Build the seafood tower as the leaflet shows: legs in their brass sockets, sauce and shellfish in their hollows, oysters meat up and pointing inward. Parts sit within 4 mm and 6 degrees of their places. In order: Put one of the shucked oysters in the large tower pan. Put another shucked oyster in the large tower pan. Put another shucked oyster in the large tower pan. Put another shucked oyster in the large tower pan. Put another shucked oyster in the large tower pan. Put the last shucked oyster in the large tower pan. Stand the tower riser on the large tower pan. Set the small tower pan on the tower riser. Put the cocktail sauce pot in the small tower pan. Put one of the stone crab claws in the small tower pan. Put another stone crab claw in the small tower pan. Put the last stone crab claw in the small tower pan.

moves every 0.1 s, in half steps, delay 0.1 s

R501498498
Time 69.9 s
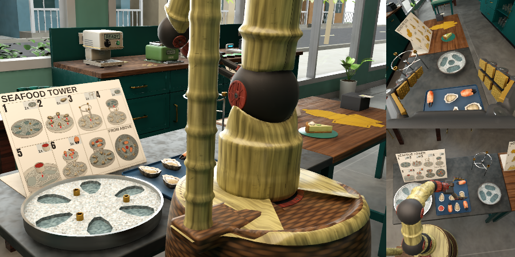C516 R530552570559550564567514427132e521435470

B498498501
B493492504
B485484509
B478475513
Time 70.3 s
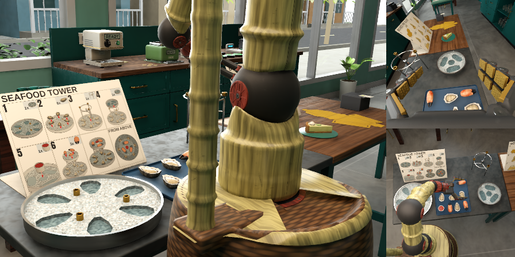C516 R531552569558550564568514428132e525435470

B472468516
B467463519
B464459521
B463457522
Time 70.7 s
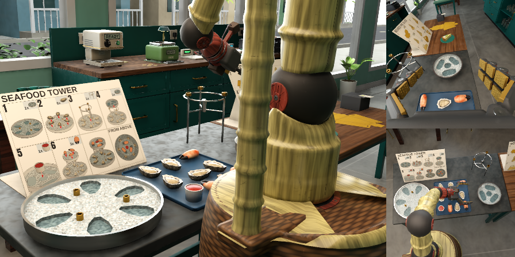C516 R545552567555550567571514431132e543435467

B463457522
R502498501 B464460521
B467463519
B472469516
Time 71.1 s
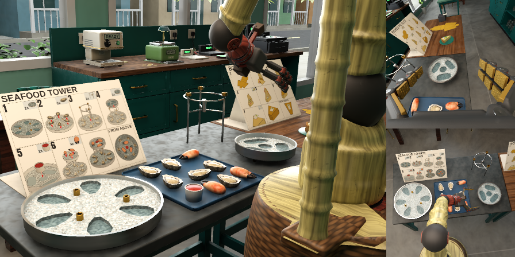C516 R560552566550550570575514436132e563435466

B479476512
B486484508
B493492504
hold
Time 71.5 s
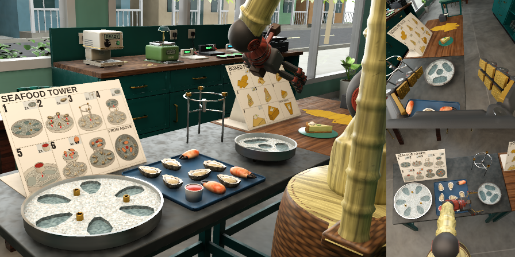C516 R566552566548550572577514438132e572435466

hold
hold
hold
R481512505495490496500
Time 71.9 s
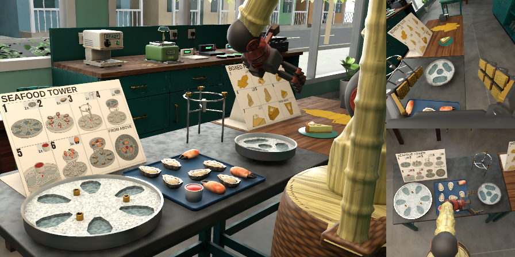C516 R566552566549550572577514438132e572435466

R453530511492480491460
R425546517489472488460
R413550520487468487460
R411552519486464489500
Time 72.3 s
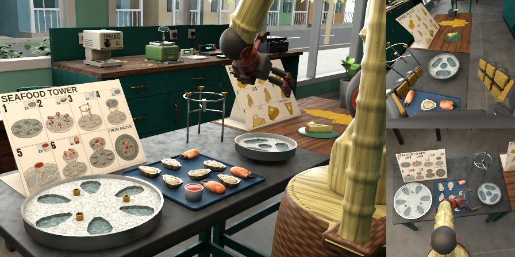C516 R552560569540552576587503451132e564439472

R414552518487462490500
R417552518486462492460
R414552518486460492460
R413550520487460494460
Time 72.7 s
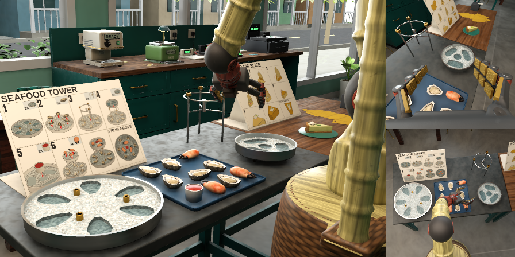C516 R534571573525556579597492475106e555444479

R417550518485460496464
R419548518484460498500
R422550517484460498500
R425550517484462498500
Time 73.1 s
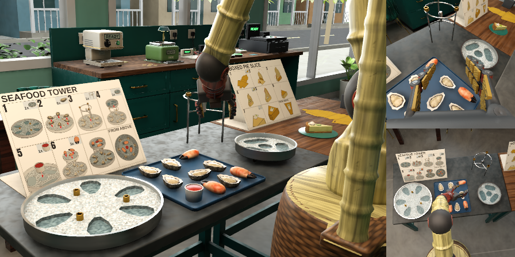C516 R517582576506564577599487503070e550449485

R426550516484462498500
R430550514483462499500
R433552513483462499500
R436554513483460499500
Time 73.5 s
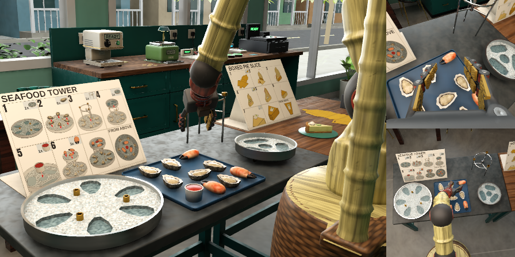C516 R502594579489572569594486530070e546455492

R436554513483460499500
R443558511483462499500
R448560510484464498500
R461552507488470498500
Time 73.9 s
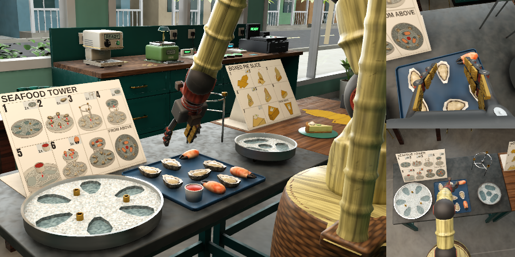C516 R489606582475580555583489555070e543464500

R473538504491476498500
R487516500496486499500
R497500500
hold
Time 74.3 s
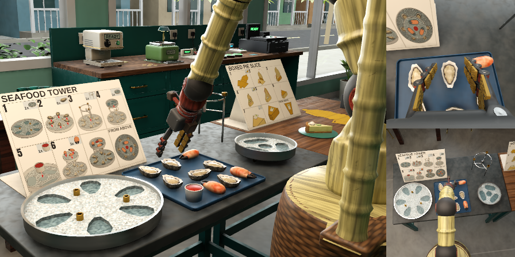C516 R485612583470582549576489564070e543469502

hold
hold
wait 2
R506494499
hold
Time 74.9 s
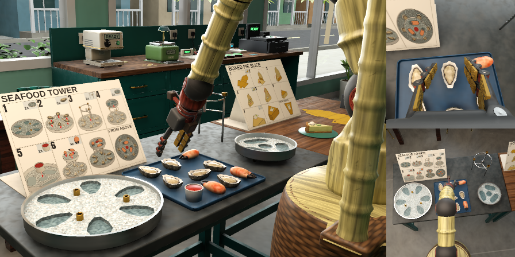C516 R485612583470582549576490564070e543469502

R504496498
hold
hold
R500516500
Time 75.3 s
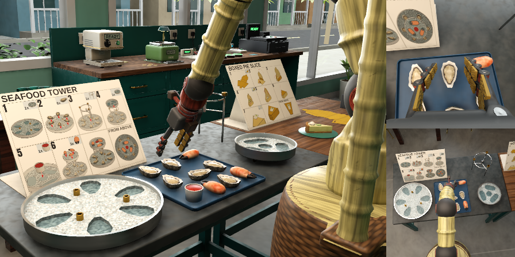C516 R485612583470582549576490564070e543469502

R499532502499500502492
R498540499
R500528500502498501473
R501516498
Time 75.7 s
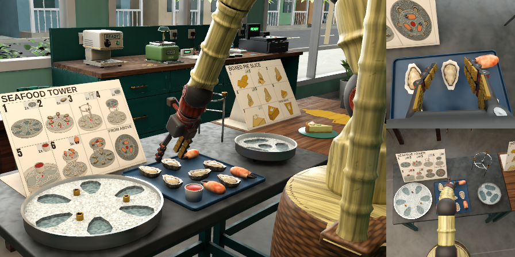C516 R484619583470582548576490564065e542475504

R503508500
hold
hold
hold
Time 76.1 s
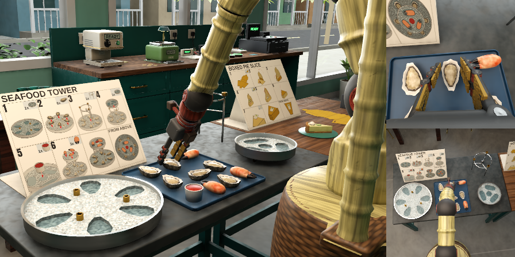C516 R484620583469582549576490565049e542477504

hold
R502470497500500500490
R499440494e510462485
R484414482500492500500e515450468
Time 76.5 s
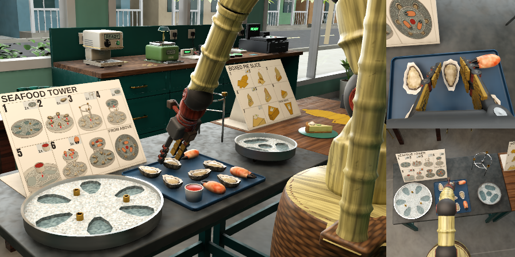C516 R484615583469581549576490564048e543473501

R467416461498484499500e509454463
R443444440500480500500e492470465
R426476426499480502500e473488473
R421502417499480502500e464504474
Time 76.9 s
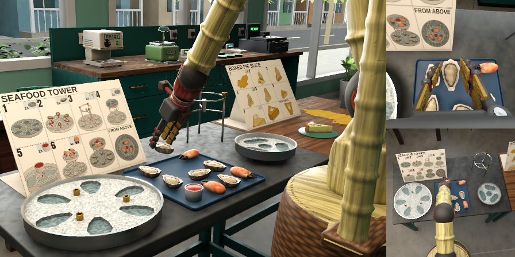C516 R474604572464582545568490573048e543465493

R419500418500480500500e466508473
R422502415500480500500
R421498417499480502500
R424500416499480502500
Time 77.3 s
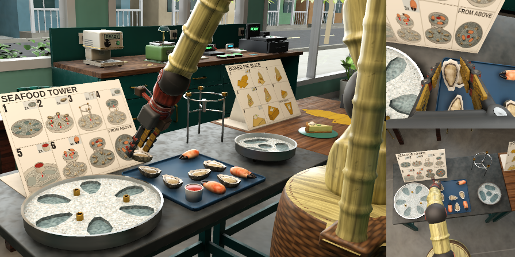C516 R458605555459582540557489581048e537466486

R422502418499480502500
R419502418499480502500
R419502418499480502500
R422500418499480502500
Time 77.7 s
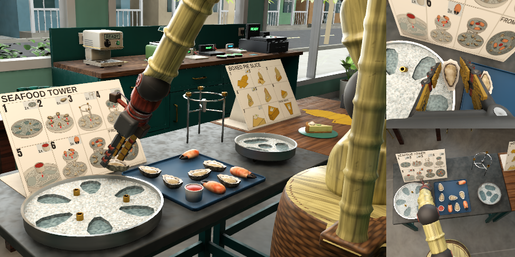C516 R441606537453582534546490588048e529467480

R425500417499480502500
R424500419499480502500
R422502418499480502500
R423500421499480502500
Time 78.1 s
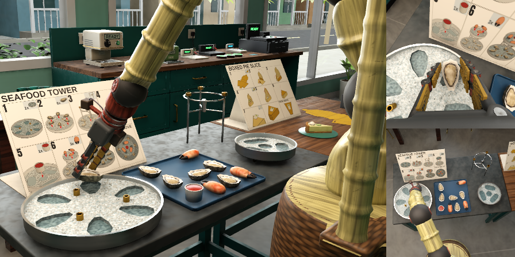C516 R426607520449582527533490594048e521469475

R426500423499482502500
R441500436499484502500
R457498451500488500500
R477494474
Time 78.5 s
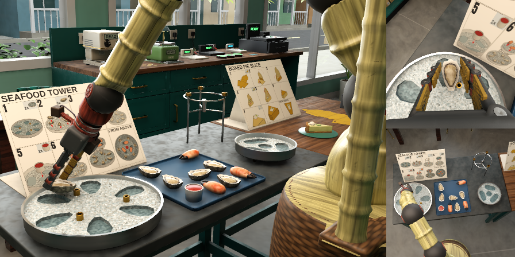C516 R413609506447582521523490597047e513471470

R493494492
R503498500499498502500
hold
hold
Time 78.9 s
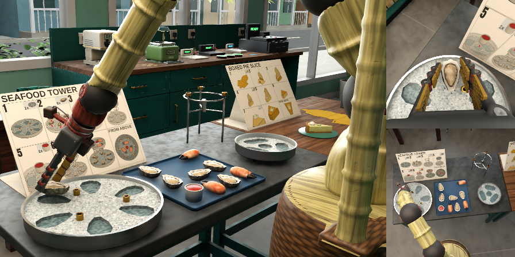C516 R411608505446582520521490597047e513471470

hold
hold
hold
hold
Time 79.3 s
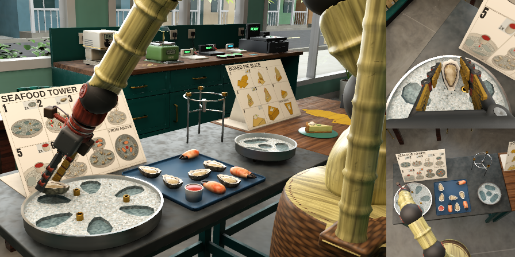C516 R411608505446582520521490597047e513471470

R507496501
hold
hold
hold
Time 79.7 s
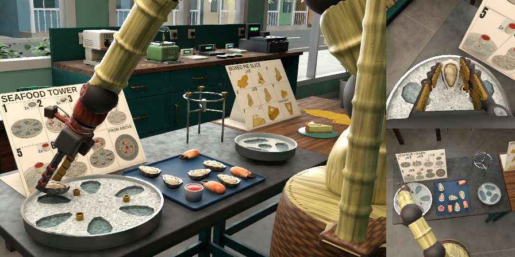C516 R412608505446582520521490597047e513471470

R503514500
R503530500500498500500
R503536500
R500524500500498503500
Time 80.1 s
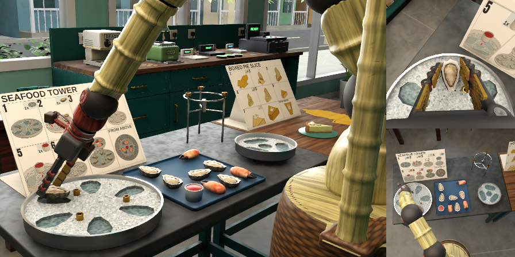C516 R411614505447582519520490597047e513477470

R503514500500498503500
R506508499500498500513
hold
hold
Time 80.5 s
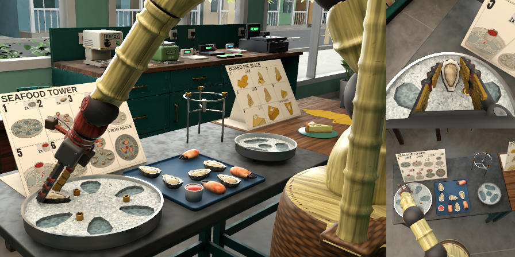C516 R411615505446582519519490598048e514480470

hold
hold
hold
hold
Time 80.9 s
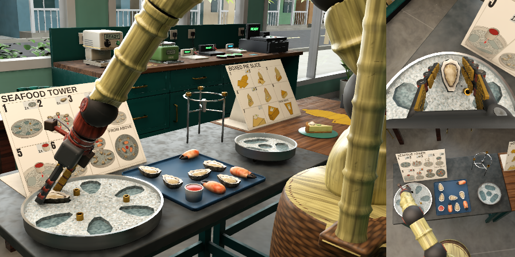C516 R411616505446582519519490598060e514480470

hold
R506470502500502500500
R512444507500504500509
R534438532500508503500
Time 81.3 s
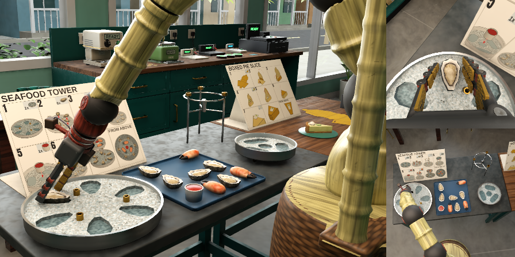C516 R411611506446582520521490597061e514474470

R565460554500514500500
R582480570500516500500
R582494573500516500500
R584508574500516500500
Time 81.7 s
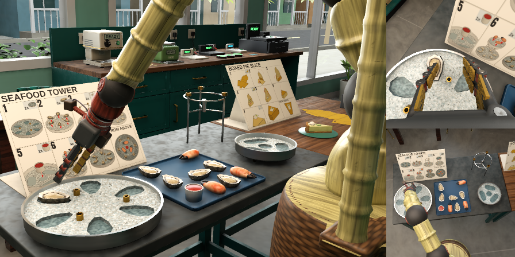C516 R425606519448582525530490595069e523470474

R582508573500518500500
R584508572500518500500
R584506572500516500500
R585506573501516498500
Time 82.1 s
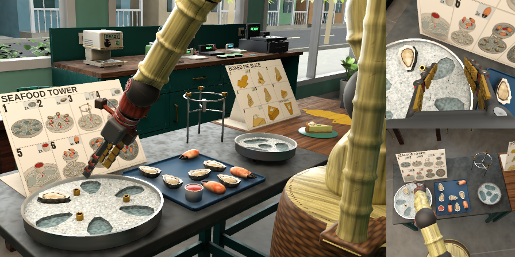C516 R441608534451582530541491591070e534473477

R585506573501518498500
R584508574501518498500
R582508573502516501500
R582506570502516501500
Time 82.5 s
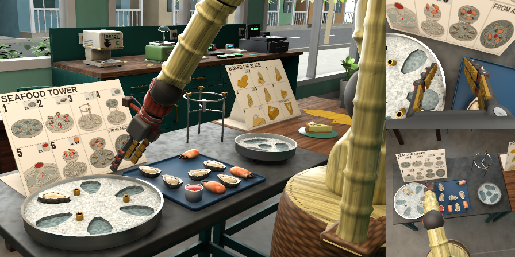C516 R457610549455582536551491585070e542475481

R580504566501516498500
R565504557501514498500
R548506543501510498500
R527502521
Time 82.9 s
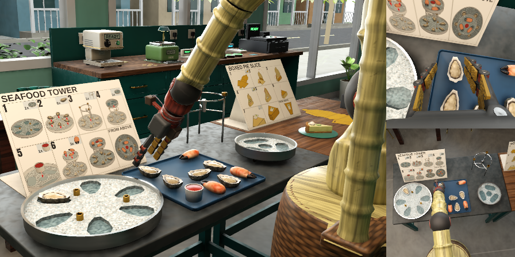C516 R470612561459582540559491580070e548477485

R512496507
R504498498500502500500
hold
hold
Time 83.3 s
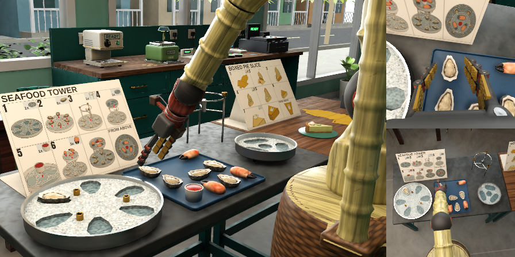C516 R471612562460582540560491579070e548477485

hold
hold
R503494500
R501494498
hold
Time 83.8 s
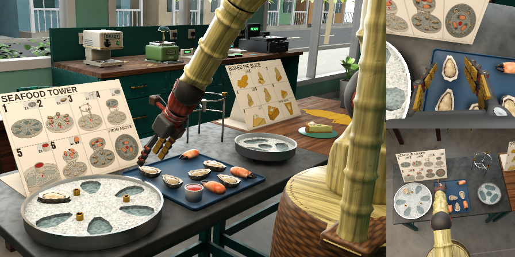C516 R471612562460582540560490579070e548476486

hold
hold
R506514499
R506532499500500500492
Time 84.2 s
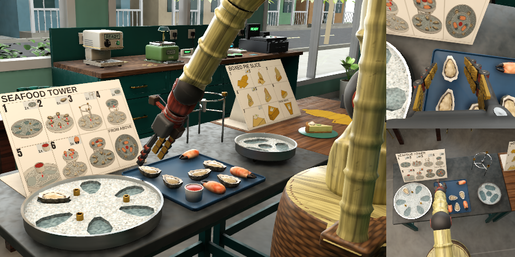C516 R471612562460582540560490579070e548477486

R506538499
R503526500502500501473
R503516500
R504508498
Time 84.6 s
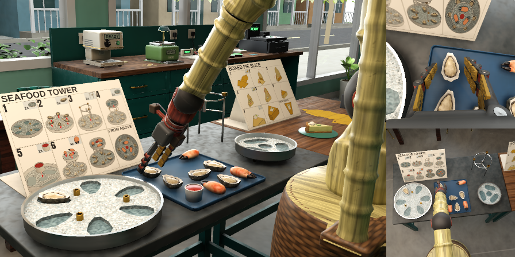C516 R471619562460582541560490579069e548484485

hold
hold
hold
hold
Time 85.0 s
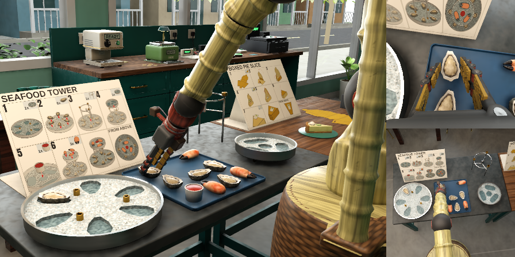C516 R471620562459582541560490579049e548485485

hold
R503498500500500500491
hold
hold
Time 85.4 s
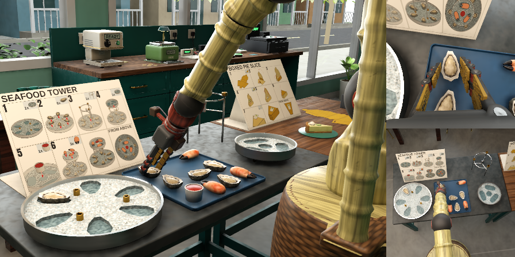C516 R471620562460582541560490579048e548485485

hold
hold
R503468500500498500500
R503440500500494500504
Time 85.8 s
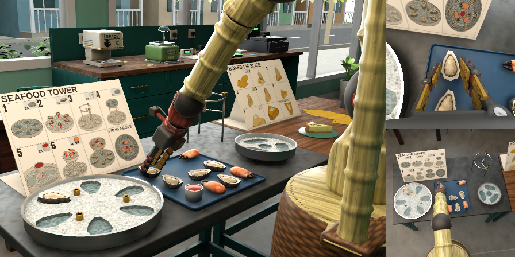C516 R471619562460582541560490580047e548484485

R501428498498482499500
R502446491497470495500
R498460483495464493500
R496466476497462495500
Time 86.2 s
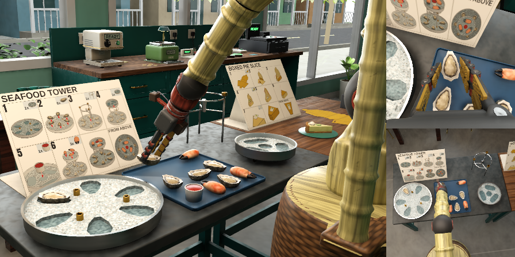C516 R471607560456584532544490589047e553477483

R493474467497460495500
R494482459498460496500
R492490458498460496500
R492496458500460497500
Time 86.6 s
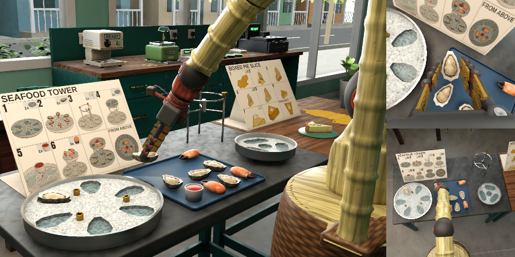C516 R469604553452586518518489598047e556477481

R492498458498460499500
R492502455498460499500
R492502455498462499500
R492502458499462502500e490510513
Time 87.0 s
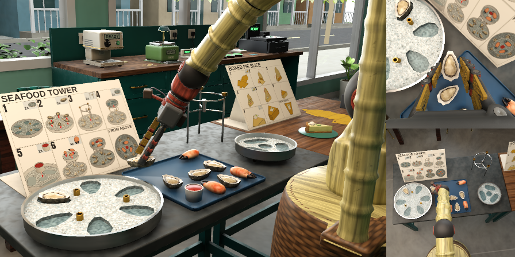C516 R467605544450587504490489599047e556480480

R494502457498460503500e489510514
R494500457498460503500e488512516
R494500457498460503500
R492500458498462506500
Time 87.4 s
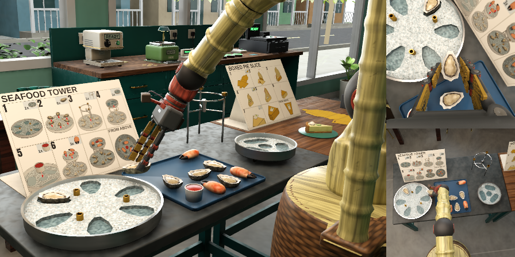C516 R465606535450586489463490592047e555481482

R494502457496462505500
R494502457495462506500
R492500458495462506500
R494502459495462506500
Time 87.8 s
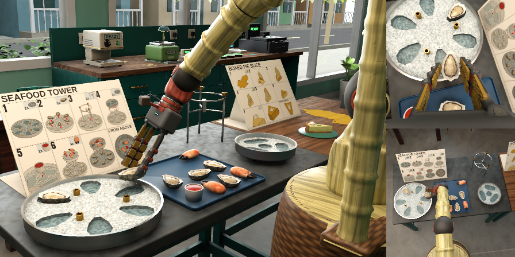C516 R464607526452584474439490579047e552484484

R495500468496470505500
R499500476498478503500
R501498486498488503500
R502496494499494502500
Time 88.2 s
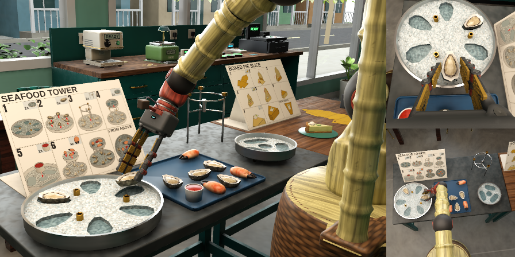C516 R462608521455582464427490568047e550486486

hold
hold
R502514501500502500500
R503530502
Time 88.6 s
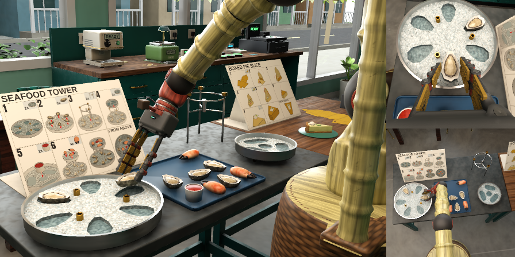C516 R462609521455582464427490567047e549487486

R504536501
R503526502
R504514501
R503506500500502500514
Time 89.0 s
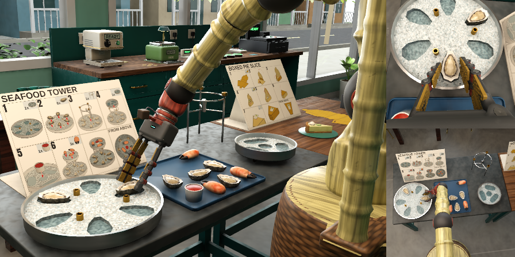C516 R462615522455582464427490568047e548490488

R503500500
R503500500500500500500
R503498500
hold
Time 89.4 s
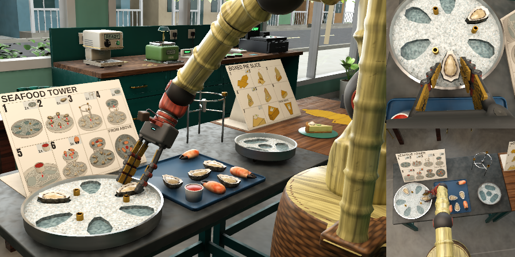C516 R462616522455582464427490568057e548491488

hold
hold
hold
R504470501
R511444509500502500500
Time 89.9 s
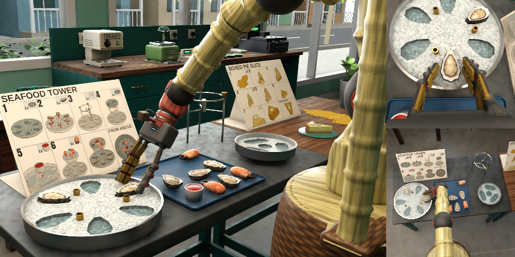C516 R463615521456582464427491568061e548490488

R534440527500504500500
R562460547500506500496
R580486561500508500500
R582502568500508500500
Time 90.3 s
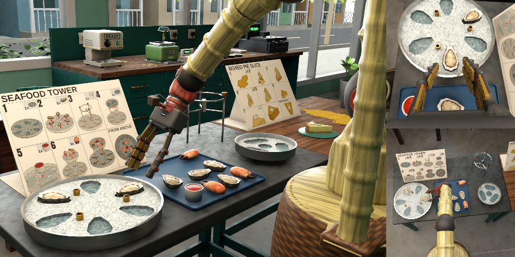C516 R473606530453582467430490571061e555484489

R583512566500508497500
R583512566500510497500
R583510563501510498500
R584512562501508498500
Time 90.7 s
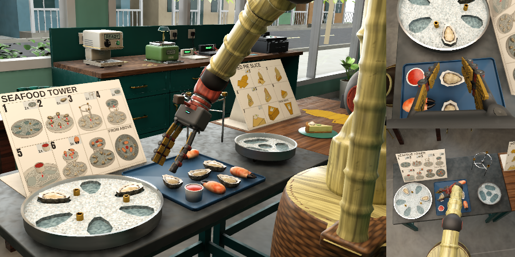C516 R489609544452582469435490576057e561485495

R581510562502508497500
R577510561502508497500
R563508550501506498500
R547506535501504498500
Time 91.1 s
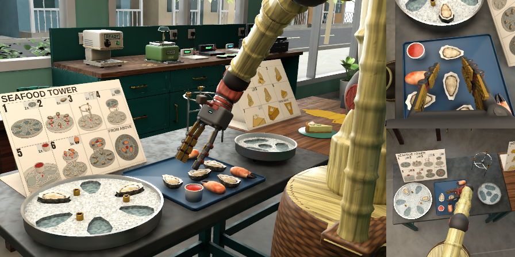C516 R504611557451583472439490579057e567487501

R525502520
hold
hold
hold
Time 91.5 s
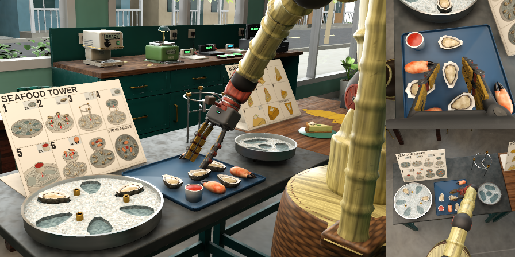C516 R507612559451583473440490579057e568488503

hold
hold
R500496497
R498496496
hold
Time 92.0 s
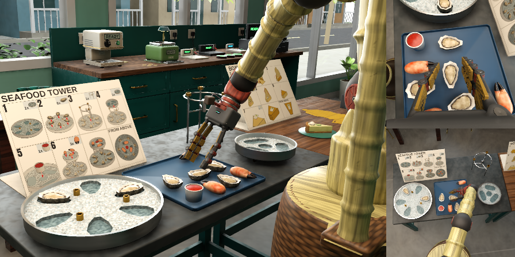C516 R507612559451583473440490579057e568487502

hold
hold
R500514500500502500500
R500532500
R500538497
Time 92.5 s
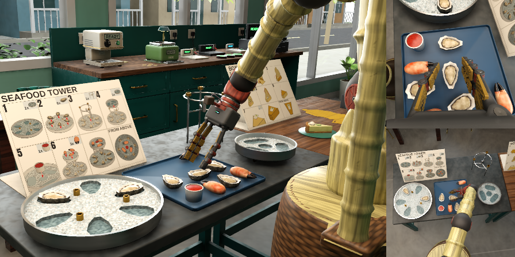C516 R507614559451583474440490580057e568489504

R498528499500500500485
R500514500
R501508498
hold
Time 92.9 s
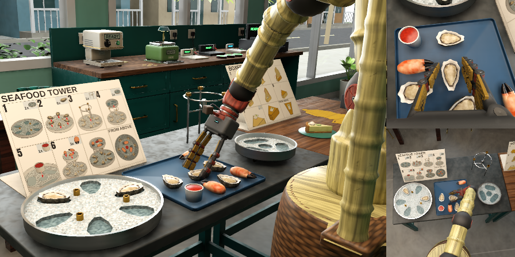C516 R507620560451583473440491580057e567492505

hold
hold
hold
hold
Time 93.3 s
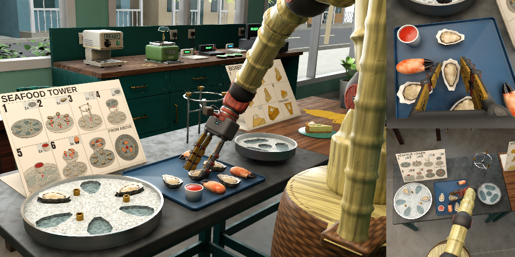C516 R507620560451583473440491580049e567492506

hold
R500464497500500500490
R497432495
R481412482502498501500
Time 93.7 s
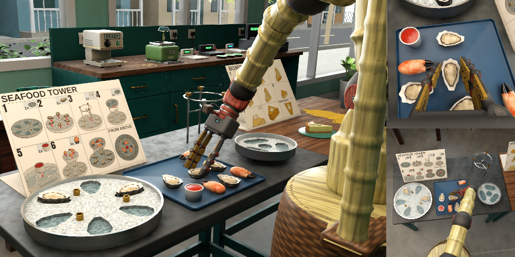C516 R506614560451583474441490580048e568488503

R461420459500496500500
R436446439498494499500
R420476427498494499500
R415498420499494502500
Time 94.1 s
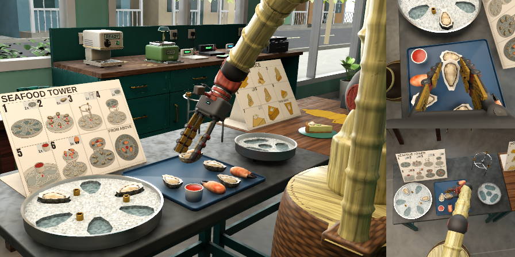C516 R495604548453584472438491578047e564480495

R415500420500496503500
R418500420499496502500
R418500420499496502500
R417502421499494502500
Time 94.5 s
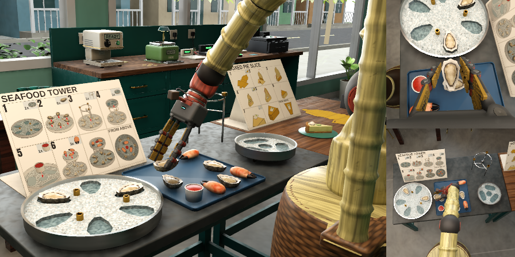C516 R478604532454584471436491576047e557479488

R417502421
R417502421500496503500
R417500421500496503500
R417500421500494503500
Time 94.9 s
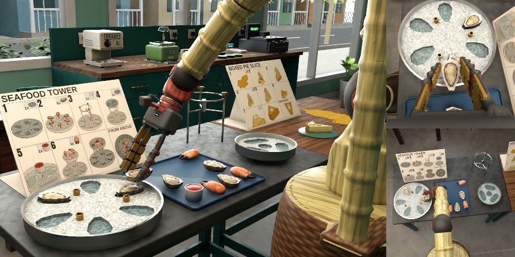C516 R461606515455583469433491574047e549479482

R417500424
R419502422499496502500
R417500421499496502500
R416500423500496503500
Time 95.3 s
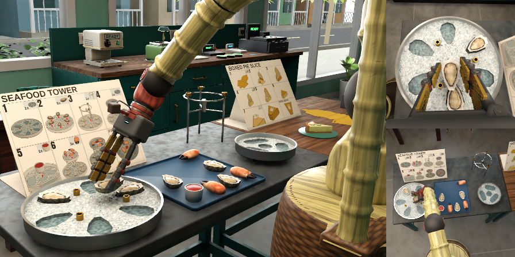C516 R443606499456583467430491571047e540480477

R417500424500496503500
R420500424500496503500
R423500426499496502500
R433500439499496502500
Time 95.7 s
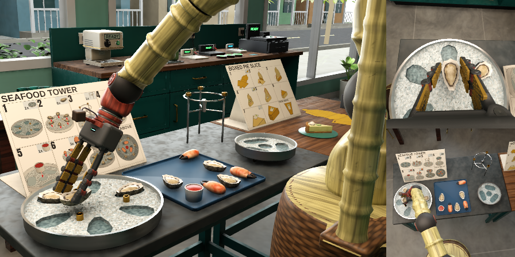C516 R427607482457583466428491569047e530483472

R451500456
R475496477
R495494493500500503500
hold
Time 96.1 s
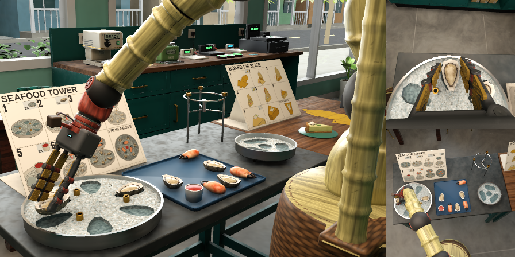C516 R420608476457583465427491568047e526484470

hold
hold
hold
hold
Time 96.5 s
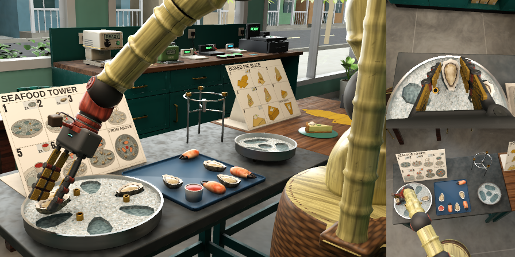C516 R420608476457583465427491568047e526484470

R504496501
hold
hold
hold
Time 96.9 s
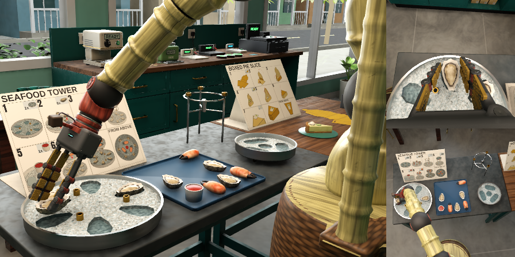C516 R420608476457583465427490568047e526484470

R504514498500498500500
R505530497
R507534495500498500500
R504524498
R505514497
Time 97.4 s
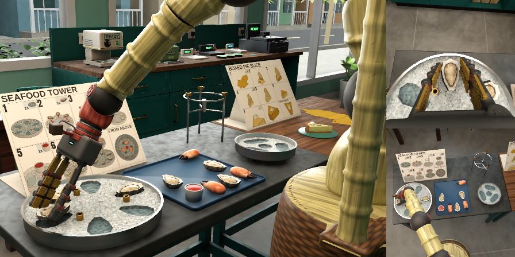C516 R420613476457583465426491567047e524488471

R504508498500500500513
R503500500
hold
hold
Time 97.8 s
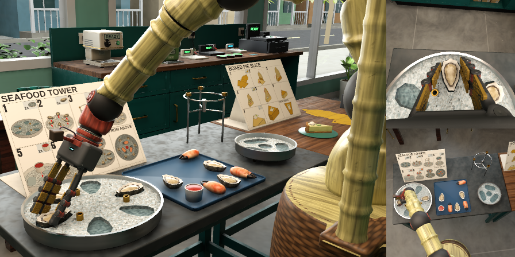C516 R420616476457583464426491567050e523489471

hold
hold
hold
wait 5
R506466502500504500500
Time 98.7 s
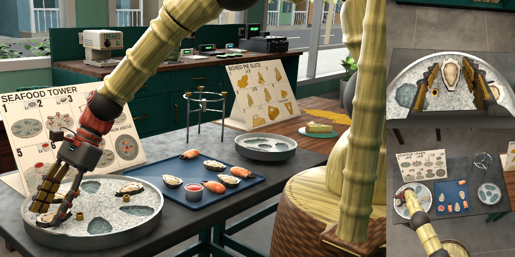C516 R420616476457583465426491567061e523489471

R513440510500508500509
R535434536502518501500
R562456560500526500500
R576478575500532500500
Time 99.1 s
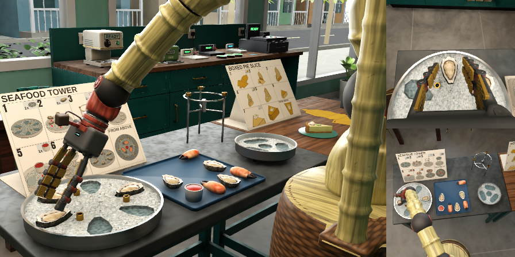C516 R427606482453583470435490575062e532480470

R577494579500532500500
R580506579498532499500
R579504581498532499500
R579502581500534500500
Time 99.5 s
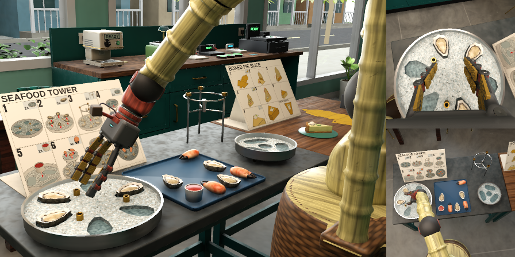C516 R442606499447583481453491588070e543476473

R579502581501534498500
R580502579501532498500
R581502582501532498500
R581504582501534498500
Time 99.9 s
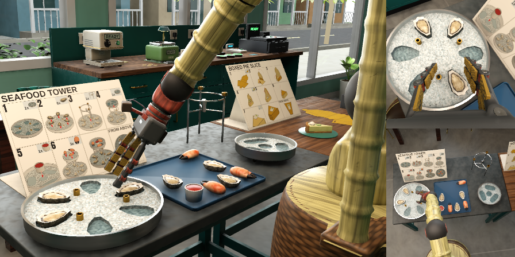C516 R458607516444583493475491596070e552474475

R581504582501534498500
R579504581501534498500
R581504582501534498500
R581504582500534500500
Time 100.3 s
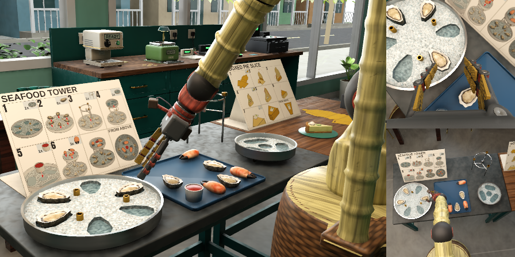C516 R473608533444583507499491600070e559473477

R581504582502532501500
R581502582503532500500
R581502582501534498500
R581502582501534498500
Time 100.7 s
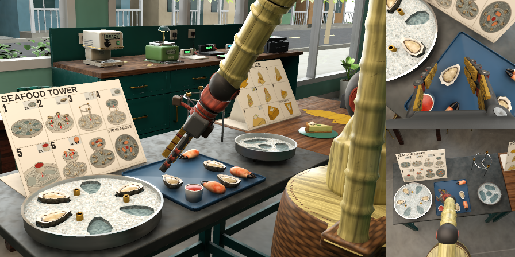C516 R489609550447583519521491597070e565474479

R579504583501534498500
R581504582501534498500
R579504581501534498500
R580502579501534498500
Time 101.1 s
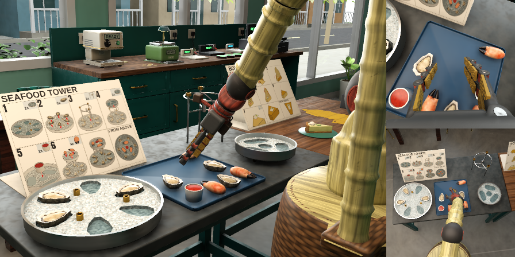C516 R505610567453583531543491590070e569474484

R576502575501532498500
R563500565503528500500
R547502547501520498500
R526498526501512498500
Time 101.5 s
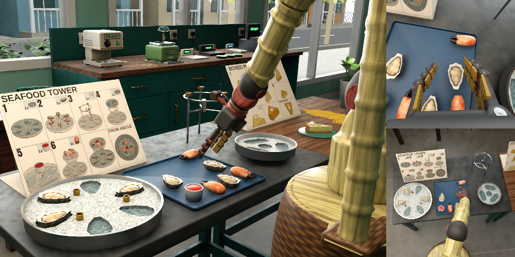C516 R518611580459583539559491580070e571475489

R509498507
hold
hold
hold
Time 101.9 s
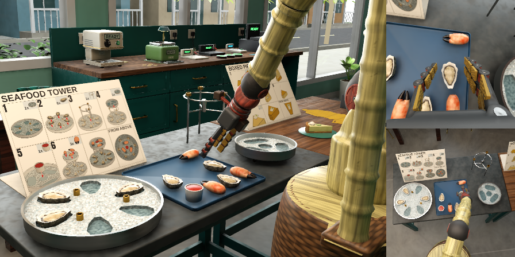C516 R519611582461583540561491579070e571475490

hold
R500498497
R498498496
hold
hold
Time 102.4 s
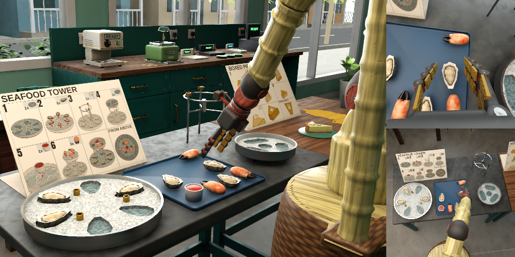C516 R519611581461583540561490579070e571475490

hold
R501516498
R503534500500498500492
R504540498
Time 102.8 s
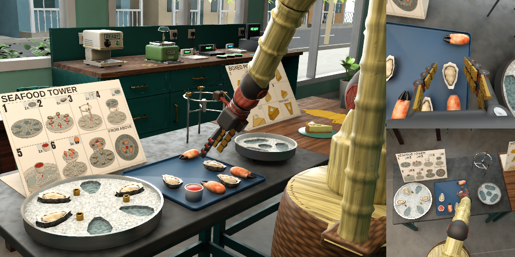C516 R519614581461583540561490579070e571478491

R503528500502498501473
R501518496
R501510496
hold
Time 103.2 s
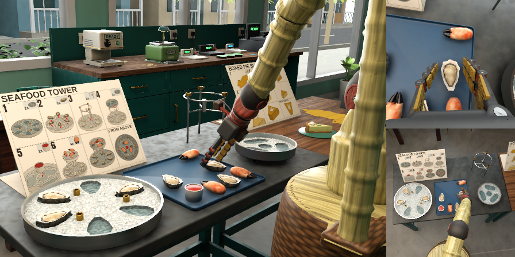C516 R519620582460583540560490580057e571483491

hold
hold
hold
R501468498
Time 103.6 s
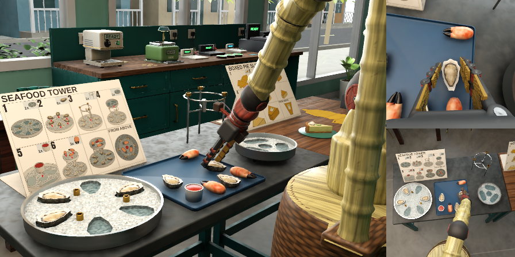C516 R519620581460583540560490580048e571483491

R497438498500502500490
R480412489500508500500
R458418472498514499500
R433444459501518498500
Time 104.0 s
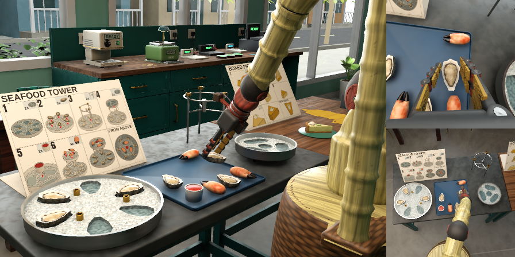C516 R517608580461582541563490577048e570471487

R412474450500518500500
R404496444500518500500
R404500444500518500500
R406502441499518502500
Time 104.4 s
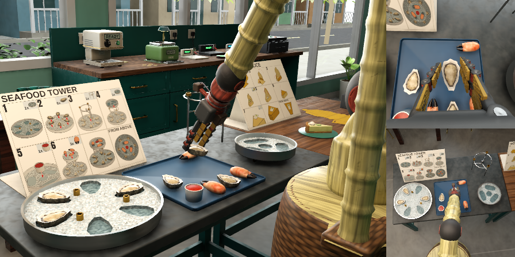C516 R499604570468583546572490568048e559467483

R405500443500516503500
R407500444500516503500
R407500444500518500500
R407502444500518500500
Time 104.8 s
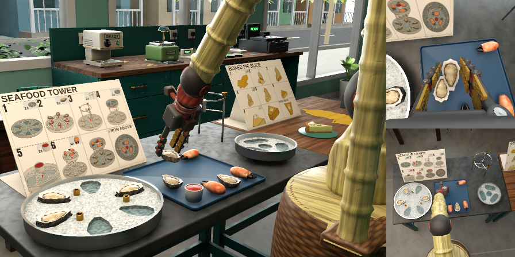C516 R480605558474583550580490559047e546467480

R405502445500518500500
R408502445499516502500
R407500447500516503500
R408502445500518503500
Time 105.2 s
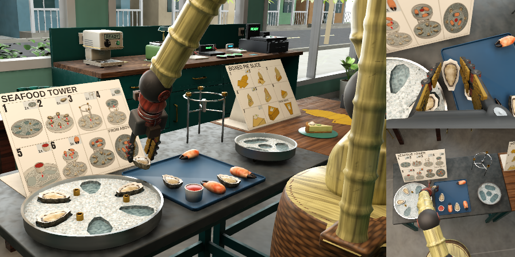C516 R460606546481583553587490548047e530469476

R408502445502518501500
R408500445500518500500
R413502449500516500500
R430500457499512502500
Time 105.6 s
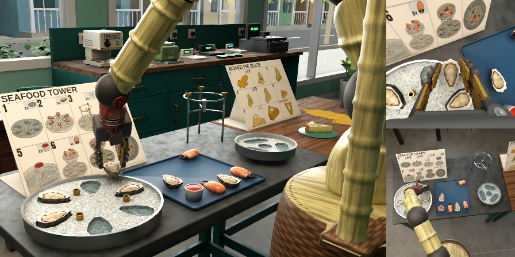C516 R441607534488583555593490535047e516475470

R449500467500508503500
R475496483500504503500
R494496495
hold
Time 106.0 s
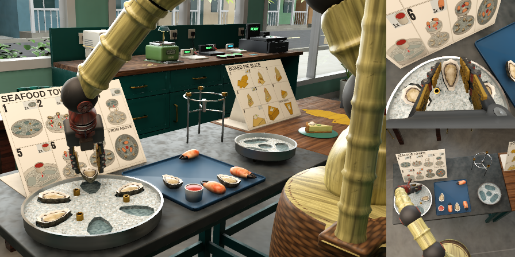C516 R431608528491582556595490530047e511478468

hold
R503496500500502500500
R503498500
R503512500500500500500
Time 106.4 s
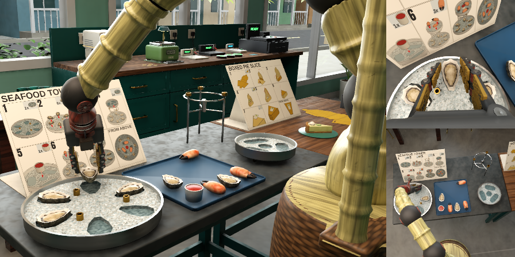C516 R431608528491583556595490530047e511479468

R506528499500498500500
R507534498
R504528498
R504516498
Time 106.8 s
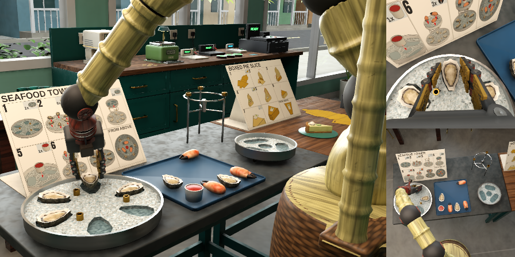C516 R432614528491583556595490530047e509483468

R503506500500500500513
R503500500
hold
hold
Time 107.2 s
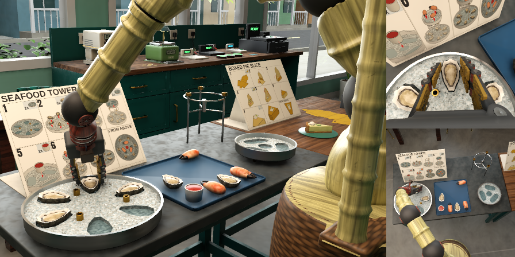C516 R432616528491583556595490530051e508484468

hold
hold
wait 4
R504496501
R507496501
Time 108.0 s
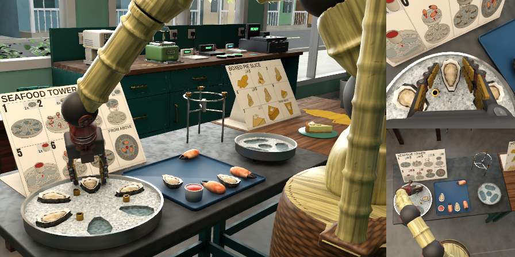C516 R432616528491583556595490530061e508484468

hold
hold
hold
R506464502500498500500
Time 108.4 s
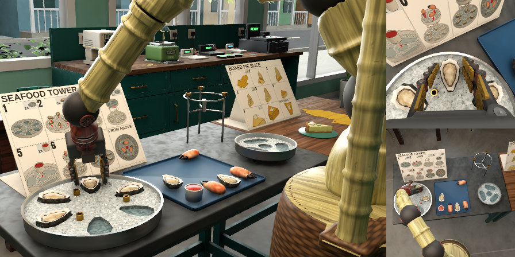C516 R432616528491583556595490530061e509483468

R518438504499496502500
R551434510497492500500
R591460514496490499500
R612484520496488499500
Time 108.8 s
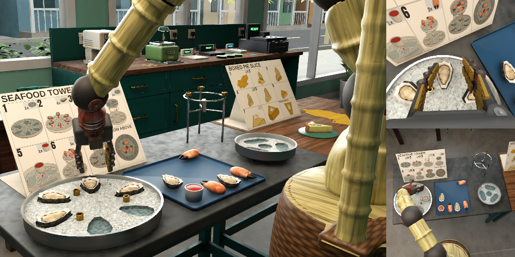C516 R441606530488583554593490535061e519472469

R616498521496486499500
R616506521494486498500
R615506520494488498500
R615506520495488496500
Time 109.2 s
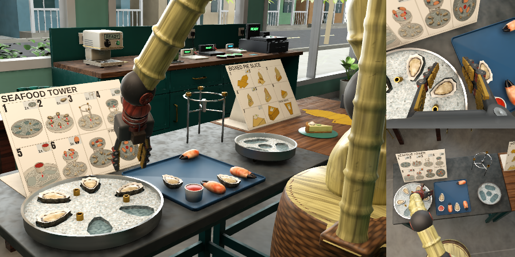C516 R464607535483585550589492545061e534465472

R616506518497488498500
R615504520496488499500
R618506519496488499500
R616506521495488496500
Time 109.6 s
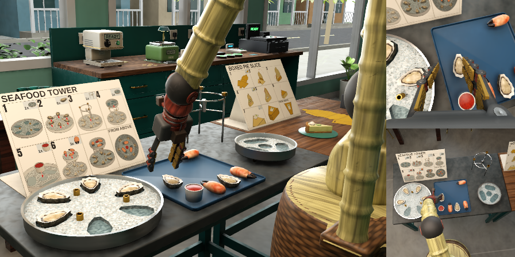C516 R488608540479587546584492553061e550462473

R616506518495488496500
R613506521497488498500
R615506520497488498500
R615506520495488496500
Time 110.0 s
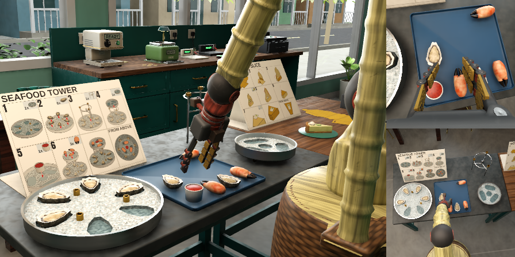C516 R511610544476588541579492561061e565462472

R609504517495488496500
R590506515497490498500
R568504511498494499500
R539500505500496497500
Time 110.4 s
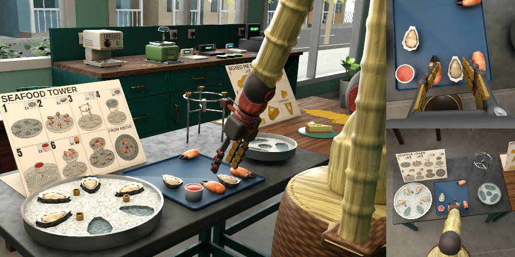C516 R530612548474589537574493567061e574463472

hold
hold
hold
hold
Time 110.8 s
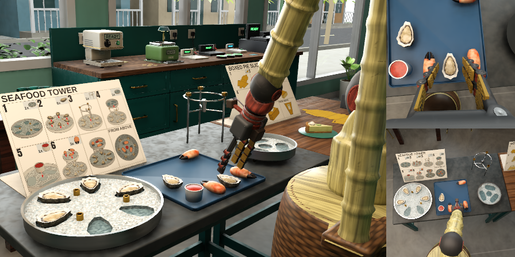C516 R531612548475590537573492568061e574462473

hold
hold
R501498498
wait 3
R503516500500502500500
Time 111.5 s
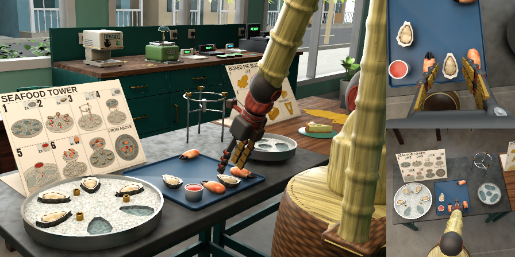C516 R531612548475590537573492568061e574462473

R506534499
R506540499
R503528500502500501482
R503516500
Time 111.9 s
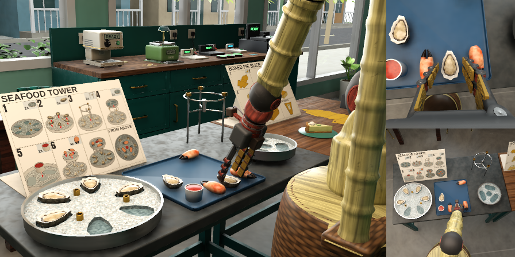C516 R532619549476590537574492567061e574469473

R502510497
hold
R500498500
hold
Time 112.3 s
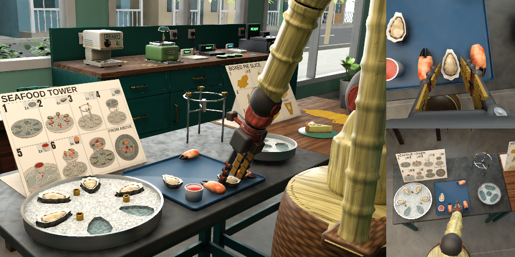C516 R532621548475589537574492567049e575471472

hold
hold
hold
R501466498500500500490
R498436496500498500500
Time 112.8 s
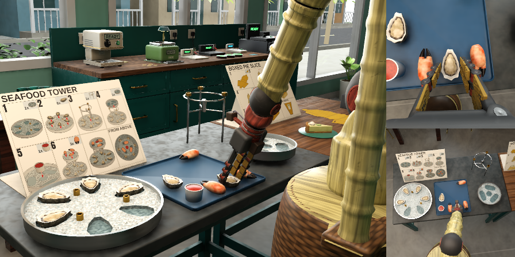C516 R532620548475590537574492567048e575470472

R482414484500490500500
R463422463498482499500
R438448443498478499500
R421478429497478500500
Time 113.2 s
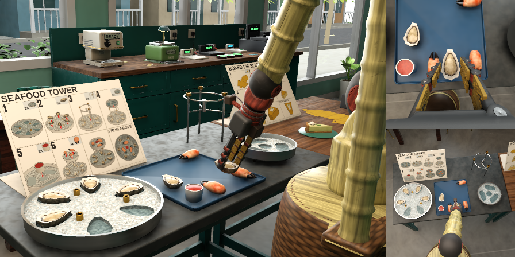C516 R527605544473589536568492573047e573455469

R414498422499476502500
R415502420500476503500
R418502420499476502500
R417502421499476502500
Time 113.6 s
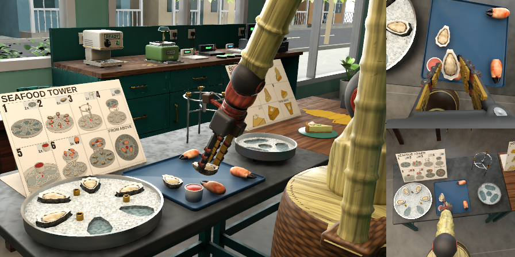C516 R510605528468590531556491582047e569455465

R414502422498476503500
R415504420498476503500
R417502421499476502500
R419502422499476502500
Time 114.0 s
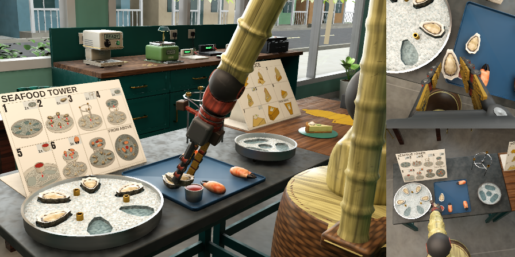C516 R492606511464590525542492590047e562456462

R417502424499476502500
R420502427498478503500
R435502438498482503500
R452500451499486502500
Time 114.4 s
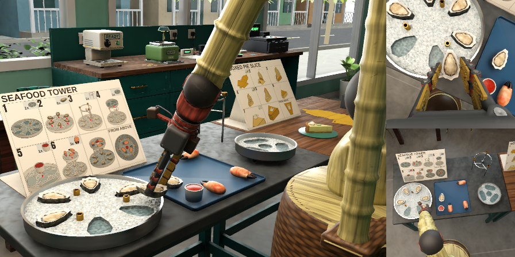C516 R476608496460590519528492596047e553457460

R476496473
R493496489499496502500
hold
R503496500
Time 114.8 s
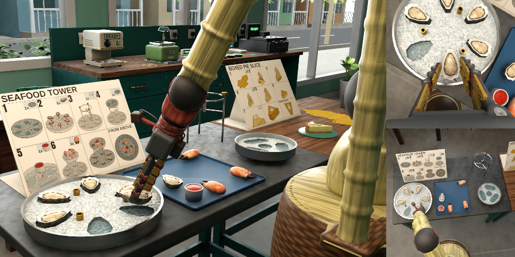C516 R471608491459590517523492597047e552458459

R500498500
R502514501
R505530504
R505534504
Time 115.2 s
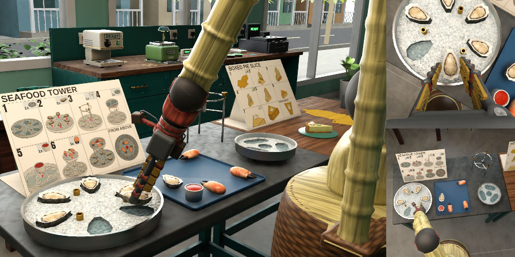C516 R471610491459590517523493597047e551461459

R505526504
R504516501500502500500
R503508500500502500514
R503502500
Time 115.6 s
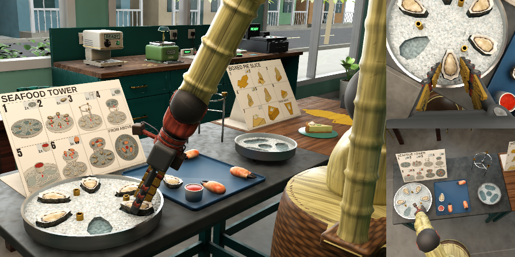C516 R471616492459590517524493597047e551465460

hold
hold
hold
hold
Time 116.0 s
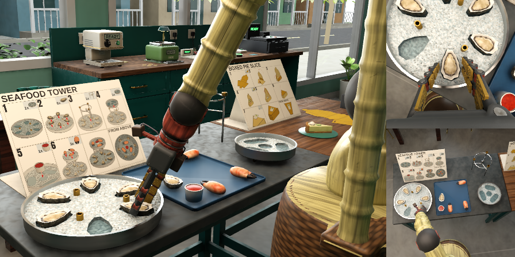C516 R471616492459590517524493597061e551466460

hold
hold
R503470502502502501500
R505446509500506503500
R514442537502518504500
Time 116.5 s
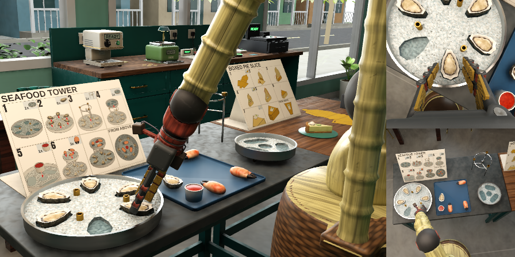C516 R471611493459589518526492596061e552462459

R527460565502528504508
R533482587503534505500
R533498593503534505500
R536508593505534504500
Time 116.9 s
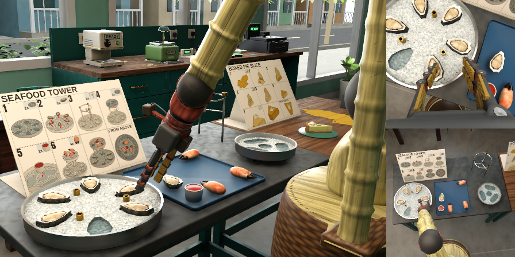C516 R477607508461588528546493589065e556460462

R538508594506536505500
R538508594508536503500
R538508594508536503500
R536508590508534503500
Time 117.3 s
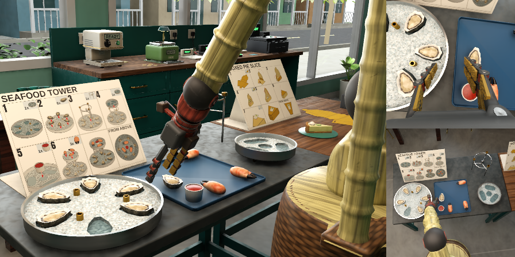C516 R483609528467586540566491575069e557465466

R534508586508534503500
R530504572506528502500
R522502553506520502500
R513500528504512501500
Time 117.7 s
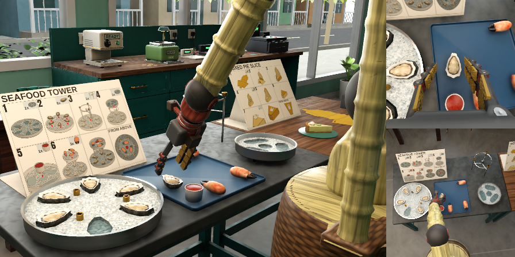C516 R488611543473584548579491560069e556469471

R508498509
hold
hold
R501518498
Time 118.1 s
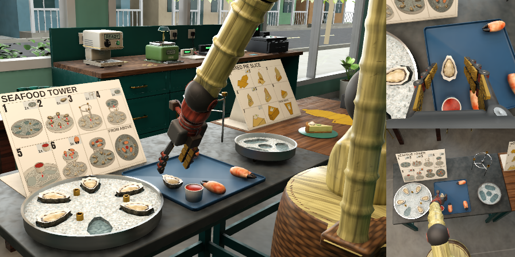C516 R489611544474583550581490558069e556470471

R500536497500502500493
R501542496
R500530497500502500473
R504520498
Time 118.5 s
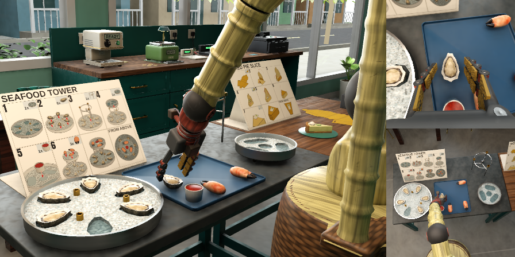C516 R489619544475583550581490557066e554476472

R503510500
hold
R503498500
hold
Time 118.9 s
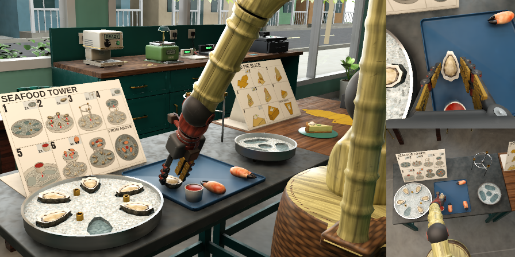C516 R489620544475583550582490557048e553478472

hold
hold
R503498500500500500492
R503482500
R503452500
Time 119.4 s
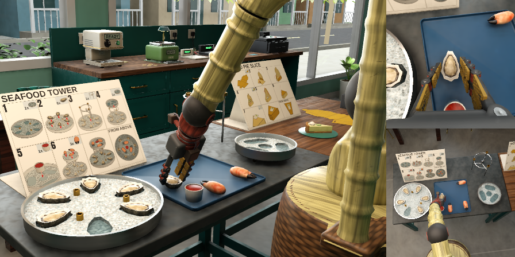C516 R489620544476583550581490557047e554477472

R493422489500502503500
R483412466500508500500
R469430440500512500500
R453464417500512500500
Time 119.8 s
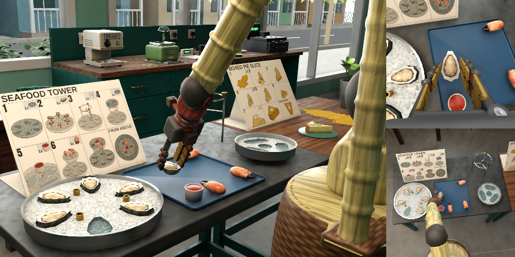C516 R486605537477583551584490553047e554464467

R446492404500510500500
R446502398500510500500
R446502398500512500500
R447504399497512500500
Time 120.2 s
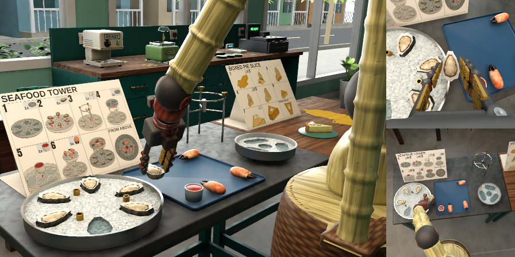C516 R475604517482582554588490546047e546463459

R447502399497510500500
R447502399499510502500
R446502398499512502500
R446504398499512502500
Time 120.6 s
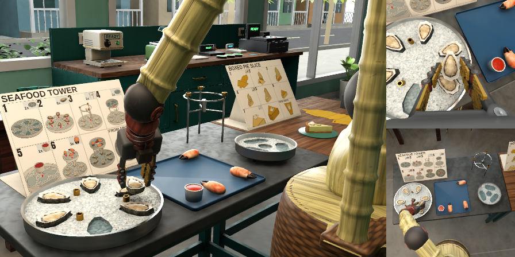C516 R464606496486583554592490539047e536465451

R446504401500510500500
R448504402500510500500
R453502411499510502500
R464500430499508502500
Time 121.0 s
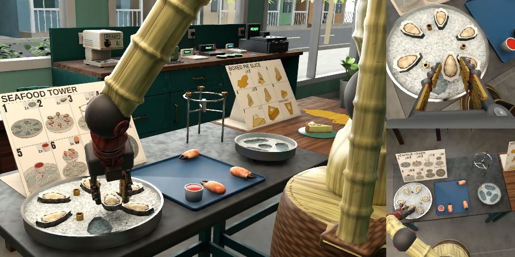C516 R453607476491582556594490531047e527470441

R478500454
hold
hold
hold
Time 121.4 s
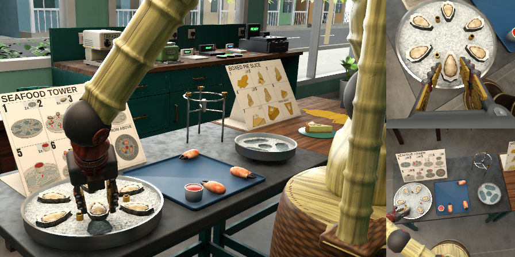C516 R450607470491583555595490530047e524471438

R503496500
R501500498500502500500
R502514497
R504532495
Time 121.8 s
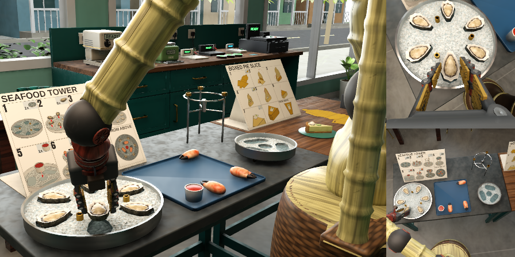C516 R450609470492583555595490529047e523472438

R504536495
R502528497
R503516500
R504508501499500502514
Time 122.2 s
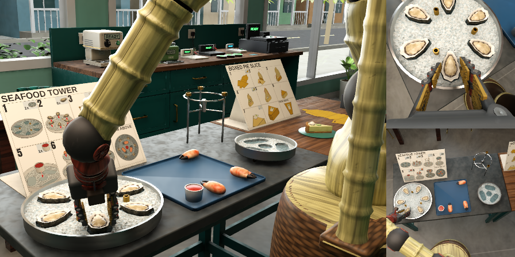C516 R450616469492583555595490529047e520476437

hold
Re498514499
hold
hold
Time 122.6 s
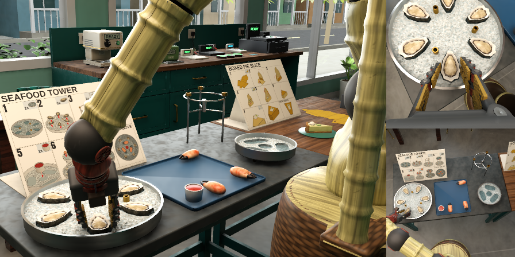C516 R450616469492583555595490529056e521477437

hold
hold
hold
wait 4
R505464504500502500500
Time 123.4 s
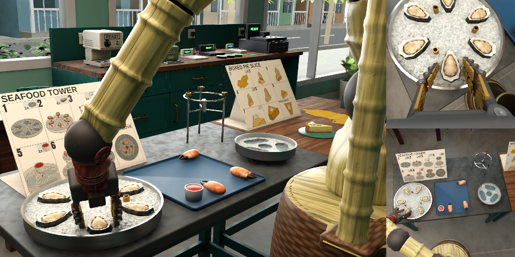C516 R450616469492583555595490529061e521477437

R506434512500504500479
R515422542500510503500
R531438573502514501500
R535454597502516501500
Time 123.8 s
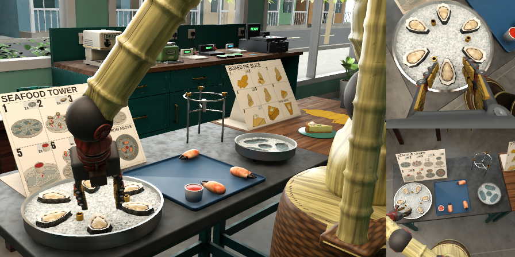C516 R453604477494583555597492524061e527468442

R538466604502516501500
R539472605502516501500
R539470605503516500500
R541470606503516500500
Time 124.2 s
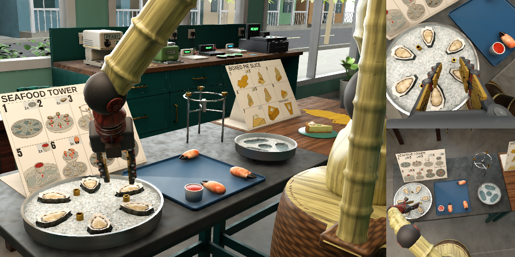C516 R460598499499583556599492513040e531464451

R541472606503516502500
R541472606503516502500
R541470606504518501500
R541470606503518500500
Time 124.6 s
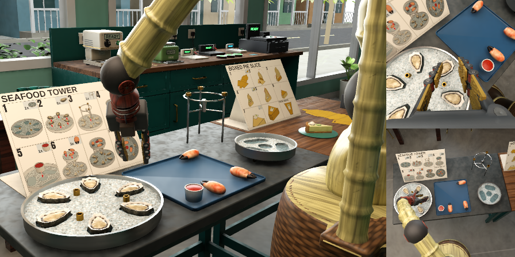C516 R467593521505582556600493501040e535462460

R539470605502516501500
R539472605503516502500
R541472606504516501500
R541470606504516501500
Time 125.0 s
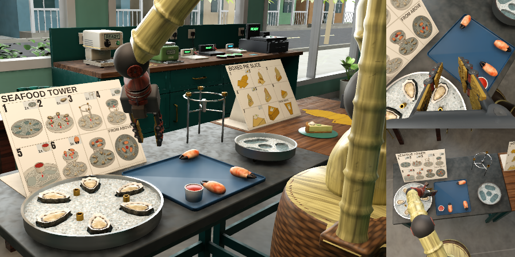C516 R474587543511582556599494490040e537461470

R539470605503516502500
R539472605503516502500
R539472608503516500500
R539470608503516500500
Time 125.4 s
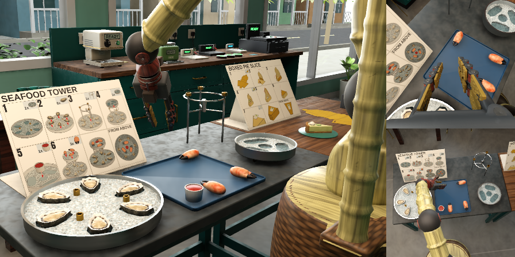C516 R482582565516582555598495478040e539461479

R539472605504516501500
R539472605504514501500
R539472605504514501500
R539470605503516502500
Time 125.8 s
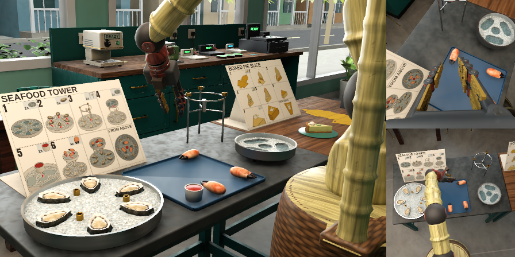C516 R489577587522581554595496468040e539464490

R539470605503516502500
R541472606503516500500
R541474606503516500500
R539476605504516501500
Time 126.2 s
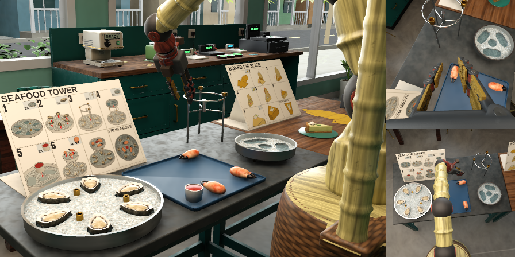C516 R496572609527581552590497457040e539469502

R538478607504514501500
R541486606504514501500
R541492606504514501500
R541500606504516501500
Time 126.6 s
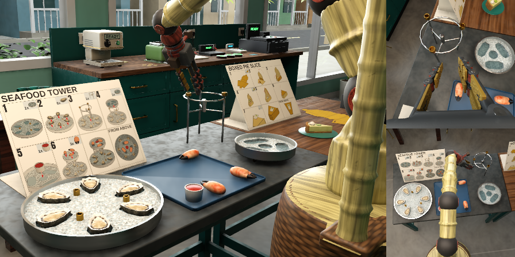C516 R504569631532580550585498448040e539478516

R538504607504516501500
R537508601504514498500
R534508596506512499500
R529506579504510501500
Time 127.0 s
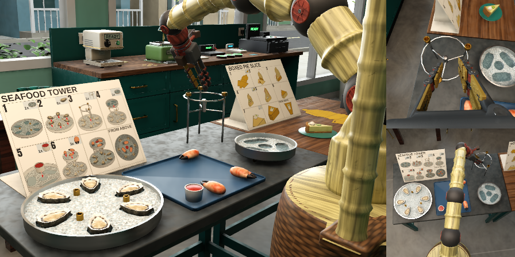C516 R511571653538580547579499439040e538497531

R524502563504510501500
R514500534
hold
hold
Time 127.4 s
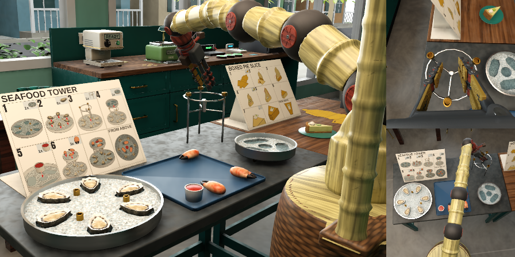C516 R514572663539580546576500435040e538510538

hold
hold
hold
hold
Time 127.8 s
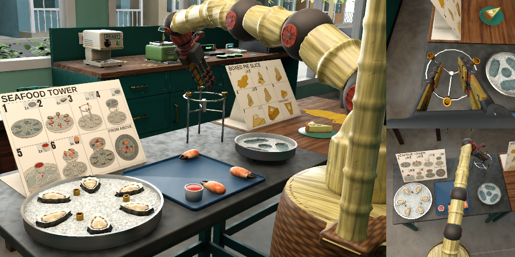C516 R514572663539579546576500435040e537509538

R500498490
R502498488
hold
hold
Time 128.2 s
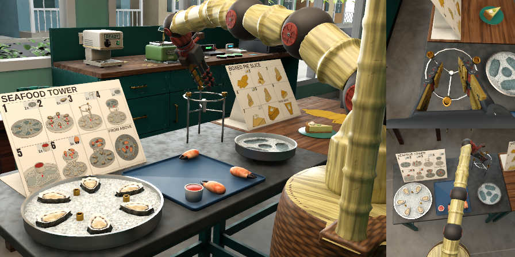C516 R514572662539579547576500435040e537508537

R501496496
hold
R501518493
R500550490
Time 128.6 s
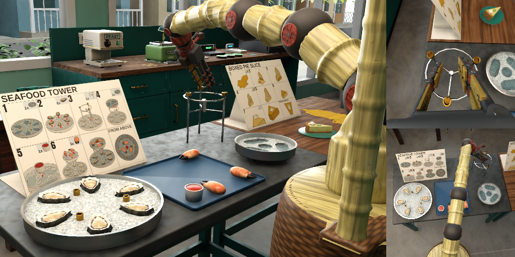C516 R513573662539579547576500435040e537509538

R500570490
R500564490501500498488
R501548493
R501534493500500500467
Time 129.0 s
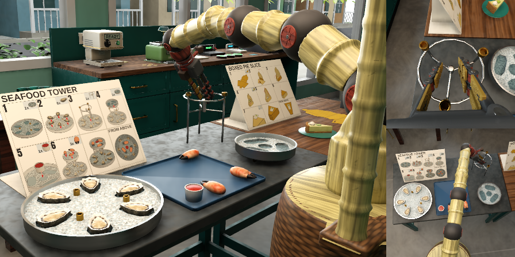C516 R513587661540579547576500435040e536514538

R502522494
R502516494
R502506494e497546500
Re497544500
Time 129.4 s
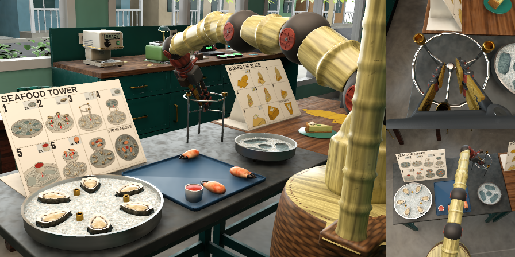C516 R513592661540579546576500435018e536517539

hold
Re497540500
Re497542500
hold
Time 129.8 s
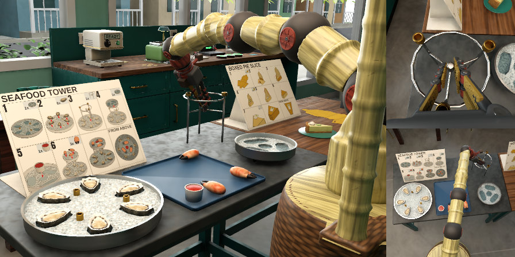C516 R513592661540579546576500435017e537518538

hold
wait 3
R502490494
R503488492
hold
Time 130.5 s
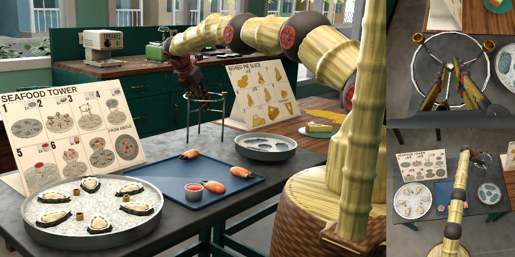C516 R513592661540579546576500435017e537517538

R501488493
Re495530503
hold
R501474496
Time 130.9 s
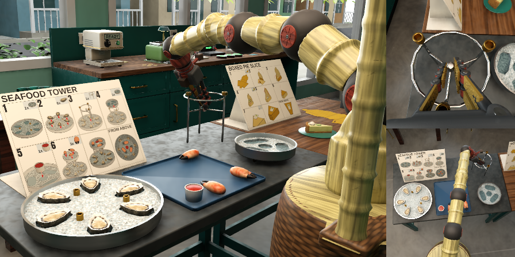C516 R513591661540579546576500435017e537517538

R501442496503498500500
R498416483502494501500
R491406457500490500500
R483424428500490500500
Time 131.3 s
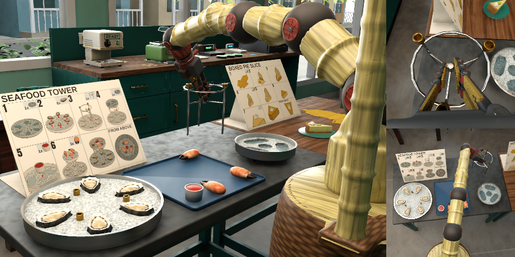C516 R513579658538579548579500438017e538504534

R474458400500490500500
R471488385498490499500
R468496383498488499500
R468494385498490499500
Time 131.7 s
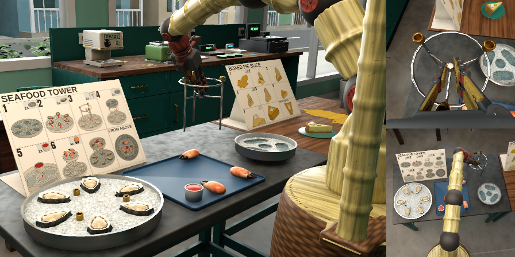C516 R507574637533579552584501445017e540484518

R470494384497490500500
R470494384497490500500
R470492384498490499500
R470492384498490499500
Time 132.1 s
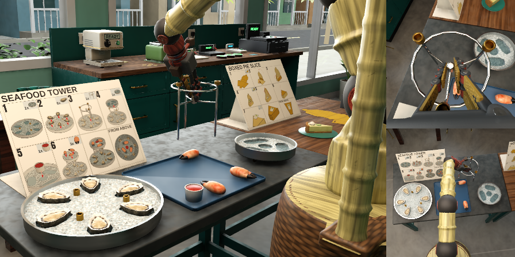C516 R502574614529579554588501452017e541472503

R470494384498490499500
R470494387498490499500
R470496387498490499500
R466494389497488500500
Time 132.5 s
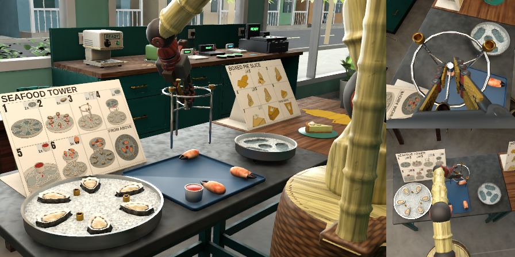C516 R496574590525579557591500459017e542464489

R462496388497488500500
R456496391498490499500
R452496393500490500500
R448498395500490500500
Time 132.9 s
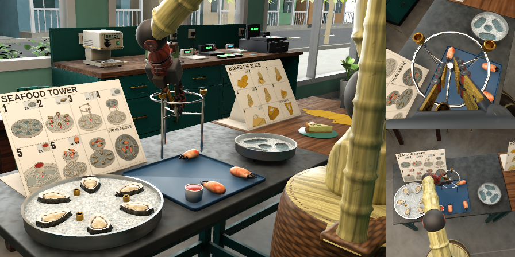C516 R487574568520579558594500467017e543460477

R447498396497488500500
R443498398497488500500
R439498403500490500500
R436498403500490500500
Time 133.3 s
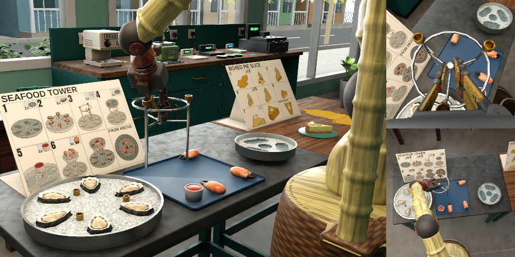C516 R476575546516579560597500474017e541458468

R433500404500488500500
R431500404499488502500
R431500404499488502500
R432498405499488502500
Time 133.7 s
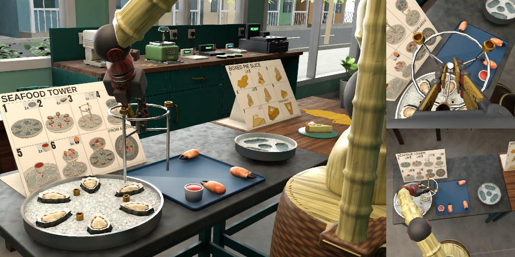C516 R462576526511579561598500482017e536459460

R432498405500488500500
R432500405500488500500
R432500405500490500500
R439498416499490502500
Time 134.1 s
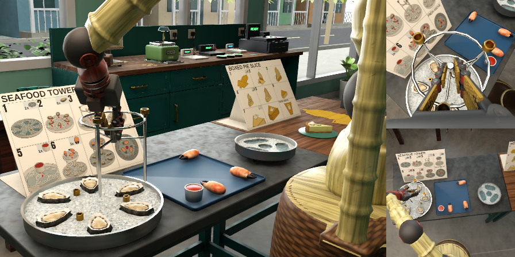C516 R449577507506579561600500490017e529461452

R452496431499492502500
R471496456499494502500
R489496481
hold
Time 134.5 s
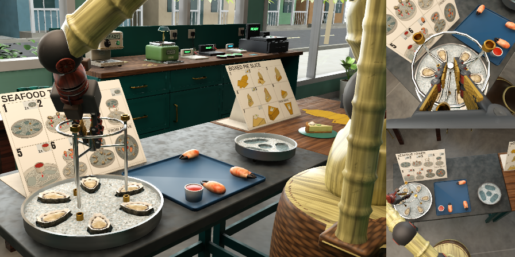C516 R441577496503579561600500494017e526463448

hold
hold
hold
hold
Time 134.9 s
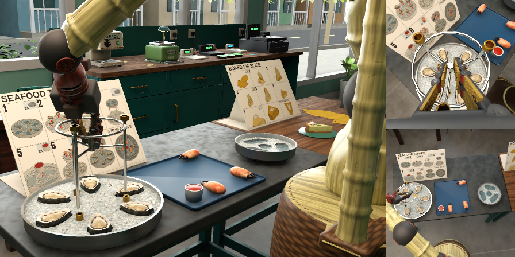C516 R441577497503579561600500494017e526463449

R503494502
hold
R503496502
hold
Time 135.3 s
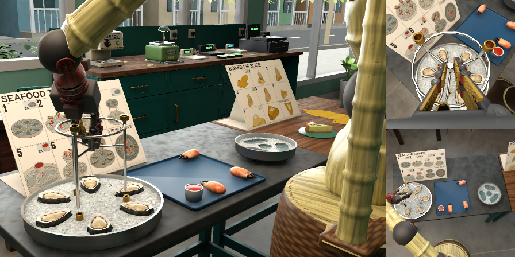C516 R441578497503579561600500494017e525463449

hold
hold
R504496498
R504500498
R505504497
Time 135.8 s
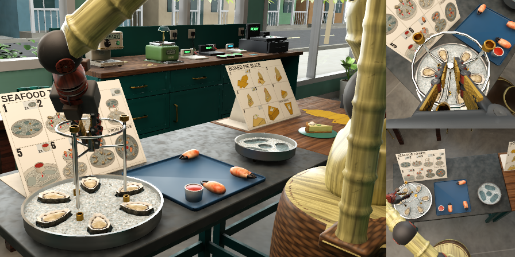C516 R441578497503579561600500494017e525463449

R504506498
R504506498
R503506500
R504506498
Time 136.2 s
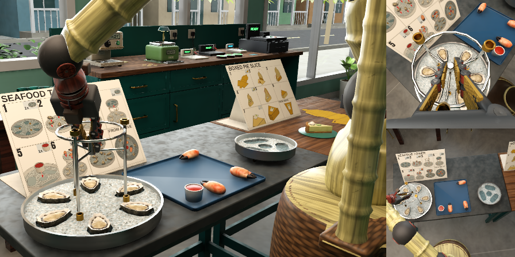C516 R441580497503579561600500494017e524464449

R506506499
R504506498
R503506500
R503506500
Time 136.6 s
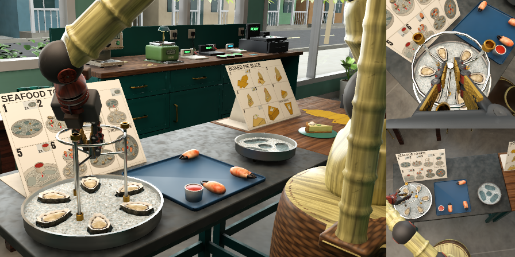C516 R442583497503579561600500494017e523466449

R503506500
R503504500
R503504500
R503508500500498500517
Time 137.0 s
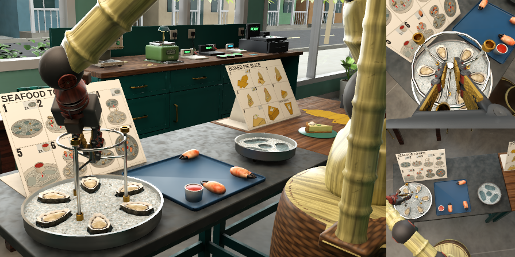C516 R442585497503579561600500494017e522467449

hold
R503498500500500500500
hold
hold
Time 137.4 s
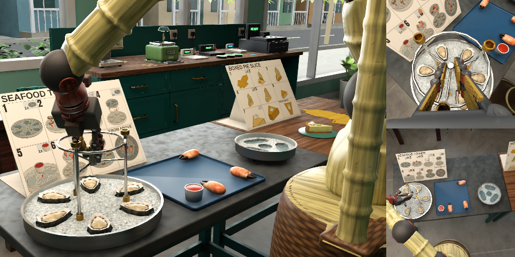C516 R441586497503579561600500495026e522467449

R504498501
hold
hold
hold
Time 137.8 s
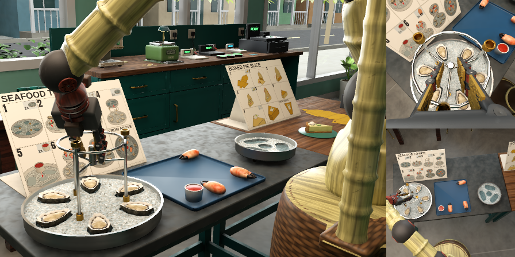C516 R442587497503579561600500495034e522467449

hold
R503490500
R503464500
R503430500500500500516
R504400501499500504500
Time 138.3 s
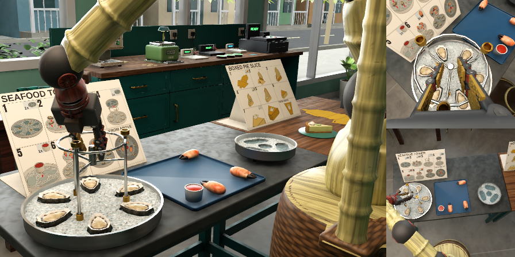C516 R441580497503579561600500495034e524464449

R513390506498500509500
R540408524497500510500
R570438543496500512500
R592470558494500513500
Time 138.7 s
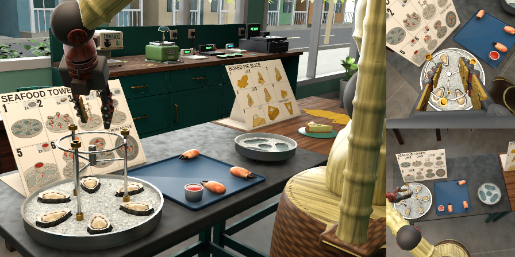C516 R449563502497580559600507495050e540453450

R600486561496500515500
R602496561497500513500
R602498558497500513500
R602500558496500515500
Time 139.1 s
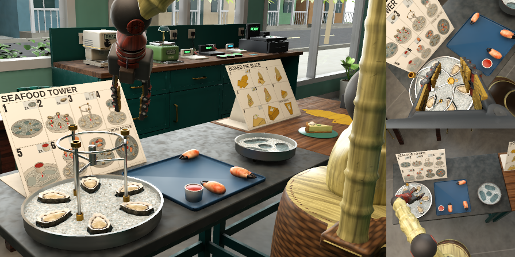C516 R468562515488581557598518496050e560446452

R604504559496502515500
R604506559496502515500
R602512558497502513500
R602516558496502515500e554502490
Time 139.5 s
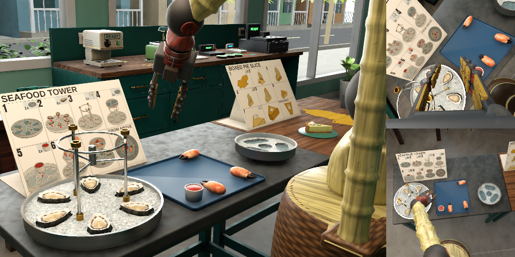C516 R489564527479581554596528495050e576444451

R602520558496502515500e544504489
R602524558496502515500e535502492
R602526555496502515500
R600526557496502518500
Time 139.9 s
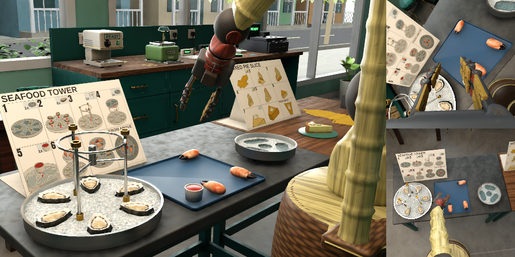C516 R509569540470580552592539493050e584444450

R600526557496504518500
R600524557496504518500
R600524557495504516500
R602524558496504518500
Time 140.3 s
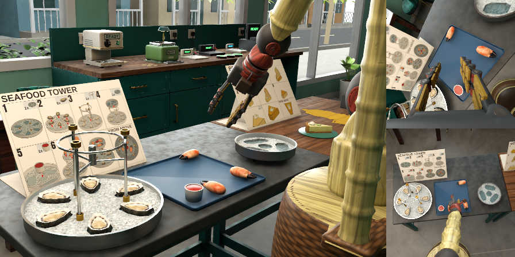C516 R529575552461578549586550490050e582440459

R602524558496506518500
R602524558496506518500
R600524557495506519500
R600524557495506519500
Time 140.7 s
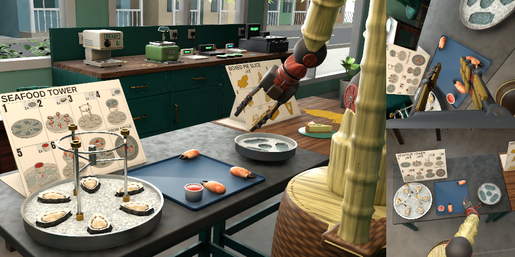C516 R549581564451574547578561486050e587442476

R599526556497506520500
R598524557497506520500
R599526556497508520500
R599524556497508520500
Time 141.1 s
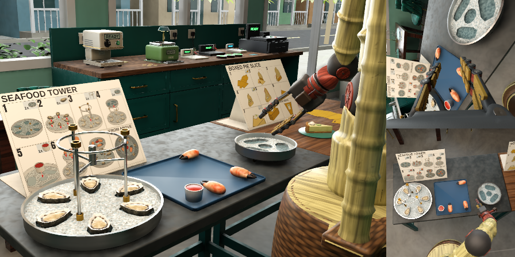C516 R569586577443567546568571480050e599449494

R597524554497508520500
R596524556497508520500
R593528556497508520500
R588538557497510520500
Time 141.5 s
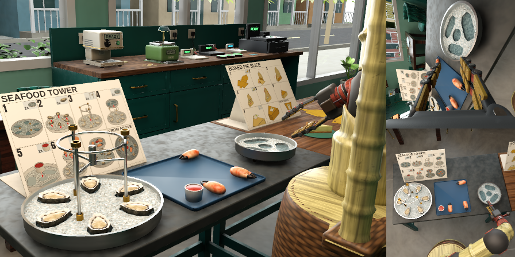C516 R589592589435560547555580475050e615461508

R576546553497510520500
R543552539498508519500
R514548527500506513500
R497530510501506506500
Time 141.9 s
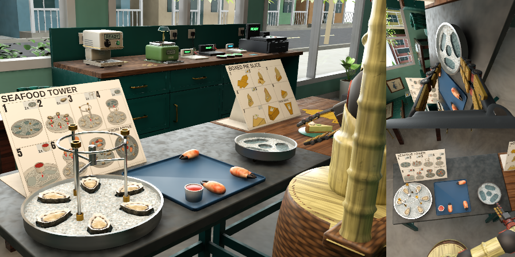C516 R599603598430552548543585470050e626476519

R496506502502504501500
hold
R499496494
R500502497
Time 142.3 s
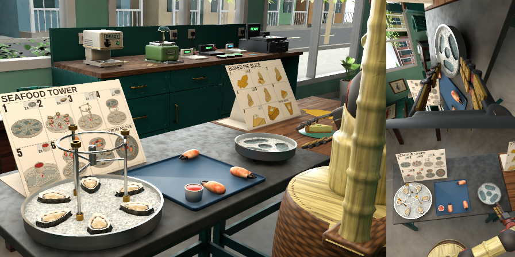C516 R599604599430551550542586470050e626477520

R500522500503500505500
R500544503508500512500
R495562503510500516500
R488562508513502518500
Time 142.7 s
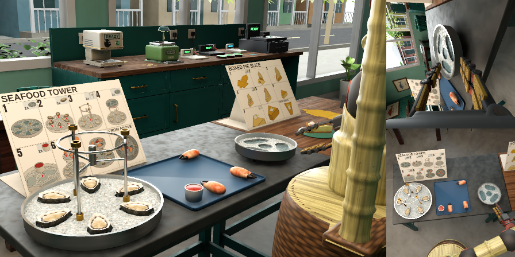C516 R599612600427545551536589474050e630487525

R477548513517502521500
R470530515517502521500
R469510519515502517500
R471500518510500510500
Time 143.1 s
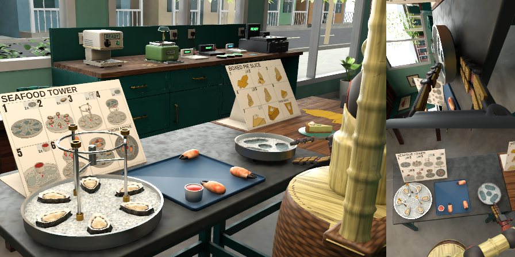C516 R594620604422529556523596483050e631503531

R475496516
R481498511502500501460
R491500505498502499460
R494502501497502495460
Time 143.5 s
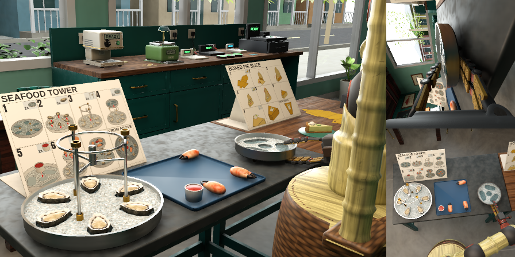C516 R590621606422527556522596484050e629505533

R497504500495500493500
R498504499497500495461
R498502499
hold
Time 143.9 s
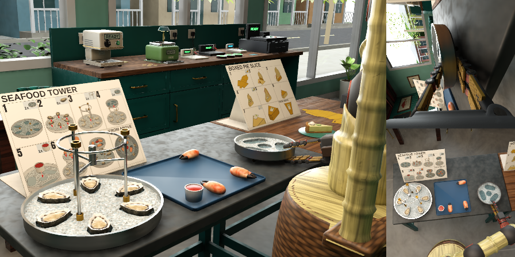C516 R590622606423531556525595482035e628504533

hold
hold
hold
R497488498507498508500
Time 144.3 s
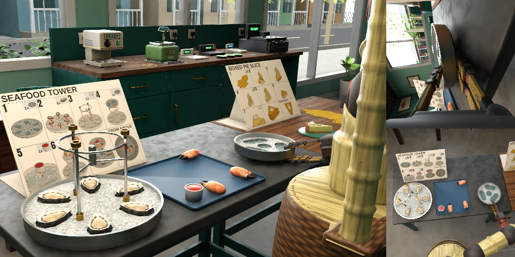C516 R590622606423531556525595482033e628504533

R497478498513498518500
R500468500519500528500
R503460500525500533500
R502452497527502534500
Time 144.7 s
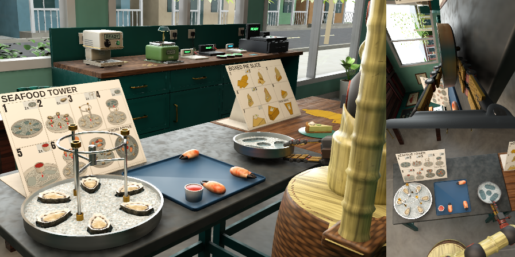C516 R589618607419515557512599491035e630510534

R499442494525500533500
R481428479519498525500
R460418463510494513500
R438422443505494504500
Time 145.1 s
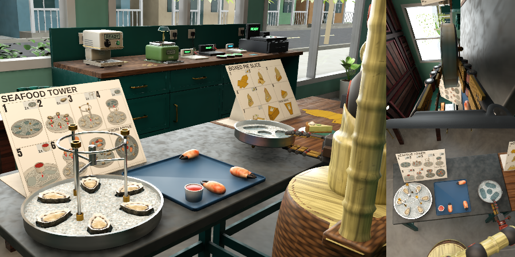C516 R586606603418499557499600500036e629508533

R427428432505492504500
R420442427505490507500
R424444432505490507500
R424446432502490507500
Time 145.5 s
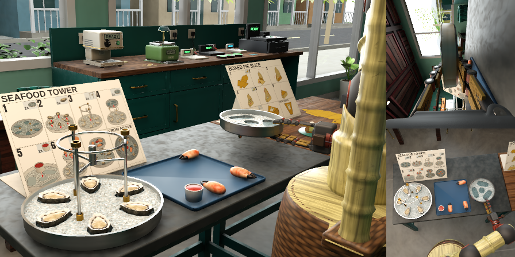C516 R570595589415499553499600501036e621495528

R422444431503490505500
R422444428503490505500
R422446428505490507500
R424446429505492507500
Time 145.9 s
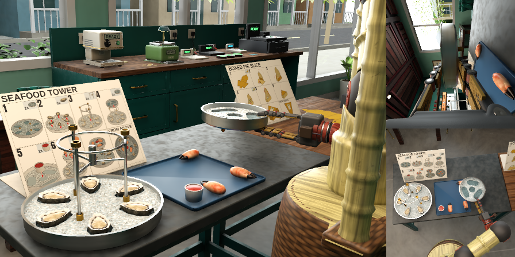C516 R555585575413499549499600500036e611483523

R424446429503490505500
R424444429503490505500
R422446428502490507500
R422446428504492508500
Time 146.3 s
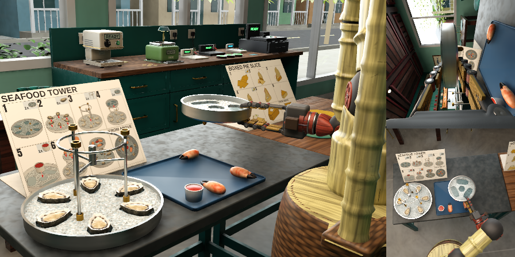C516 R539575560410499544499600500036e600473516

R422446428503490505500
R424444429503490505500
R424446429503490505500
R422450428504490508500
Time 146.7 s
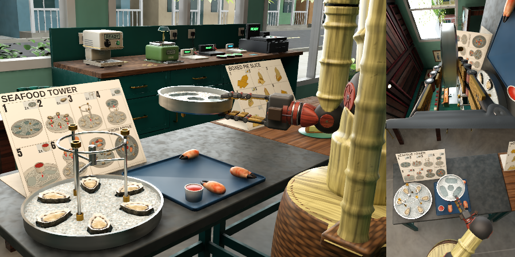C516 R523566546408499540499600500036e587463506

R420456427503490505500
R419466425503490505500
R417476424503490505500
R416486423502488507500
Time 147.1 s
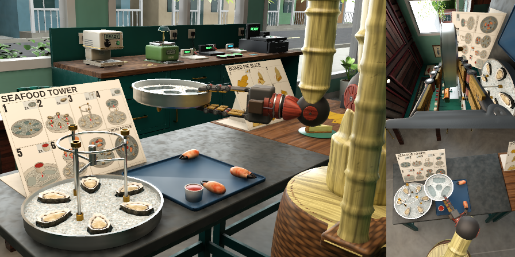C516 R507560530407499536499600500036e575457496

R416494423502488507500
R416498423502488507500
R417500421503490505500
R416498423503490505500
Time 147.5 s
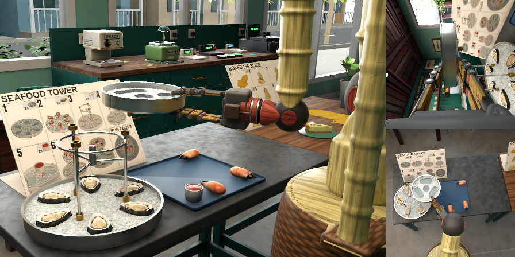C516 R489560515405498531498600500036e560458488

R417498421503490505500
R417498424501488506500
R422498428501488506500
R435496441
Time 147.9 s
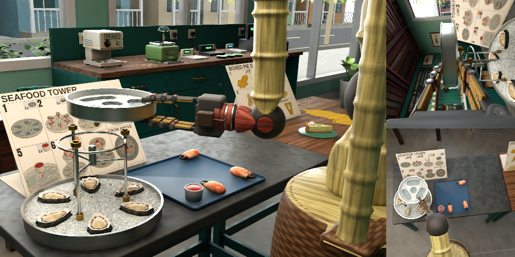C516 R473561499403499525499600500036e547458476

R451496456502494507500
R473496476
hold
hold
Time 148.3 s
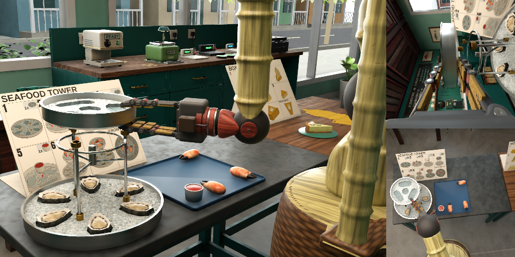C516 R466562492403499522499600500036e542459472

Re462508526
R503492500504500508500
Re465512521
R500492500e476510517
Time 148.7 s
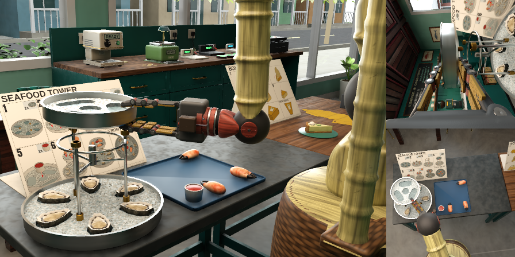C516 R466562493403498522498600501036e539460474

Re481506511
R503492500501500508500
hold
R503492500501500508500
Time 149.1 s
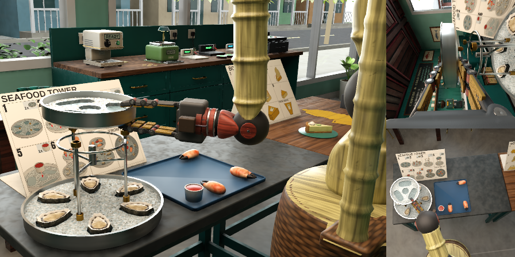C516 R466562492403497522497600501036e538460474

hold
hold
R503494500502500507500
hold
R503496502
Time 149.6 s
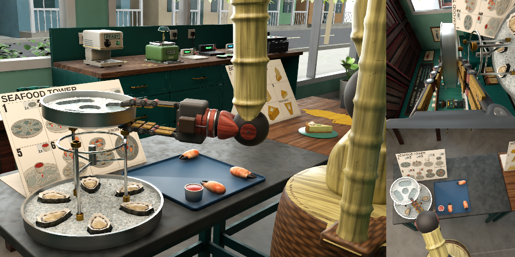C516 R466562493403496522496600501036e537461475

R503498505500498503500
R503502505502498501500
R505502504502498501500
R506504505502500501500
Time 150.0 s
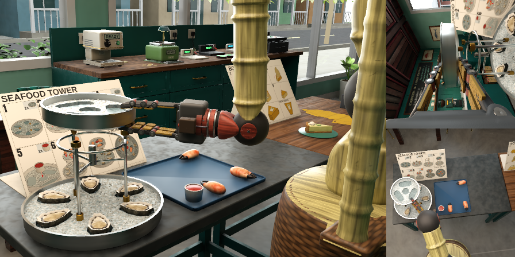C516 R466563493402499521499600501036e538460476

R505506504
R503504502
R503506500
R501504498
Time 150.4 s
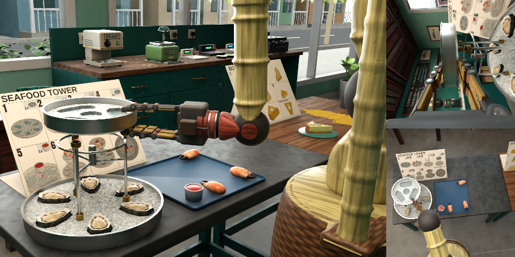C516 R466566494402501521501600501036e537462477

R503504500501498506500
R503504500
R504504501
R503504500
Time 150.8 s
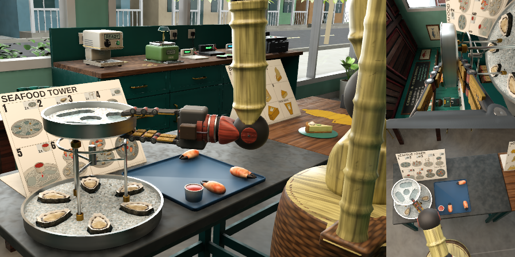C516 R466568494402501520501600500036e536464479

R503500500
R503496500
hold
hold
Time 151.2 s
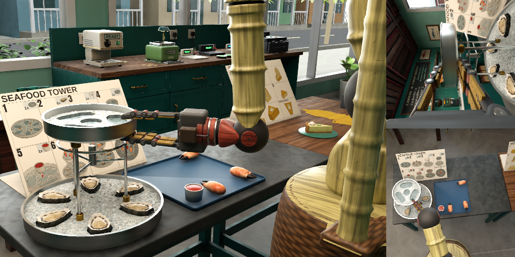C516 R466569494402501520501600501036e535465479

R503496500500500500518
hold
hold
hold
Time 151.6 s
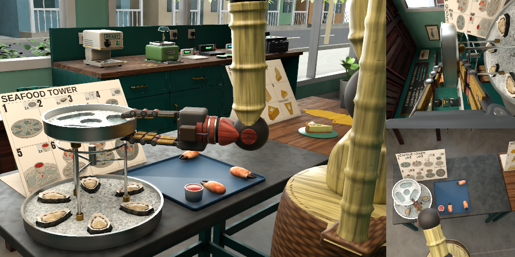C516 R466569494402501520501600500043e536464479

hold
hold
R518496497
R547494489
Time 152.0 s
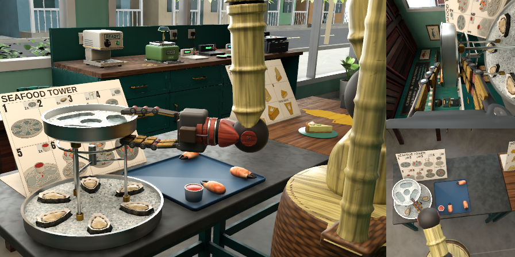C516 R467569494402501520501600501054e536465479

R568494485501498496500
R570496486504490488500
R557498492506480482514
R544506499509474476500
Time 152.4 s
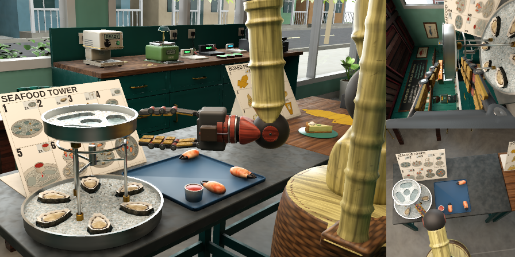C516 R479569491401507514508600503054e546460483

R536512506512474472500
R530516511515474471500
R528518512515474471500
R526520518517474472500
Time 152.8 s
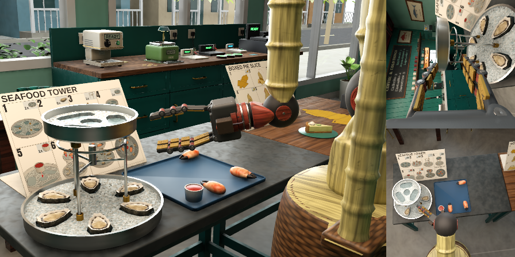C516 R485573493403526498525596516068e559452485

R525524523520474472500
R523526523520474472500
R521526525521476473500
R520524526523476475500
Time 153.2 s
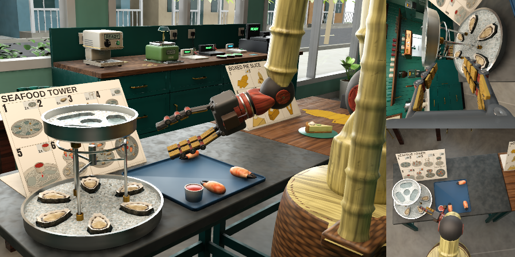C516 R490578498411544486537586534068e565447485

R520526526524476476500
R519526528526476477500
R522526527526478477500
R520526529526478480500
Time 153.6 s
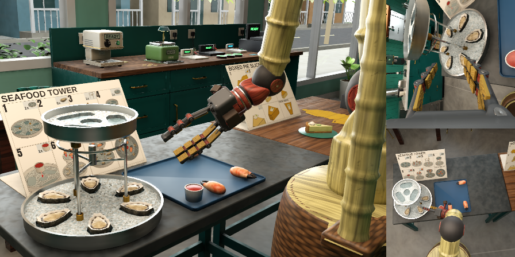C516 R493584504422560482543572555068e566445485

R522528527526478480500
R522530527528478481500
R520530529531478481500
R520530529531478484500
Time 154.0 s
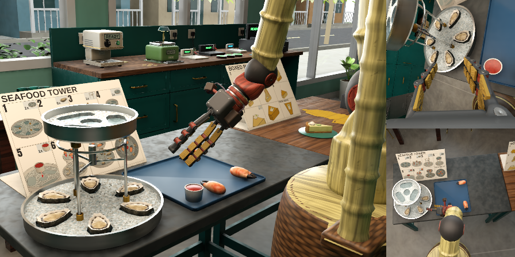C516 R497591510434573484540553574068e565445485

R520530529532478485500
R523532529531480486500
R522532530533480488500
R522534530534480489500e489516507
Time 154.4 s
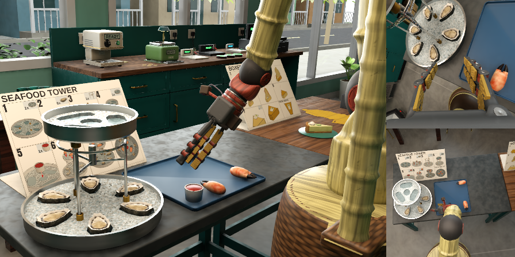C516 R501598516443582492532531590068e564447485

R520536529533480491500
R519538528533480493500
R517534524532482495500
R516526518525486497500
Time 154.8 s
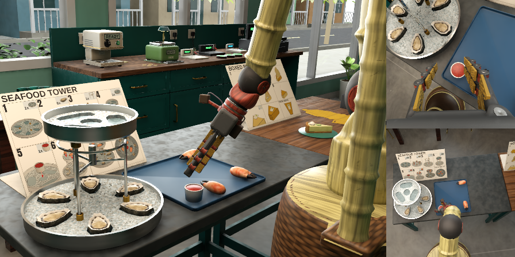C516 R504606522447585503519508598068e563451485

R511516512517492498500
R507506508508496499500
hold
hold
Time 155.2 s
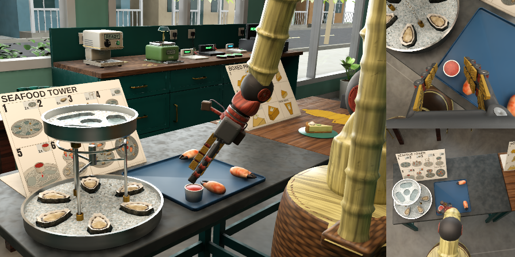C516 R506608524448585507515500599068e564454484

hold
R502520497
R504542498502500501493
R504548498
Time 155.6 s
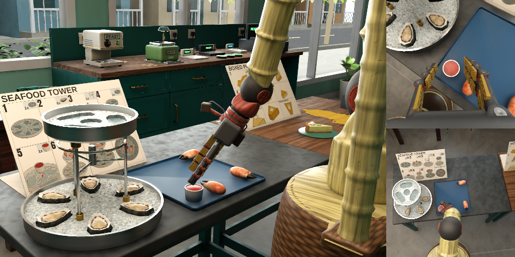C516 R506613524448585508515500599068e563458486

R502536501502502501474
R503522500
R504512498
R504504498500500500500
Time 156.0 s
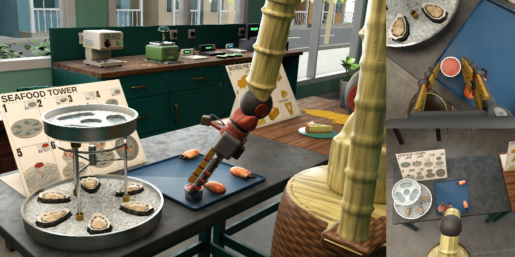C516 R506619524447585508515500599050e562463488

hold
hold
R501472498
R501440498500498500490
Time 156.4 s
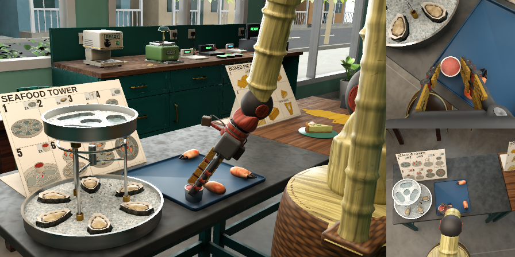C516 R506618524447585508515500599049e562462488

R494406498500494500500
R488394493500488500500
R475390490500484500500
R466392488497482500500
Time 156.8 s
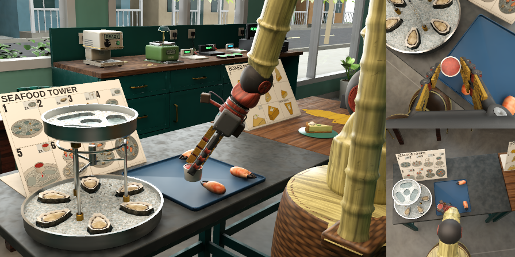C516 R503598523447585506509499600049e566447479

R462394487497482500500
R460394486497482500500
R461394485499482502500
R461392485499482502500
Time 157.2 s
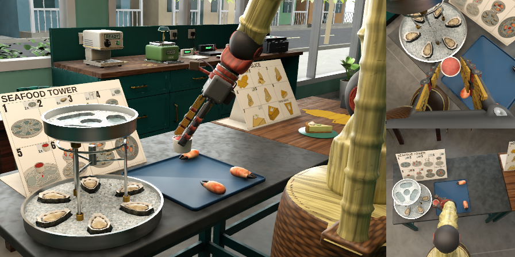C516 R495577520447585499497500600049e570435470

R461394485500482500500
R457396484500482500500
R445406479499482502500
R430420475499482502500
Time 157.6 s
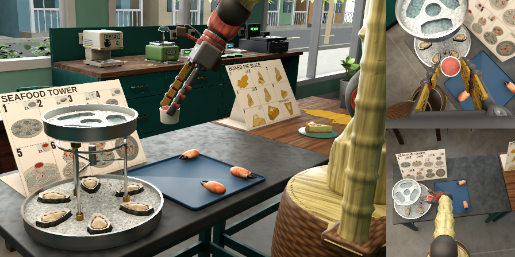C516 R486557516448585493485499599049e574431461

R415446468499484502500
R405470465499484502500
R399488463499484502500
R400496462499482502500
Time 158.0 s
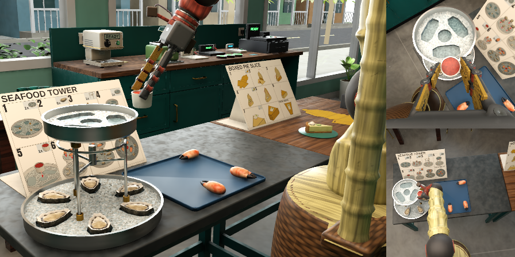C516 R467550509450585486473500596049e567431463

R402500463499484502500
R406500464500484503500
R424500470500486503500
R443498478499490504500
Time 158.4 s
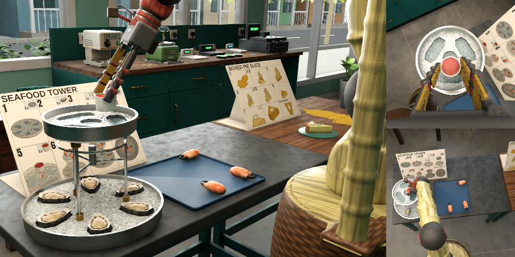C516 R447551501452586480462500593049e555435467

R472496488
hold
hold
hold
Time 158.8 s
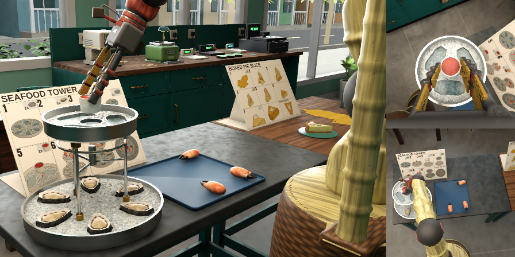C516 R443551500451585479461500592049e552436467

hold
hold
R502496501
R503496502
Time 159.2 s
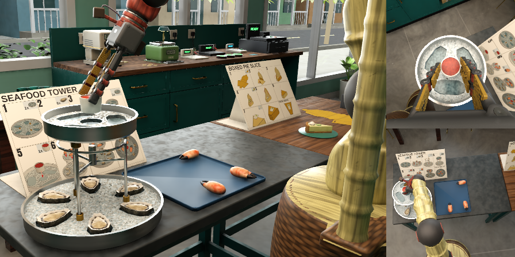C516 R443551500451585479461500592049e552436467

hold
hold
hold
R502514497500498500500
R501532496
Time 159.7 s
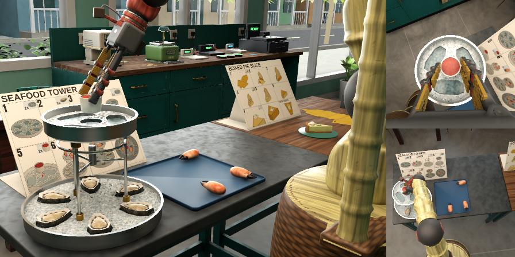C516 R443551500451585479461500592049e552437468

R501538496500498500500
R502526497
R505516497
R505508497500500500513
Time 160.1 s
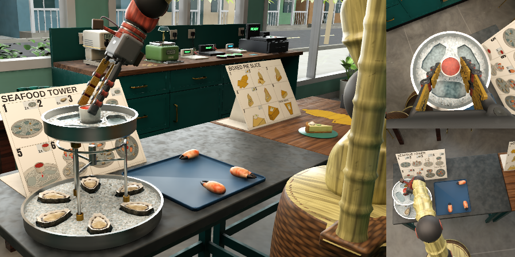C516 R443559499452585478459500591049e549439469

hold
hold
hold
hold
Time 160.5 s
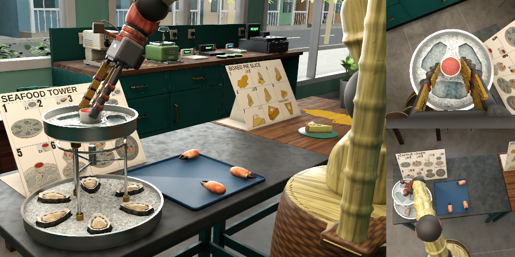C516 R443559499452585478459500591057e548439470

R503496502
hold
hold
hold
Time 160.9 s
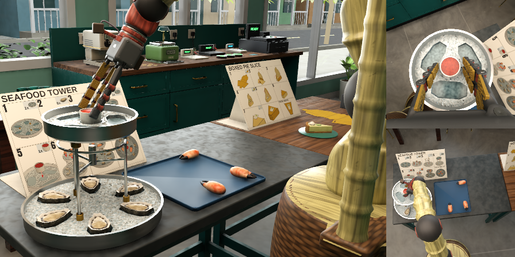C516 R443559499452585478459500591062e548439470

hold
R504496498
hold
hold
R506496499
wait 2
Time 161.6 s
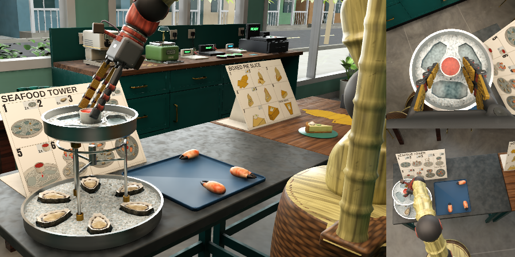C516 R443559499452585478459500591062e548439470

R503464500
R505434507502500501495
R521424532502496501500
R541444561502492501500
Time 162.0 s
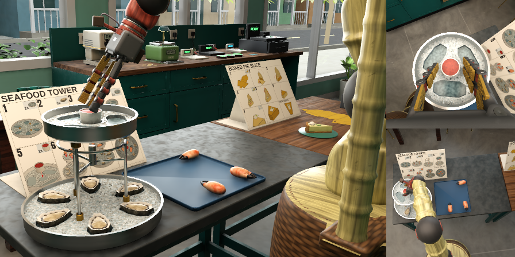C516 R444551500451585479459499591062e553436468

R553470588500490503500
R558490600502490501500
R563500601500488500500
R562500598502488501500
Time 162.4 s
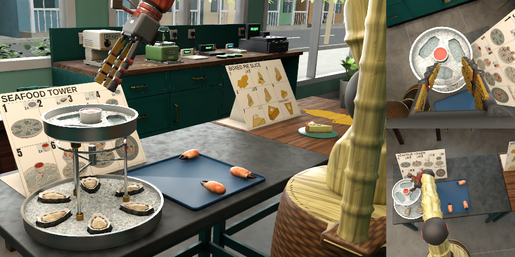C516 R454546518452584476453498588057e555437475

R562508598502490501500
R562520595503490500500
R559534593504490501500
R554548589503490502500
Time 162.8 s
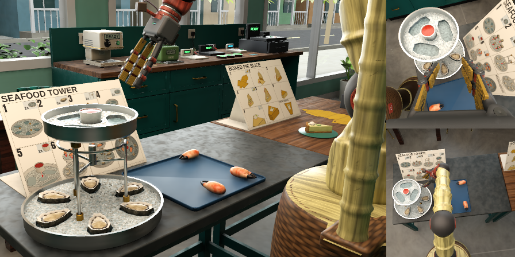C516 R466549538453584473446497584057e556442487

R552560582502490501500
R551566581502490501500
R549570577503490502500
R550572575503490502500
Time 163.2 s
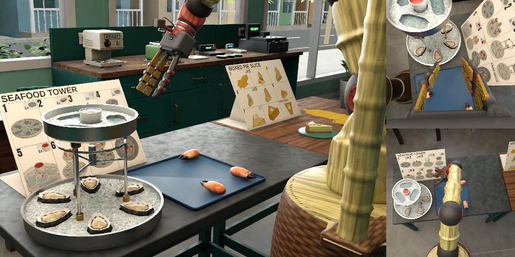C516 R475562556454584470440495580057e554451502

R548572574503490502500
R548572574504490501500
R546572574504492501500
R546572574503492502500
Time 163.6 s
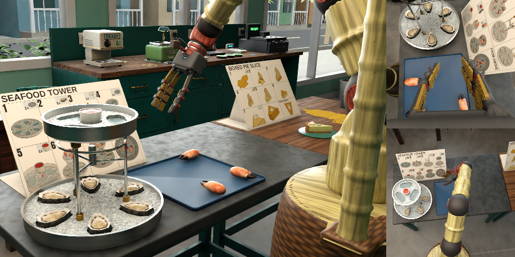C516 R485577572455584468434493575057e554463518

R547572573503490502500
R548572574503490502500
R546570574503490502500
R546570574503490502500
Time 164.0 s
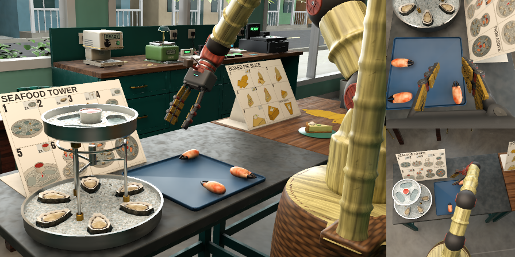C516 R494593589456583466429491570057e556479532

R545570572503490500500
R543568568502492501500
R535556556503494502500
R526542541503496502500
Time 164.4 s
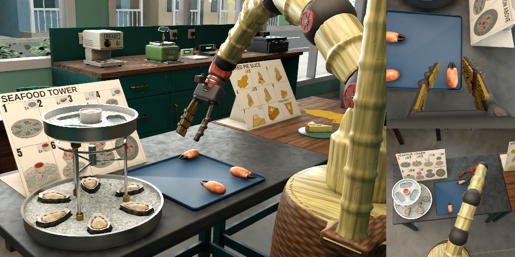C516 R503607604458583463424490565057e559499544

R514518521
hold
hold
hold
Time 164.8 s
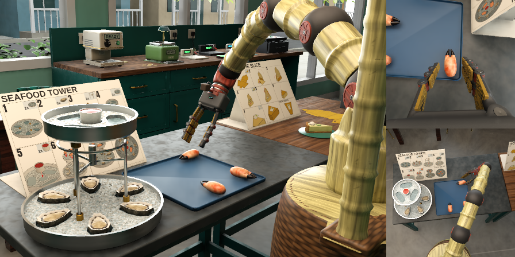C516 R506612608458583463423489563057e560502546

hold
hold
R497496498
R495496496
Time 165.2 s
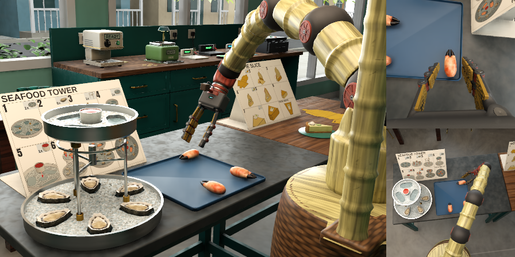C516 R505612608458583463424489564057e560502546

hold
hold
hold
R501514496
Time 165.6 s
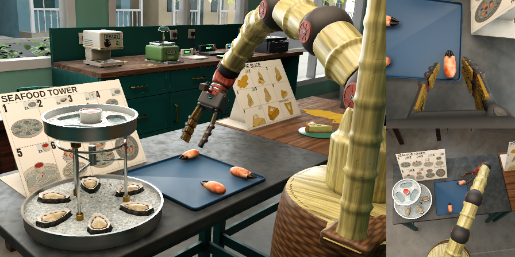C516 R505612608458583463424489564057e560502546

R499532494500498500493
R499540494
R498530499501500498472
R500518497
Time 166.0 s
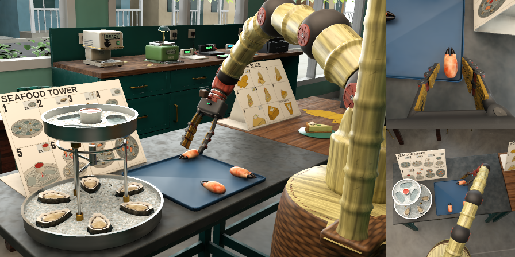C516 R505619608458583463423490563057e559508547

R500506497
R501500496
hold
hold
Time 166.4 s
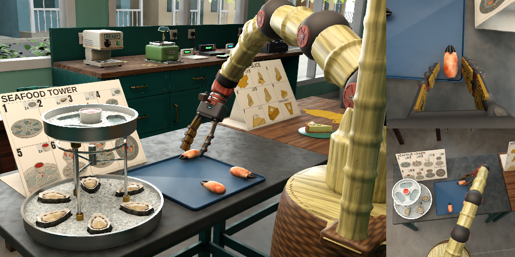C516 R505621608458583463423489563057e559508547

hold
R500496497
hold
hold
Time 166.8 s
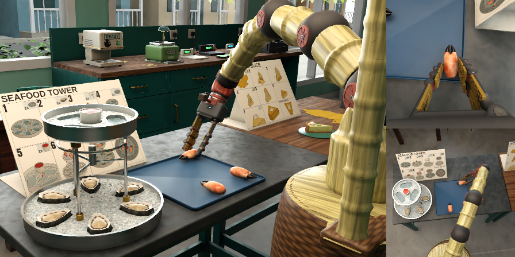C516 R505621608458583463423489563038e559508547

hold
hold
R500496497500500500490
hold
R500478497
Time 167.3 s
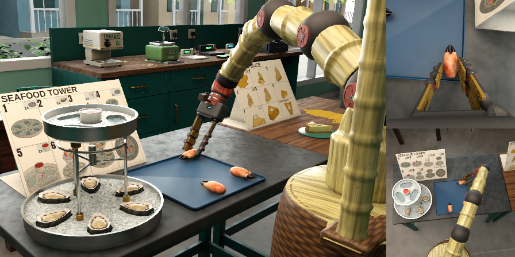C516 R504621608458583463423490563036e559509547

R501448496
R494416488502500501500
R481398469
R463400450
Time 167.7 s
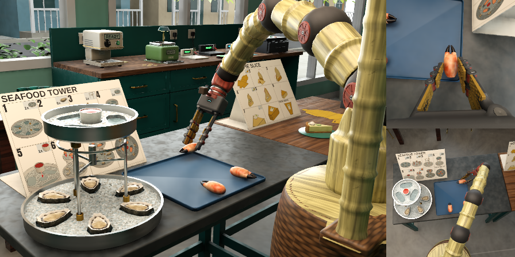C516 R504610607458583464423489563036e559497543

R450412435498500499500
R443426424
R441428420
R441426420499502502500
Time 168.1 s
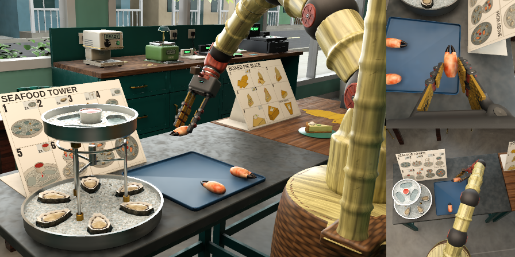C516 R494593594458583464424489564036e555480532

R441426420
R443428421
R441428420
R440428421498500499500
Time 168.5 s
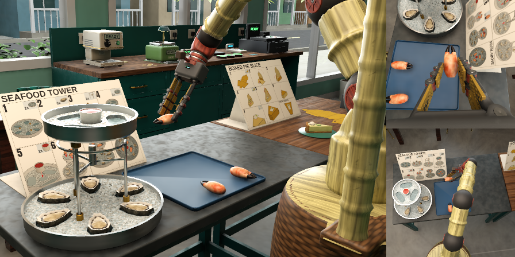C516 R482579577457583465424489564036e551466519

R440426421
R441426420
R441428420499502502500
R443430421
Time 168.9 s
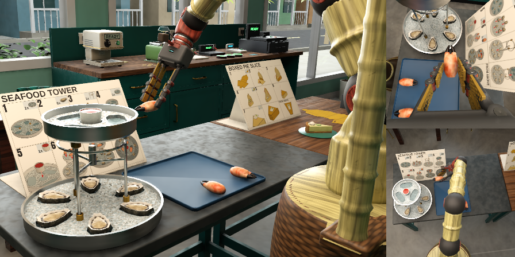C516 R470565561458583465425489565036e549456506

R443430421
R439438419
R435448415500500500500
R433466408
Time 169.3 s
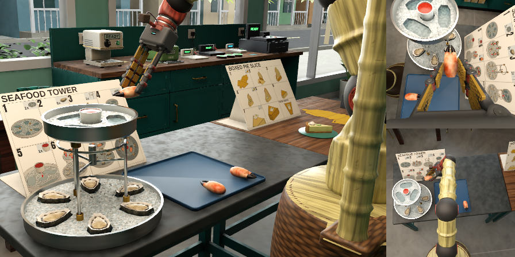C516 R458552544457583465425489565036e547449494

R431480407499502502500
R432492405
R434498409
R442500418
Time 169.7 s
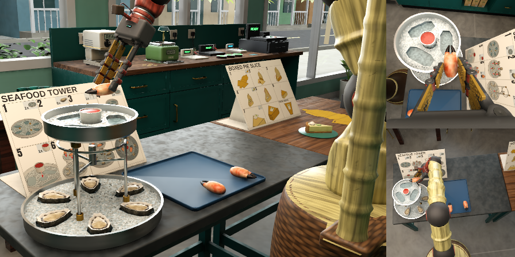C516 R443549525457583465426489566036e543446484

R454502433
R471500456
R489498481
hold
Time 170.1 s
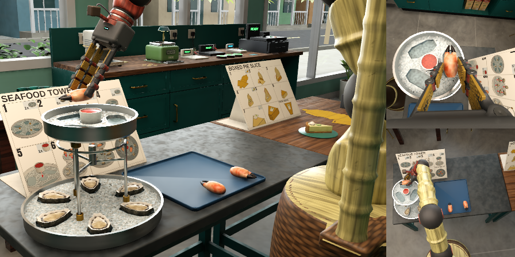C516 R434550512457583465426489566036e540446481

hold
hold
hold
hold
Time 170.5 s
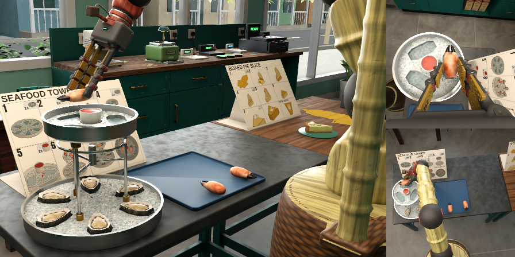C516 R434550513457583465426489566036e540446481

R506496499
R507496501
hold
hold
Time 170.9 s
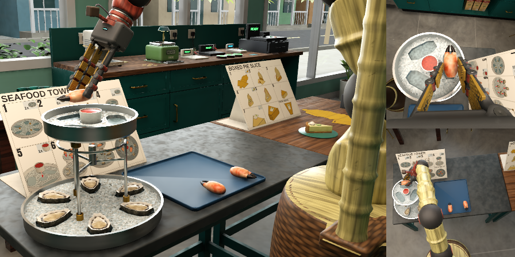C516 R435550513457583465426489566036e540446481

hold
R504520501
R504542501
R504550501500502500500
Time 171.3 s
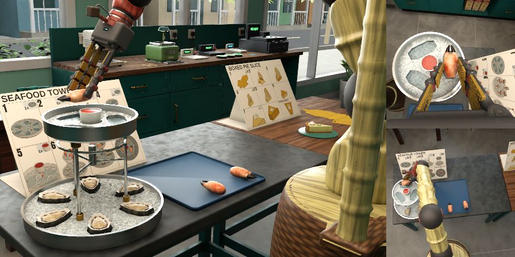C516 R435553513457583465426489566036e539448482

R502534501
R503520500
R504512498500500500510
R506504499500500500507
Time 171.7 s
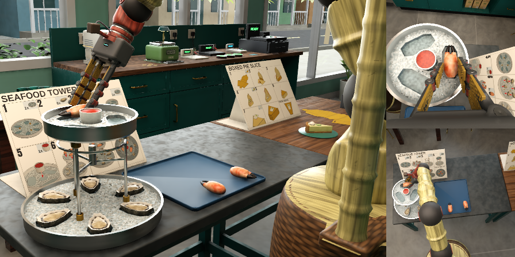C516 R435561513456583465426489567036e537450483

R504498501
hold
hold
hold
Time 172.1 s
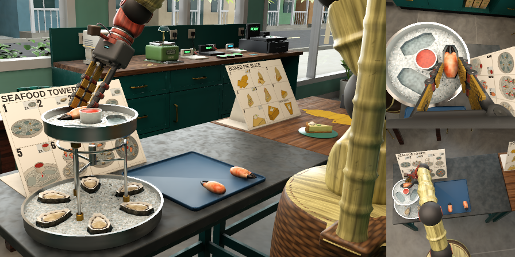C516 R435561513457583465426490567042e537450483

hold
hold
R503466500
R507438501502502501515
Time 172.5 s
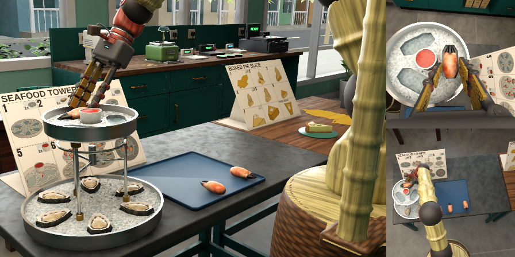C516 R435560513457583465426490567043e537449483

R533426513503512500500
R567442525504524498500
R590464538505530497500
R600484544504532495500
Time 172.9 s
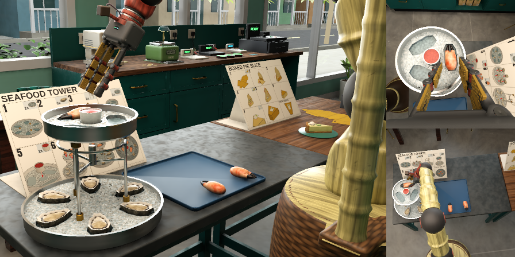C516 R445548518453584474436488576044e550441477

R604498547504534495500
R604502547504534495500
R605510545504534495500
R603520544504534495500
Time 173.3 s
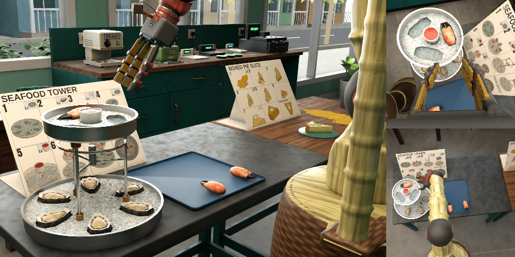C516 R466549528450586488456487589058e563436472

R600534541502534497500
R596546540502534497500
R590560538501536496500
R585568537502536497500
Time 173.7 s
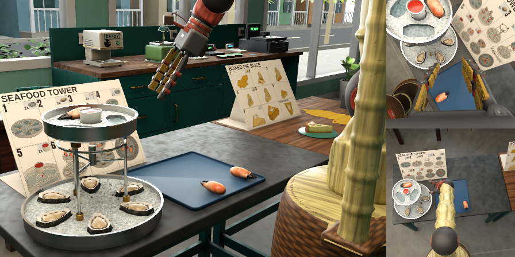C516 R485558537449586501479487597058e570435470

R582572535501534498500
R582572535503534500500
R582570535502536501500
R584572533502536501500
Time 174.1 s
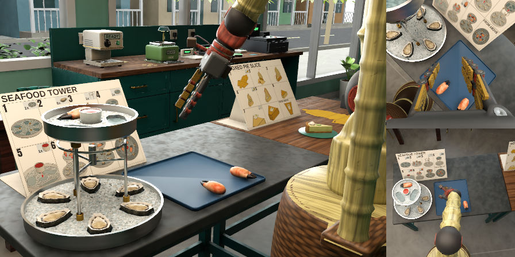C516 R501573544451586513503486599058e572437474

R584570533503534502500
R584572533503534502500
R581572533505536504500
R581572533503536505500
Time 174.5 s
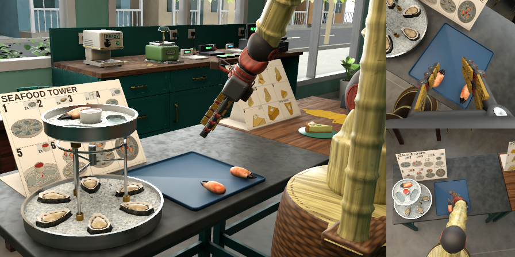C516 R517588552453584526527486595058e575445477

R581572533503536505500
R582570535505536504500
R581570533506536505500
R576566530506534505500
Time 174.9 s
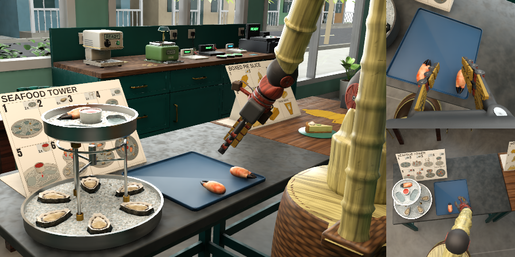C516 R534603560457582539550486585058e579459478

R564554525506528505500
R548540520506522502500
R527522511
R509506502501506498500
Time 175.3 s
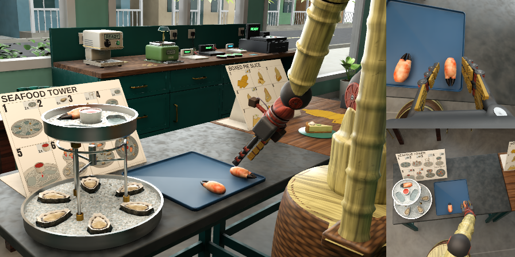C516 R544612564461579547563486577058e582470477

hold
hold
hold
hold
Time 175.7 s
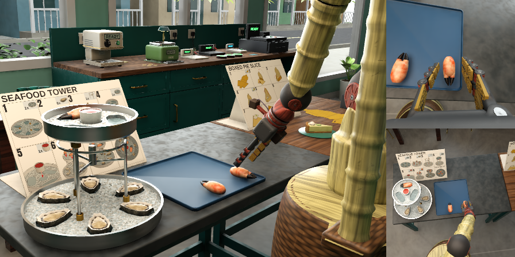C516 R544612564462579547563485576058e582470476

hold
R498496499
hold
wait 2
R502516497
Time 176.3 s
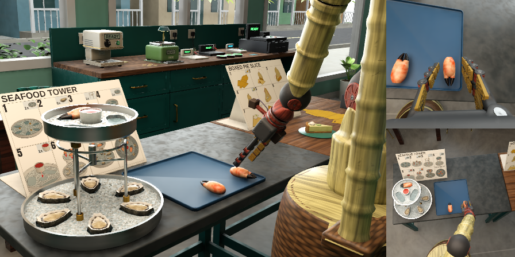C516 R544612564462579547563485576058e582470476

R504534495502502501492
R505540494
R504530495500502500472e498526512
R502518497e498512516
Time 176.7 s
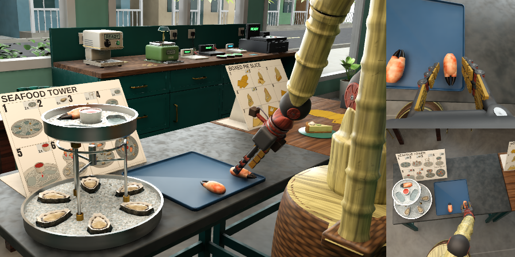C516 R544619564462579548564485575058e582476477

R502510497e496506515
Re499504507
R501498498
hold
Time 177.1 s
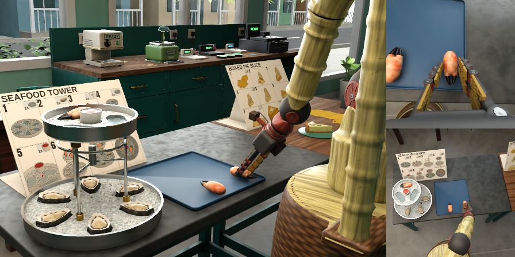C516 R544621564462579548564485575037e582476479

hold
hold
hold
R501466498502500501490
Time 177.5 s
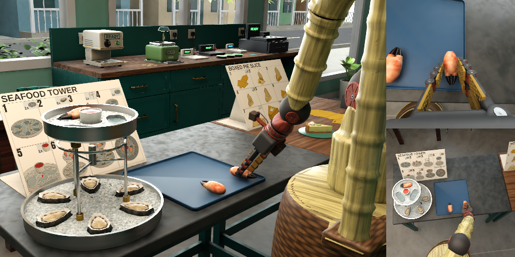C516 R544621564463579548564485575035e582476479

R498434496
R486408489500498500500
R470404476
R449408465500496500500
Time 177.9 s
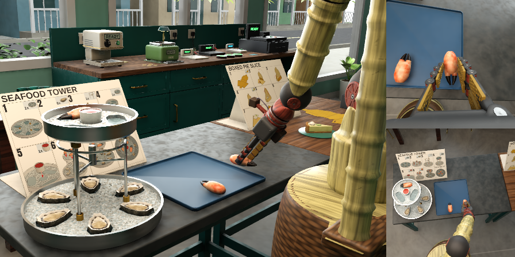C516 R542605561462579548564485575035e582464472

R435418453
R428424446
R428426446500496503500
R427428447
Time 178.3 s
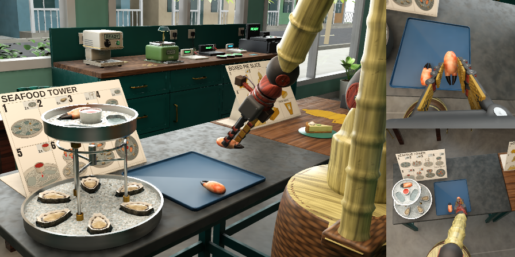C516 R528590551462579548563484576034e582454459

R427430447500496503500
R427428447
R428428446500496503500
R427428447499494504500
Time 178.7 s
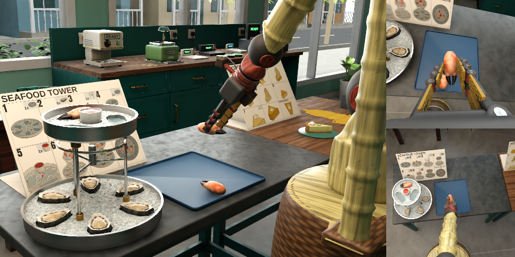C516 R513576540460578548562484577034e585447449

R425428446501490506500
R425430446502486507500
R427428444502484507500
R428430446502484507500
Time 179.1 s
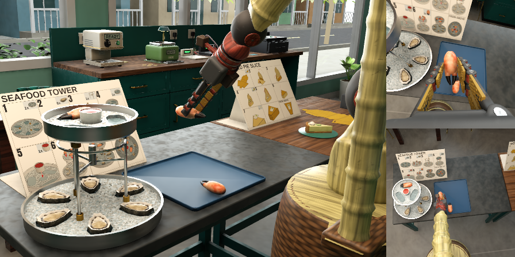C516 R499562528454576546556484581034e588439445

R424432445501482506500
R421444442501482506500
R416456438499482504500
R413472433499482502500e477492513
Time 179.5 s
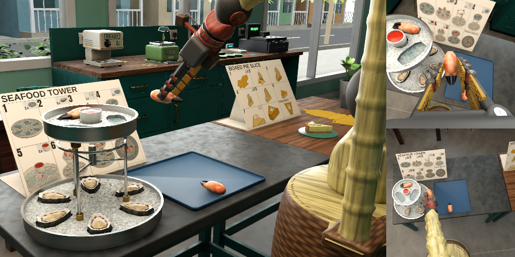C516 R483551517447574542547485587034e587433445

R411482432499482502500e466498517
R409494431498484499500e455502518
R409498431498484499500
R411502429497482498500
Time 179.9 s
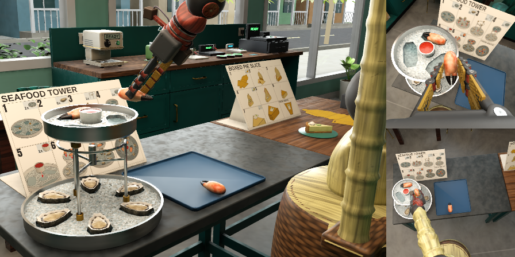C516 R464549502445575536538485591034e579433448

R412502430497482498500
R413500433498482496500
R417502437498484493500
R433500447498486496500
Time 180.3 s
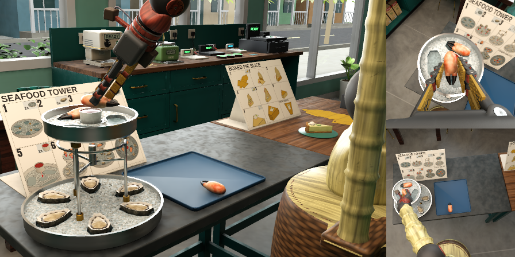C516 R446550488444578528526484595034e566433450

R451498459498490496500
R476496476
R495496491
hold
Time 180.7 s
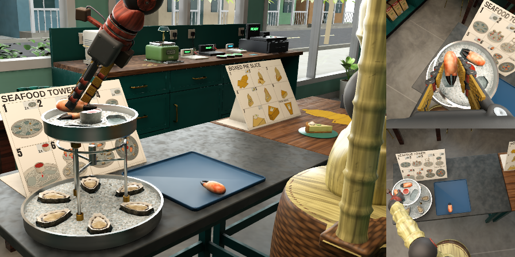C516 R439550482445580525522484596034e560433450

hold
hold
hold
hold
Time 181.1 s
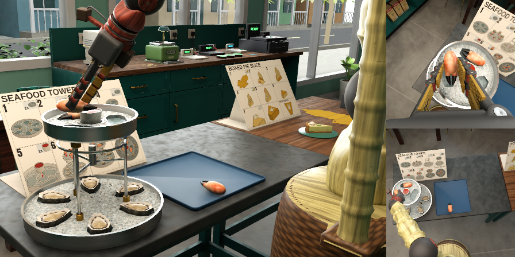C516 R439550483445579525522485596034e560433450

R504496501
hold
hold
hold
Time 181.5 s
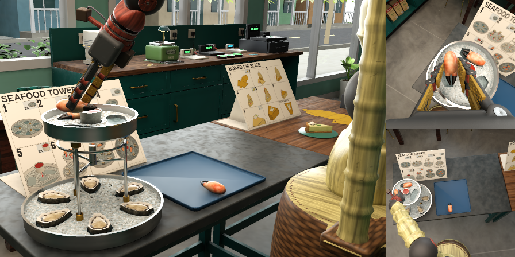C516 R439550483445579525522485596034e560433450

R505522497
R507544495500498500500
R508550496
R506536499
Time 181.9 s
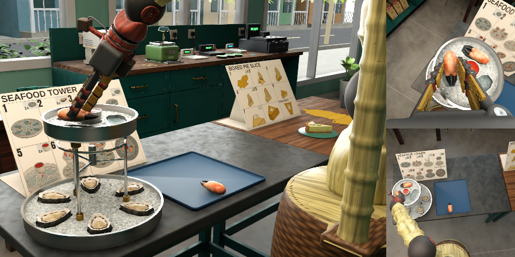C516 R439558482445580525521485597034e557436450

R507524498
R506512499500500503510
R504502498500500503509
R503498500500500500500
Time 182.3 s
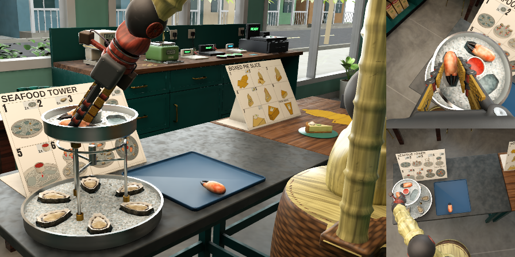C516 R440562482444579525521485597034e556438450

hold
hold
hold
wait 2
R504468501
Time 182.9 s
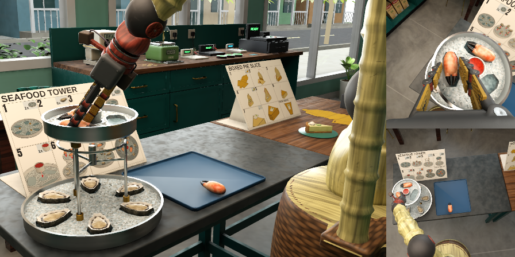C516 R440562482444579525521485597043e555438451

R508440503500502500514
R529428518498508499500
R559444534498516496500
R581462549497522495500
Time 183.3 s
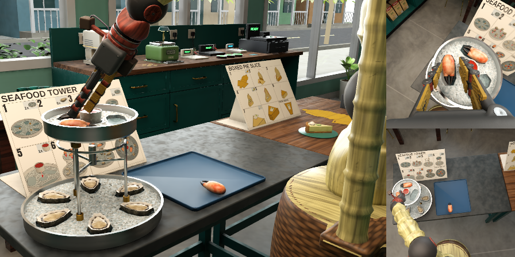C516 R443552485446580526524485596047e564432450

R593482556497524495500
R598496560495524493500
R598498563495526493500
R598496563495526493500
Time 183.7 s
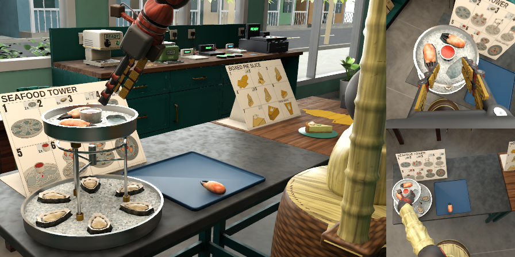C516 R461549496453583531539487591057e575429449

R600500561495526493500
R598510560495526493500
R595526557495526493500
R587546551495524493500
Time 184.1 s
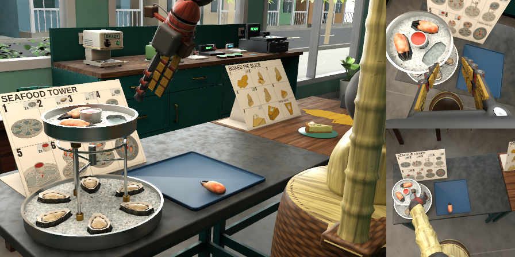C516 R480551509462586535554489584057e581429448

R579562548497524495500
R570578543495526496500
R563586537495524496500
R559590534497516498500
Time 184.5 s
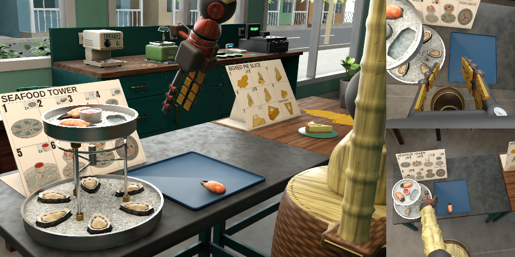C516 R495565518471588537567491574057e575431453

R559588532498508499500
R560588530498506499500
R559588532
R556590532501504498500
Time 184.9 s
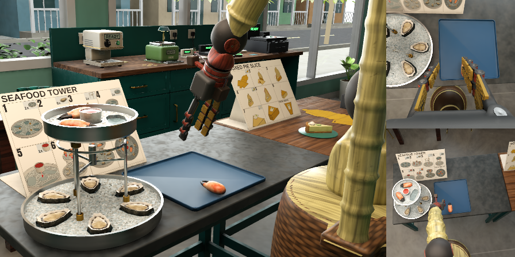C516 R506584525474589537571492570057e571440461

R556590532
R556588529500504500500
R554584528500504500500
R544570525500504500500
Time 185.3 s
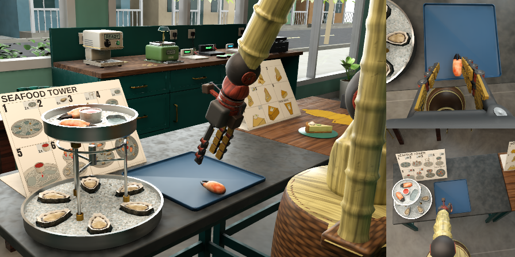C516 R516602532475590537572492569057e572455464

R533552519
R520526511
R510508503
hold
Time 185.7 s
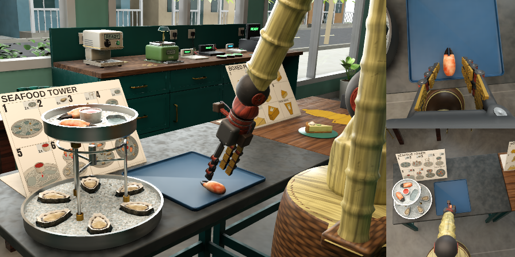C516 R522612536476590537573492568057e573462465

hold
R500518497
R498536496500500500493
R499540494
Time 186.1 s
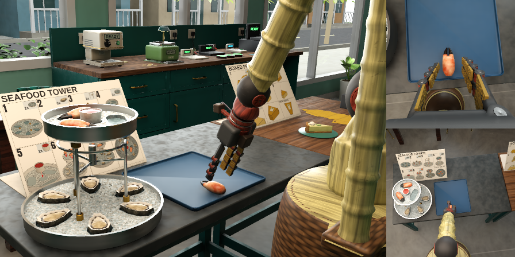C516 R522615535476590537573491568057e573466465

R498528496502500501472
R500518497
R501510498
R503502500
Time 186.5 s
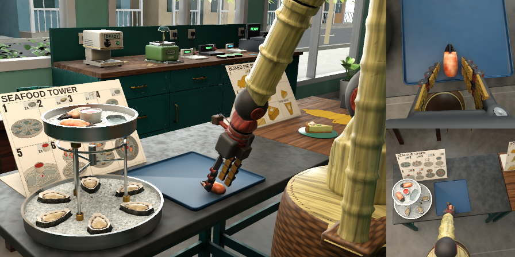C516 R521621535476590538573491568050e573472464

hold
R503498500
hold
hold
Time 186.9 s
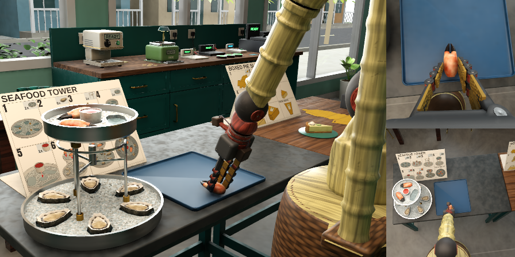C516 R521621535476589538573491568037e573472464

R503498500500500500490
hold
hold
R501468498
R501436498500502500500
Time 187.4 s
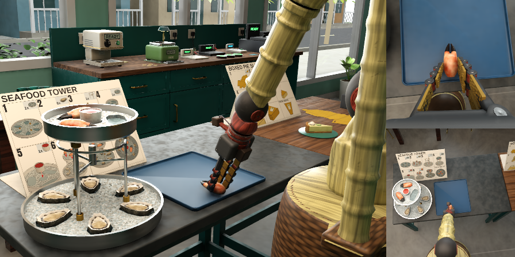C516 R521621535476590538573491568036e573470464

R490406497500506500500
R480398489500510500500
R464396481500512500500
R453402473498512499500
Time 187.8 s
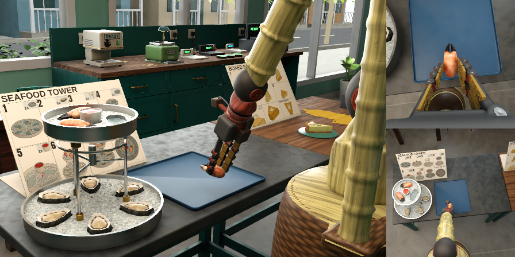C516 R519603533478589540577491564036e573453461

R445406469498512499500e491436480
R442408470500512500500
R444406468499512502500
R446406468499512502500
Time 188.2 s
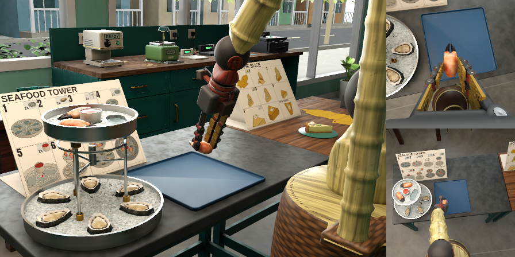C516 R508584527482589541582490557036e574442456

R444406468499512502500
R442408470500512500500
R441408468500514500500
R441410466499514502500
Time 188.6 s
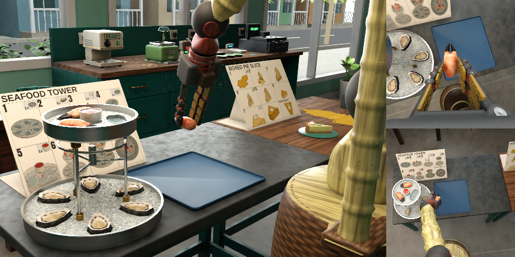C516 R496565520485589543587491549036e576436451

R431420461499512502500
R422434456500512500500
R413458452500512500500
R407478447499512502500
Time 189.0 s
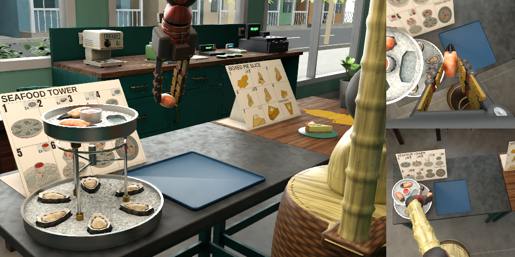C516 R482551511490589544591491541036e571435451

R407494447499512502500
R411498448499512502500
R428502456499510502500
R448500466500508503500
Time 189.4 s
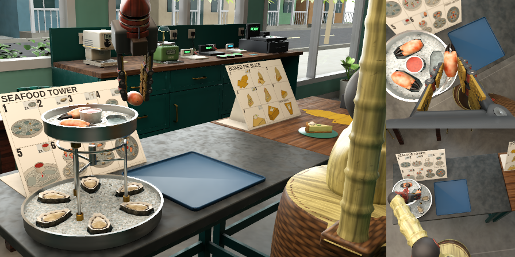C516 R463550500494589544594491533036e556438451

R475498483
hold
hold
hold
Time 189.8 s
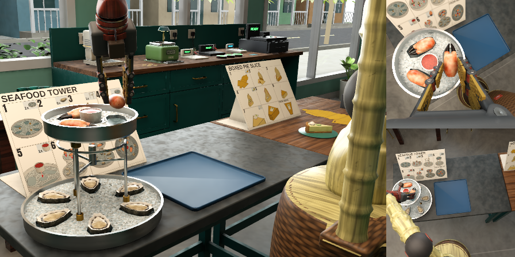C516 R458551497494589545595491530036e553439451

hold
hold
R501520498
R501542498500498500500
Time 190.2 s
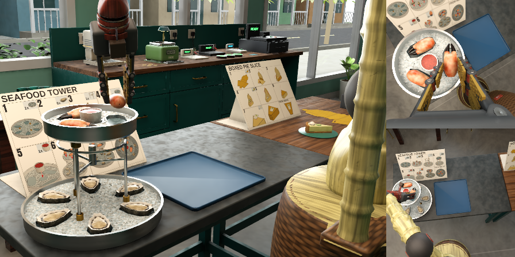C516 R457551497494589544595491530036e552440451

R501552498
R500538500
R503524500
R504512498500500500510
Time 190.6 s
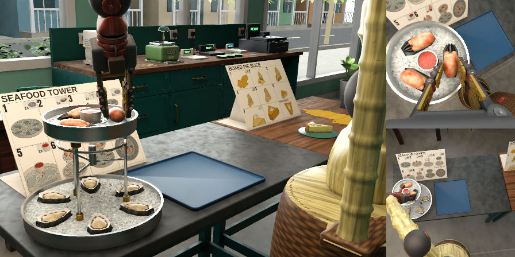C516 R457561497494589544595491531036e548442451

R504502498500500500507
hold
hold
hold
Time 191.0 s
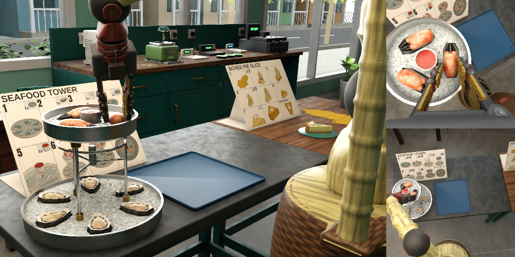C516 R457562497494589544595491531037e547442451

hold
R504498501
hold
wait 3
R503476500
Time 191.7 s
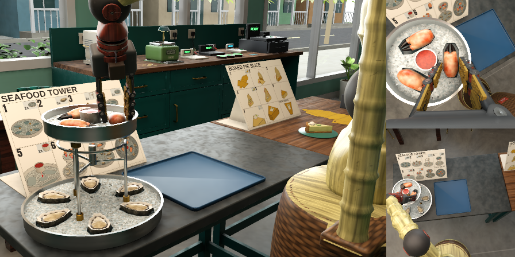C516 R457562497494589544595491531043e547442451

R504452498500500500540
R509424492499500502540
R518416481499500502540
R534422458500500500540
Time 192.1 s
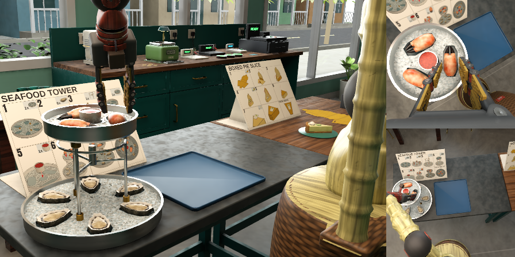C516 R458552496494590544595491531045e554438450

R547438438501500498540
R554454428501500498540
R553462430500500500536
R544470445
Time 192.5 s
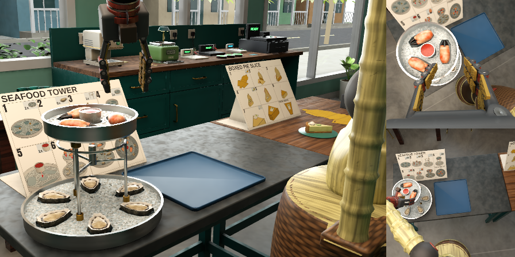C516 R467540484493589545595491531077e568434445

R533478462
R518488481
R508496493
hold
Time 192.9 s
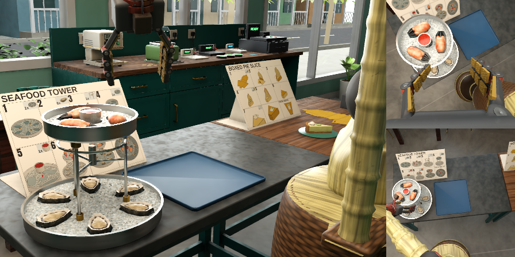C516 R473537477493589545595492531100e573433444

hold
hold
hold
R506496499
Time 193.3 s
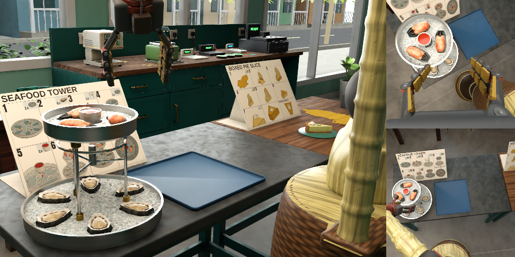C516 R472537477494589544595491531100e573433445

R506496499
R506496499
hold
hold
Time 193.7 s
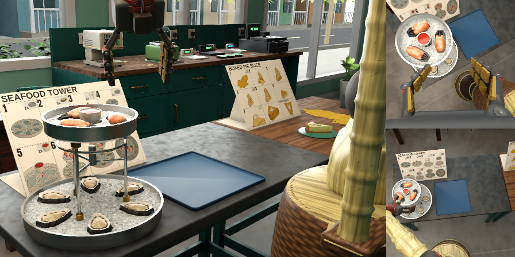C516 R473537477494589544595491531100e573433444

hold
hold
hold
hold
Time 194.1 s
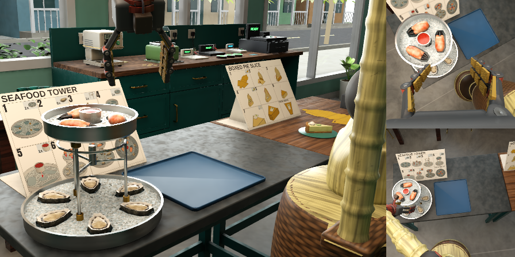C516 R473537477494589544595491531100e573433444

done
